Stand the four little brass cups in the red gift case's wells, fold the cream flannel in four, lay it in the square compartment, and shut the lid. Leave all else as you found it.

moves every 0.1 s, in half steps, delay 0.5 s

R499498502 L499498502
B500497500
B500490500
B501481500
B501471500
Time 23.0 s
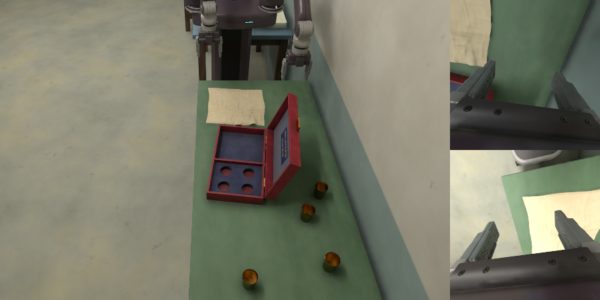C547 R485724617500600500600500502094e479603643 L582724571500600500600500503094e574620622

B502461499
B502453499
B502446500
B502440500
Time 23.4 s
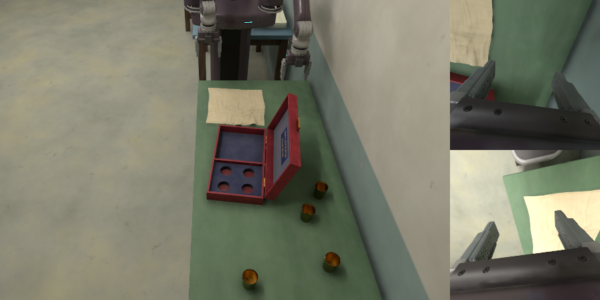C547 R483724617500600501600500502094e477603643 L581724571500600500600500503094e572620622

B502436499
B503433499
B503431499
R497500501 B503431500
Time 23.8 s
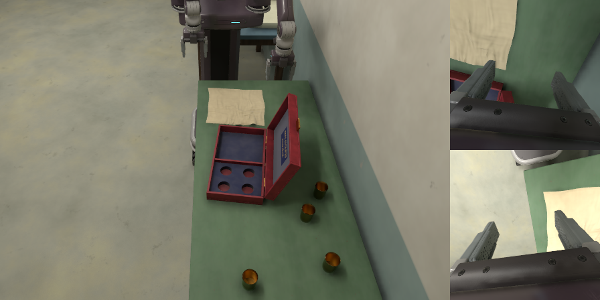C547 R461724616500600501600500502094e455603641 L559724569500600500600500502094e550620620

B502433500
B502435499
B502439499
B502445500
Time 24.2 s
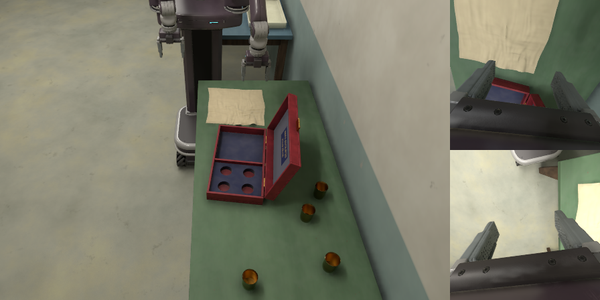C547 R433724614500600501600500502094e426603639 L530724567500600500600500502094e521620618

B502452500
B502460499
B501468499
B501478500
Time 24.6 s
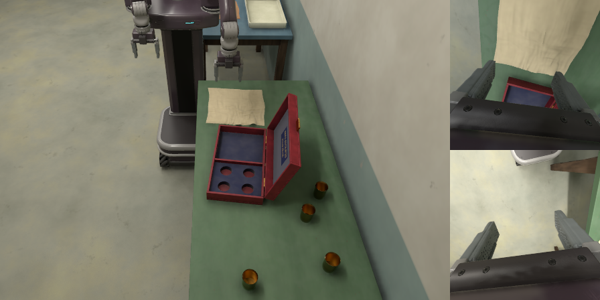C547 R407724613500600501600500502094e405603638 L504724566500600500600500502094e500620617

B501488500
B501495501
B502498503
B504496507
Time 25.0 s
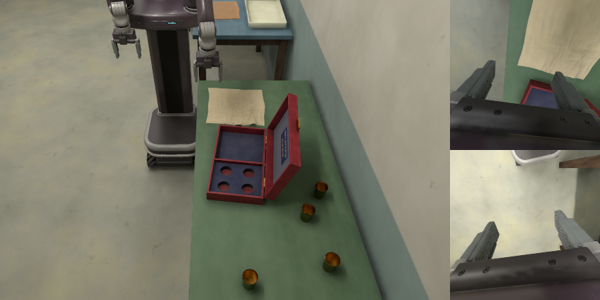C547 R385725611500600501600500501094e380603637 L483724564500600500600500502094e475620615

B507491511
B510487515
B513484518
B516481522
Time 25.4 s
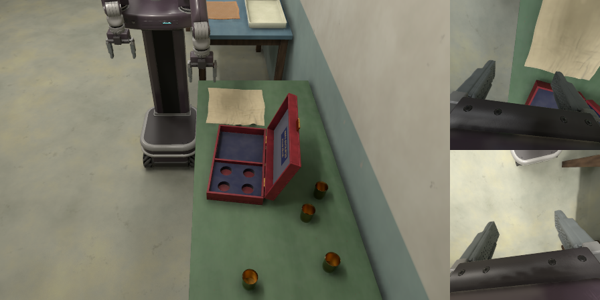C547 R383724611500600501600500502094e377603636 L480724564500600500600500502094e472620615

B518478526
B521476530
B523474532
B526470536
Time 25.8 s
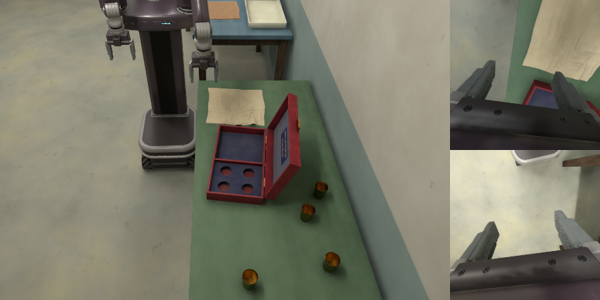C547 R381724605500600500600500506094e374603630 L481724563500600500600500506094e470620613

B528467540
B530465543
B532463546
B534461548
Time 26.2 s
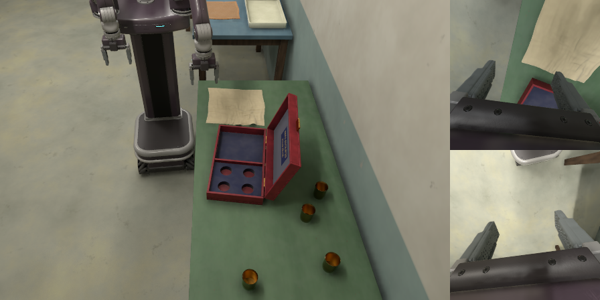C547 R380724594500600500599500515094e370603618 L482724560500600500599500515094e467620609

B537458551
B539456553
B541454556
B542452559
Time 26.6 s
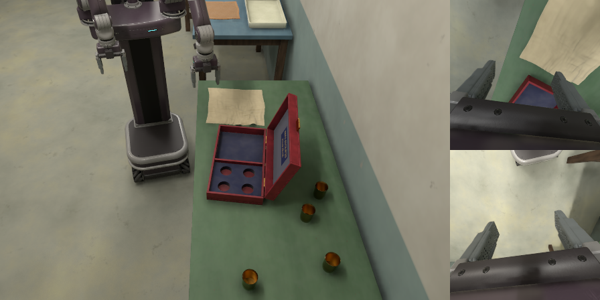C547 R378724576500600501596500527094e366603599 L484724556500600500596500528094e463620603

B544451561
B546450564
B547449565
B547448565
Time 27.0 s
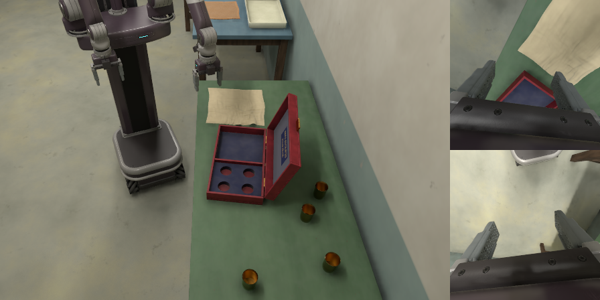C547 R379724554500600500591500542094e363603575 L487724551500600500590500543094e459620594

B549445567
B550445568
B550445569
B550445569
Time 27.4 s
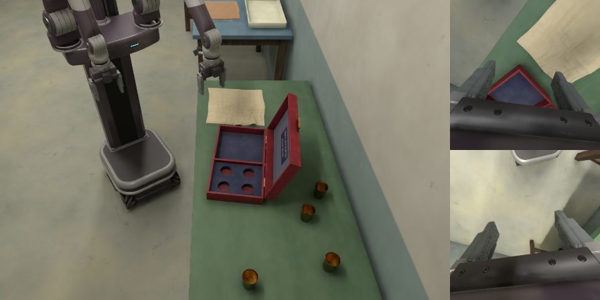C547 R385724530500600501581500558094e366603547 L492724547500600500581500559094e456620584

B551444570
B552443571
B551444570
B552443571
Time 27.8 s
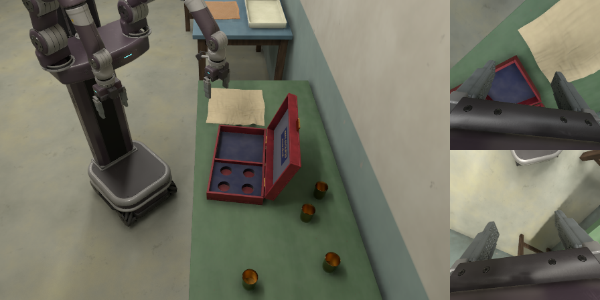C547 R396724504500600500567500574094e374603517 L497724542500600500567500574094e455620571

B551444570
B550445569
B550445569
B549446567
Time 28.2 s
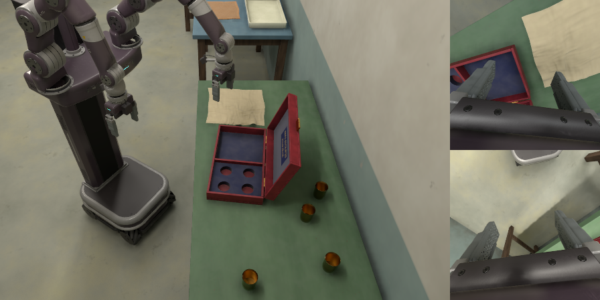C547 R414724481500600500550500586094e389603489 L504724540500600500550500587094e457620559

B548447566
B547448565
B546449563
B545451562
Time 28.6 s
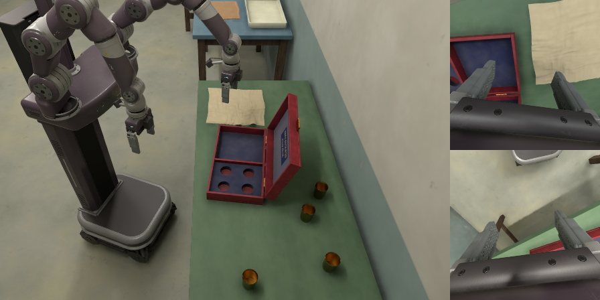C547 R435724462499600500531500595094e410603465 L511724539500600500531500595094e461620548

B543452560
B541454557
B539456554
B537458552
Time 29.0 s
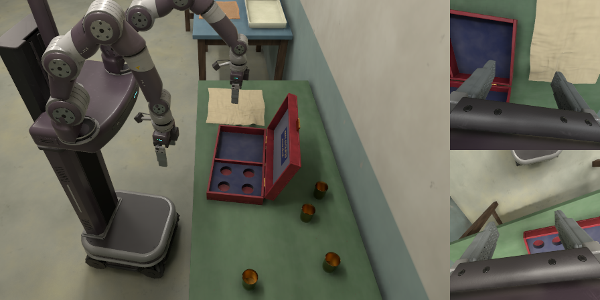C547 R459724449499600500512500599094e433603447 L518724539500600500512500599094e467620538

B535460549
B534462547
B531464544
B529466541
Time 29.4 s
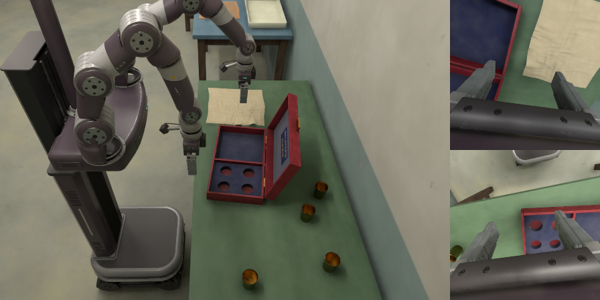C547 R482724441499600500494500600094e456603435 L524724540500600500494500600094e474620530

B526469538
B524472534
B522475530
B519478527
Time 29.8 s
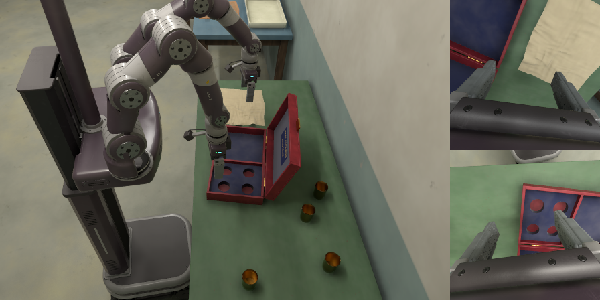C547 R501725438499600500480500598094e477603428 L529724542500600500480500598094e481620525

B516480524
B514483520
B512486516
B508490512
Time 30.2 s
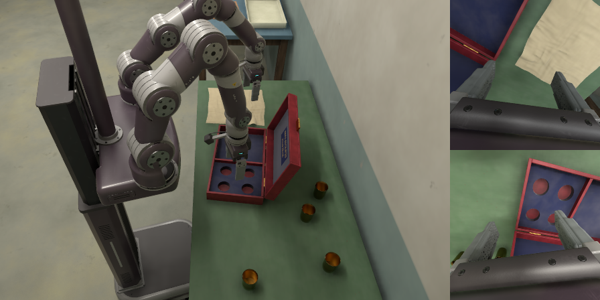C547 R514724437499600500471500596094e489603425 L532724544500600500471500596094e485620522

B505493509
B503496505
hold
hold
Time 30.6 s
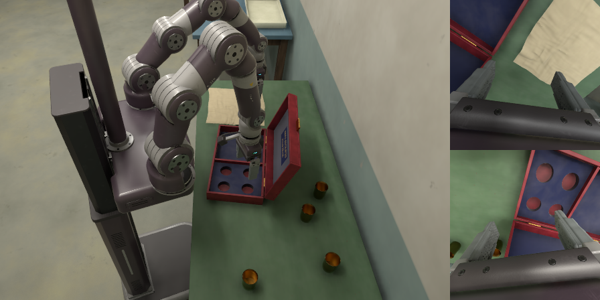C547 R523724438499600500465500594094e500603424 L534724545500600500464500593094e489620520

hold
R496498479500506500500
R496500455500512500497
R499500432500522500500
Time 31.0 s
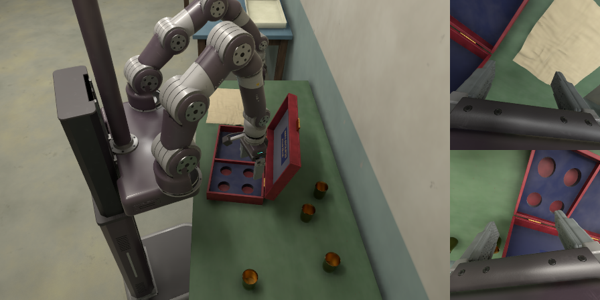C547 R526724438499600500463500593094e504603423 L535724545500600500462500593094e490620520

R504500415500528500497
R517502409500532500500
R535504415498534499497
R556508426498530499500
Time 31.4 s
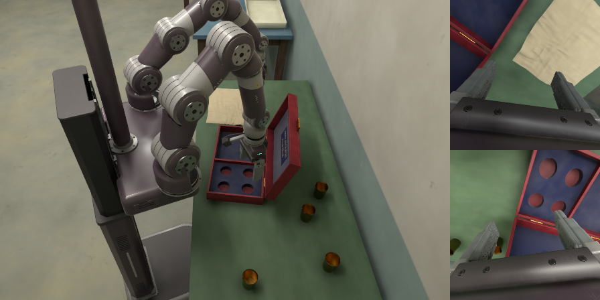C547 R525724434499600500467500594091e504602421 L535724546500600500462500593094e490620520

R575510439498524499497
R589510456498516499500
R597512472496508498497
R597516488496500498500
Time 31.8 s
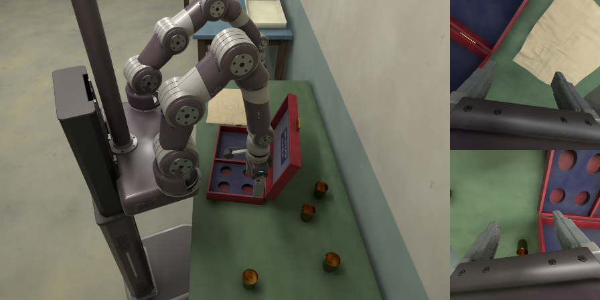C547 R529725416499600501489499599085e508602410 L534724545500600500462500593094e490620520

R597522497499496497497
R596530509499492497500
R589538521499488497497
R574548536499484497500
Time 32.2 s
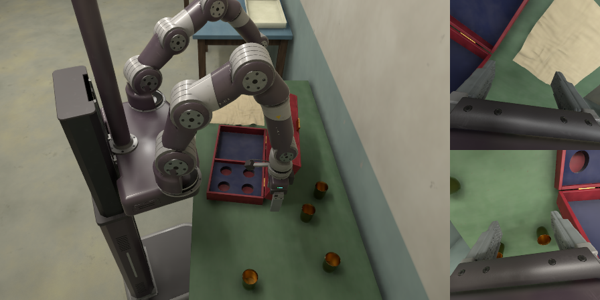C547 R545727407499600501501499600079e516606404 L535724545500600500462500593094e490620520

R559552545501482498497
R538544543501484498500
R520532535501488498500
R506516520
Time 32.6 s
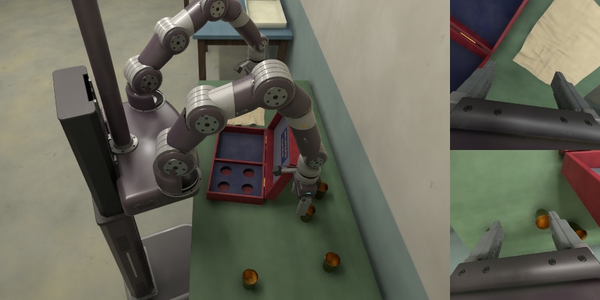C547 R568734408499600500496500600073e530619405 L535724545500600500462500593094e490620520

hold
R497498501501498498500
R498498499501498498497
hold
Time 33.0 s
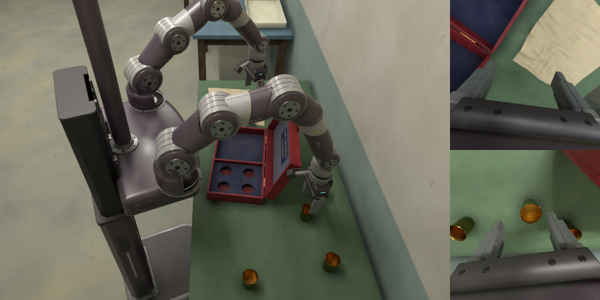C547 R577744416499600500485500599070e538630410 L535724545500600500462500593094e490620520

R500502500500500500496
R504520502
R506540502
R506550502
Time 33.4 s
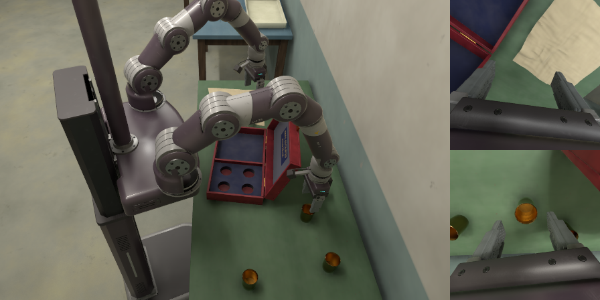C547 R577744417500600500484500599067e538630411 L535724545500600500462500593094e490620520

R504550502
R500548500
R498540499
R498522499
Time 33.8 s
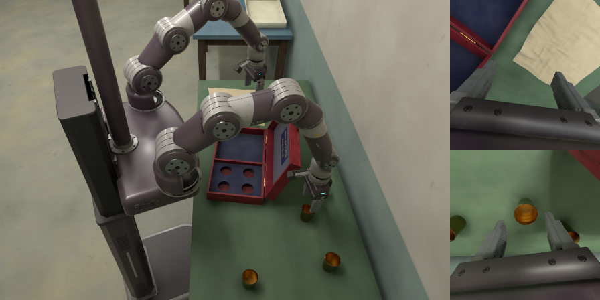C547 R578749417500600500484500599063e540635411 L535724545500600500462500593094e490620520

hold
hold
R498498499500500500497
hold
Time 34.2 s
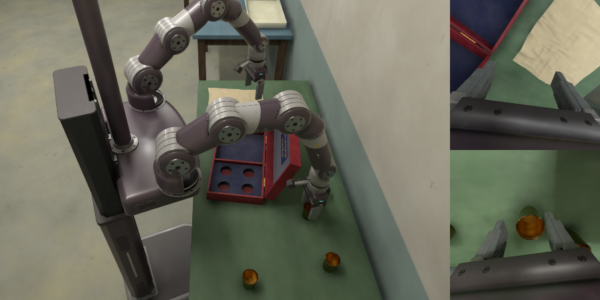C547 R579760418500600500484500599063e543643412 L535724545500600500462500593094e490620520

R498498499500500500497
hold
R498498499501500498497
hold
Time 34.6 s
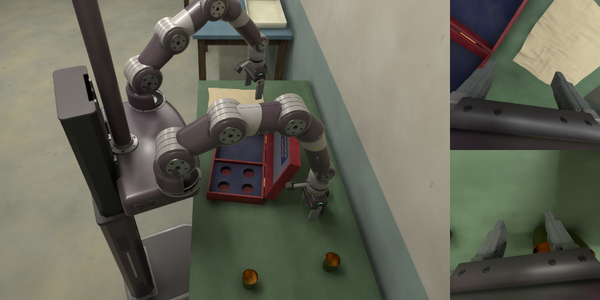C547 R579761418500600500484500599060e543644412 L535724545500600500462500593094e490620520

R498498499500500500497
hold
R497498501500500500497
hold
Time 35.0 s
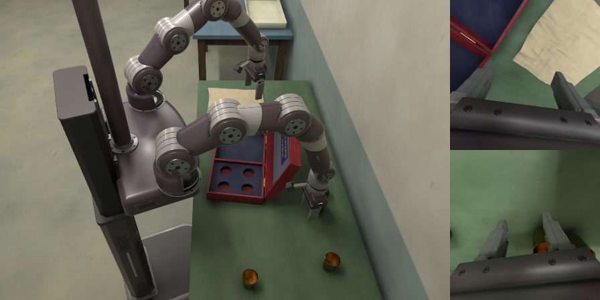C547 R579761418500600500484500599054e543644412 L535724545500600500462500593094e490620520

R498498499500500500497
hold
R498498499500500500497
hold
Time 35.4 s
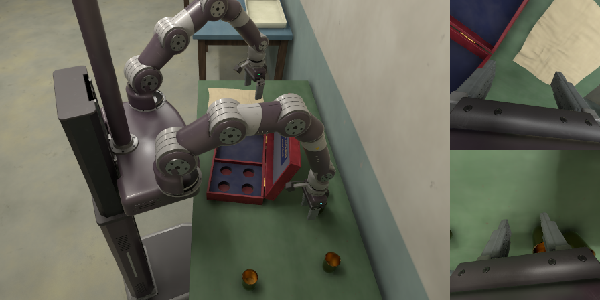C547 R579761418500600500484500599048e543644412 L535724545500600500462500593094e490620520

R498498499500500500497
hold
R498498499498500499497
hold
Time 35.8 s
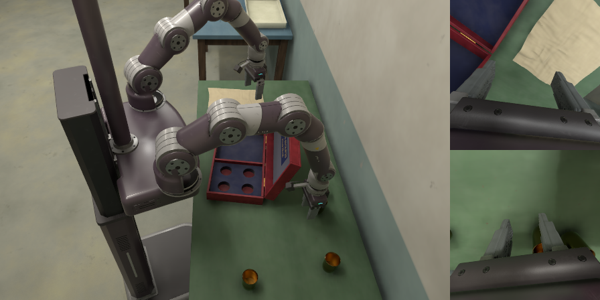C547 R579761418500600500484500599042e543644412 L535724545500600500462500593094e490620520

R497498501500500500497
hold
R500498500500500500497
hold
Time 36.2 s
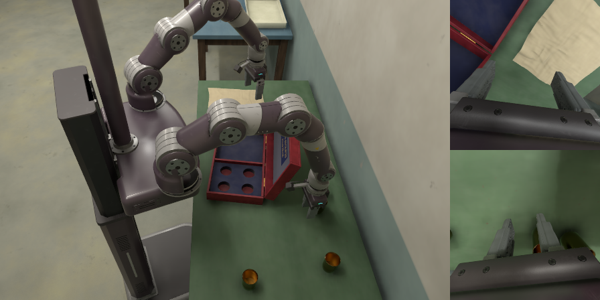C547 R579761418500600500484500599036e543644412 L535724545500600500462500593094e490620520

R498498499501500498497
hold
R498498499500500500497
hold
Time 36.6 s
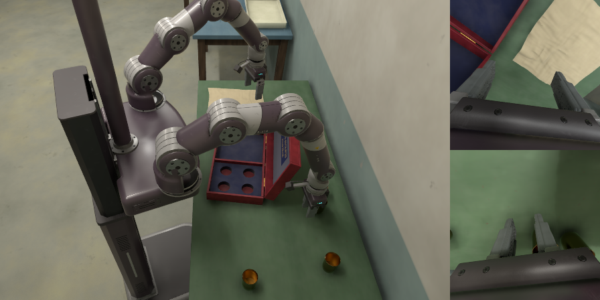C547 R579761418500600500484500599030e543644412 L535724545500600500462500593094e490620520

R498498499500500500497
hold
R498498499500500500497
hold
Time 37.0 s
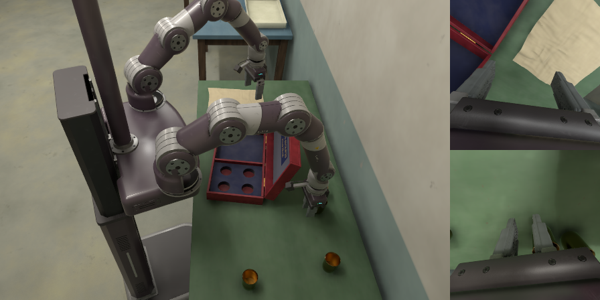C547 R579761418500600500484500599024e543644412 L535724545500600500462500593094e490620520

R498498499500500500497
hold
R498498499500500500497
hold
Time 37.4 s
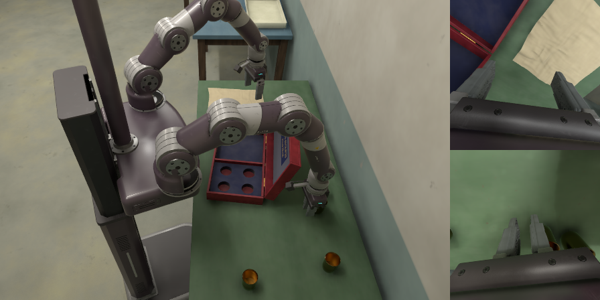C547 R579761418500600500484500599018e543644412 L535724545500600500462500593094e490620520

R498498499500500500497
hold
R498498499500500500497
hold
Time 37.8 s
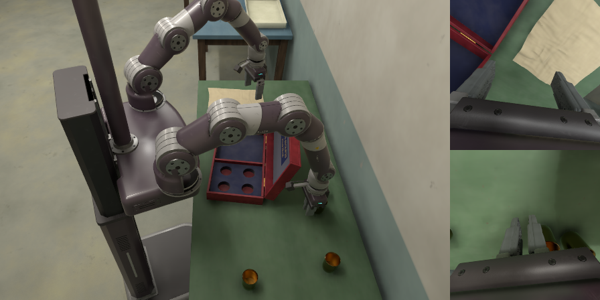C547 R579761418500600500484500599012e543644412 L535724545500600500462500593094e490620520

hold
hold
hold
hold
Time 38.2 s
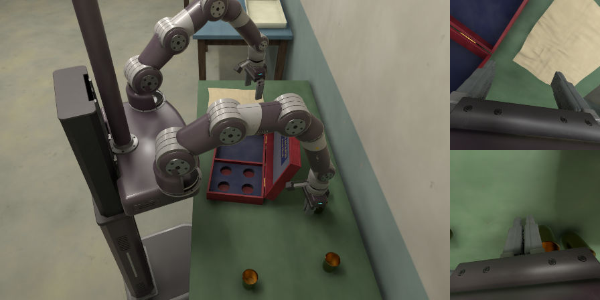C547 R579760418500600500484500599000e543644412 L535724545500600500462500593094e490620520

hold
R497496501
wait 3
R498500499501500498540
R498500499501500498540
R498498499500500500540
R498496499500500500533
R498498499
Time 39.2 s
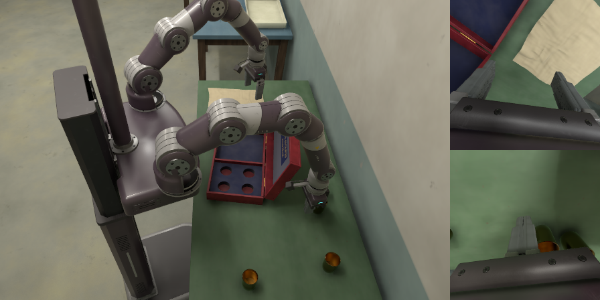C547 R579760418500600500484500599000e543644412 L535724545500600500462500593094e490620520

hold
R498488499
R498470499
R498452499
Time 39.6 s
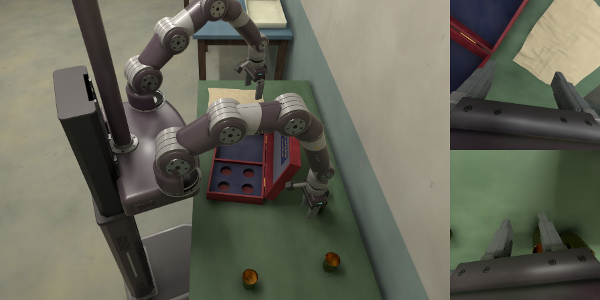C547 R579760418500600500484500599069e543644412 L535724545500600500462500593094e490620520

R498440499
R498440499
R498450499
R498466499
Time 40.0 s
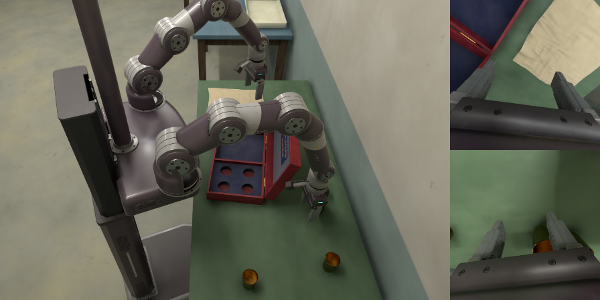C547 R579758418500600500484500599068e542641412 L535724545500600500462500593094e490620520

R500484500
hold
hold
R503498503500490500500
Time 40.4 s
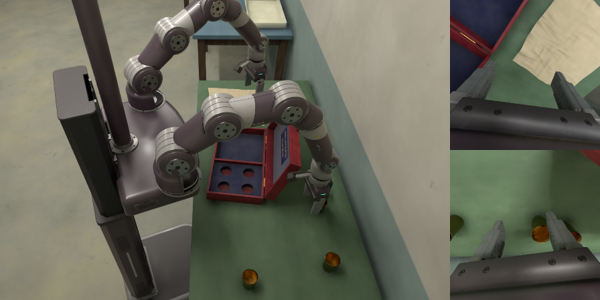C547 R579746417501600500484500599068e539632411 L535724545500600500462500593094e490620520

R506498507500480500500
R511498509500472500500
R513500510500468500500
R513500510500468500500
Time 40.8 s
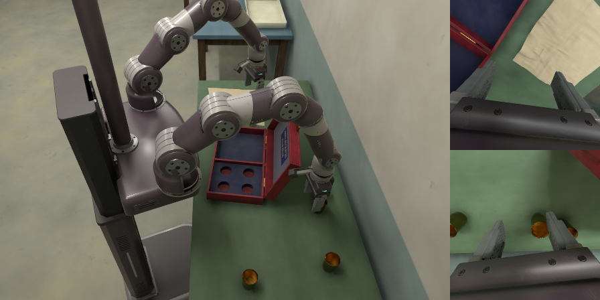C547 R579744418500600500484500599068e538631411 L535724545500600500462500593094e490620520

R515498511500468500500
R513498510500466500500
R513498510500466500500
R513498510500466500500
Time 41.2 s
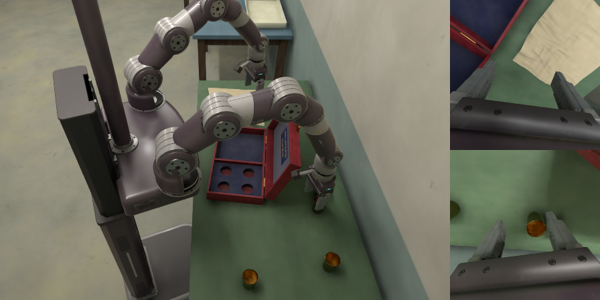C547 R581744419500600500468500595068e539632412 L535724545500600500462500593094e490620520

R512500512500466500500
R514498513501466498500
R515498511501468498500
R513498510500468500500
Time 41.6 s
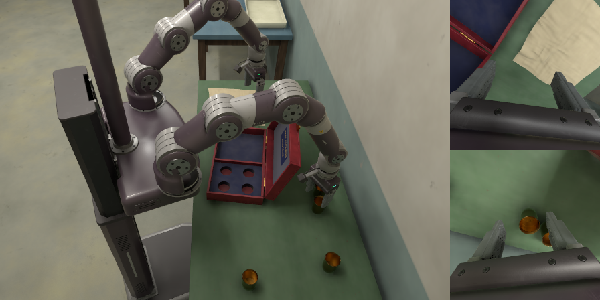C547 R585744422500600500443500582068e540635414 L535724545500600500462500593094e490620520

R513498510500468500500
R511498509500472500500
R508500506500478500500
R505498504501488498500
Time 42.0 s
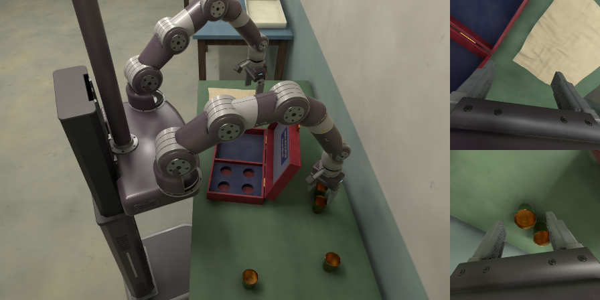C547 R588744424500600500424500565068e541637415 L535724545500600500462500593094e490620520

hold
hold
hold
R498520499500500500497
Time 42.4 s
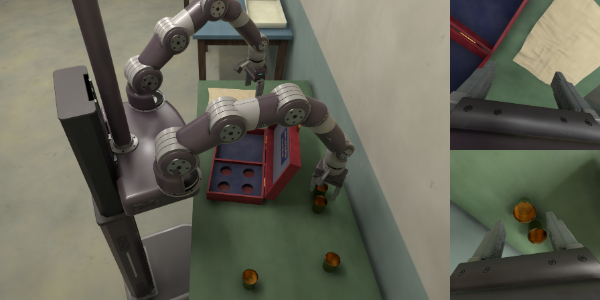C547 R591744426499600500412500548068e542639416 L535724545500600500462500593094e490620520

R497542501
R497552501500500500497
R497550501
R498544499
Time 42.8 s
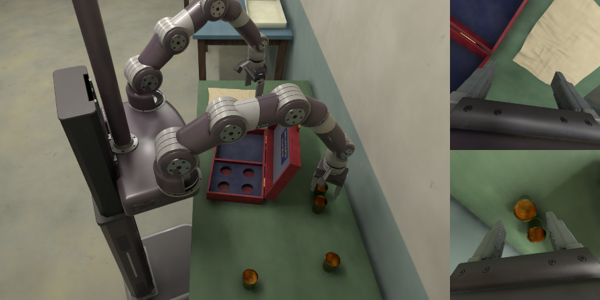C547 R591744427500600500411500546068e542639416 L535724545500600500462500593094e490620520

R498538499
R498522499
hold
R498498499
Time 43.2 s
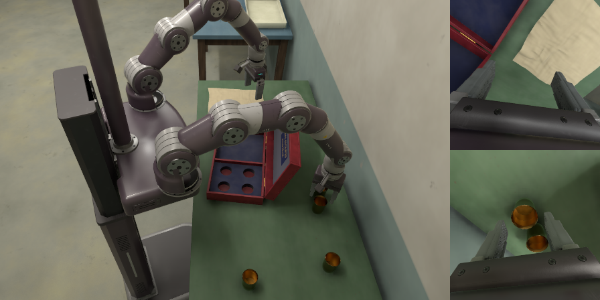C547 R591755427500600500411499546062e544648417 L535724545500600500462500593094e490620520

R498498499498498499497
hold
R498498499500500500497
hold
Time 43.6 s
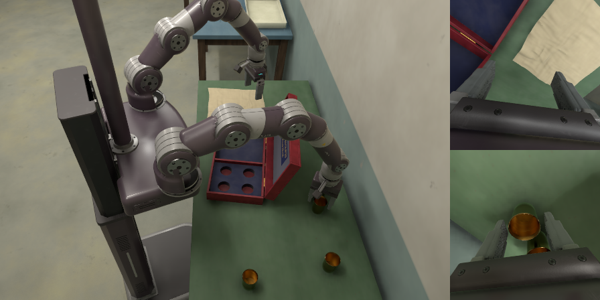C547 R591760427500600500411500546062e545652417 L535724545500600500462500593094e490620520

R498498499500500500497
hold
R497498501500500500497
hold
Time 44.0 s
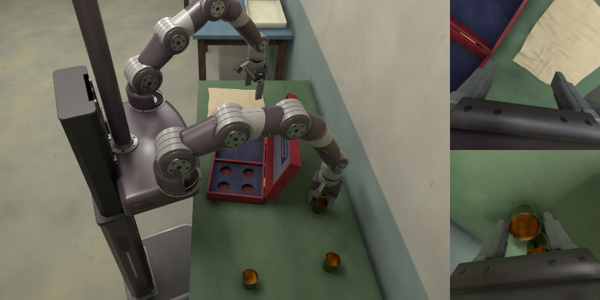C547 R591760427500600500411500546056e545652417 L535724545500600500462500593094e490620520

R498498499500500500497
hold
R498498499501500498497
hold
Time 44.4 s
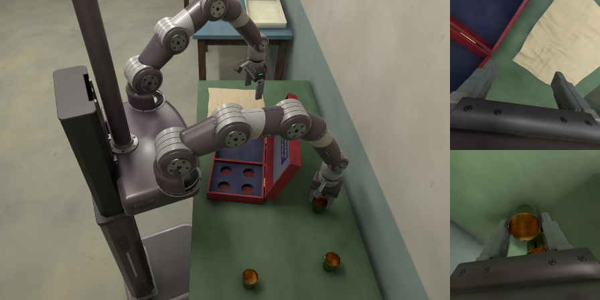C547 R591760427500600500411500546050e545652417 L535724545500600500462500593094e490620520

R498498499500500500500
hold
hold
hold
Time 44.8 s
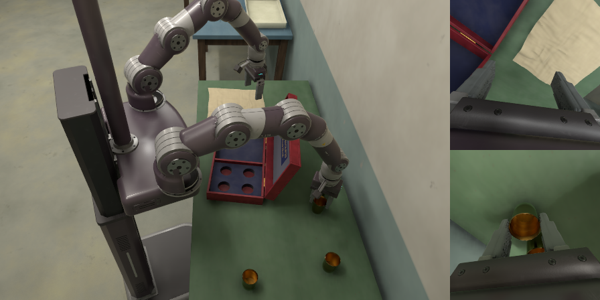C547 R591760427500600500411500546048e545652417 L535724545500600500462500593094e490620520

R498476499
R497452497
R489432484500504500500
R479424469500508500500
R464432447500514500500
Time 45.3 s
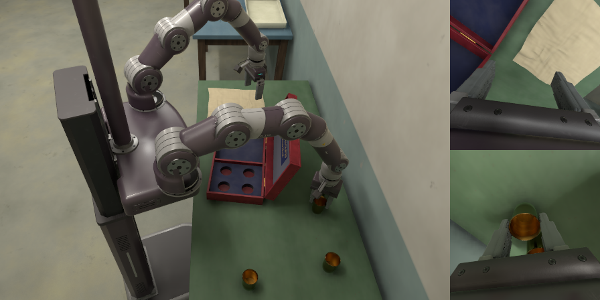C547 R591760427500600500411500546047e545652417 L535724545500600500462500593094e490620520

R450444428500518500500
R445450421499520502500
R439454424499522502500
R430456430499520502500
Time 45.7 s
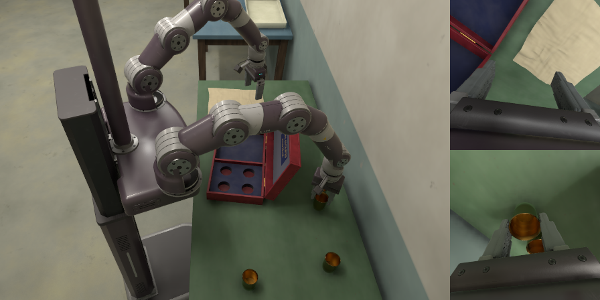C547 R590750425500600500412500547047e542640415 L535724546500600500462500593094e490620520

R419458441499518502500
R410464457499516502500
R402468470499512502500
R396474488499508502500
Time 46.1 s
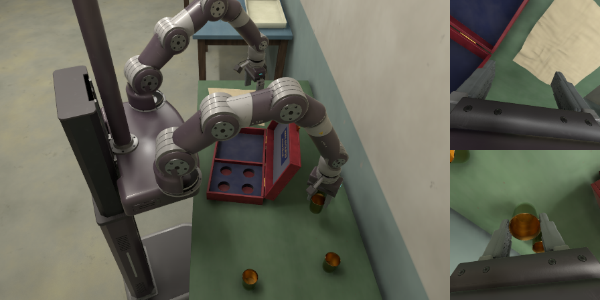C547 R580738410501600500419500558047e535625405 L535724545500600500462500593094e490620520

R395478500
R395484516499498502500
R397490532501490503500e459470519
R412498551501480503500e470482533
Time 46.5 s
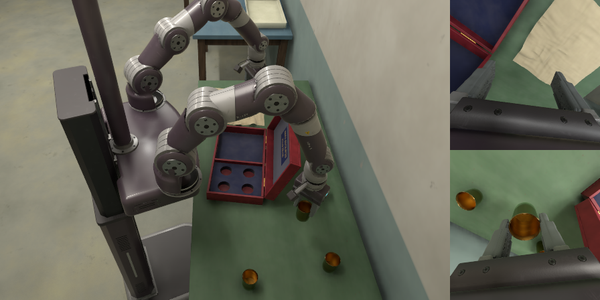C547 R565731400501600500426500567047e527615400 L535724545500600500462500593094e490620520

R432506566500472500500e485494546 Le502502501
R455514579500466500500e492508553
R475518583501462503500e502514560
R492522588501462503500e512522564
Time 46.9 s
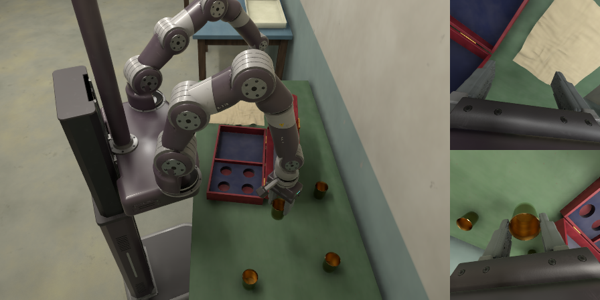C547 R541726401501600500427501569047e512604401 L535724545500600500462500593094e490620520

R502524595502464501500
R505528600502466501500
R503532597502470501500
R498542580503478499500
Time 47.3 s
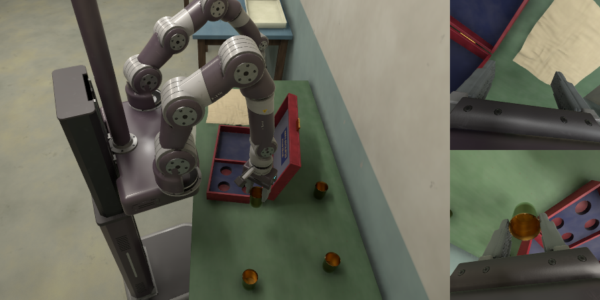C547 R529728413501600499416501555047e510604409 L535724545500600500462500593094e490620520

R491554557503484499500
R485554530
R485544513
R489526504
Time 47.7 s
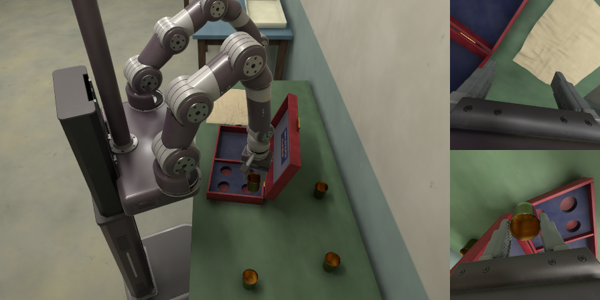C547 R529733433500600499405500530047e512610424 L535724545500600500462500593094e490620520

hold
hold
hold
R497516497
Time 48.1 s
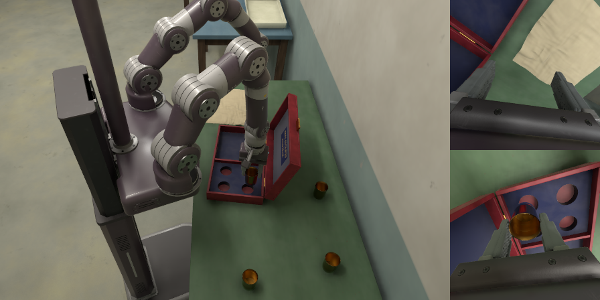C547 R528745446500600499402500519047e515621437 L535724546500600500462500593094e490620520

R495532496
R495536496
R496532498e503534503 Le501502503
R498532499e498534499 Le504502502
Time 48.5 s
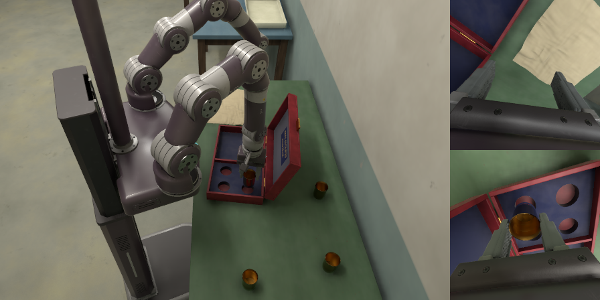C547 R527747446500600500402500519047e516622437 L534724546500600500462500593094e490620520

R496528498e501532503
R497516497e502518501 Le500502500
Re503506499
hold
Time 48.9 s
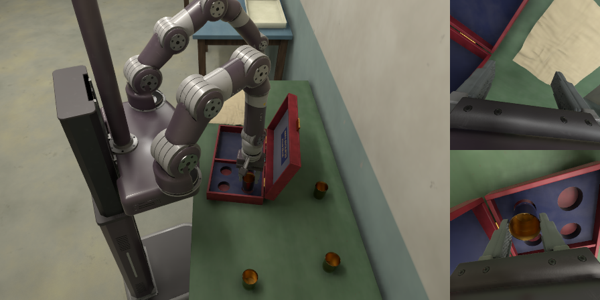C547 R527754446500600500402500519047e518629439 L535724546500600500462500593094e490620520

hold
R498500499500500500510
hold
hold
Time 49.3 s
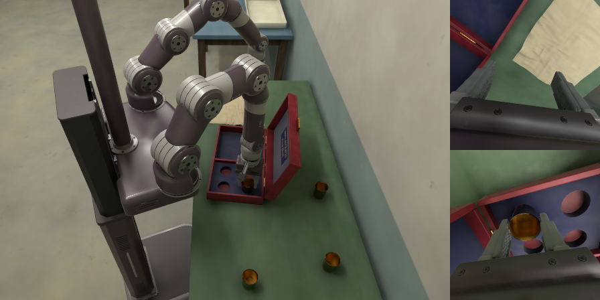C547 R527759446500600500402500519047e518633439 L534724546500600500462500593094e490620520

hold
hold
hold
R499494497
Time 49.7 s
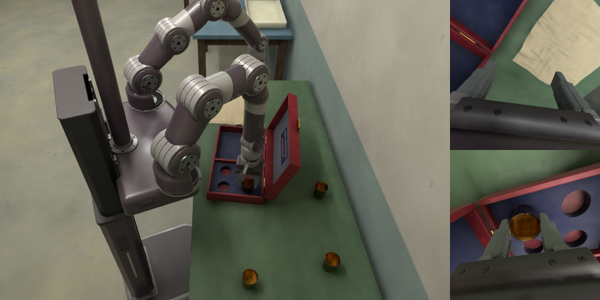C547 R527759446500600500402500519055e518633439 L535724546500600500462500593094e490620520

R501476498
R500456496500502500500
R502446481500510500500
R505450463500520500500
R508466447500528500500
R509484439500534500500
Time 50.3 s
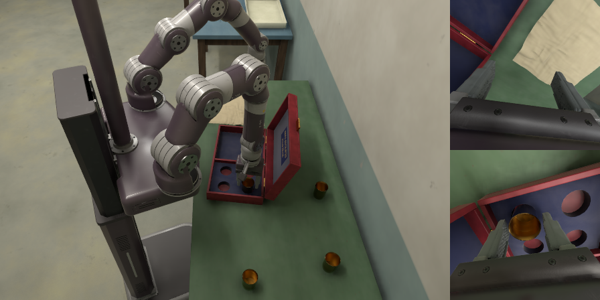C547 R527757446500600500402500519057e517631439 L535724546500600500462500593094e490620520

R508492436500538500500
R510494437499538502503
R511494439499538502500e504496450 Le501502503
R511494444500538500500e500496450
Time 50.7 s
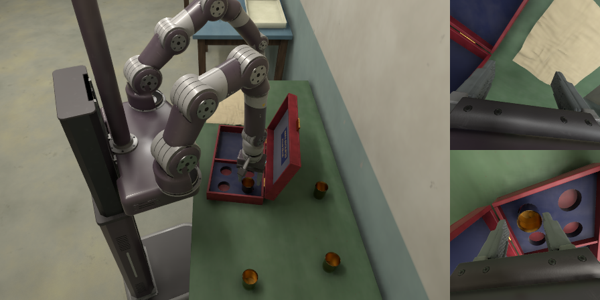C547 R528747439500600500405500531057e516622431 L534724546500600500462500593094e490620520

R515494445500538500500e505496454
R521496446500536500500e511498459
R528496447498536499500e516498459
R531496448498538499500e515500461
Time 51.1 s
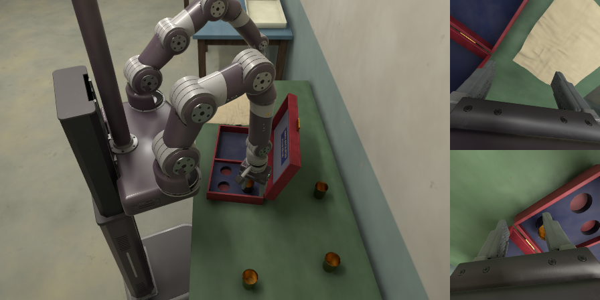C547 R530746426500600500417500556060e518620421 L535724546500600500462500593094e490620520

R536498448500538500503e515502461
R541498446500538500500e516506459
R551496444498536499500e518508460
R556498441498538499500
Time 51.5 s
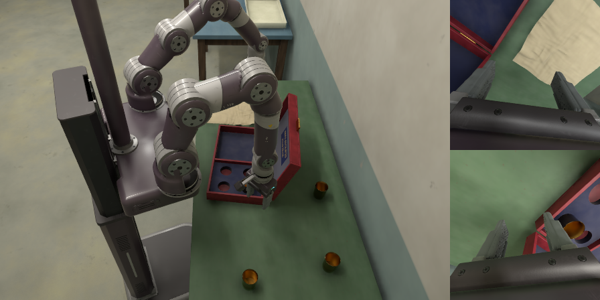C547 R534745415500600500436500577060e520620412 L535724545500600500462500593094e490620520

R565500441498538499500
R575500439498538499500
R582498437498536499503
R584498436498536499500
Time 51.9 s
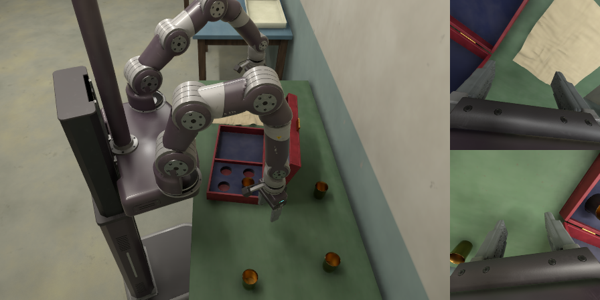C547 R543744404500600501459499591063e523621403 L535724545500600500462500593094e490620520

R586500437499536497500
R589500436499536497500
R586500437498532499500
R580500441498530499500
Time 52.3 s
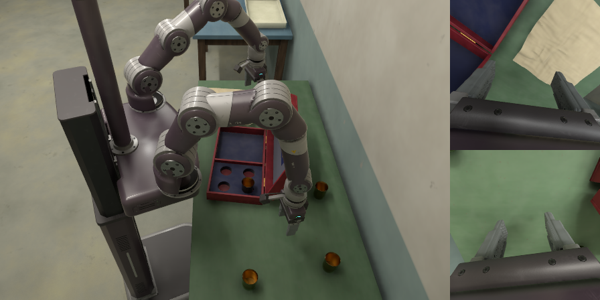C547 R559744391499600500486499599066e529625394 L535724545500600500462500593094e490620520

R564498454499524497503
R545498467499516497500
R523498482
hold
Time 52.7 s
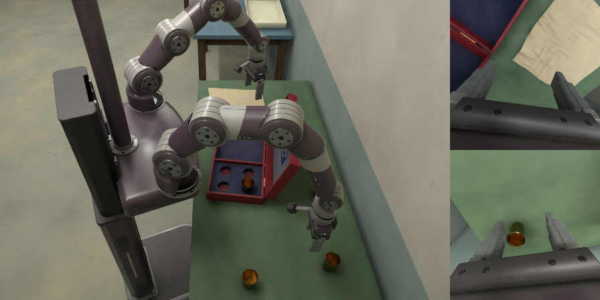C547 R577744378499600500512500599066e535633386 L535724545500600500462500593094e490620520

hold
hold
hold
R497498501500502500500
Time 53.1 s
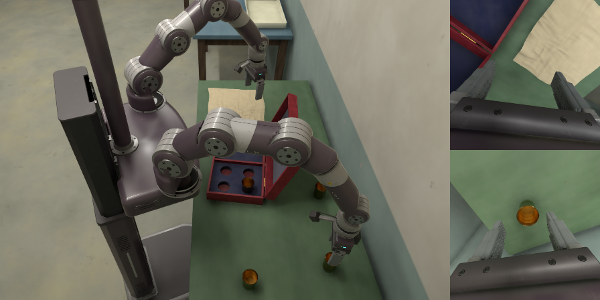C547 R588744370500600500524500597069e539639382 L535724545500600500462500593094e490620520

hold
hold
R503512503500498500497
R507528503
R507538503500498500497
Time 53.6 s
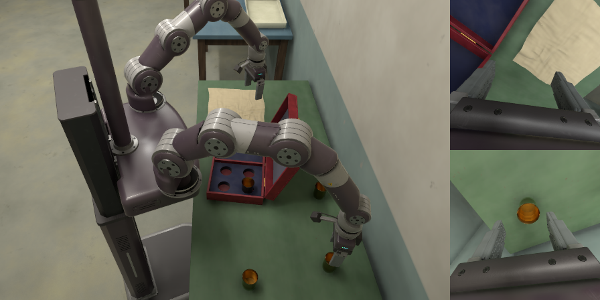C547 R588744370500600500524500597069e539639383 L535724545500600500462500593094e490620520

R506542502500498500497
R503540503499500497497
R501536503499500497500
R497532501
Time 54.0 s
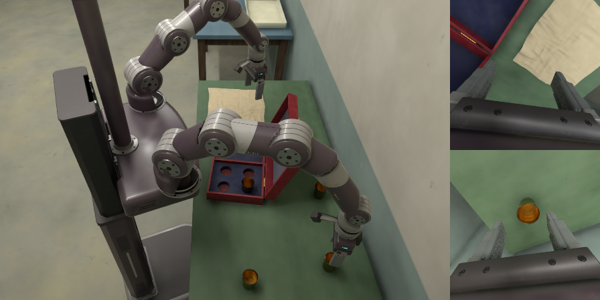C547 R588746370500600500525500597068e540640383 L535724545500600500462500593094e490620520

R498526499
R498514499
hold
R497498501
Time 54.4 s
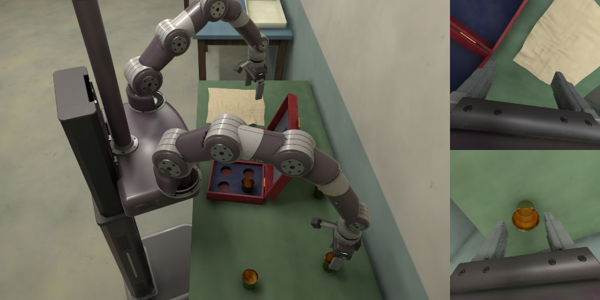C547 R590756371500600500524500597062e543650383 L535724545500600500462500593094e490620520

R497498501500500500497
hold
R500496500500500500497
hold
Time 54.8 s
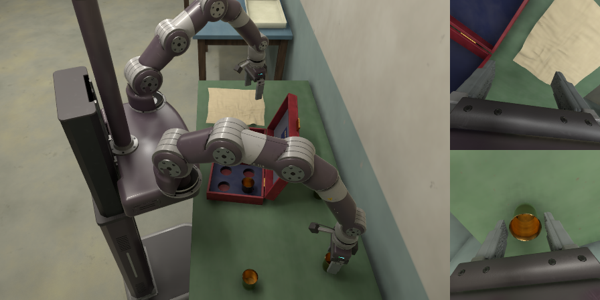C547 R590761371500600500523500597062e543653382 L535724545500600500462500593094e490620520

R497498501500500500497
hold
R497498501500500500497
hold
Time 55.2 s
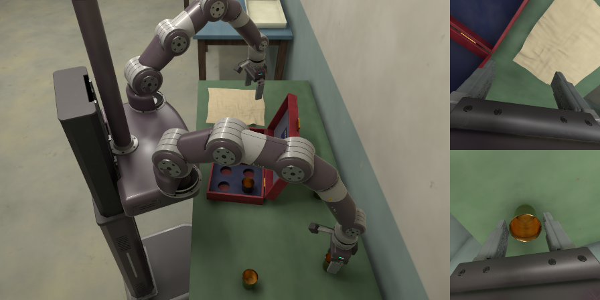C547 R590761371500600500523500597056e543653382 L535724545500600500462500593094e490620520

R498496499501500498497
hold
R497498501500500500497
hold
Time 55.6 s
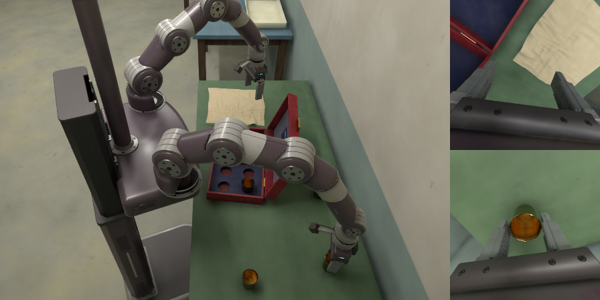C547 R590761371500600500523500597050e544653382 L535724545500600500462500593094e490620520

hold
hold
R497476501
R495452502
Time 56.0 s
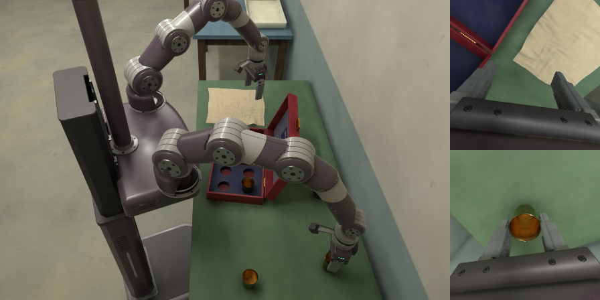C547 R590761371500600500523500597048e543653382 L535724545500600500462500593094e490620520

R479436513500498500500
R460434526500496500500
R438446543500492500500
R418464554500490500500
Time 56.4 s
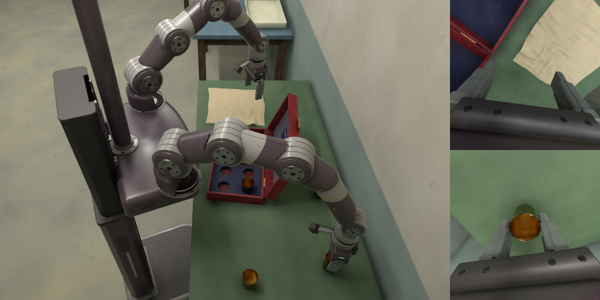C547 R590760371500600500523500597048e543652382 L535724545500600500462500593094e490620520

R411478559500488500500
R411480559501486503500
R411482559501484503500
R408482561501482503500
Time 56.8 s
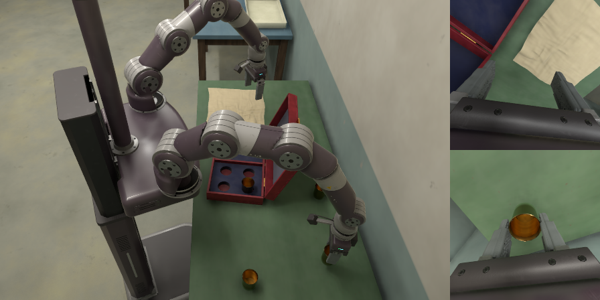C547 R585748374501600500521500598048e538637386 L535724545500600500462500593094e490620520

R409480563501480503500
R413480565502478501500
R417484571502474501500
R424486574499470502500
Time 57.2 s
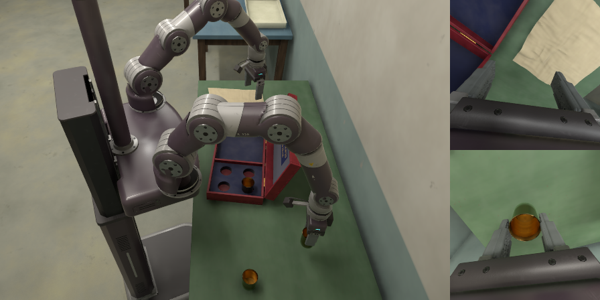C547 R566743387501600500512500599048e529625393 L535724545500600500462500593094e490620520

R435486579499466502500
R446488579501464503500
R459492580502462501500
R468494580502462501500
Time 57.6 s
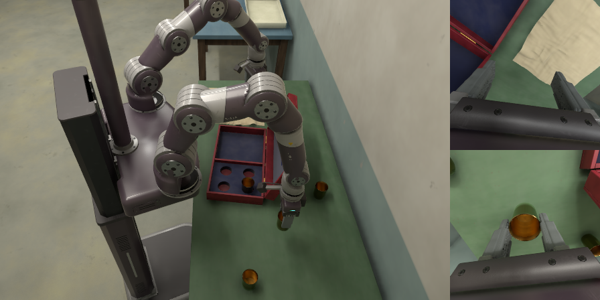C547 R548739400501600500497500600048e521617402 L535724545500600500462500593094e490620520

R477496584502464501500
R483496589502464501500
R488498597502462501500
R493498602502464501500
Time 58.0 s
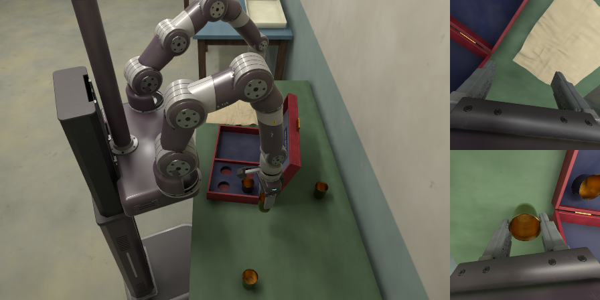C547 R537737415501600499475501597048e515614411 L535724545500600500462500593094e490620520

R495500607502466501500
R494504604502470501500
R492522588502476501500
R488538567502484501500
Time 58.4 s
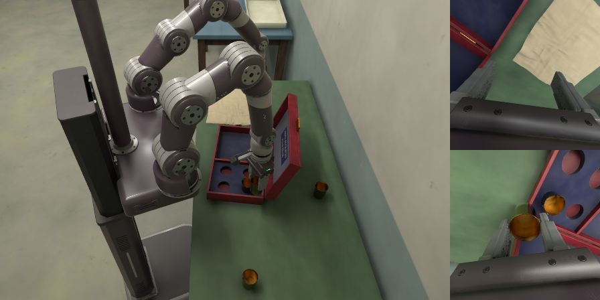C547 R532737433501600499450501587048e511614422 L535724545500600500462500593094e490620520

R489546541
R491542520
R494526508
hold
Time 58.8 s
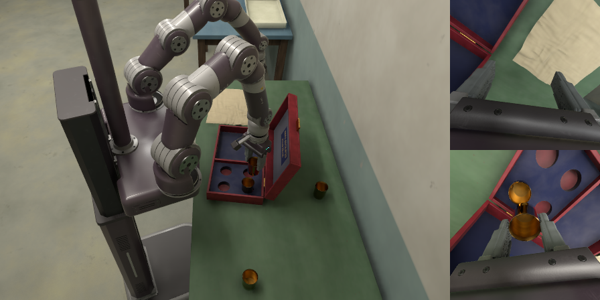C547 R531737457501600499429501570048e508619438 L535724546500600500462500593094e490620520

hold
hold
hold
hold
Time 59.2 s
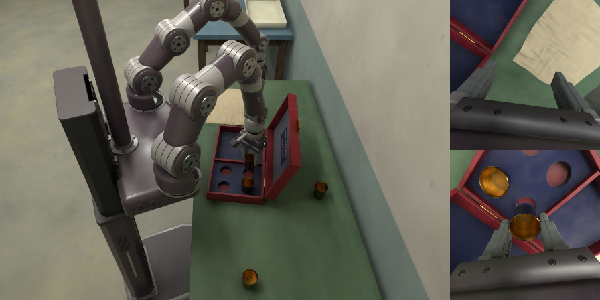C547 R529747465500600499426501567048e510627444 L535724546500600500462500593094e490620520

hold
R499498497
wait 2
R499512497
R499526497
R501530498
R501528498
R499526497
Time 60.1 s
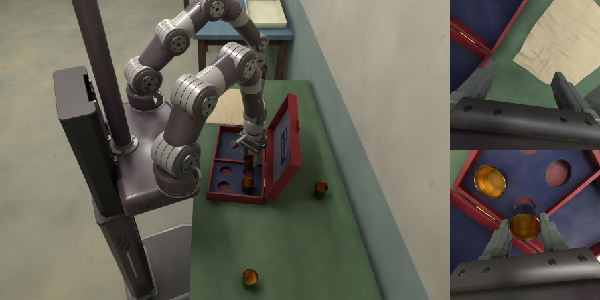C547 R529747465500600500426500567048e510627444 L535724546500600500462500593094e490620520

R498524499
R496522498
R499520497
R499512497
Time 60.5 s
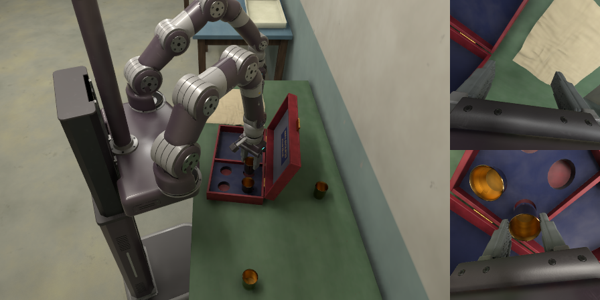C547 R529753465500600500426500567048e512632446 L535724546500600500462500593094e490620520

hold
hold
R497502497500500500509
hold
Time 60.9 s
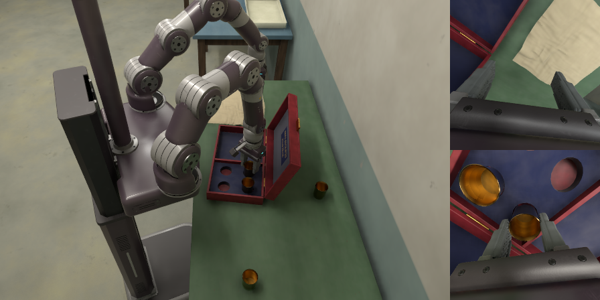C547 R529758465500600500426500567048e513635448 L534724546500600500462500593094e490620520

hold
hold
hold
hold
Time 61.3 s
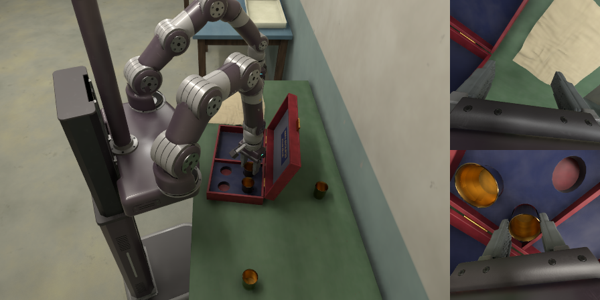C547 R529759465500600500426500567048e513637448 L534724546500600500462500593094e490620520

R498488499
R498468499
R500452485
R498446460500502500500
R496458433500504500503
R496480409500506500500
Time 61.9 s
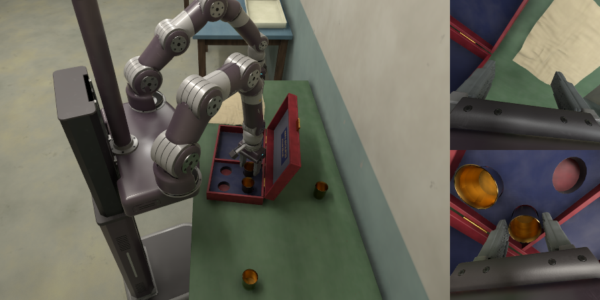C547 R529759465500600500426500567057e513636448 L534724546500600500462500593094e490620520

R496496398499510502500
R496500394499514502500
R499500393498518499500
R501498392498520499500e518494429 Le502500501
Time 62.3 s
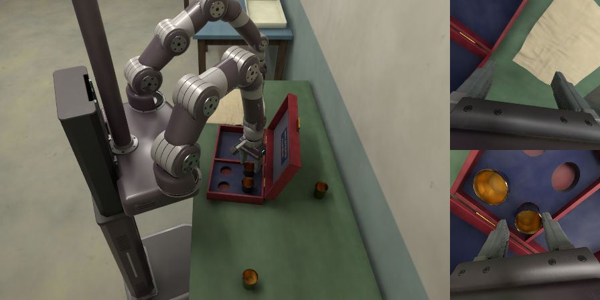C547 R529749460501600500426500567057e511626441 L534724546500600500462500593094e490620520

R511498394500522500500e515498421 Le502498501
R529496397500524500500
R549494408500522500503
R568494423498516499500
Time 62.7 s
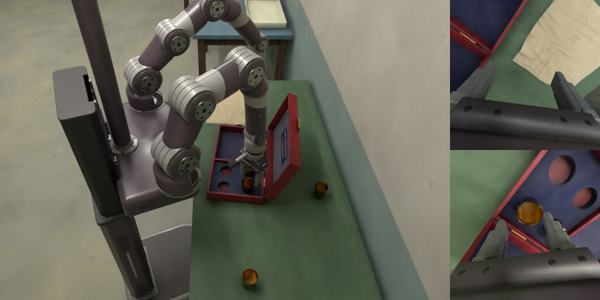C547 R528748439500600501432499573060e516623428 L535724546500600500462500593094e490620520

R585494441
R594492460498498499500
R599492478498490499505
R604492493498484499500
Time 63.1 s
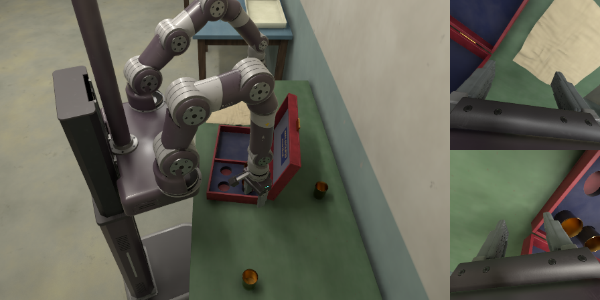C547 R532748417500600501445499584060e520623411 L534724545500600500462500593094e490620520

R603492510498478499500
R599492528498474499500
R589492545499470497500
R579494560501466498500
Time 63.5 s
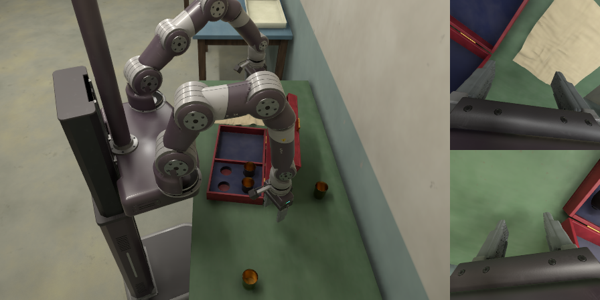C547 R551746406500600501448499585062e527625404 L535724545500600500462500593094e490620520

R567496573501464498503
R557498584501464498500
R549498589501464498500
R543498591501466498500
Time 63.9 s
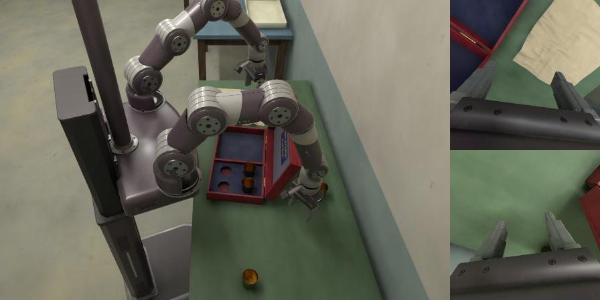C547 R570745408499600500436499577065e533630406 L535724545500600500462500593094e490620520

R534498578501472498500
R525500559501478498500
R514500539501486498500
hold
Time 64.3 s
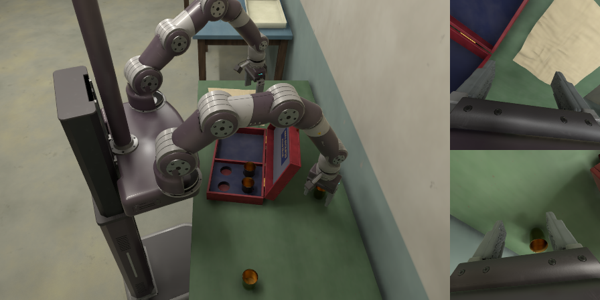C547 R586745423499600500418500558068e538638414 L535724545500600500462500593094e490620520

R501496503503498499500
hold
R498498499
R499510502500500500497
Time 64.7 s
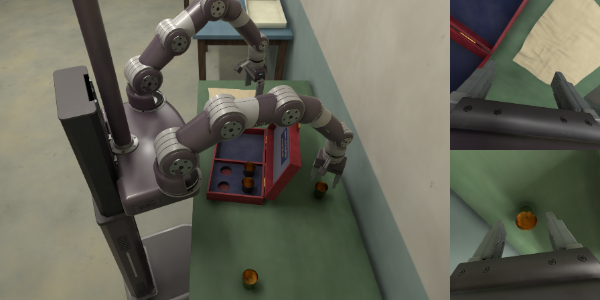C547 R594745440500600499407500538068e541647424 L535724546500600500462500593094e490620520

R502530505
R504546506
R504550506501498498500
R501546503
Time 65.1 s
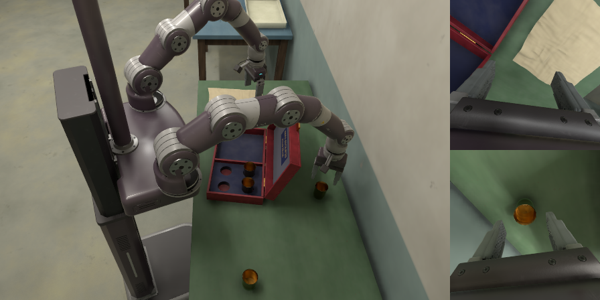C547 R595744442500600500407500536068e541647424 L535724545500600500462500593094e490620520

R499542502
R498530499500500500497
hold
R496502498
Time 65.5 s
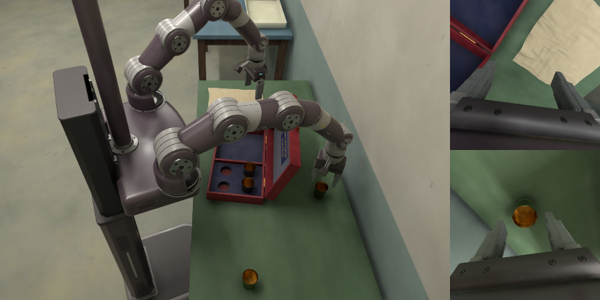C547 R596752443499600500407499536065e543655425 L535724546500600500462500593094e490620520

hold
R498498499501500498497
hold
R498498499500500500497
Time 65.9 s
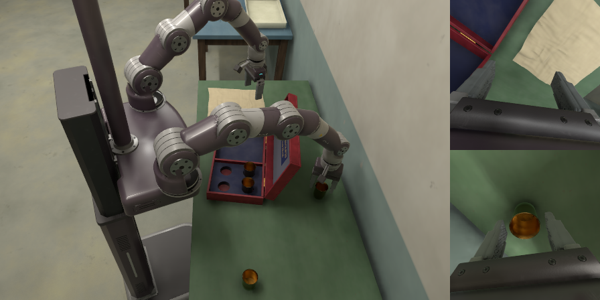C547 R596760443500600500406500535062e543661425 L535724545500600500462500593094e490620520

hold
R498498499500500500497
hold
R498498499500500500497
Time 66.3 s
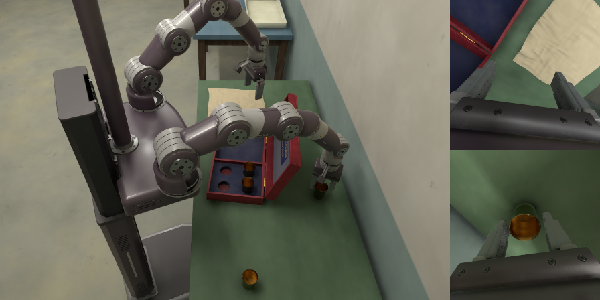C547 R596760443500600500406500535059e543661425 L535724545500600500462500593094e490620520

hold
R496498498500500500497
hold
R498496499500500500497
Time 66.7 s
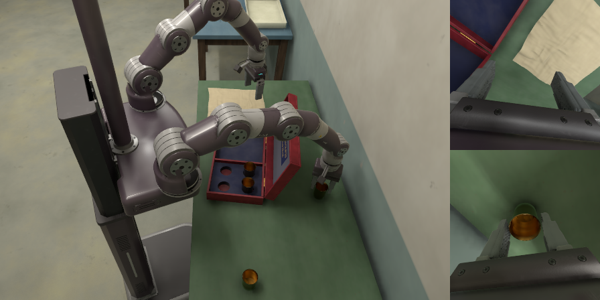C547 R596760443500600500406500535053e543661425 L535724545500600500462500593094e490620520

hold
hold
hold
hold
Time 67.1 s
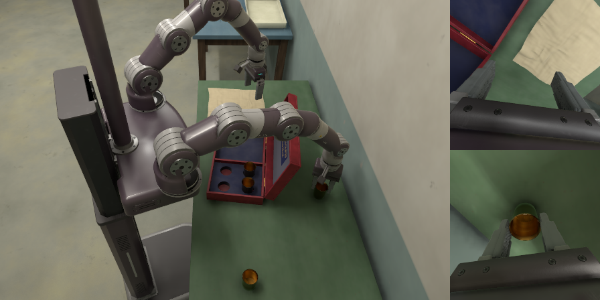C547 R596760443500600500406500535048e543661425 L535724545500600500462500593094e490620520

hold
hold
R496496498
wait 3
R498476499
R496452494501502498500
R488438477501506498500
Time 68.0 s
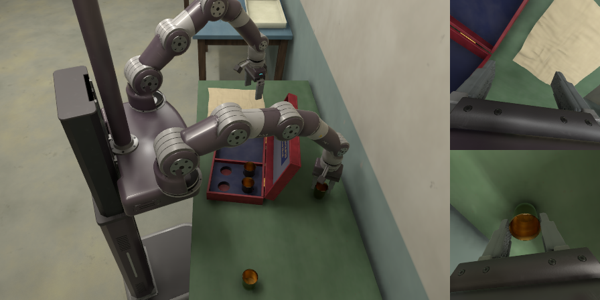C547 R596760443500600500406500535048e543661425 L535724545500600500462500593094e490620520

R477436453500510500500
R464452428499514502500
R455474408499520502500
R449484402499522502500
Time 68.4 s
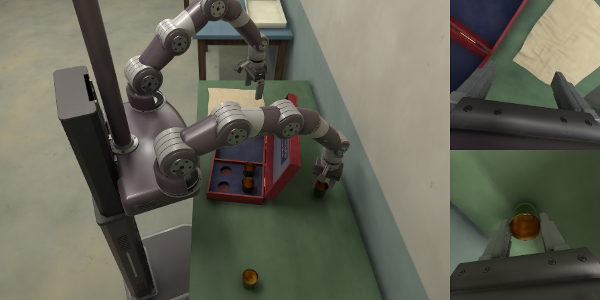C547 R596755443500600500407500536048e543656425 L535724546500600500462500593094e490620520

R446486404500524500500
R433486414500522500500
R419484426499520502500
R408484445499516502500
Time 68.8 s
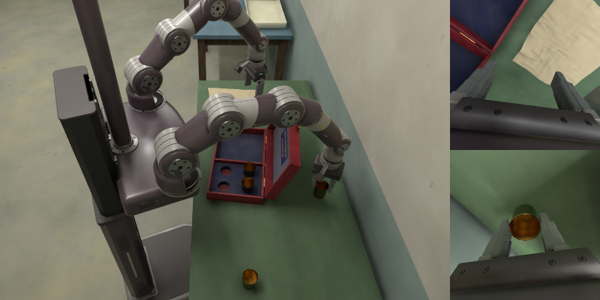C547 R589746429501600500411500545048e539641417 L534724545500600500462500593094e490620520

R401484461499512502500
R395484481
R391484496
R389486511499496502500
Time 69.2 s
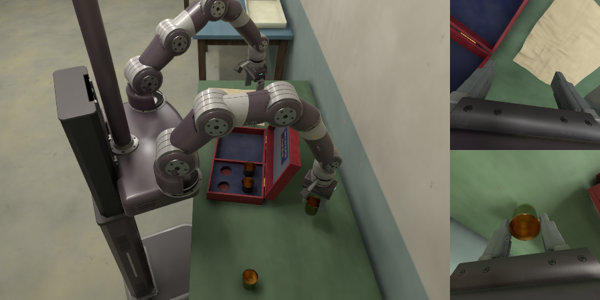C547 R575743411501600501419500559048e533630406 L535724545500600500462500593094e490620520

R390486522499490502500
R395486535499482502500
R402488545499476502500
R413492554501470503500
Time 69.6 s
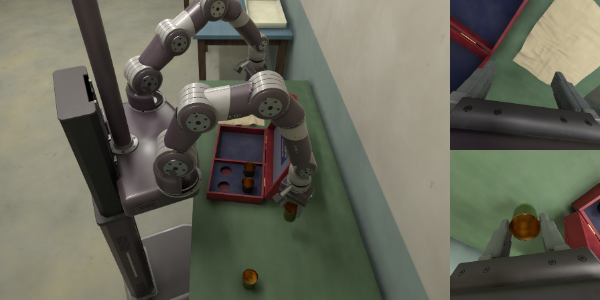C547 R553740406501600500423500563048e523620404 L535724545500600500462500593094e490620520

R426494560501464503500
R439496565499462502500
R452496566500462500500
R458498567502462501500
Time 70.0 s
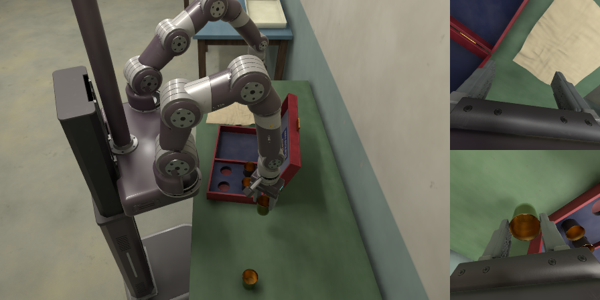C547 R531737413501600500416501554048e512613409 L535724545500600500462500593094e490620520

R462500568502462501500
R463502571501462503500
R460504572501464503500
R459520565502468501500e477522549 Le500500500
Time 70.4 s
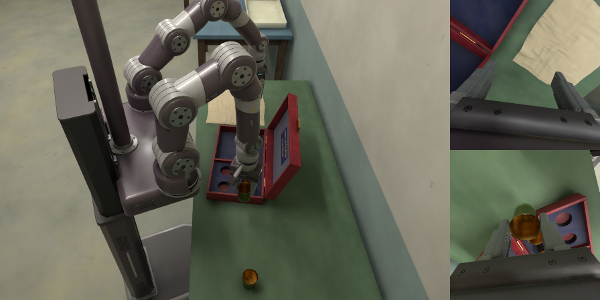C547 R519737426501600499405501530048e504612419 L535724546500600500462500593094e490620520

R461538551502476501500e482538547 Le500498500
R468546530502486501500e490544537 Le502498501
R477542512e494540524 Le504500502
R488526503e497526512
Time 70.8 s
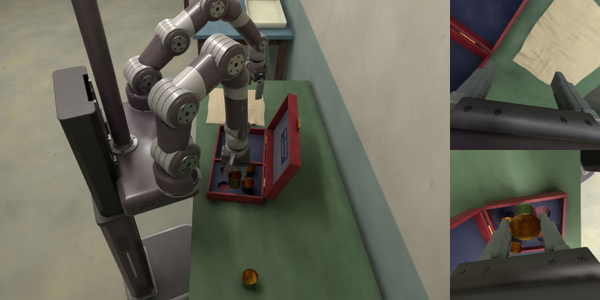C547 R511737441500600499400500503048e499612430 L535724546500600500462500593094e490620520

Re501508503
hold
hold
hold
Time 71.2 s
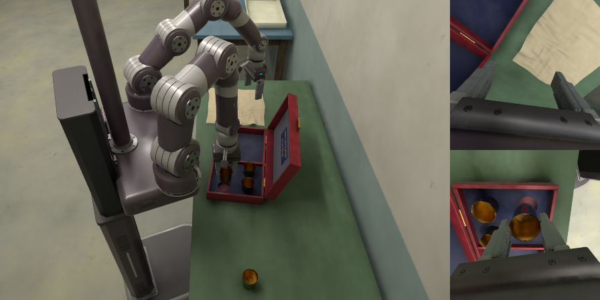C547 R505745448500600500400500491048e497619436 L534724546500600500462500593094e491620520

hold
R499500497
R501500498
hold
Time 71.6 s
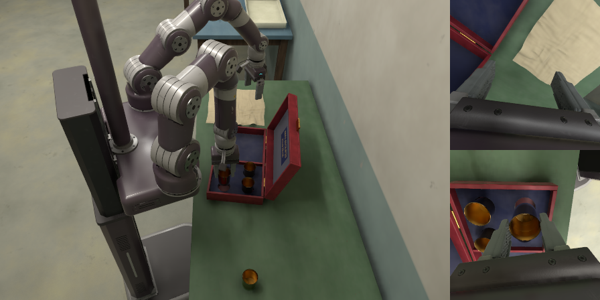C547 R504747448500600500400500491048e497622438 L534724546500600500462500593094e491620520

hold
hold
R496516498e498518504 Le500500500
R496532500500498500500e502534510 Le499500502
R496536500e503536512 Le501502503
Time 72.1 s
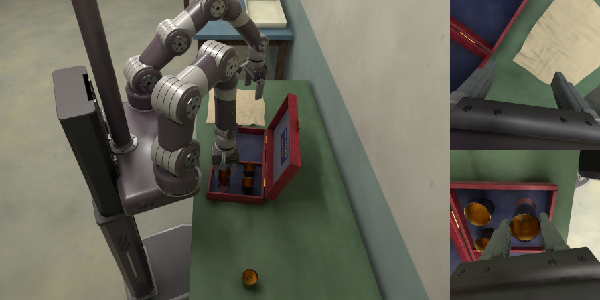C547 R504747448500600500400500491048e497622438 L535724546500600500462500593094e491620520

R498534499e505534509 Le501502503
R498532499e502534505 Le501502503
R499528497e501530503 Le500500500
R499516497e501518503
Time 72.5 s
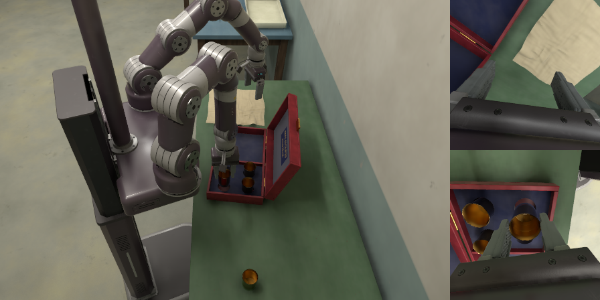C547 R504750448500600500400500491048e497623438 L534724546500600500462500593094e491620520

Re499506502
hold
hold
R499502497500500500509e513502521 Le501500498
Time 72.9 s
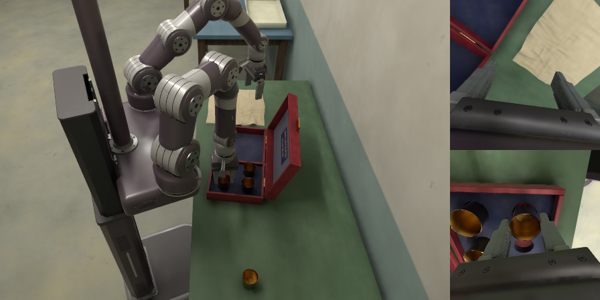C547 R504758448500600500400500490049e498633440 L535724546500600500462500593094e491620520

hold
hold
hold
hold
hold
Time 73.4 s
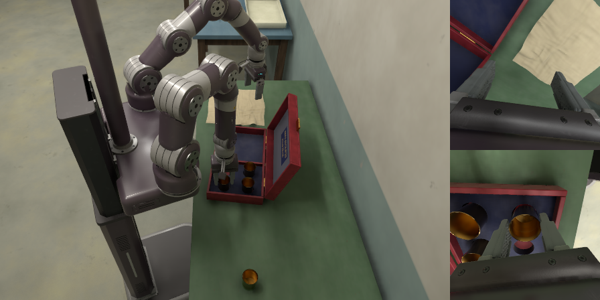C547 R504759448500600500400500490050e499633442 L534724546500600500462500593094e491620520

R498496499
R498478499
R500458496500502500500e498460495 Le500502500
R506448485501510498500e507450488 Le500502500
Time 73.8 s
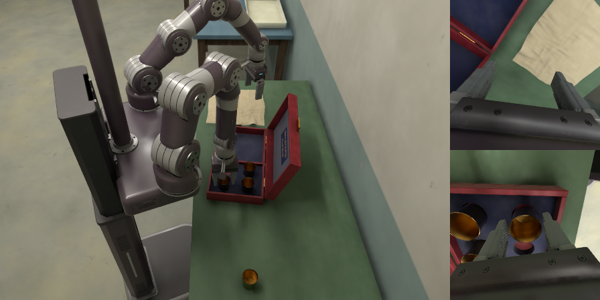C547 R504759448500600500400500490057e499633443 L535724546500600500462500593094e491620520

R515450471500520500500e512452477 Le499502502
R521468461500528500500e517470466
R524486454500534500503e521488466
R523496451500538500500e521496461 Le499500502
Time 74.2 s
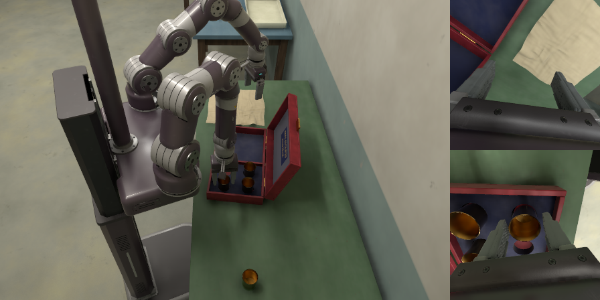C547 R504756448500600500400500491057e499629442 L535724546500600500462500593094e491620520

R523498451500538500500e522498464
R522498450500536500500e525498467
R521496452500536500500e526498470
R520496454500538500500e525498472
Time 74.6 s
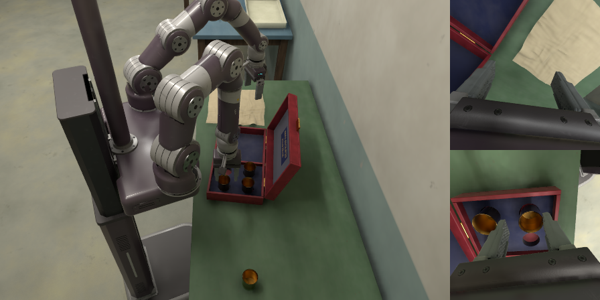C547 R507748442500600500400500507057e502621434 L534724546500600500462500593094e490620520

R520498454500538500500e528498471
R520498454500536500500e529500469
R520498454500536500500e528498471
R520498454500536500500e531498470
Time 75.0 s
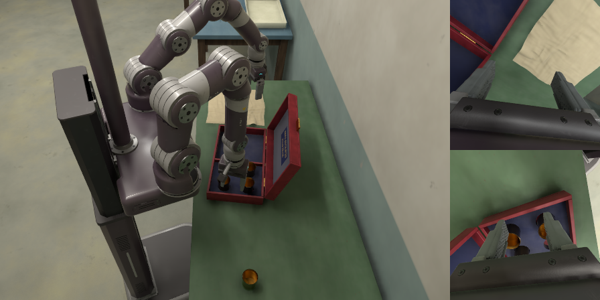C547 R513747432500600500406500534060e505621425 L534724546500600500462500593094e490620520

R520500454500538500503e531498470
R518500453501538498500
R514498452501536498500
R513498451498536499500
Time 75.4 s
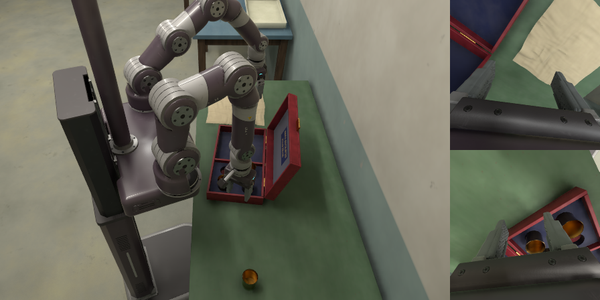C547 R517746423500600500418500558060e508620417 L535724546500600500462500593094e490620520

R513498449498538499500
R511500450500538500500
R511500450500536500500
R505500448498536499500
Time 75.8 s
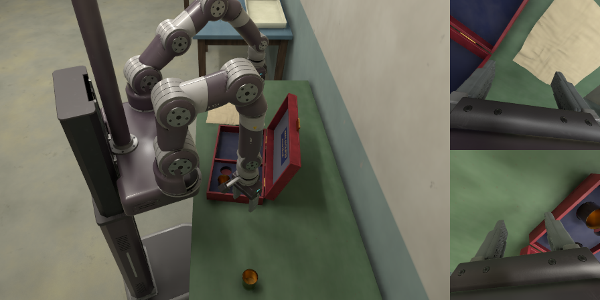C547 R522746415500600500435500576063e510620411 L535724546500600500462500593094e491620520

R503500449498538499500
R503500449500538500500
R503500449500536500503
R499500447498536499500
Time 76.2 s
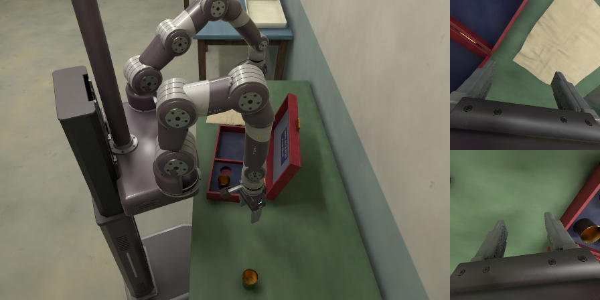C547 R525745403500600501461499592063e514619401 L535724545500600500462500593094e491620520

R498500445498538499500
R495500446500538500500
R493500445500536500500
R489500445498536499500
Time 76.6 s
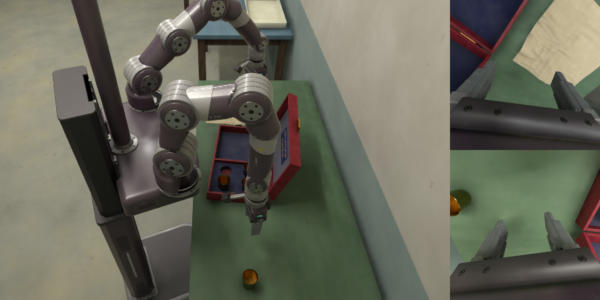C547 R527745392500600501487499599063e516619393 L535724545500600500462500593094e491620520

R489502445498538499500
R487502444500538500500
R485502443500538500503
R485500443498536499500
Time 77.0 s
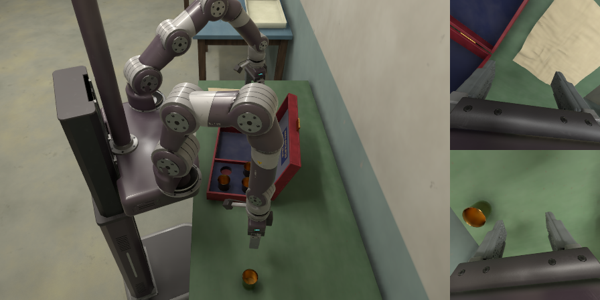C547 R527745381500600501514499599066e516619383 L535724545500600500462500593094e491620520

R485500443497536501500
R485502450499532502500
R487504459500524500500
R492502477498514499500
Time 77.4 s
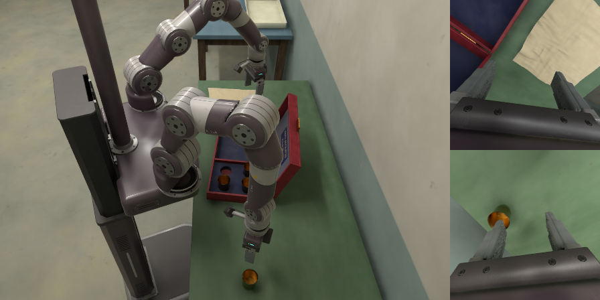C547 R525745369500600501541499591068e515619373 L535724545500600500462500593094e491620520

hold
hold
R497498501
hold
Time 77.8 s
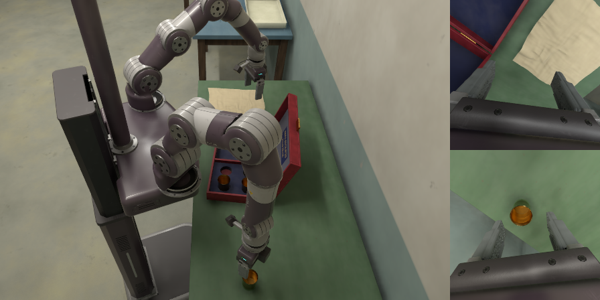C547 R522745358500600501562499579069e514619363 L535724545500600500462500593094e491620520

hold
R501520503500498500497
R507542505500496500500
R507552505500496500497
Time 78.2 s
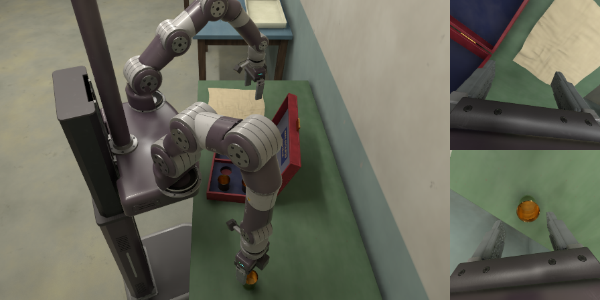C547 R522745356500600500565500576069e515619362 L535724545500600500462500593094e491620520

R503550503500498500497
R499544502
R498536499
R498520499
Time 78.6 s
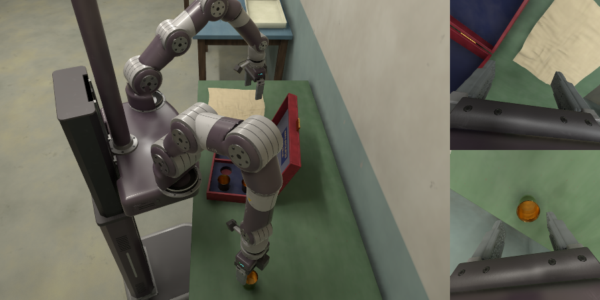C547 R522748356500600500564500577066e517624362 L534724545500600500462500593094e491620520

hold
hold
R497498501501500498497
hold
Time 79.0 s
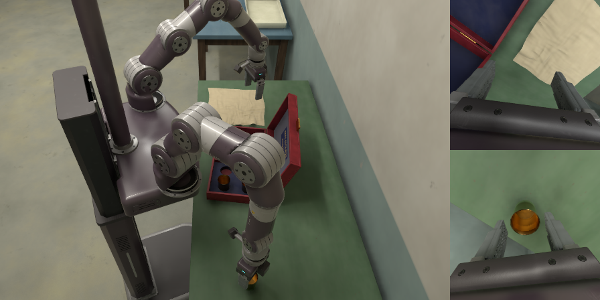C547 R523759356499600500563500577063e518634361 L535724545500600500462500593094e491620520

R497498501500500500497
hold
R499500502500500500497
hold
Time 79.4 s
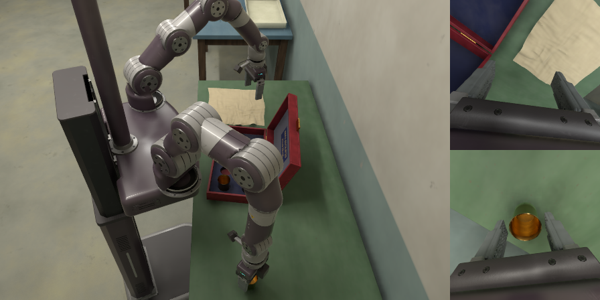C547 R523761356500600500563500577063e517635362 L535724545500600500462500593094e491620520

R497498501500500500497
hold
R498498499500500500497
R498498499
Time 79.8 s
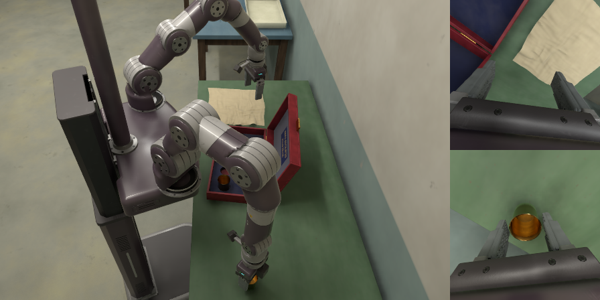C547 R523761356500600500563500577054e517635362 L535724545500600500462500593094e491620520

R497498501500500500497
hold
R497498501500500500497
hold
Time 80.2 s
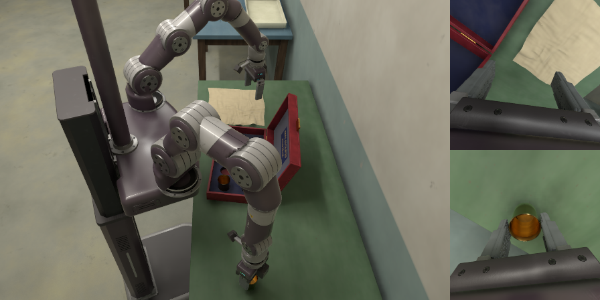C547 R524761356500600500563500577048e517635362 L535724545500600500462500593094e491620520

hold
R498476499
R500454504501498498500
R501438522501492498500
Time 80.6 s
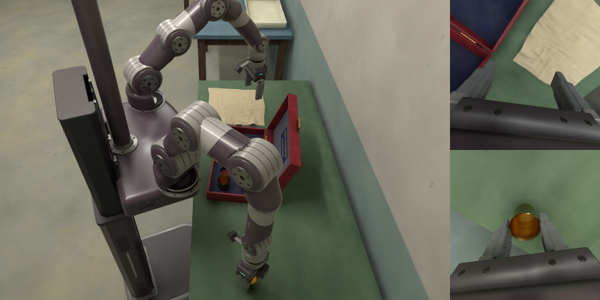C547 R524761356500600500563500577047e517635362 L535724545500600500462500593094e491620520

R505432544500484500500e508434536 Le498500499
R509444565500474500500
R511462579500466500500
R511474581500464500500
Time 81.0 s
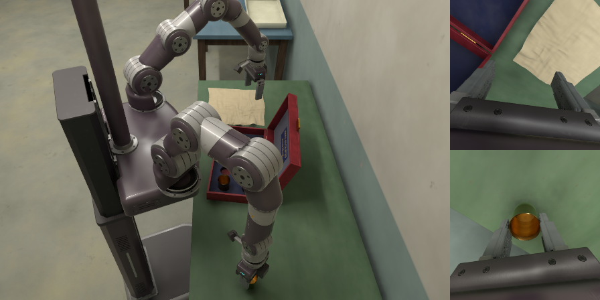C547 R524757356500600500563500578047e516630363 L535724545500600500462500593094e491620520

R511476581502462501500
R510478578502462501500
R506478577500462500500
R502482575500464500500
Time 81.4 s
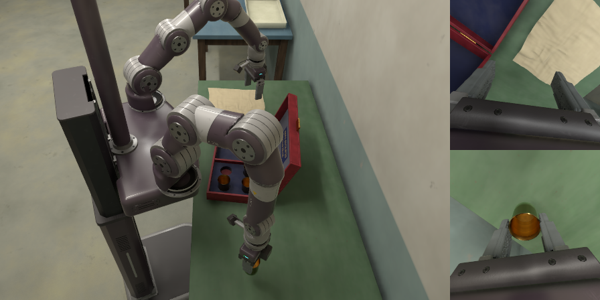C547 R525746367500600500551500586047e517619374 L535724545500600500462500593094e490620520

R500484574500462500500
R497486573502462501500
R492486573502464501500
R489488571502464501500
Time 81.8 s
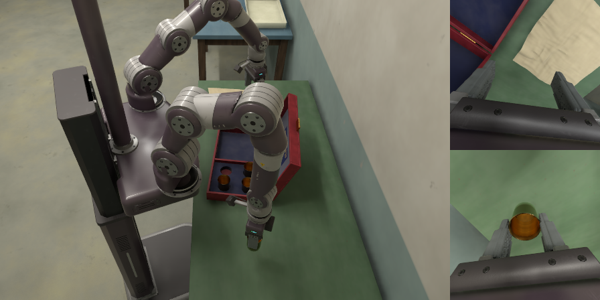C547 R527741384500600500526500597047e520615388 L535724545500600500462500593094e490620520

R487490571500462500500
R485492570500462500500
R482492571502462501500
R481494568502462501500
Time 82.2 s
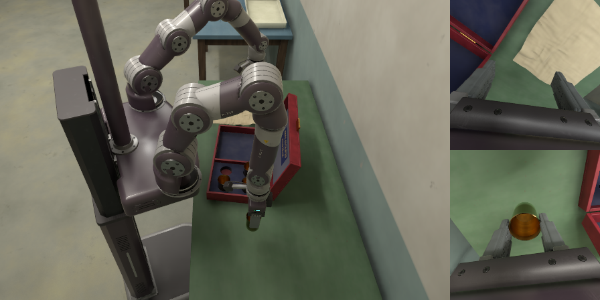C547 R527739398500600499502501600047e520613399 L535724545500600500462500593094e490620520

R479494567503462499500
R476496570503462499500
R475496572500464500500
R474494574500464500500
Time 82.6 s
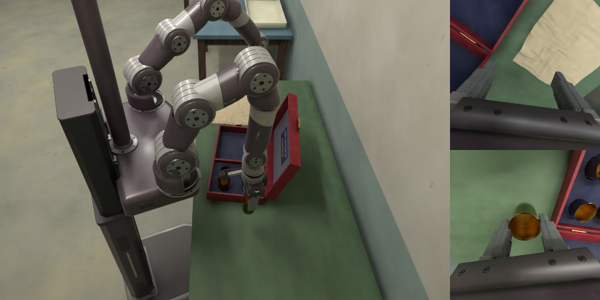C547 R523738415500600499471501596047e517611415 L535724545500600500462500593094e490620520

R475496577500462500500
R473496582500462500500
R473494582500464500500e475498568 Le500504500
R478494567500472500500
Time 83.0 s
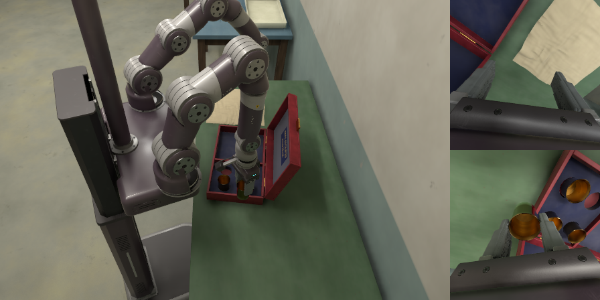C547 R519737429501600500446500584047e512611428 L534724545500600500462500593094e490620520

R483498549502482501500
R486498542502486501500
R490496539502486501500
R488498538500486500500
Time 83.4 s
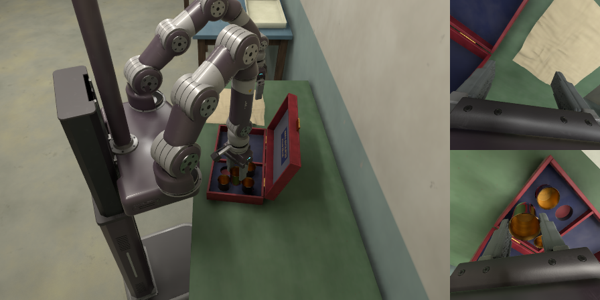C547 R513737445501600500425501567047e507611443 L535724546500600500462500593094e490620520

R485514546498486499500
R483532554498486499500
R487542545498490499500
R493542527
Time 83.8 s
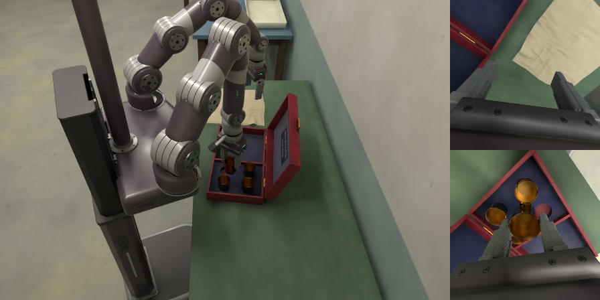C547 R509738456500600501417500555047e503612448 L534724546500600500462500593094e490620520

R497528512
hold
hold
hold
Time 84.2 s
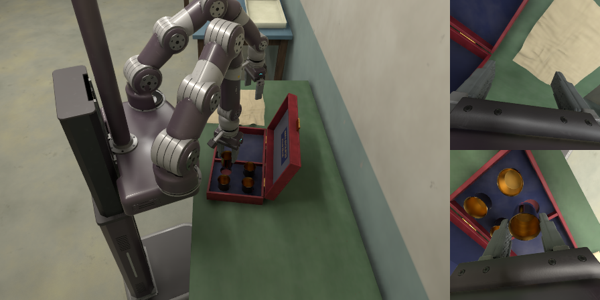C547 R506743466500600500412499547047e501618457 L534724546500600500462500593094e490620520

R501510498
R503524499
R501530498500502500500
R500532496
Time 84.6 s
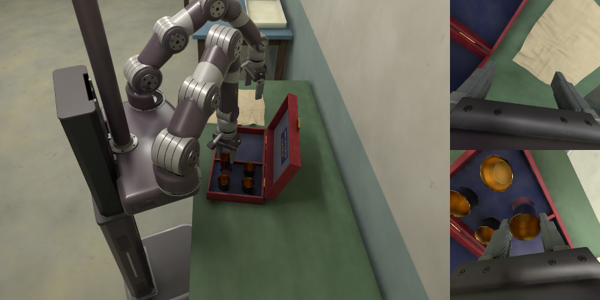C547 R506748468500600500411500546047e501622459 L535724546500600500462500593094e490620520

R500532496
R500530496
R499522497
R498510499
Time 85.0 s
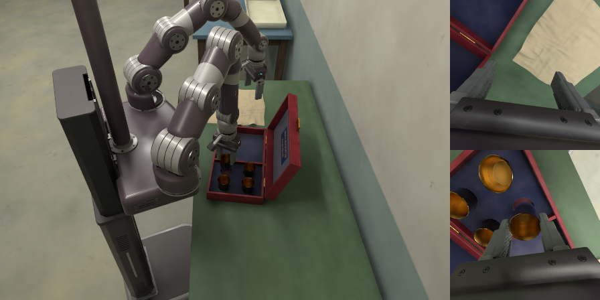C547 R506751469500600500411500546047e502626462 L534724546500600500462500593094e490620520

R497502497
Re482508466
Re482508466
hold
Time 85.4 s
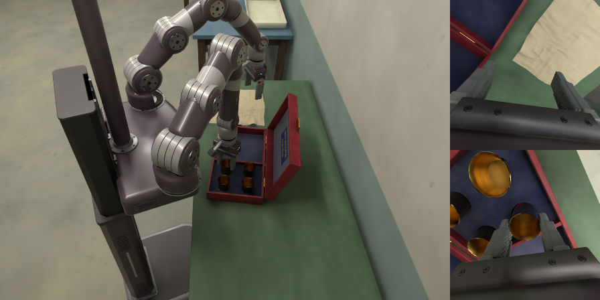C547 R506758468500600500412500547047e504632464 L534724546500600500462500593094e490620520

hold
R497502497500500500510
hold
R499500497
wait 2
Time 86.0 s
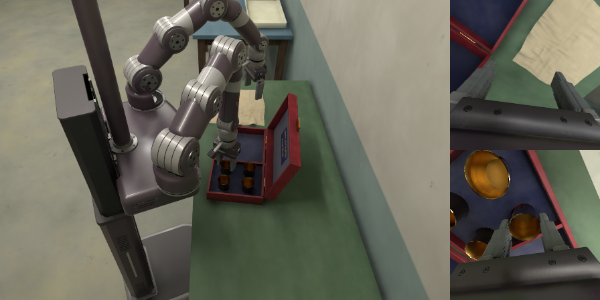C547 R506759468500600500412500547047e504632464 L534724546500600500462500593094e490620520

hold
R499488497
R499468497
R507450490500504500503
R522436475500512500500
R537438455500520500503
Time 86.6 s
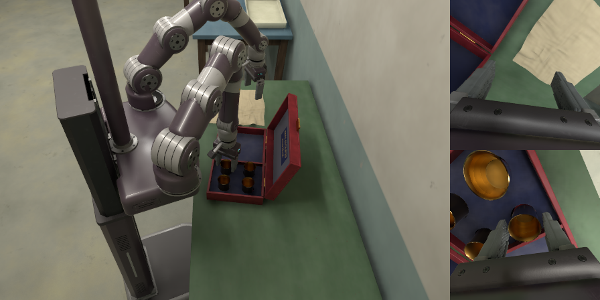C547 R506759468500600500412500547057e504633465 L534724546500600500462500593094e490620520

R552450440500528500500
R561462430500534500503
R562466429500536500500
R554470436500534500500
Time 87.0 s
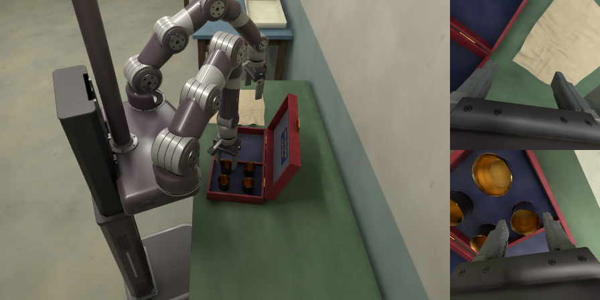C547 R507752467500600500413500549060e504624459 L534724546500600500462500593094e490620520

R541476450500526500500
R528482466500518500500
R513492484
R502498494498502499503
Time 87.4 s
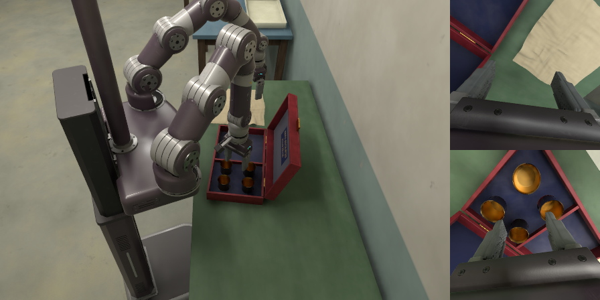C547 R519741454500600500425500566066e512615445 L535724546500600500462500593094e490620520

hold
hold
hold
hold
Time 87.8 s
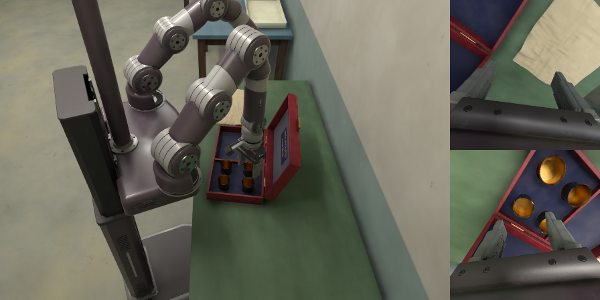C547 R527737445500600501438500578066e516611437 L535724545500600500462500593094e490620520

B500502499
B501508496
B502517491
B502527486
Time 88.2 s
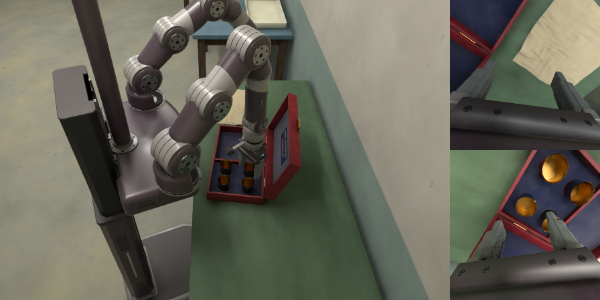C547 R527737445500600500438500578069e516612437 L535724546500600500462500593094e490620520

B503537482
B504545478
B505552473
B505559470
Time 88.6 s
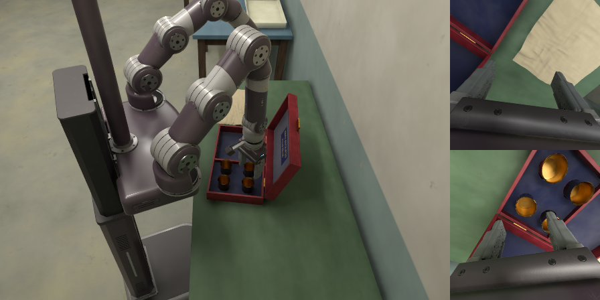C547 R526737446500600500438500579069e515612439 L535724546500600500463500593094e490620522

B506563468
B506565467
B507568465
B507570464
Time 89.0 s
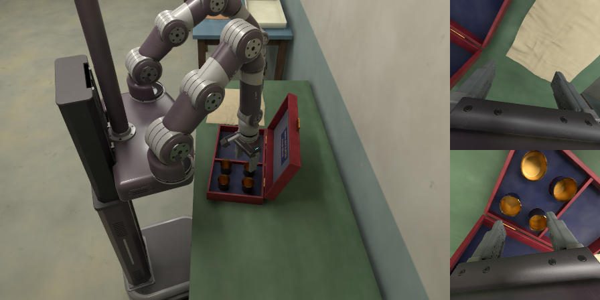C547 R522737457500600500443500582069e510612452 L536724557500600500468500595094e490620537

B507568465
B506566466
B506562468
B505556471
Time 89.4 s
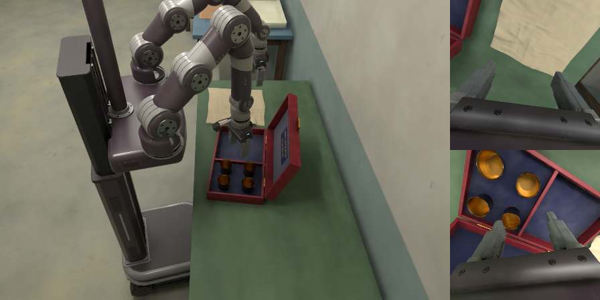C547 R516737475500600500452500587069e503612472 L540724574500600500478500598094e492620558

B505551474
B504544478
B503535483
B502526487
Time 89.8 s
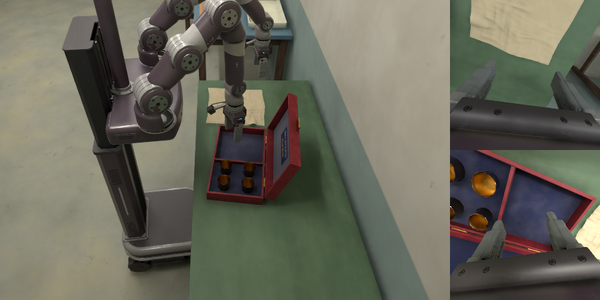C547 R511737496500600500461500592069e498612493 L546724591500600500488500599094e497620580

B501516491
hold
hold
hold
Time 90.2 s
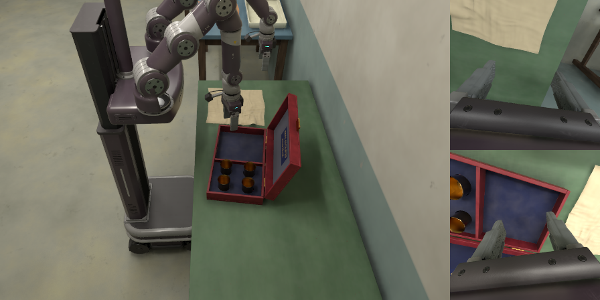C547 R510737511500600500468501595069e497612507 L551724603500600500496500600094e501620594

hold
hold
R493502510500512500497 L483506504500512500497
R487506514500524500500 L467512501500524500492
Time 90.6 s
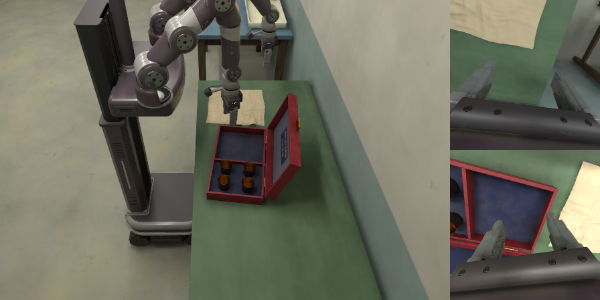C547 R509737514500600500470500595069e496612510 L552724606500600500498500600094e502620597

R483510519500530500500 L455518502500530500500
R480512522500534500497 L451520503500534500495
R481512524501538498500 L446522503500538500500
R481512524500538500497 L448522504500538500495
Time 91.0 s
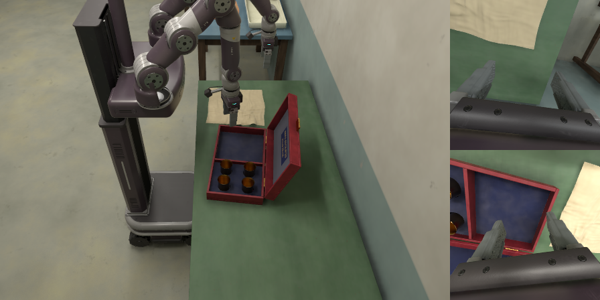C547 R509737514500600500471500596068e496612511 L552724605500600500499500600094e501620597

R481510524500538500500 L448522504500538500500
R483510525500536500496 L446522503500536500495
R483510525500536500500 L446522503500536500500
R483510525503538499500 L446522503500538500495
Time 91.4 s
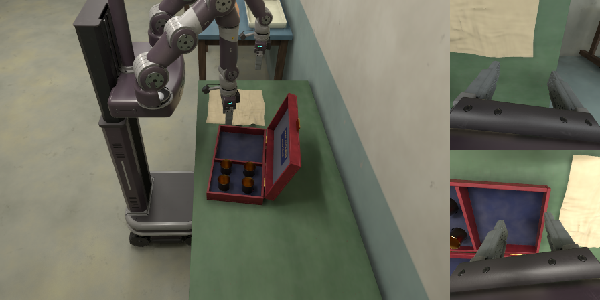C547 R506740519500600500494500600063e496614516 L543729606500600500523500597081e499618598

R483510525503538499500 L446522503502538501500
R483510525502536501497 L446522503502536501495
R483510525502536501500 L446524503500536500500
R483510525502536501497 L444524504500538500495
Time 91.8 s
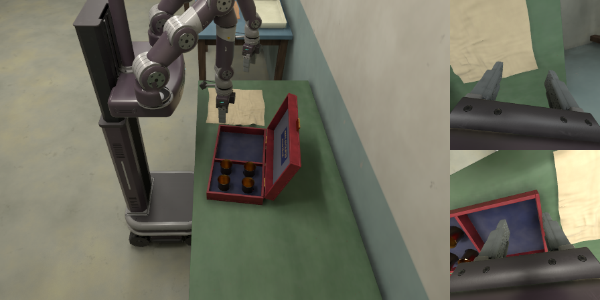C547 R502743524500600499523501597056e495617523 L532734607501600500549500587071e497617600

R483510525502538501500 L444524504500538500500
R482510522501538498497 L444524504500536500495
R482512522501538498500 L442524503500536500500
R481512524500538500497 L440524502500538500494
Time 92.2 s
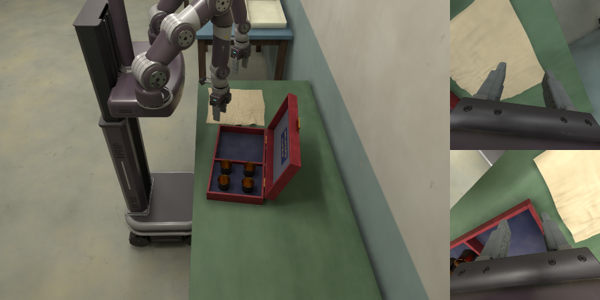C547 R498745529500600499546501589053e494619527 L522739608500600500569500572061e496617601

R481512524502538501500 L440526502500538500500
R482512522502536501500 L440528502500538500494e505526528
R483510523502536501500 L439526504500536500500
R482512522500538500497 L436526503502536501496
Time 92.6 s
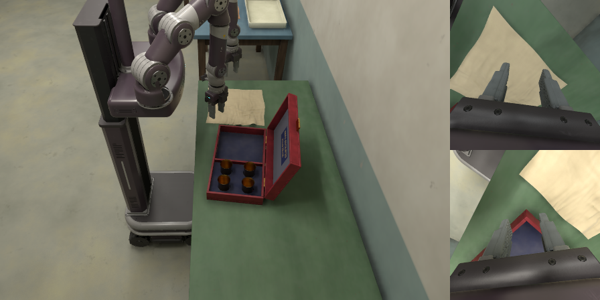C547 R494748535500600500571500570047e490622534 L509745609500600500588500548051e495621605

R482512522500538500500 L442524503502532501500
R481510524501538498497 L454520502500526500500
R482510522503538499500 L472510499500514500500
R482512522502536501497
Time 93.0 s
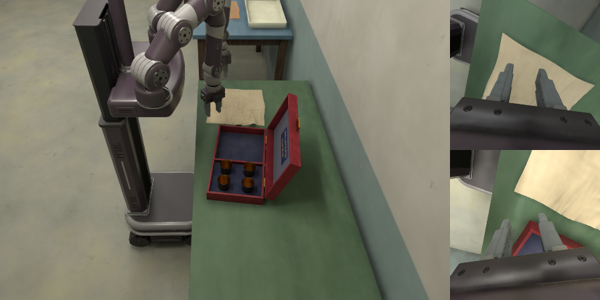C547 R491751541500600500588500548044e488625540 L496752610501600500598500521039e496626611

R484510517500532500500
R487506514500526500500
R492502508
R497500503500504500500
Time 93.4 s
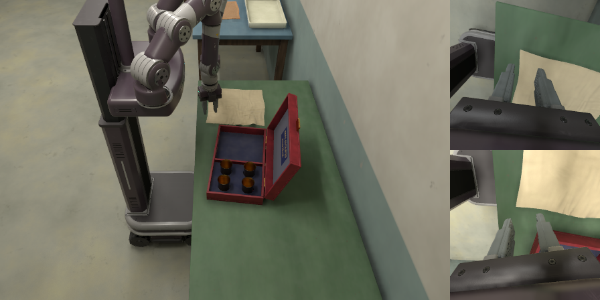C547 R487754547500600499598500521038e484628545 L485757611500600499600500499035e495631617

Re484502478
Re484502476
Re484502476
Re484502476
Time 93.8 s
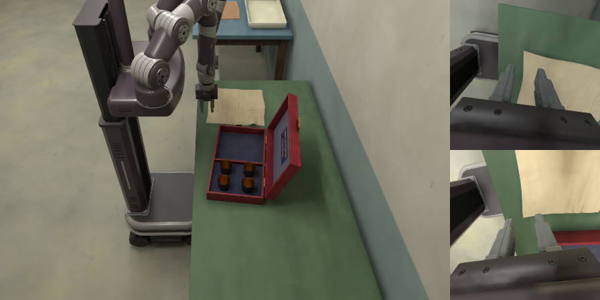C547 R484756550500600499600500499035e482629548 L485757611500600500600500499035e495631617

R497498497
Re484502476 L496498498
Re484502476
Re484502476
Re484502476
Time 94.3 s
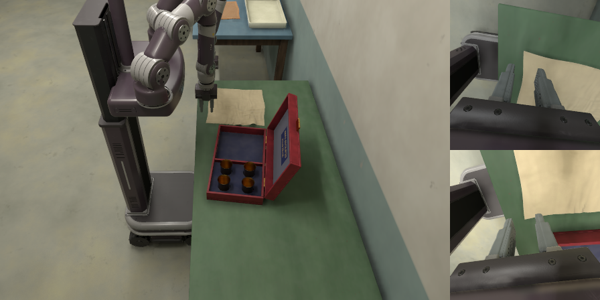C547 R484756551500600499600500499035e482630548 L485757611500600500600500499035e495631617

Re484502476
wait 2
R499516497503500499500 L499514497
R500532496505500498500 L501532498501500498500
R502544494505500498500 L500542500502500496500
R502546494503500497500 L502544501502500494500
R502538496503500497500 L500538500
R499530497 L498530499
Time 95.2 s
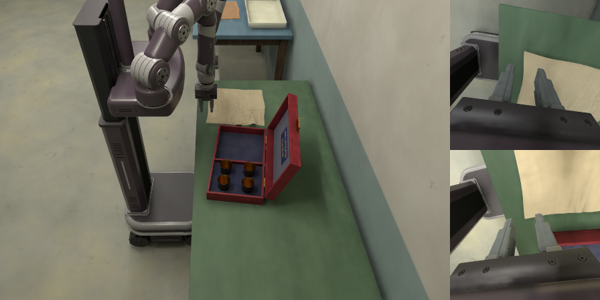C547 R484756551500600500600500499035e482631549 L485757611500600500600500499035e496633617

R497524497 L497524497
R497520497 L497520497
R498512499
R500504500 L498504499
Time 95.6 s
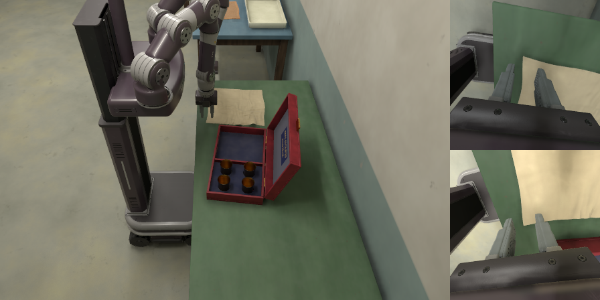C547 R485766550502600502600498499035e485640551 L485767612502600501600498499035e498643619

hold
hold
R498504499
R500508500
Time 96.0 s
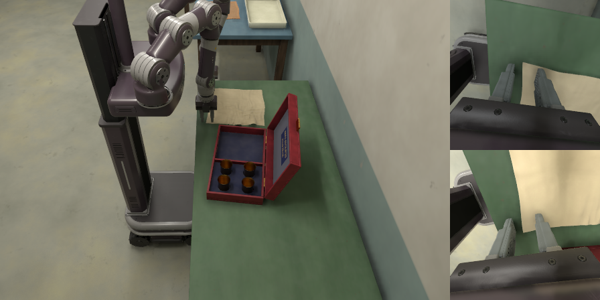C547 R485771550502600503600498499035e486645552 L485771611503600501600497499035e499647619

hold
hold
R504506500 L504504500
R509504500502498501489 L509502500502500501489
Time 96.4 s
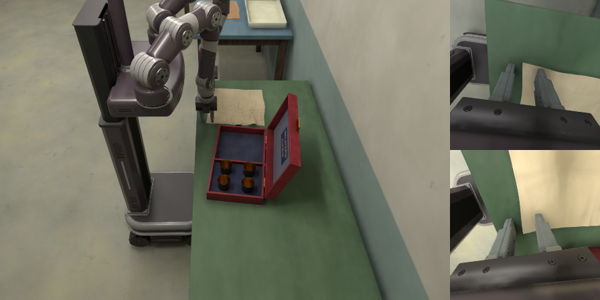C547 R485771550502600503600498499035e486645552 L485771611503600501600497499035e499647620

R513502499 L513502499
R516502498500500500480 L512502497501500503489
R512502498 L512504498
R508502497500500500493 L509504500500500500493
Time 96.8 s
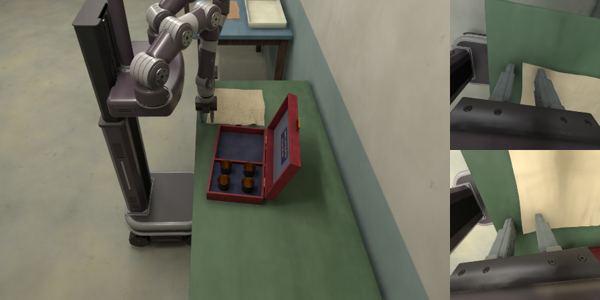C547 R485771550503600503600498499035e486645552 L485771611503600501600497499035e499647619

R507504499502500501493 L511504500500500500493
R505504498500500500495 L509504500
R506502496
L506504501
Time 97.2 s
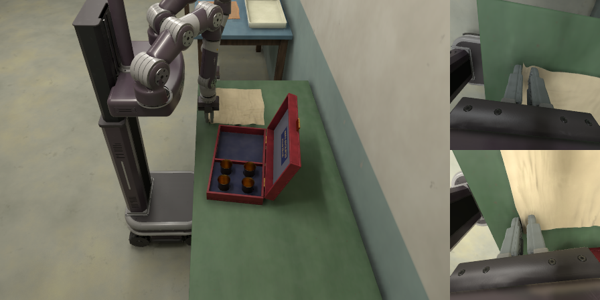C547 R488771550503600503600497499013e487645551 L488771611502600501600498499014e500647617

R503502497 L506502501
L506502501
hold
R500502496
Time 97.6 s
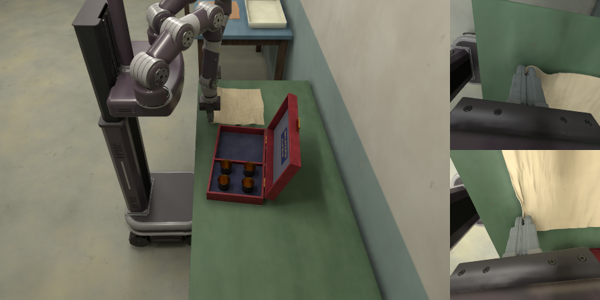C547 R489771550503600503600497499002e488645550 L489771611502600501600498499005e501646617

L501504498501498498495
hold
hold
L500502500
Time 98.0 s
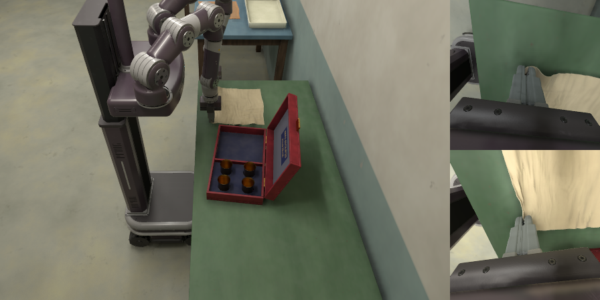C547 R490771550503600503600497499002e489645550 L490771611502600501600498499005e501646617

hold
hold
hold
hold
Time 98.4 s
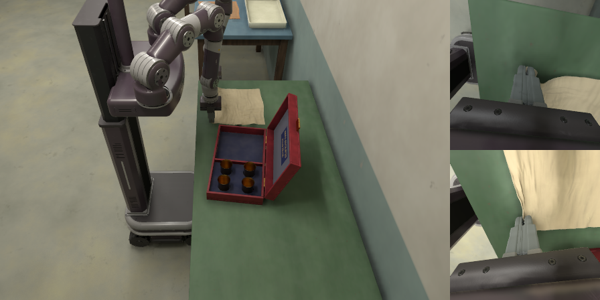C547 R490771550503600503600497499002e489645549 L490771611503600501600497499002e501646617

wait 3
R510488498 L512486498502502501500
R523472497499502502500 L525468498
R535454495 L537450496499502502500
R542442494497502501500 L545438498
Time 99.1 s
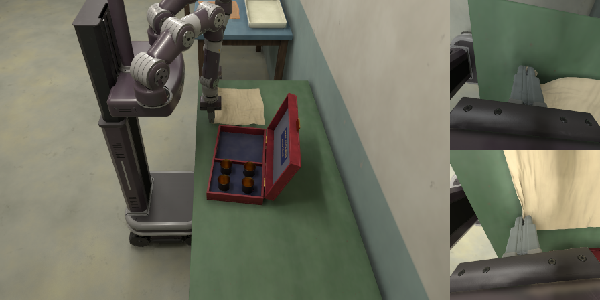C547 R490771550503600503600497499002e489645549 L490771611503600501600497499002e501646617

R544438495496502500500 L545434496498502504500
R545438498 L549436497
R551444498497502503500 L555440498
R558452497 L560448498499500502500
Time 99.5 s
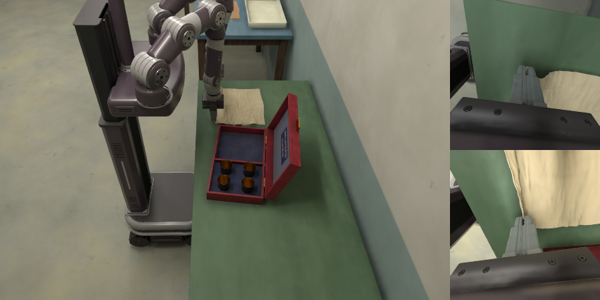C547 R494766550502600503600498498002e491639546 L495765611502600501600498498002e501639613

R565460496497502501500 L567458496499502502500
R570470495 L574468495
R570486493 L579482495
R572498494 L576498496
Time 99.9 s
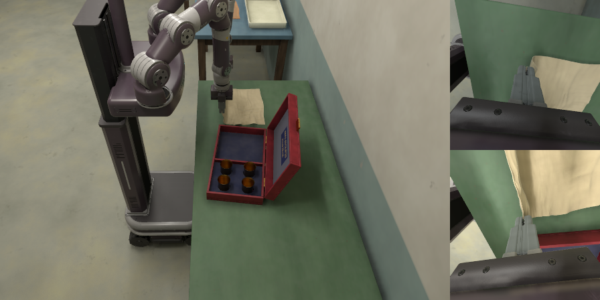C547 R505753549501600501600499497002e492628538 L506752611501600500600499497002e498626608

R568512495 L570512495501502498500
R560522493501502498500 L563524497
R551532494 L554534495501502498500
R547540497501502498500 L550542496
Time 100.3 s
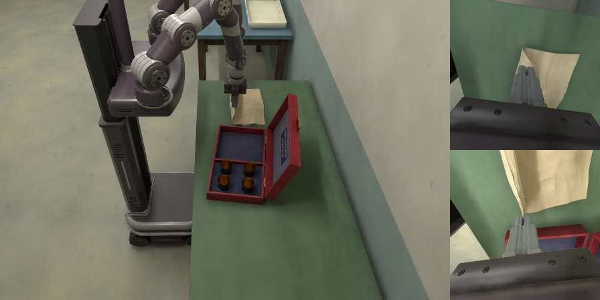C547 R519747549500600500600500496002e496626532 L522746610500600500600500497002e499623604

R544544495 L547546497
R541544496 L545546498
R534538497499502497500 L538540499500502500500
R528530497 L529532498
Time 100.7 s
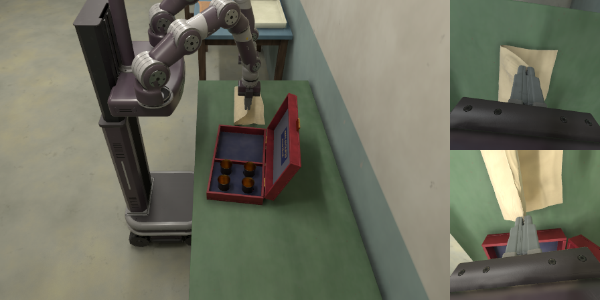C547 R533751548500600500600500496002e503634530 L536751609500600500600500495002e506631602

R514518497 L516516498501500498500
hold
hold
hold
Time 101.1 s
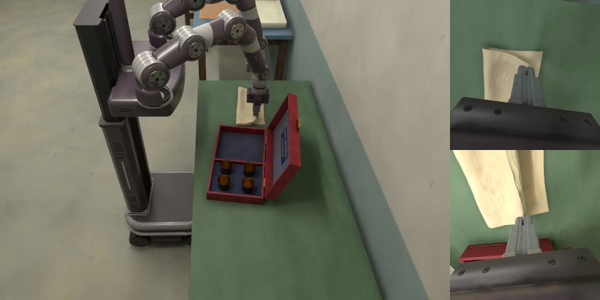C547 R542760547500600500600500495002e508645529 L546760609499600500600501494002e511643602

hold
R508512501500496500500 L498512504500496500500
R515526505500492500500 L499526508500492500500
R517530507500492500500 L499532508500492500500
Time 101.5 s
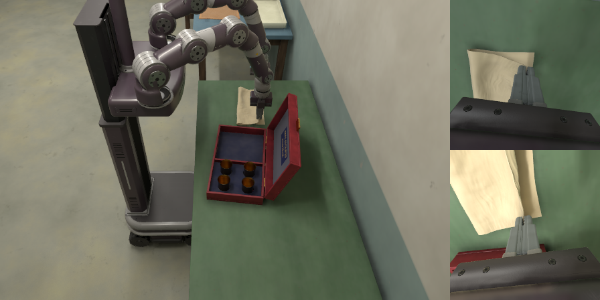C547 R544762547501600500600499494002e509648529 L548763608500600500600500494002e512646601

R515526506500492500518 L499526508501492498518
R509516504 L498514506
hold
hold
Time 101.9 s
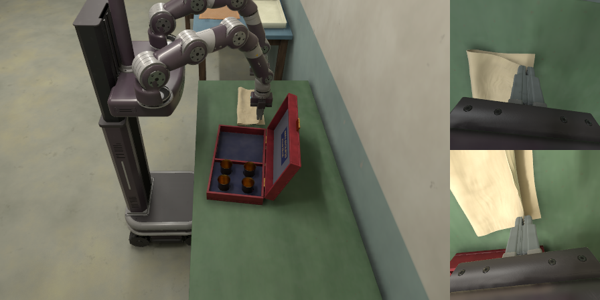C547 R546764548500600500600500496002e509650529 L548765609500600500600500496002e512647602

R501496498 L502496496
R512490498500496500500 L512490497500498500500
R522478499500492500500 L520480498500494500500
R517462496500482500500 L518468499500482500500
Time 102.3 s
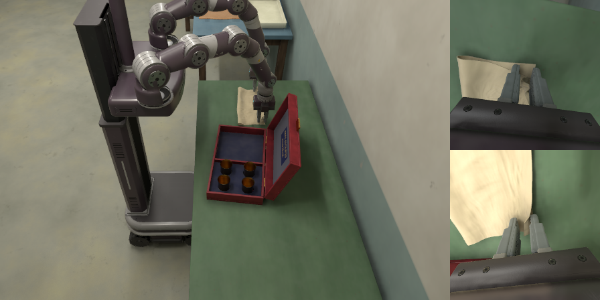C547 R549769549500600500600500501020e510657530 L548770611500600500600500501020e513652603

R503448493501470498503 L505460498502470501500
R485446480500464500500 L497462492502466501500
R473452467500464500507 L493464486500466500500
R463460454500464500500 L486472472500464500500
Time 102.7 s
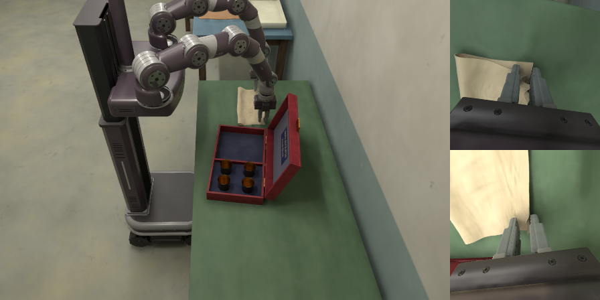C547 R550768549500600500600500503020e511657529 L550768611500600500600500502020e513652603

R458464447500464500511 L482480457500464500503
R454468441499464502500 L479486447500466500500
R453468438499464502504 L476488444500466500500
R453468438499464502500 L477490442500464500500
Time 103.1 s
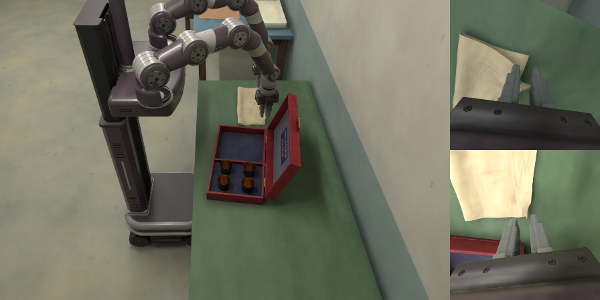C547 R549757546501600500596499528020e510645526 L551760609500600500596500526020e512646601

R453470438499462502504 L476490439499464502503
R454472436497464501500 L475492441499466502500
R453474432497464501506 L475492441500466500500
R452478425499464502500 L474490439498464499500
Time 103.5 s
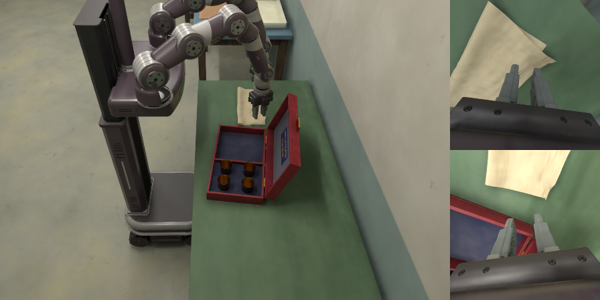C547 R540750534501600501585499552036e507633520 L547757599501600500586499551023e511640595

R450480415499464502505 L475490437498464499503
R450484409500466500500 L475490437500464500500
R452490405500468500506 L474490439500464500500
R453496401497470501500e502486431 L472492438499466502500e492496477
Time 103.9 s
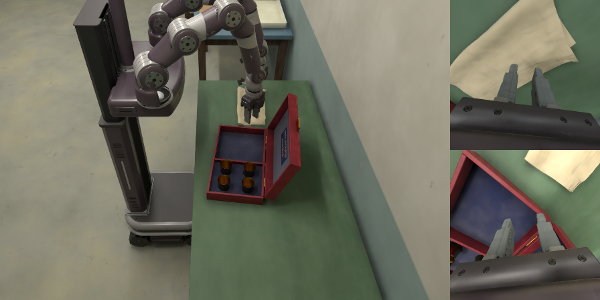C547 R530744520501600500568499574046e504623512 L542756587500600501570500572026e510637586

R456500400497474501505 L475492437499466502503
R460504402497478501500 L475492437500464500500
R463508405499482502500 L473490436498464499500
R469506426500486500500 L473490436498464499500
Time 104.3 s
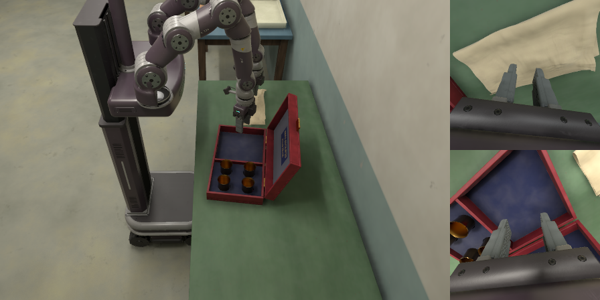C547 R520740501501600501546499589057e501616499 L537754573500600501548499588029e507634577

R479504447500490500500 L474490439500466500503
R492500473 L477492448500470500500
R500498491500500500503 L483494460498476499500
Re498500499 L490496478497486501500e501496483
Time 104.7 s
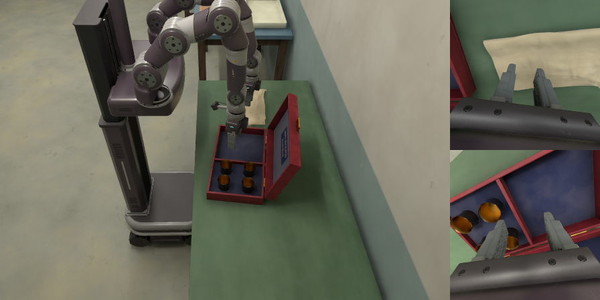C547 R512741481500600500530500595062e501616483 L532752559500600500523500597032e504632567

Re500502500 Le508496492
hold
hold
hold
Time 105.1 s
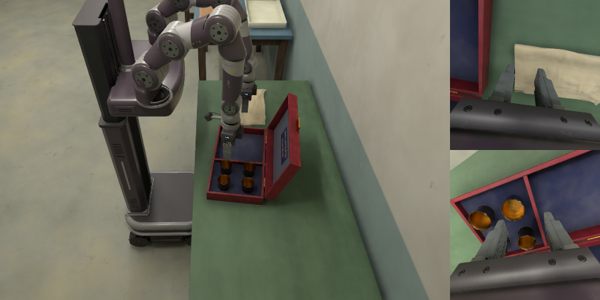C547 R509742474500600500526500597065e500616476 L527751547500600501501499600035e500631559

hold
L497498501
hold
R498498504 L497498503
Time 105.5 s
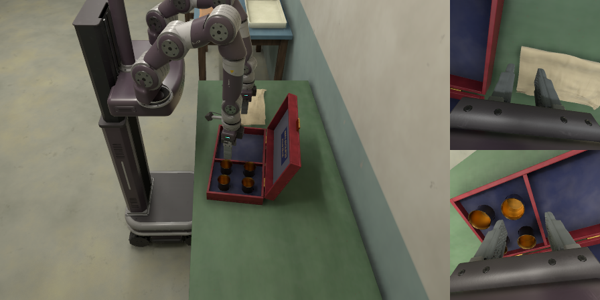C547 R509742474500600500526500597065e500616476 L527751546500600500499500600035e501630558

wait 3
L508500523
L519502547500498500500
L528504571500496500500
L535506589501496498500
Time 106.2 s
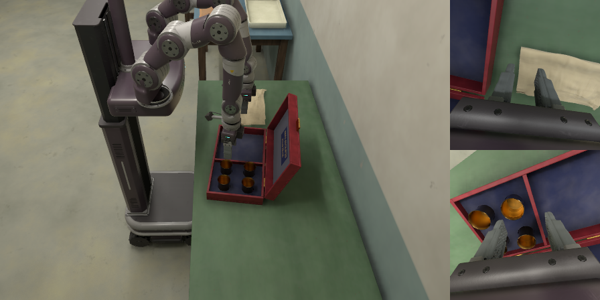C547 R509742474500600500526500597065e500616477 L526751547500600500499500600035e501630558

L538506599
L540506603501498498500
L541506601
L541506601
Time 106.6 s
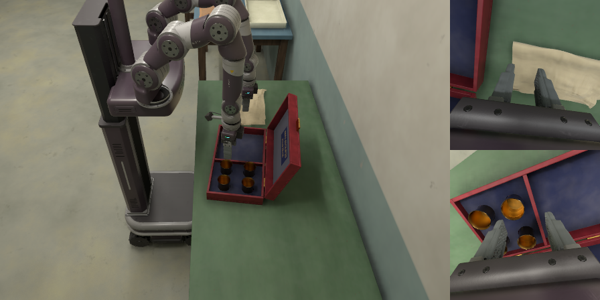C547 R509742474500600500526500597065e500616477 L529751553499600500498500600035e503630562

L542506603
L541506601
L542506599500502500500
L539506596501504498500
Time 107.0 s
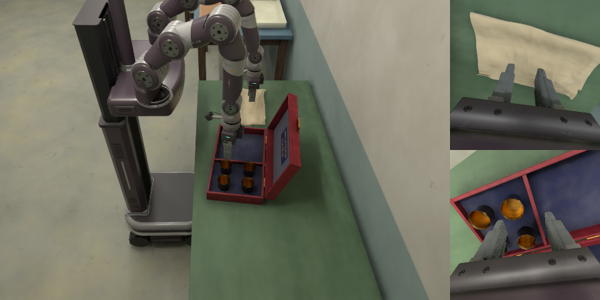C547 R509742474500600500526500597065e500616477 L538753574500600499496501600035e508632576

L530504576503504499500
L521502553
L512500527
L505498509
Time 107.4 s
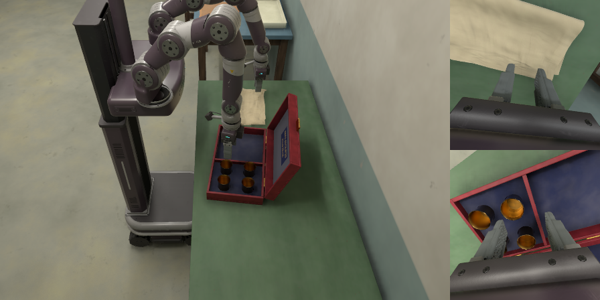C547 R509742474500600500526500597065e500616477 L548755598500600499497501600035e511639595

hold
hold
hold
hold
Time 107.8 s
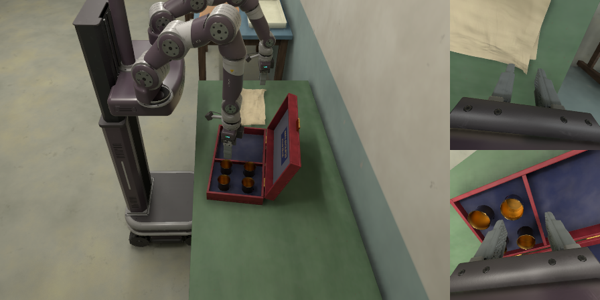C547 R509742474500600500526500597065e500616477 L553756610500600500499500600035e512643602

L498498499
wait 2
L503516499498502499497
L509534500
L513546499496500500500
L513550499494500499500
L509542500
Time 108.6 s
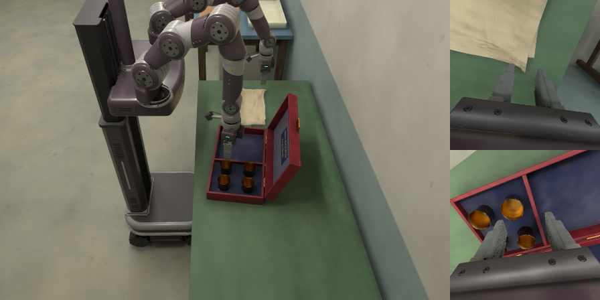C547 R509742474500600500526500597065e500616477 L553756611500600500499500600035e512643602

L504530500
L500524500
L498522499
L498512499
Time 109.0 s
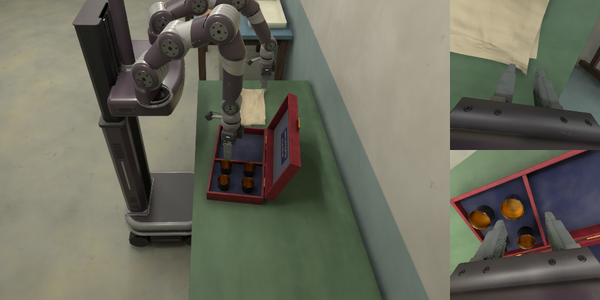C547 R509742474500600500526500597065e500616477 L556764610499600497499503600032e514654603

L498508499
hold
hold
L498504495
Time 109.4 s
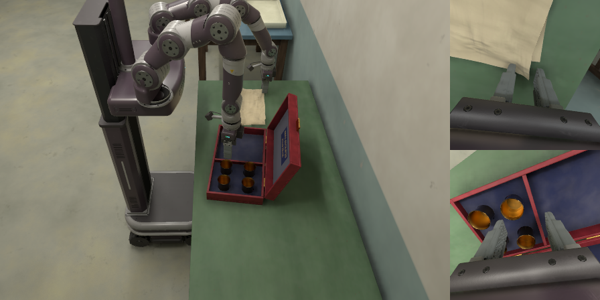C547 R509742474500600500526500597065e500616477 L557771610500600496499504600032e515659603

L498502490500500500490
L499502487
L497502486498500499483
L496502489
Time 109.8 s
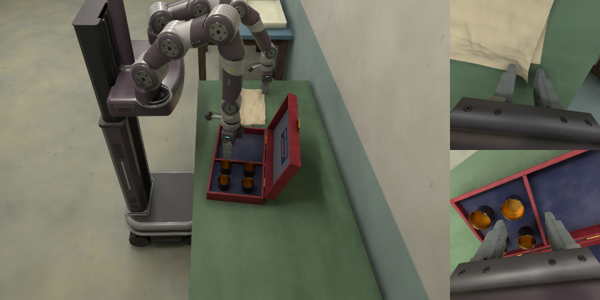C547 R509742474500600500526500597065e500616477 L557771610500600497499503600032e515660603

L497502492500500500493
L497502492500500500493
L497504492
hold
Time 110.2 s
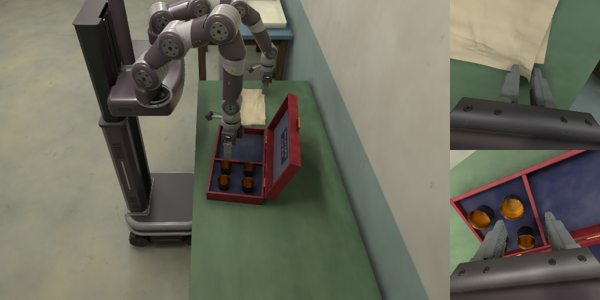C547 R509742474500600500526500597065e500616477 L557771608500600497499503600014e515659602

L495504496
L495502496
L496502494
hold
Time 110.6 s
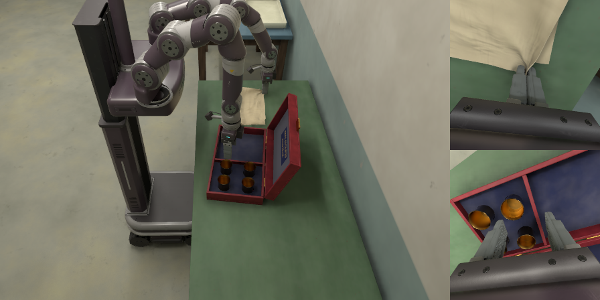C547 R509742474500600500526500597065e500616477 L557770607501600496499504600005e515659601

hold
hold
L494488499502500501500
L487474499506500501500
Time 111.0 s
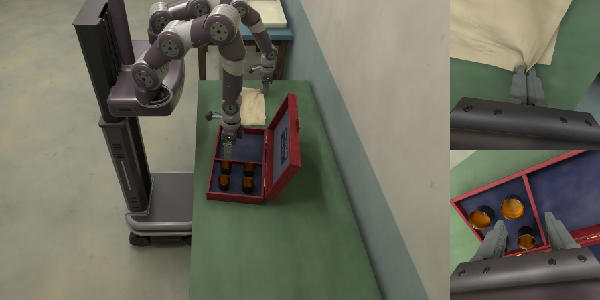C547 R509742474500600500526500597065e500616477 L557770606501600496499504600005e515659601

L477468499506500501495
L465472500
L461486505
L462500507
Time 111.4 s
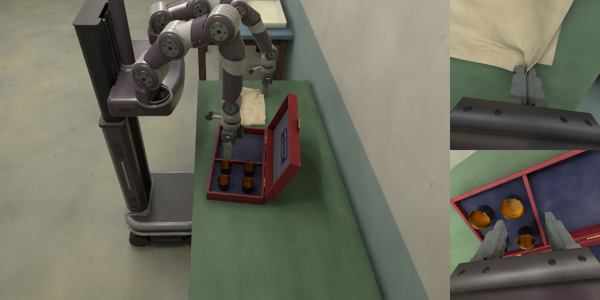C547 R509742474500600500526500597065e500616477 L557770606500600496499504600005e515659601

L479514508
L494520508500500500518
L499514506
L499504502
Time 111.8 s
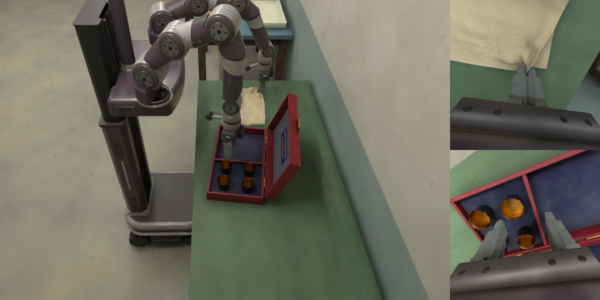C547 R509742474500600500526500597065e500616477 L551765606500600500499500600004e513649600

hold
L497496501
L498486514
L497474523500496500500
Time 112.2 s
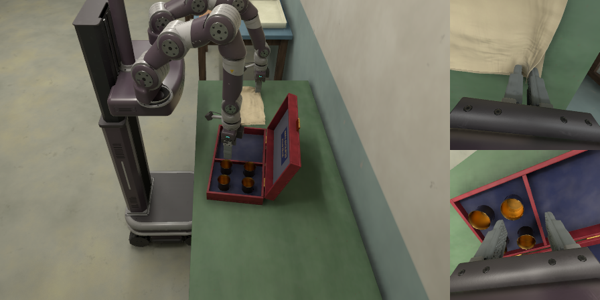C547 R509742474500600500526500597065e500616477 L548768608500600499499501600020e513651601

L495452507500488500500
L491436476500484500503
L481450437
L472472409502496501503
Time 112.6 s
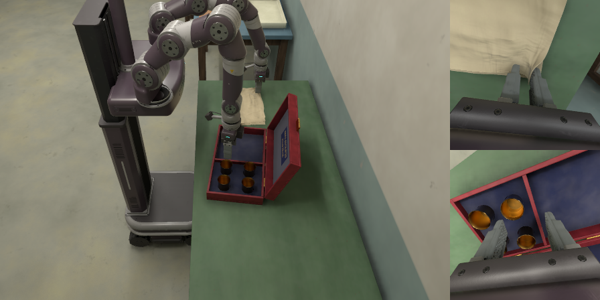C547 R509742474500600500526500597065e500616477 L548767609500600500499500600020e513651602

L469482395
L468484392
L468486392497502501500
L467488394497504501505
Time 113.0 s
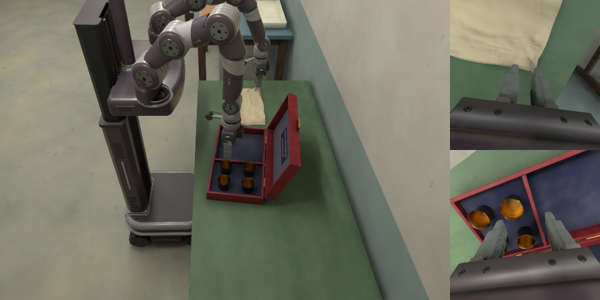C547 R509742474500600500526500597065e500616477 L546757604501600500491500600023e511640599

L467488394498504499500
L467488394500504500500
L469486395499504502500
L471488402497504501504
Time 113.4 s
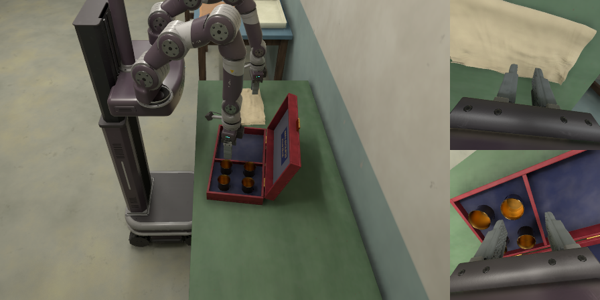C547 R509742474500600500526500597065e500616477 L540754581500600501491499600026e509634583

L476490420498504499500
L483492445
L491494470
hold
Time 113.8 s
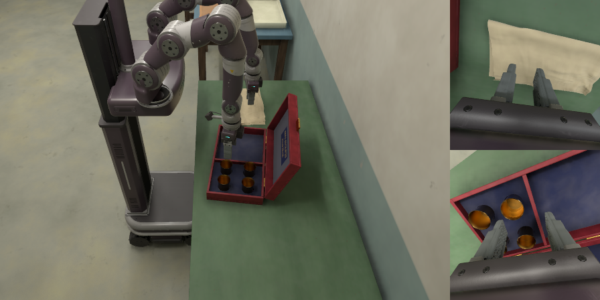C547 R509742474500600500526500597065e500616477 L534752562500600501493499600031e506632571

hold
hold
hold
hold
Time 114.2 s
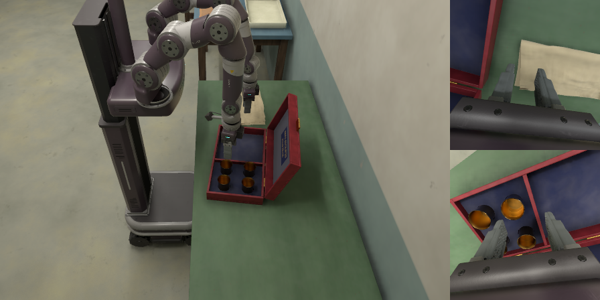C547 R509742474500600500526500597065e500616477 L530750546501600501495499600035e501631558

hold
L498498504
hold
hold
hold
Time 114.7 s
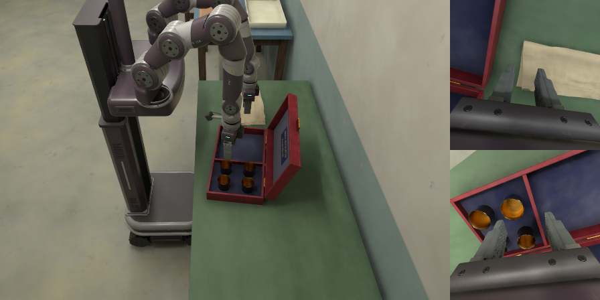C547 R509742474500600500526500597065e500616477 L530750546500600500495500600035e501631558

L504514502500502500500
L512532503502502501503
L518546503504502500500
L522552505506502501500
L520554504506502501500
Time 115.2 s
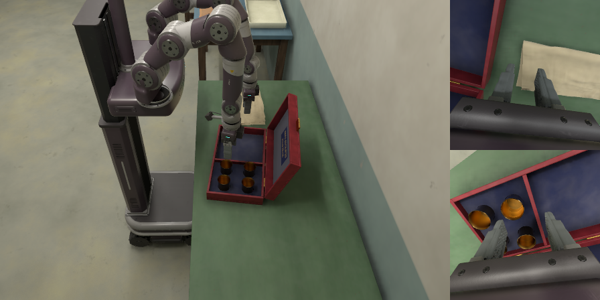C547 R509742474500600500526500597065e500616477 L530750546500600500495500600035e501631559

L518550503505504498500
L512540503
L506528502501500498500
L501524503
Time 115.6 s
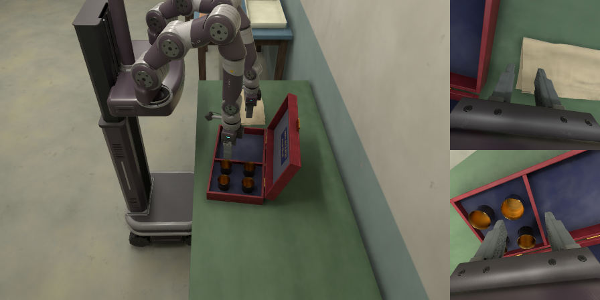C547 R509742474500600500526500597065e500616477 L534759547499600503497497600035e505640557

L497522501500500500500
L497512501
hold
hold
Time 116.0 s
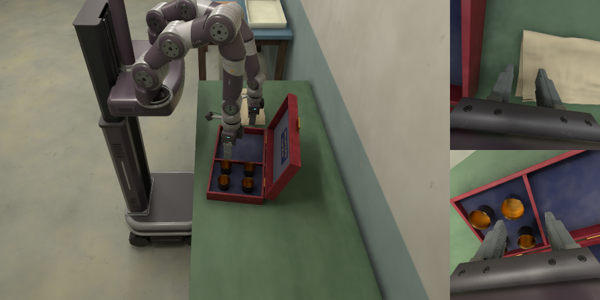C547 R509742474500600500526500597065e500616477 L537768547500600506498494600038e508649556

hold
L497504507
L499504513500500500488
L497502516
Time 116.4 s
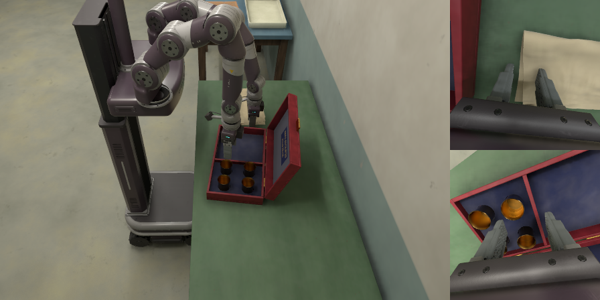C547 R509742474500600500526500597065e500616477 L537771547500600506498494600038e508652556

L498502521502500501487
L497502518
L496502514502500501493
L495502511500500500493
L496504509500500500495
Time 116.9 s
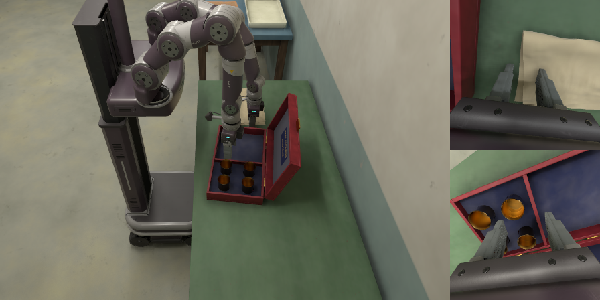C547 R509742474500600500526500597065e500616477 L537771548500600505498495600026e508652557

L496504509
L494502508
L494502508
L497502507
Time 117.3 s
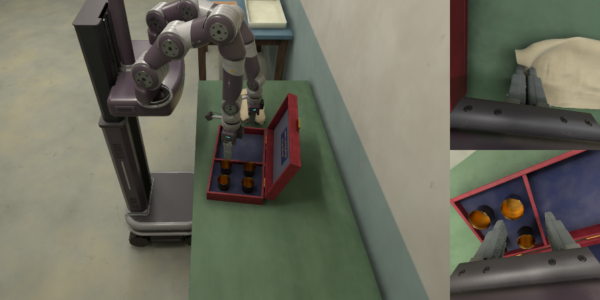C547 R509742474500600500526500597065e500616477 L537771551500600506498494600007e509651559

L496494505495500502500
L495484507489500500500
L499470513490500498500
L498458519496500500500
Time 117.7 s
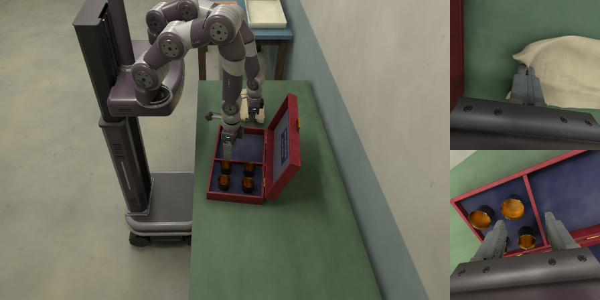C547 R509742474500600500526500597065e500616477 L537771552500600506498494600003e509651559

L498452521
L498456521
L498472514
hold
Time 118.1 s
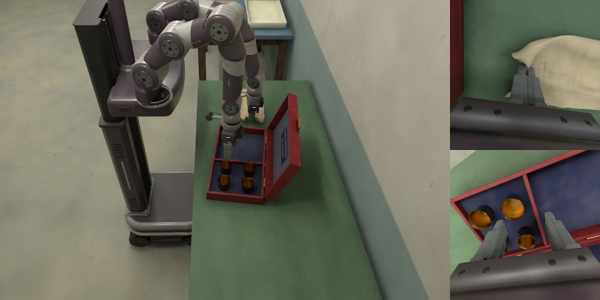C547 R509742474500600500526500597065e500616477 L537769552500600502498498600003e509649561

hold
hold
hold
L497490518
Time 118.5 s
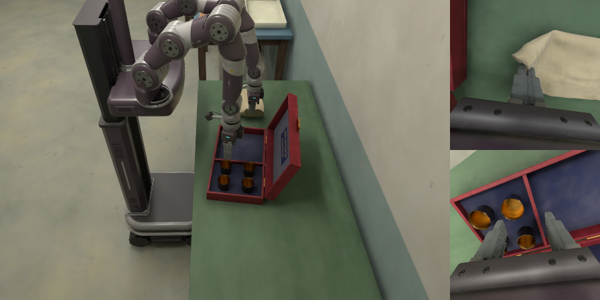C547 R509742474500600500526500597065e500616477 L537760557500600500498500600003e508640566

L497480538
L498470556
L497466566500498500500
L497468573
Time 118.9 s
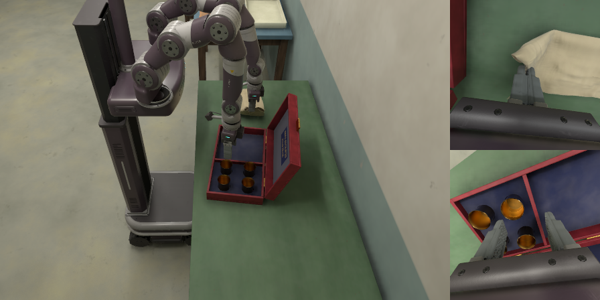C547 R509742474500600500526500597065e500616477 L537759557500600500498500600003e508640566

L496474575
L497482577502502501500
Re501500498 L497490577e506490553
L496502575500502500500e509502550
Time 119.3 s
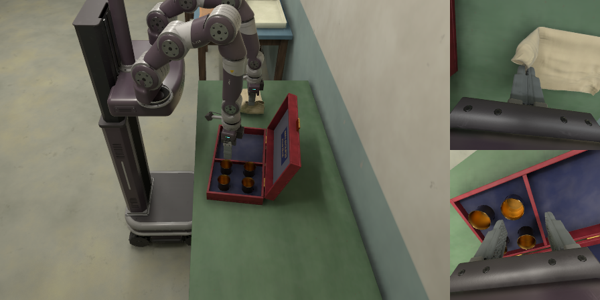C547 R509742474500600500526500597065e500616477 L537754568500600500498500600003e507634574

L497516568
L498528560
L498536556
L497534547
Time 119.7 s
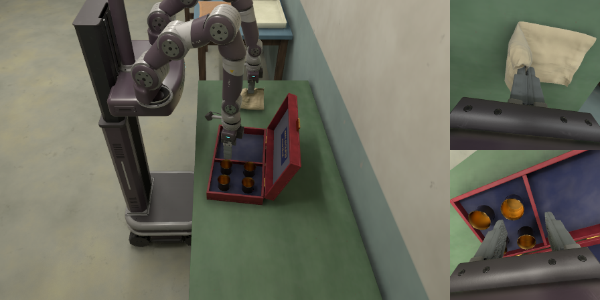C547 R509742474500600500526500597065e500616477 L536750584500600500498500600003e507630585

L497528536
L497514518
hold
L498498499
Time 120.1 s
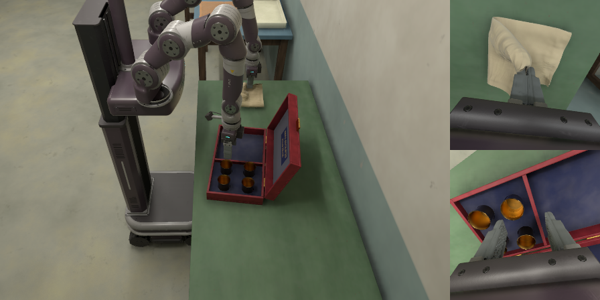C547 R509742474500600500526500597065e501616476 L536755597500600499499501600003e509634595

L498498499500498500500
hold
L498500499500500500500
hold
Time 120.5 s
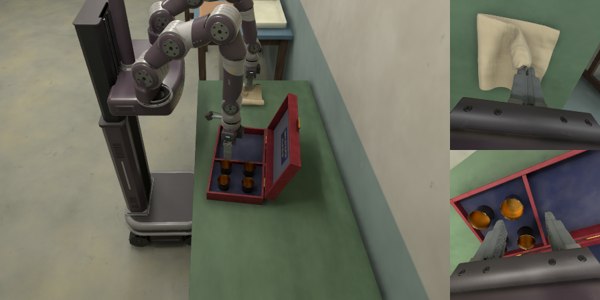C547 R509742474500600500526500597065e501616476 L536759602500600500499500600003e509638598

hold
L499508508
L498520514
L498526519
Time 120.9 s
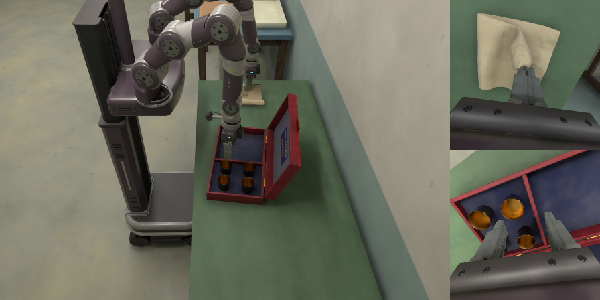C547 R509742474500600500526500597065e501616476 L536759602500600500498500600003e510638598

L498528521
L497526518500502500500
L497522516
L498512510
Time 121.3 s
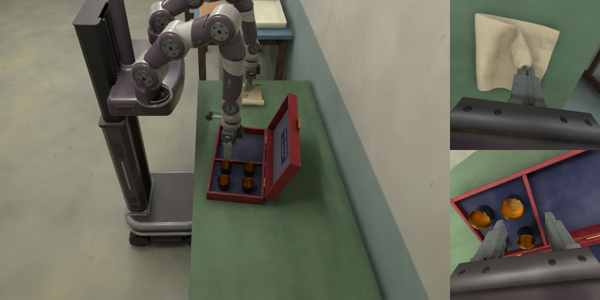C547 R509742474500600500526500597065e501616476 L536762604500600500498500600003e510640599

hold
hold
hold
hold
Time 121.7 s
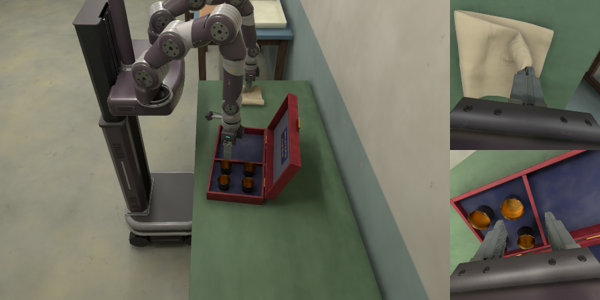C547 R509742474500600500526500597065e501616476 L536767608500600500499500600003e511646603

L498498499
L499498497
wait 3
L497498501500500500519
hold
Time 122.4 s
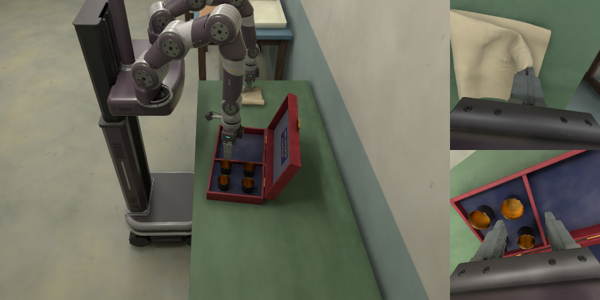C547 R509742474500600500526500597065e501616476 L536768608500600500499500600003e511646603

L498498499
hold
L493496506
L485494520
L483482525501498498500
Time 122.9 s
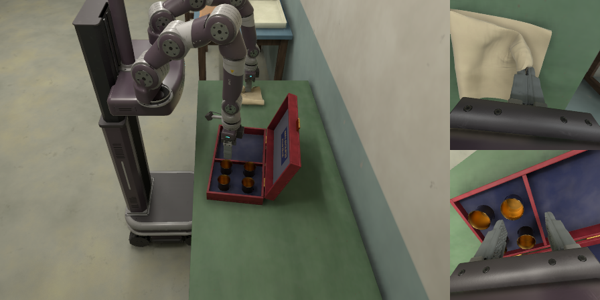C547 R509742474500600500526500597065e501616476 L536768608500600500499500600022e511646603

L483464523501492498500
L486448503500490500506
L488440477499490502500
L488446447499494502516
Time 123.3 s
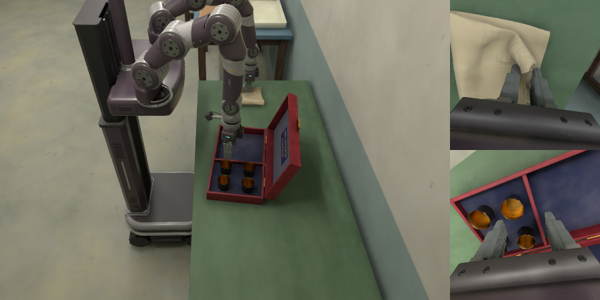C547 R509742474500600500526500597065e501616476 L534768609500600500499500600022e511646604

L488464423500502500500
L486478411500506500510
L485482413500508500500
L489484425499508502505
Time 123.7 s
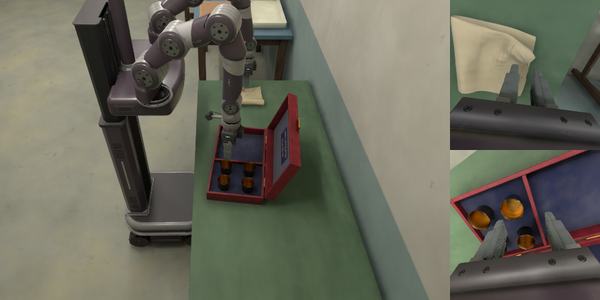C547 R509742474500600500526500597065e501616476 L532758610500600500493500600028e507636604

L491488441499508502500
L494492465
L496496485
L497498497498500499500
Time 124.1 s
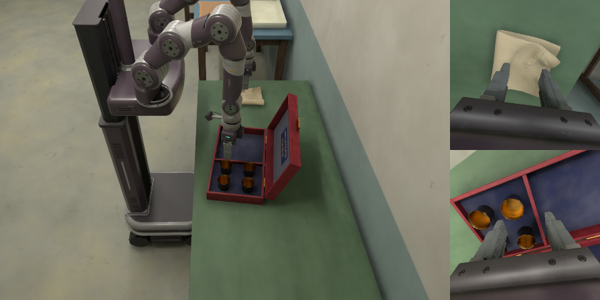C547 R509742474500600500526500597065e501616476 L529752593501600500495500600049e506629591

hold
L499500502
hold
L504510500
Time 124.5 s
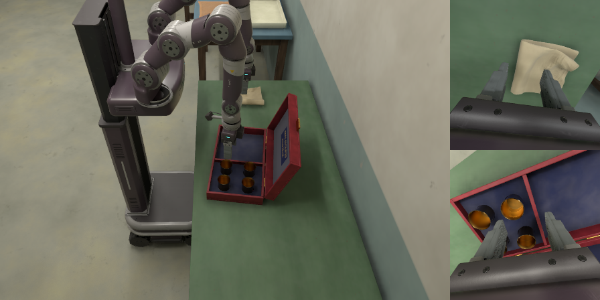C547 R509742474500600500526500597065e501616476 L528750584500600500499500600054e505627585

L513530501502502501500
L522548501504502500500
L528560501504502500500
L528560501503504499500
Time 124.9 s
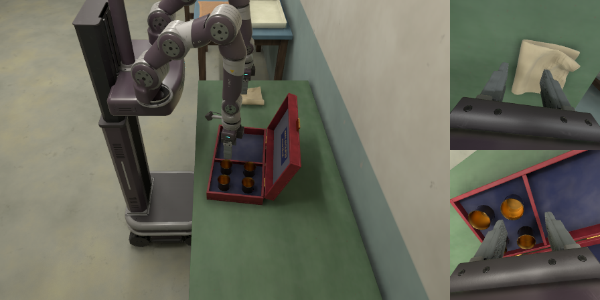C547 R509742474500600500526500597065e501616476 L528750584500600500499500600054e505628585

L521554502
L513544501501502498500
L504534500
L500522504501500498500
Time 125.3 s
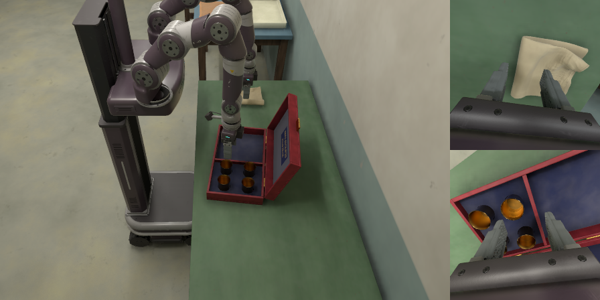C547 R509742474500600500526500597065e501616476 L533760584499600502500498600054e510637584

L499508513
L498506519500500500483
L498504521
L498504521500500500471
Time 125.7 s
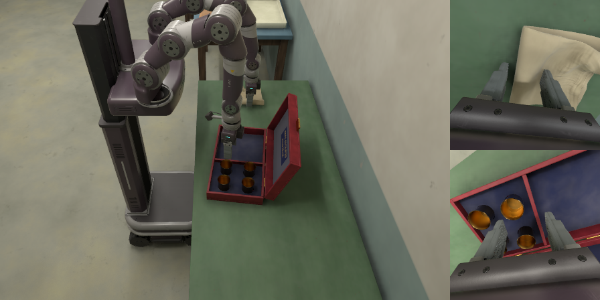C547 R509742474500600500526500597065e501616476 L536770584499600503502497600054e513648584

L497506518
L496506514498500499490
L494506513497500501490
L495506511499500502494
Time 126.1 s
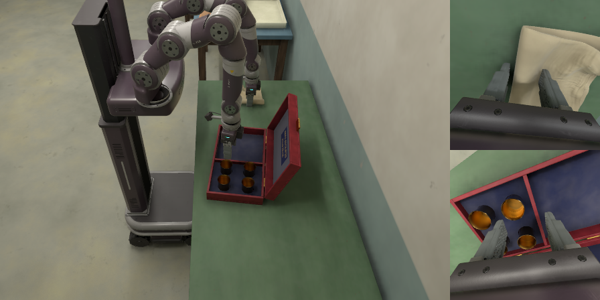C547 R509742474500600500526500597065e501616476 L536771587500600504502496600037e513648586

L496506509500500500494
L496506509500500500500
L496506509
L495500507497500501500
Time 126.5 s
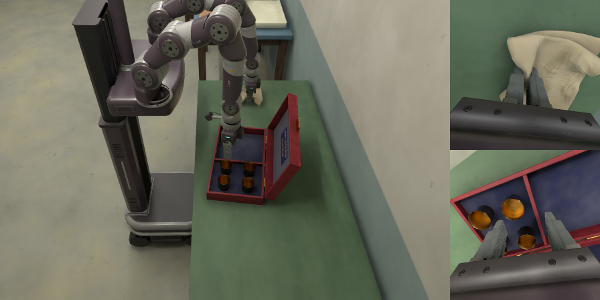C547 R509742474500600500526500597065e501616476 L537770590500600503502497600012e513648588

L496492505496500500500
L497482507496500500500
L497470512496500500500
L497460516
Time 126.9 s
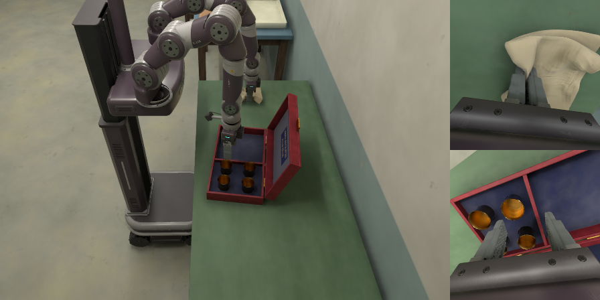C547 R509742474500600500526500597065e501616476 L537770592500600503502497600008e513648589

L498456519
L499464517
L499482508
hold
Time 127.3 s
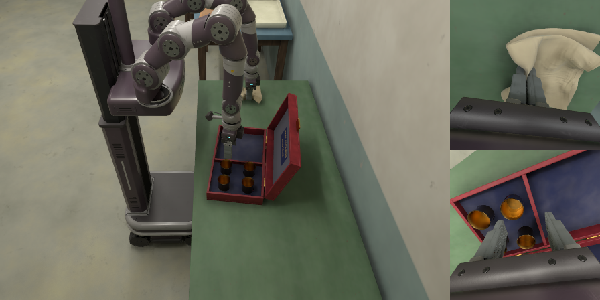C547 R509742474500600500526500597065e501616476 L536767593500600500502500600006e512645591

hold
hold
R494500484500506500500 L498476504
R487500464500514500500e483502473 L499452506e495482502
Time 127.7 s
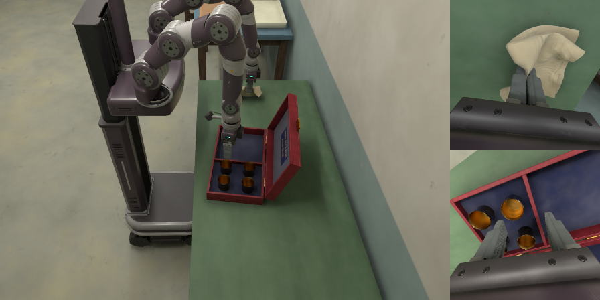C547 R509742474500600500526500597065e501616476 L536760596500600500502500600006e510639594

R482498446500522500500 L498428504500502500500e480444500
R480496437500526500500 L494416498500504500500e472434494
R478496430500528500500 L494418473e470436478
R479498432500528500500e485502469 L489434445e474448460
R485496443498522499500e473504462 L488452423
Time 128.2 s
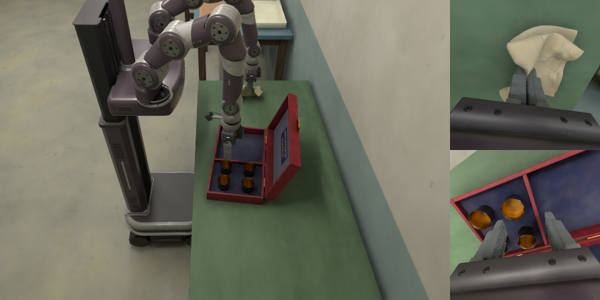C547 R509742473500600500528500596065e500616475 L536759596500600500502500600006e510637594

R490496458500514500500 L485474409499502502500
R495496476500508500500 L485484404500504500500
L485488404500506500500
L483488403497506501500
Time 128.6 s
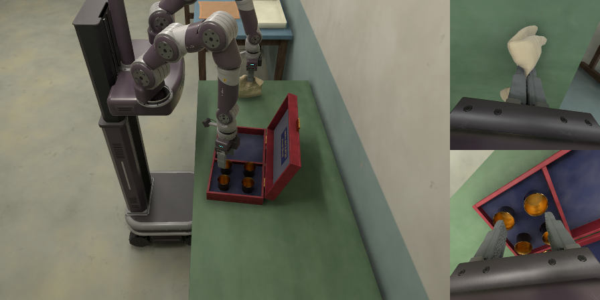C547 R504742458500600500547500588065e495616462 L535741593500600500504500600006e502621590

L483488403497506501500
L485488404
L484488401500504500500
L484490401498504499500
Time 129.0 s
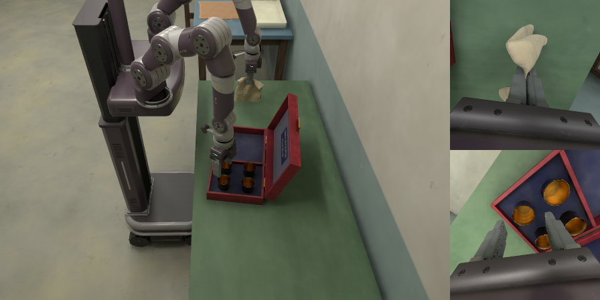C547 R502742451500600500555500583065e492617458 L533735574501600501506499600006e499617576

L483490403497504501500
L486488402
L485490404
L485506415
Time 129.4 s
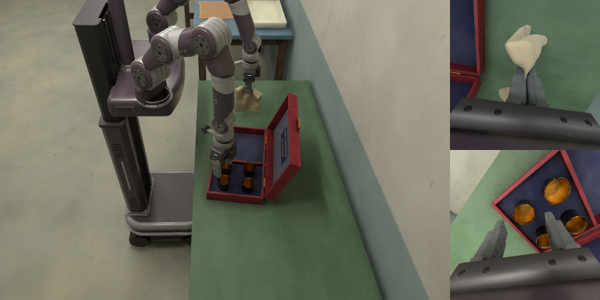C547 R502742451500600500555500583065e492617458 L530733553500600501509499600006e495617563

L487522429
L491542450
L494554469
L494558473
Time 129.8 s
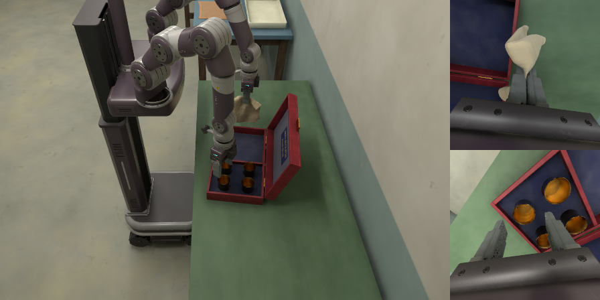C547 R502742451500600500555500583065e492617458 L527730532500600501511499599006e491618552

L496554470
L494550465
L493546462
L493542462
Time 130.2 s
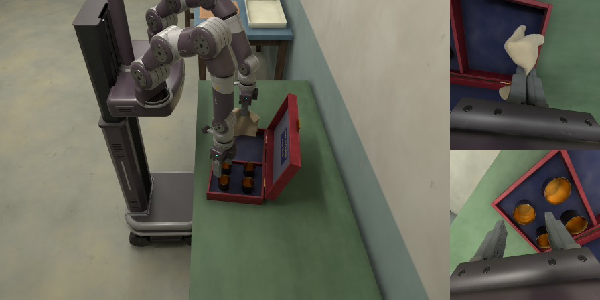C547 R502742451500600500555500583065e492617458 L525737518499600501511499599006e492626544

L493542462
L494540465
L494538465
L495536465
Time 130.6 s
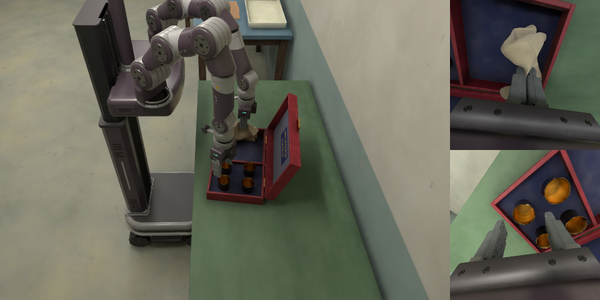C547 R502742451500600500555500583065e492617458 L524748511499600500511500599006e493637538

L493538466
L494534469
L495528472
L496516485
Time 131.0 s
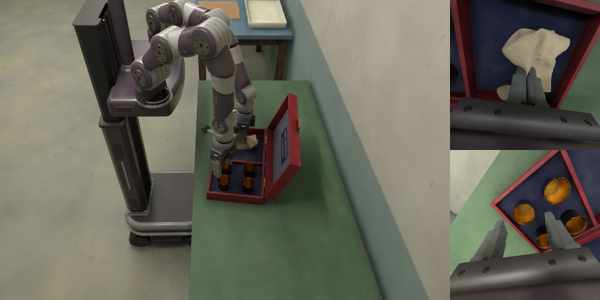C547 R502742451500600500555500583065e492617458 L523758503499600500511500599006e492647532

hold
hold
L499500502
L499500502500500500512
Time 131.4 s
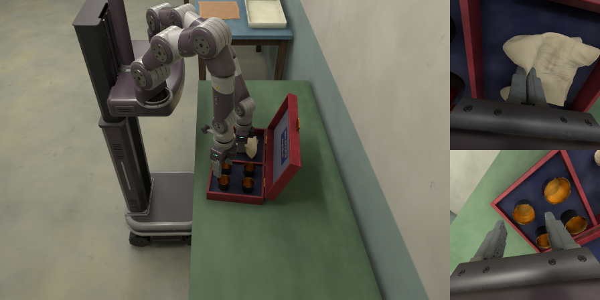C547 R502742451500600500555500583065e492617458 L522765495499600500511500599006e491657528

hold
hold
hold
L497498501
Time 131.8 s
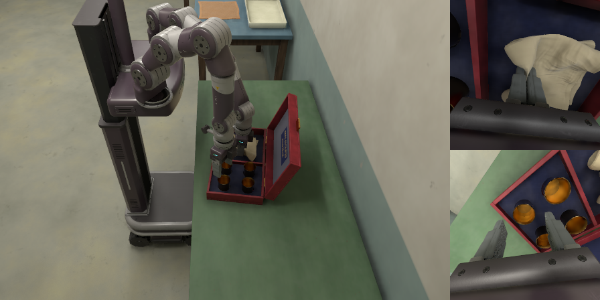C547 R502742451500600500555500583065e492617458 L522767494500600500511500599006e491658528

hold
hold
hold
hold
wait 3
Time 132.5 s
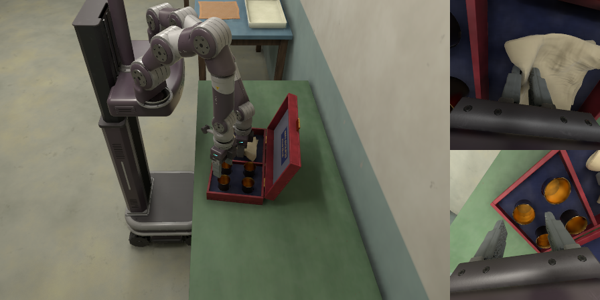C547 R502742451500600500555500583065e492617458 L522767494499600500511500599018e491658528

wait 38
L498496499
L497490488
L497482477
L497464481
L497450497501500498535
L500454526
L503474549500500500530
L503506547
L503536534
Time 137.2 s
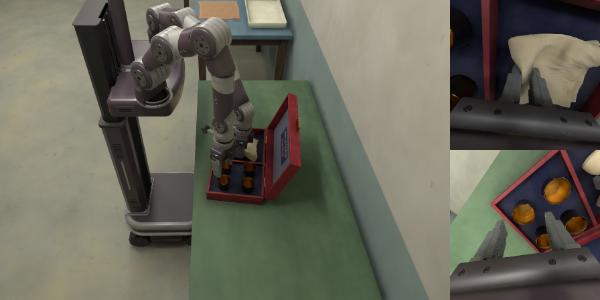C547 R502742451500600500555500583065e492617458 L522763490500600500511500599018e490657527

L499546517
L498536506
L497504501
L497470501498500499503
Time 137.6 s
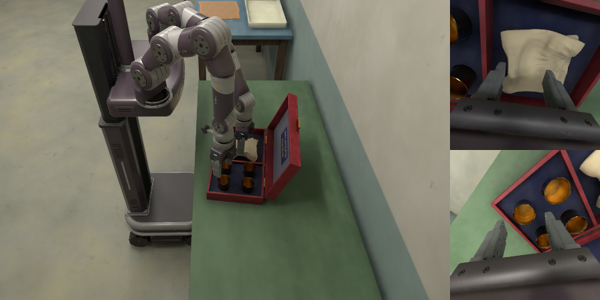C547 R502742451500600500555500583065e492617458 L522757496500600500511500599063e490649530

L493442501
L487430501498500499500
L471424496493500495500
L456424492489500491504
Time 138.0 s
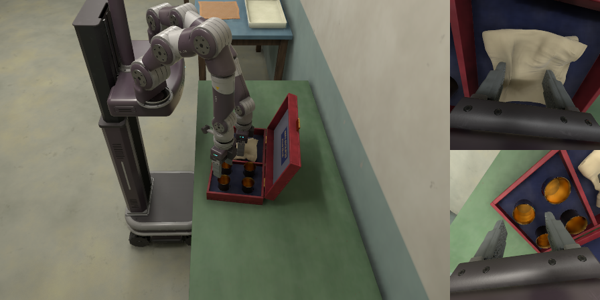C547 R502742451500600500555500583065e492617458 L522766499500600501511499599063e492654530

L447426492488500488500
L449434493487500490500
L459450495488500493500
L471466496493500497500
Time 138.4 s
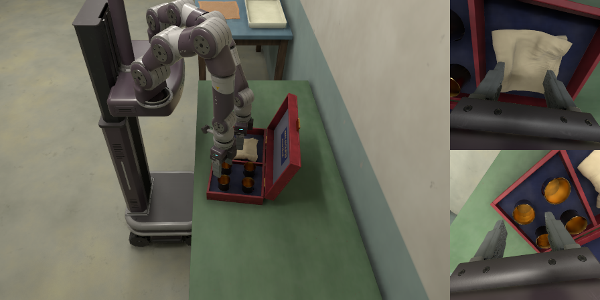C547 R502742451500600500555500583065e492617458 L520751499502600497511502599066e489640532

L483480499496500498500
hold
hold
hold
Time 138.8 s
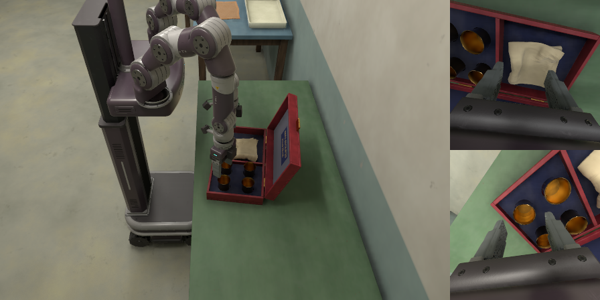C547 R502742451500600500555500583065e492617458 L510739497509599489512510599070e481627534

hold
hold
hold
hold
B496500497
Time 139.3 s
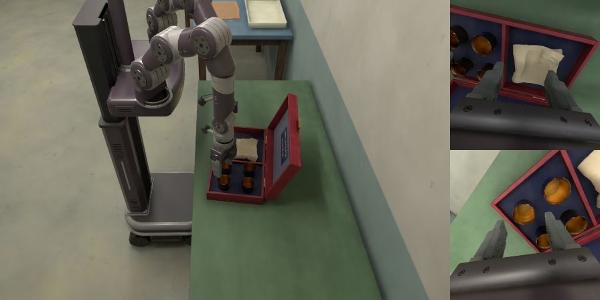C547 R502742451500600500555500583065e492617458 L508736497511598486512513598070e478622535

B484501487
L495498502 B468503475
B455505466
B451506463
B455506466
B468504475
B484502487
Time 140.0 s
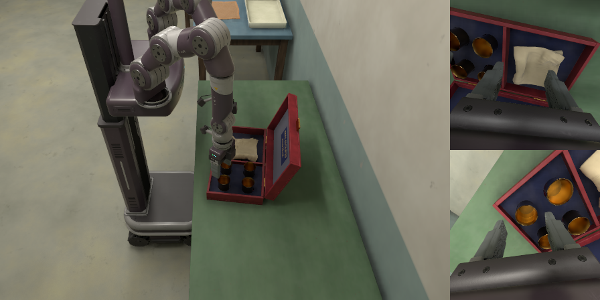C547 R497743449499600500557501582065e482616456 L504736495509599486514513598070e470622534

hold
hold
hold
L492496503
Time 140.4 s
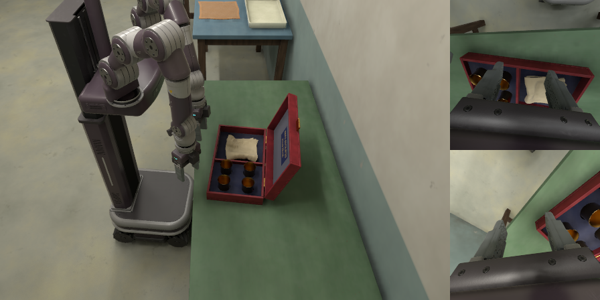C547 R467742445500600500565500576065e460616453 L478735490510598485524512596070e455622532

hold
hold
hold
hold
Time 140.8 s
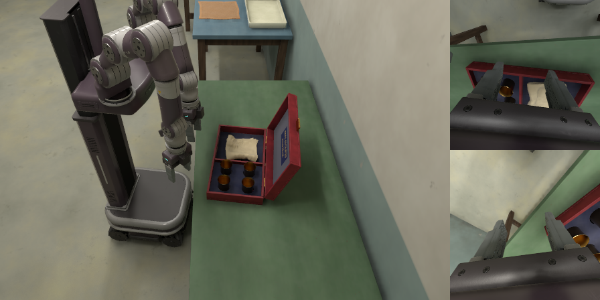C547 R464743444499600500566501575065e455617453 L476736489508599485526513596070e451622531

hold
R516488509499494497500 L500498526
R539478517497486497500 L502498551503502499500
R564468523494480493500 L507498579504504500500
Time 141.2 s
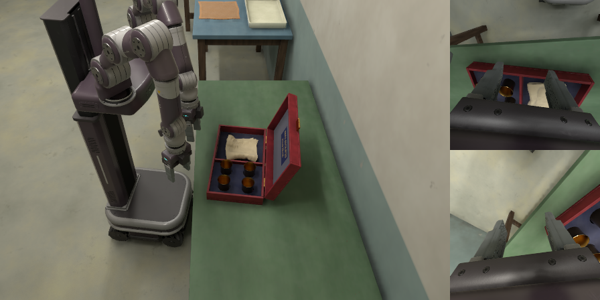C547 R463742444500600500566500575065e454617453 L474736489509598485526513596070e451622531

R581460529493476491503 L511500601506504501500
R590454533493474491500 L513500610506502501500
R592454534495476491500 L512500612506500501497
R592454534496478489500 L510500613506498501497
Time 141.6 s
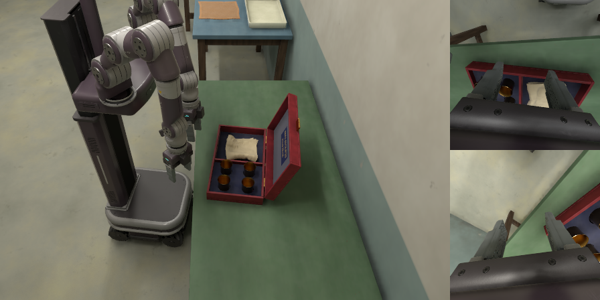C547 R466741445501600499564500577065e456615456 L475736492509598485526512596070e451620534

R593454532497478488503 L510500613508496501500
R595452532497480488500 L511498616508492501500
R594454534497482488500 L512500614506490502500
R594454534497484488500 L511500616506488502500
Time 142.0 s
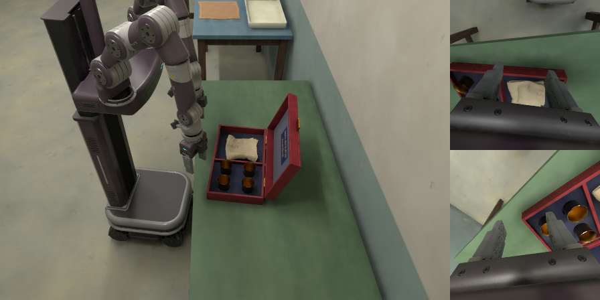C547 R483733451507600495549501587068e459610467 L478736513508599488528509596070e456616543

R594454534497484488504 L513500617505486504500
R594452534497486488500 L513500617505482504500
R592454534498488488500 L513502615505480504500
R591454531498488488500 L511502616502478505500
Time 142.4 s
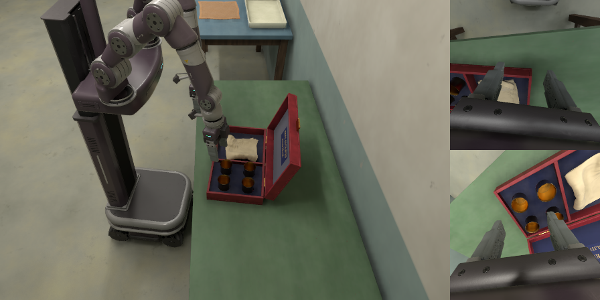C547 R504723457515599494536500593071e460608475 L480736536508599493524505597067e461613554

R593454532499488487503 L512500614502478505497e517500586
R590454533499490487500 L511498610502478505500e508502586
R590452533497490486500 L510498607500478504500e506504581
R589454530497492488500 L509498585500482504500e505504563
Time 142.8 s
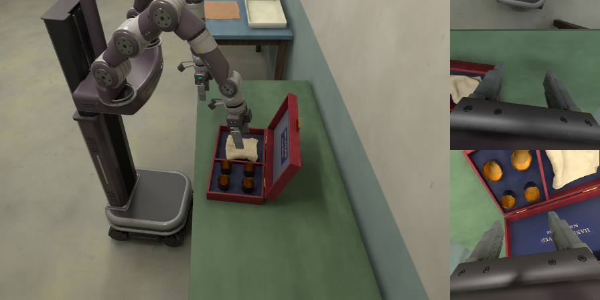C547 R524713464524597493525501597075e464609481 L483737560506600498513502599067e467612569

R586458528498492488500 L506498561501488503500
R567466521500494489500 L501500533502494501500
R545476513501496492503
R522488505
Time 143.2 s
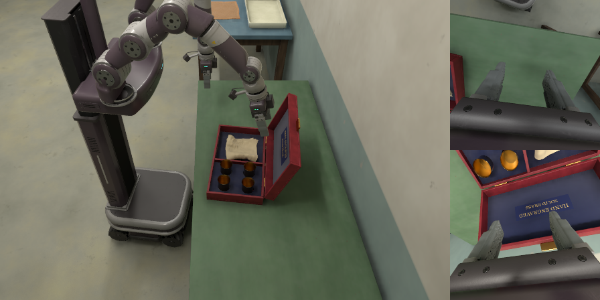C547 R545704471532594495517500599078e469614485 L485737584502600499497501600064e470612587

hold
hold
hold
hold
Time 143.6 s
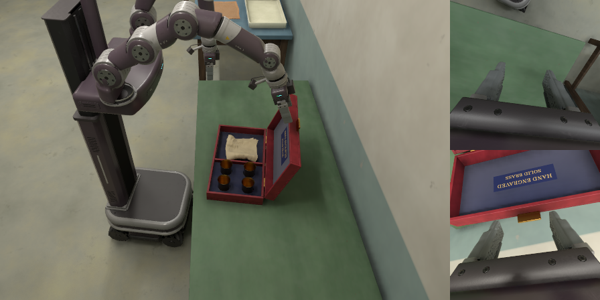C547 R561696477539592495512500599078e474621487 L487737595500600499489501599064e470612593

hold
hold
hold
R496498498 L499498497
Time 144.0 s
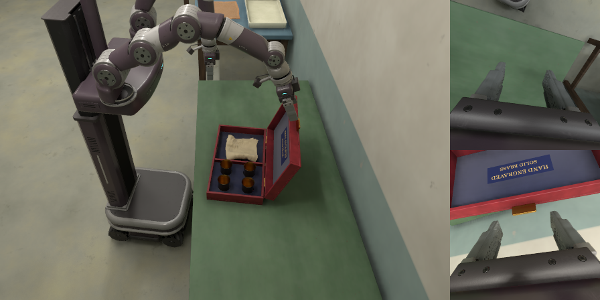C547 R563695477540592496511499599081e475621487 L486737595500600500489500599064e470612593

hold
R496498498
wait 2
R507516499498500499496
R517536496
R524548495500500500494
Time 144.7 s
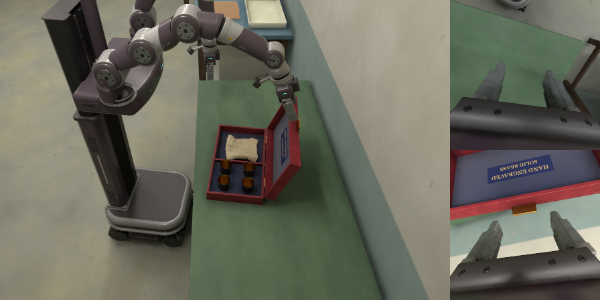C547 R563695477540591496511499599081e474621487 L487737594500600500489500599064e470612593

R524548495
R521546496501500498495
R517538496
R510522498
hold
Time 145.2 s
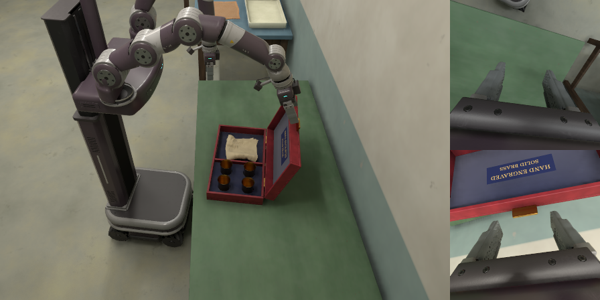C547 R566700477540591495511500599081e478627486 L487737594500600500489500599064e470612593

hold
R497498501500500500494
hold
R497498501500500500494
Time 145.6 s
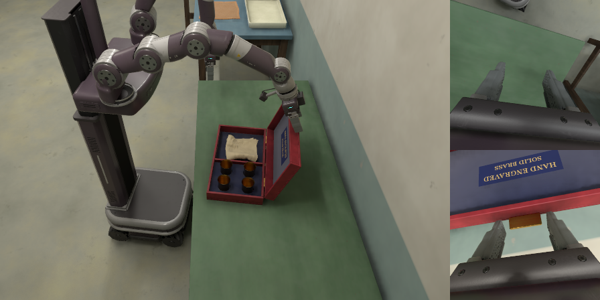C547 R570709476540592496511500599069e482635486 L487737594500600500489500599064e470612593

hold
R496498498500500500494
hold
R496498498500500500494
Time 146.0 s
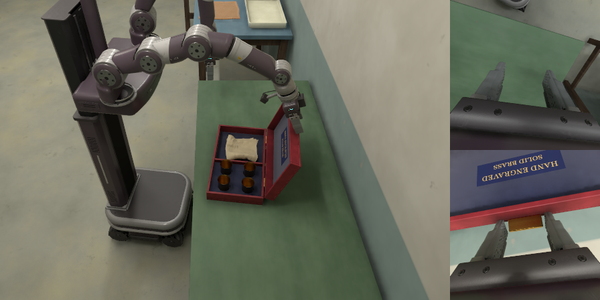C547 R571710476540591496511500599063e482636486 L487737594500600500489500599064e470612593

hold
hold
hold
R478490501499500497500
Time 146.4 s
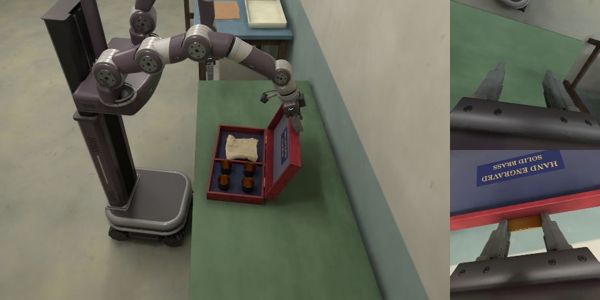C547 R571710476540591496511500599053e482636486 L487737594500600500489500599064e470612593

R455482504499500493500
R425478507499500493500
R402478510499498493500
R393488510499498493500
R393500510500500496500
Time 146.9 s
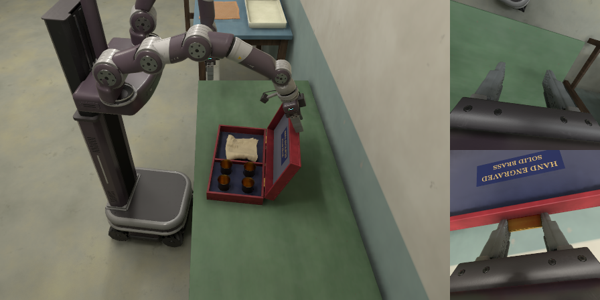C547 R570709476542591495511500599053e481633486 L487737594500600500489500599064e470612593

R395514511500500496500
R398524510500500496500
R400536509501500494500
R404546511501500494500
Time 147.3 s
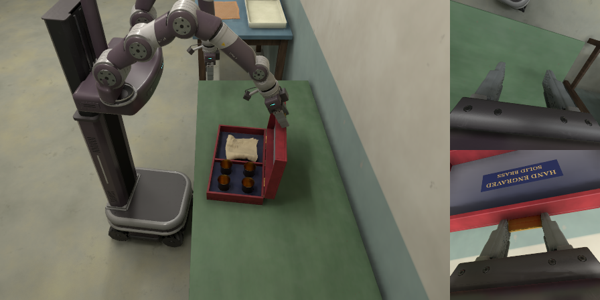C547 R552705478550586494511500599053e468613487 L486737594500600500489500599064e470612593

R406556510501500494500
R411562509501500492500
R420568509501500492500
R427570508500498489500
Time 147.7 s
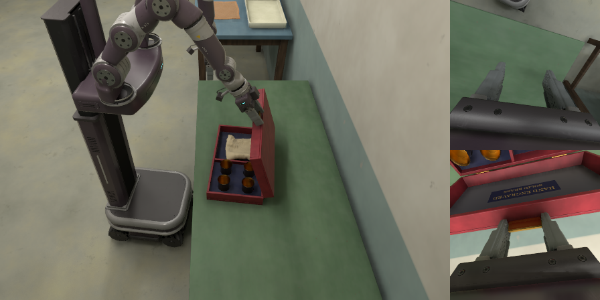C547 R530707480557582494511500599053e458604488 L486737595500600500489500599064e471612593

R431576507500498489500
R436580507500498489500
R445580507502498490500
R454578506501500492500
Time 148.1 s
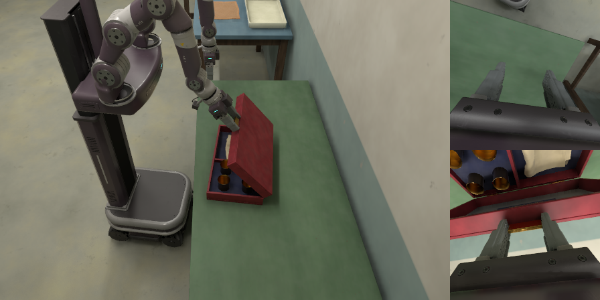C547 R510718482562578493512500599053e458607489 L486737594500600500489500599064e471613593

R467562505502500494500
R477546503502498496500
R481538503501498498500
R484536502501500498500
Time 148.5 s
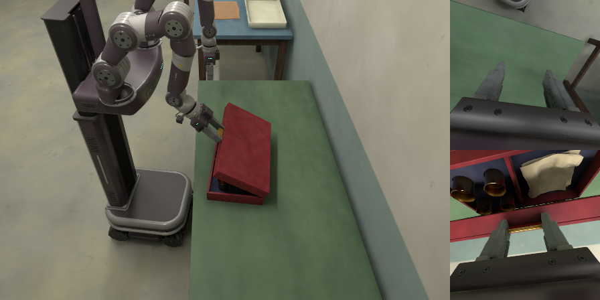C547 R497735484569571492511500599053e470626487 L487737594500600500489500599064e471612593

R486536503502500496500
R488532503501500498520
R490520502
R496506500502500501500
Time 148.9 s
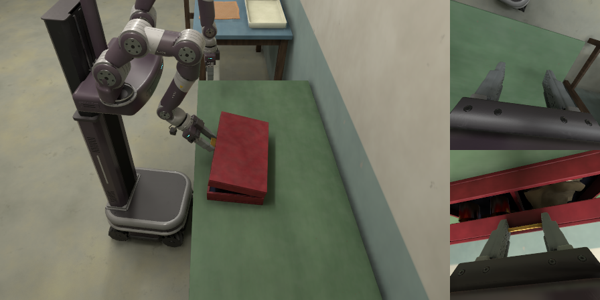C547 R492746484572568492511500599053e475643487 L487737594500600500489500599064e471612593

hold
R498496499501500503500
R496480500500500509500
R491462500502500516500
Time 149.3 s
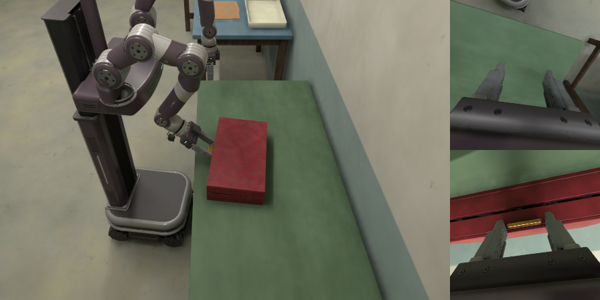C547 R490753485574567491511500599073e476653487 L487737594500600500489500599064e471612593

R488446502503498523500
R488436502502498529500
R496430500503500534500
R503426499503500534500
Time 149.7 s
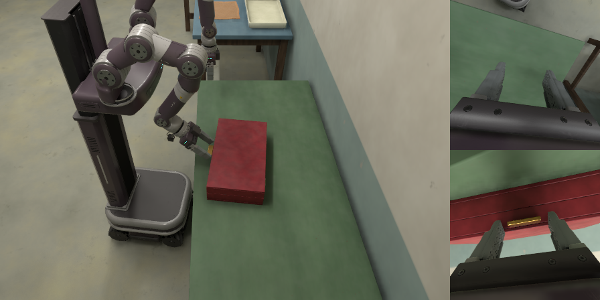C547 R490752485573568492511500599073e476652487 L487737594500600500489500599064e471612593

R510424498502500536500
R514424497502500536500
R512434498502500529500
R510450498503500523500
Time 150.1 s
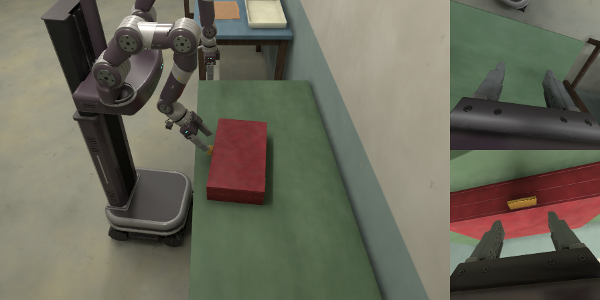C547 R488738485557582494511500599073e469624487 L487737594500600500489500599064e471612593

R505474498
R503490499
hold
hold
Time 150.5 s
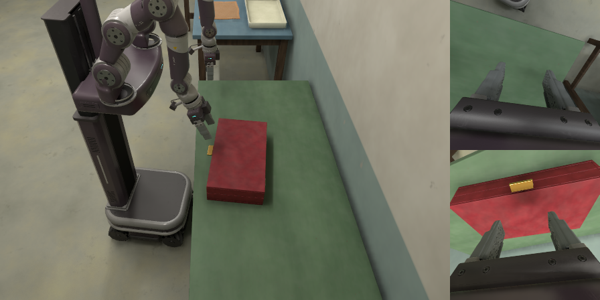C547 R490723485536593496511500599073e453602489 L487737594500600500489500599064e471612593

hold
hold
hold
R498498499
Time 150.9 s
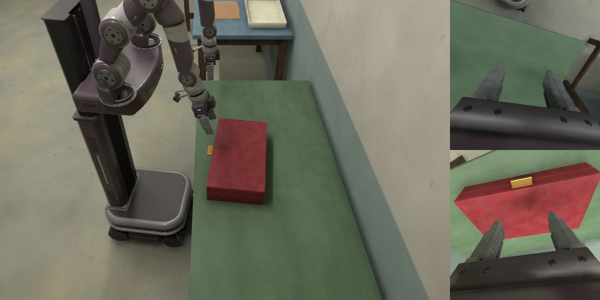C547 R491720485531595497511500599073e451600489 L487737594500600500489500599064e471612593

hold
hold
hold
hold
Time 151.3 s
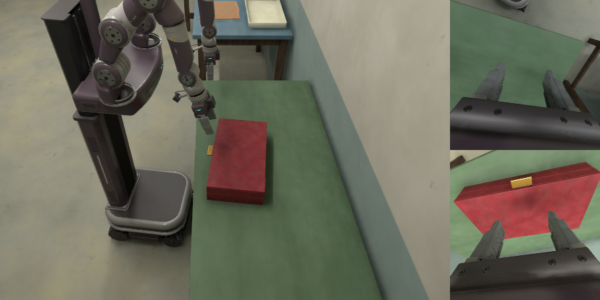C547 R491720485531595497511500599073e451600489 L487737594500600500489500599064e471612593

hold
hold
hold
hold
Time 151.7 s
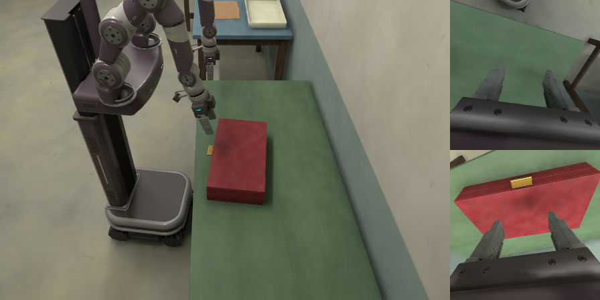C547 R491720485531595497511500599073e451600489 L487737594500600500489500599064e471612593

done
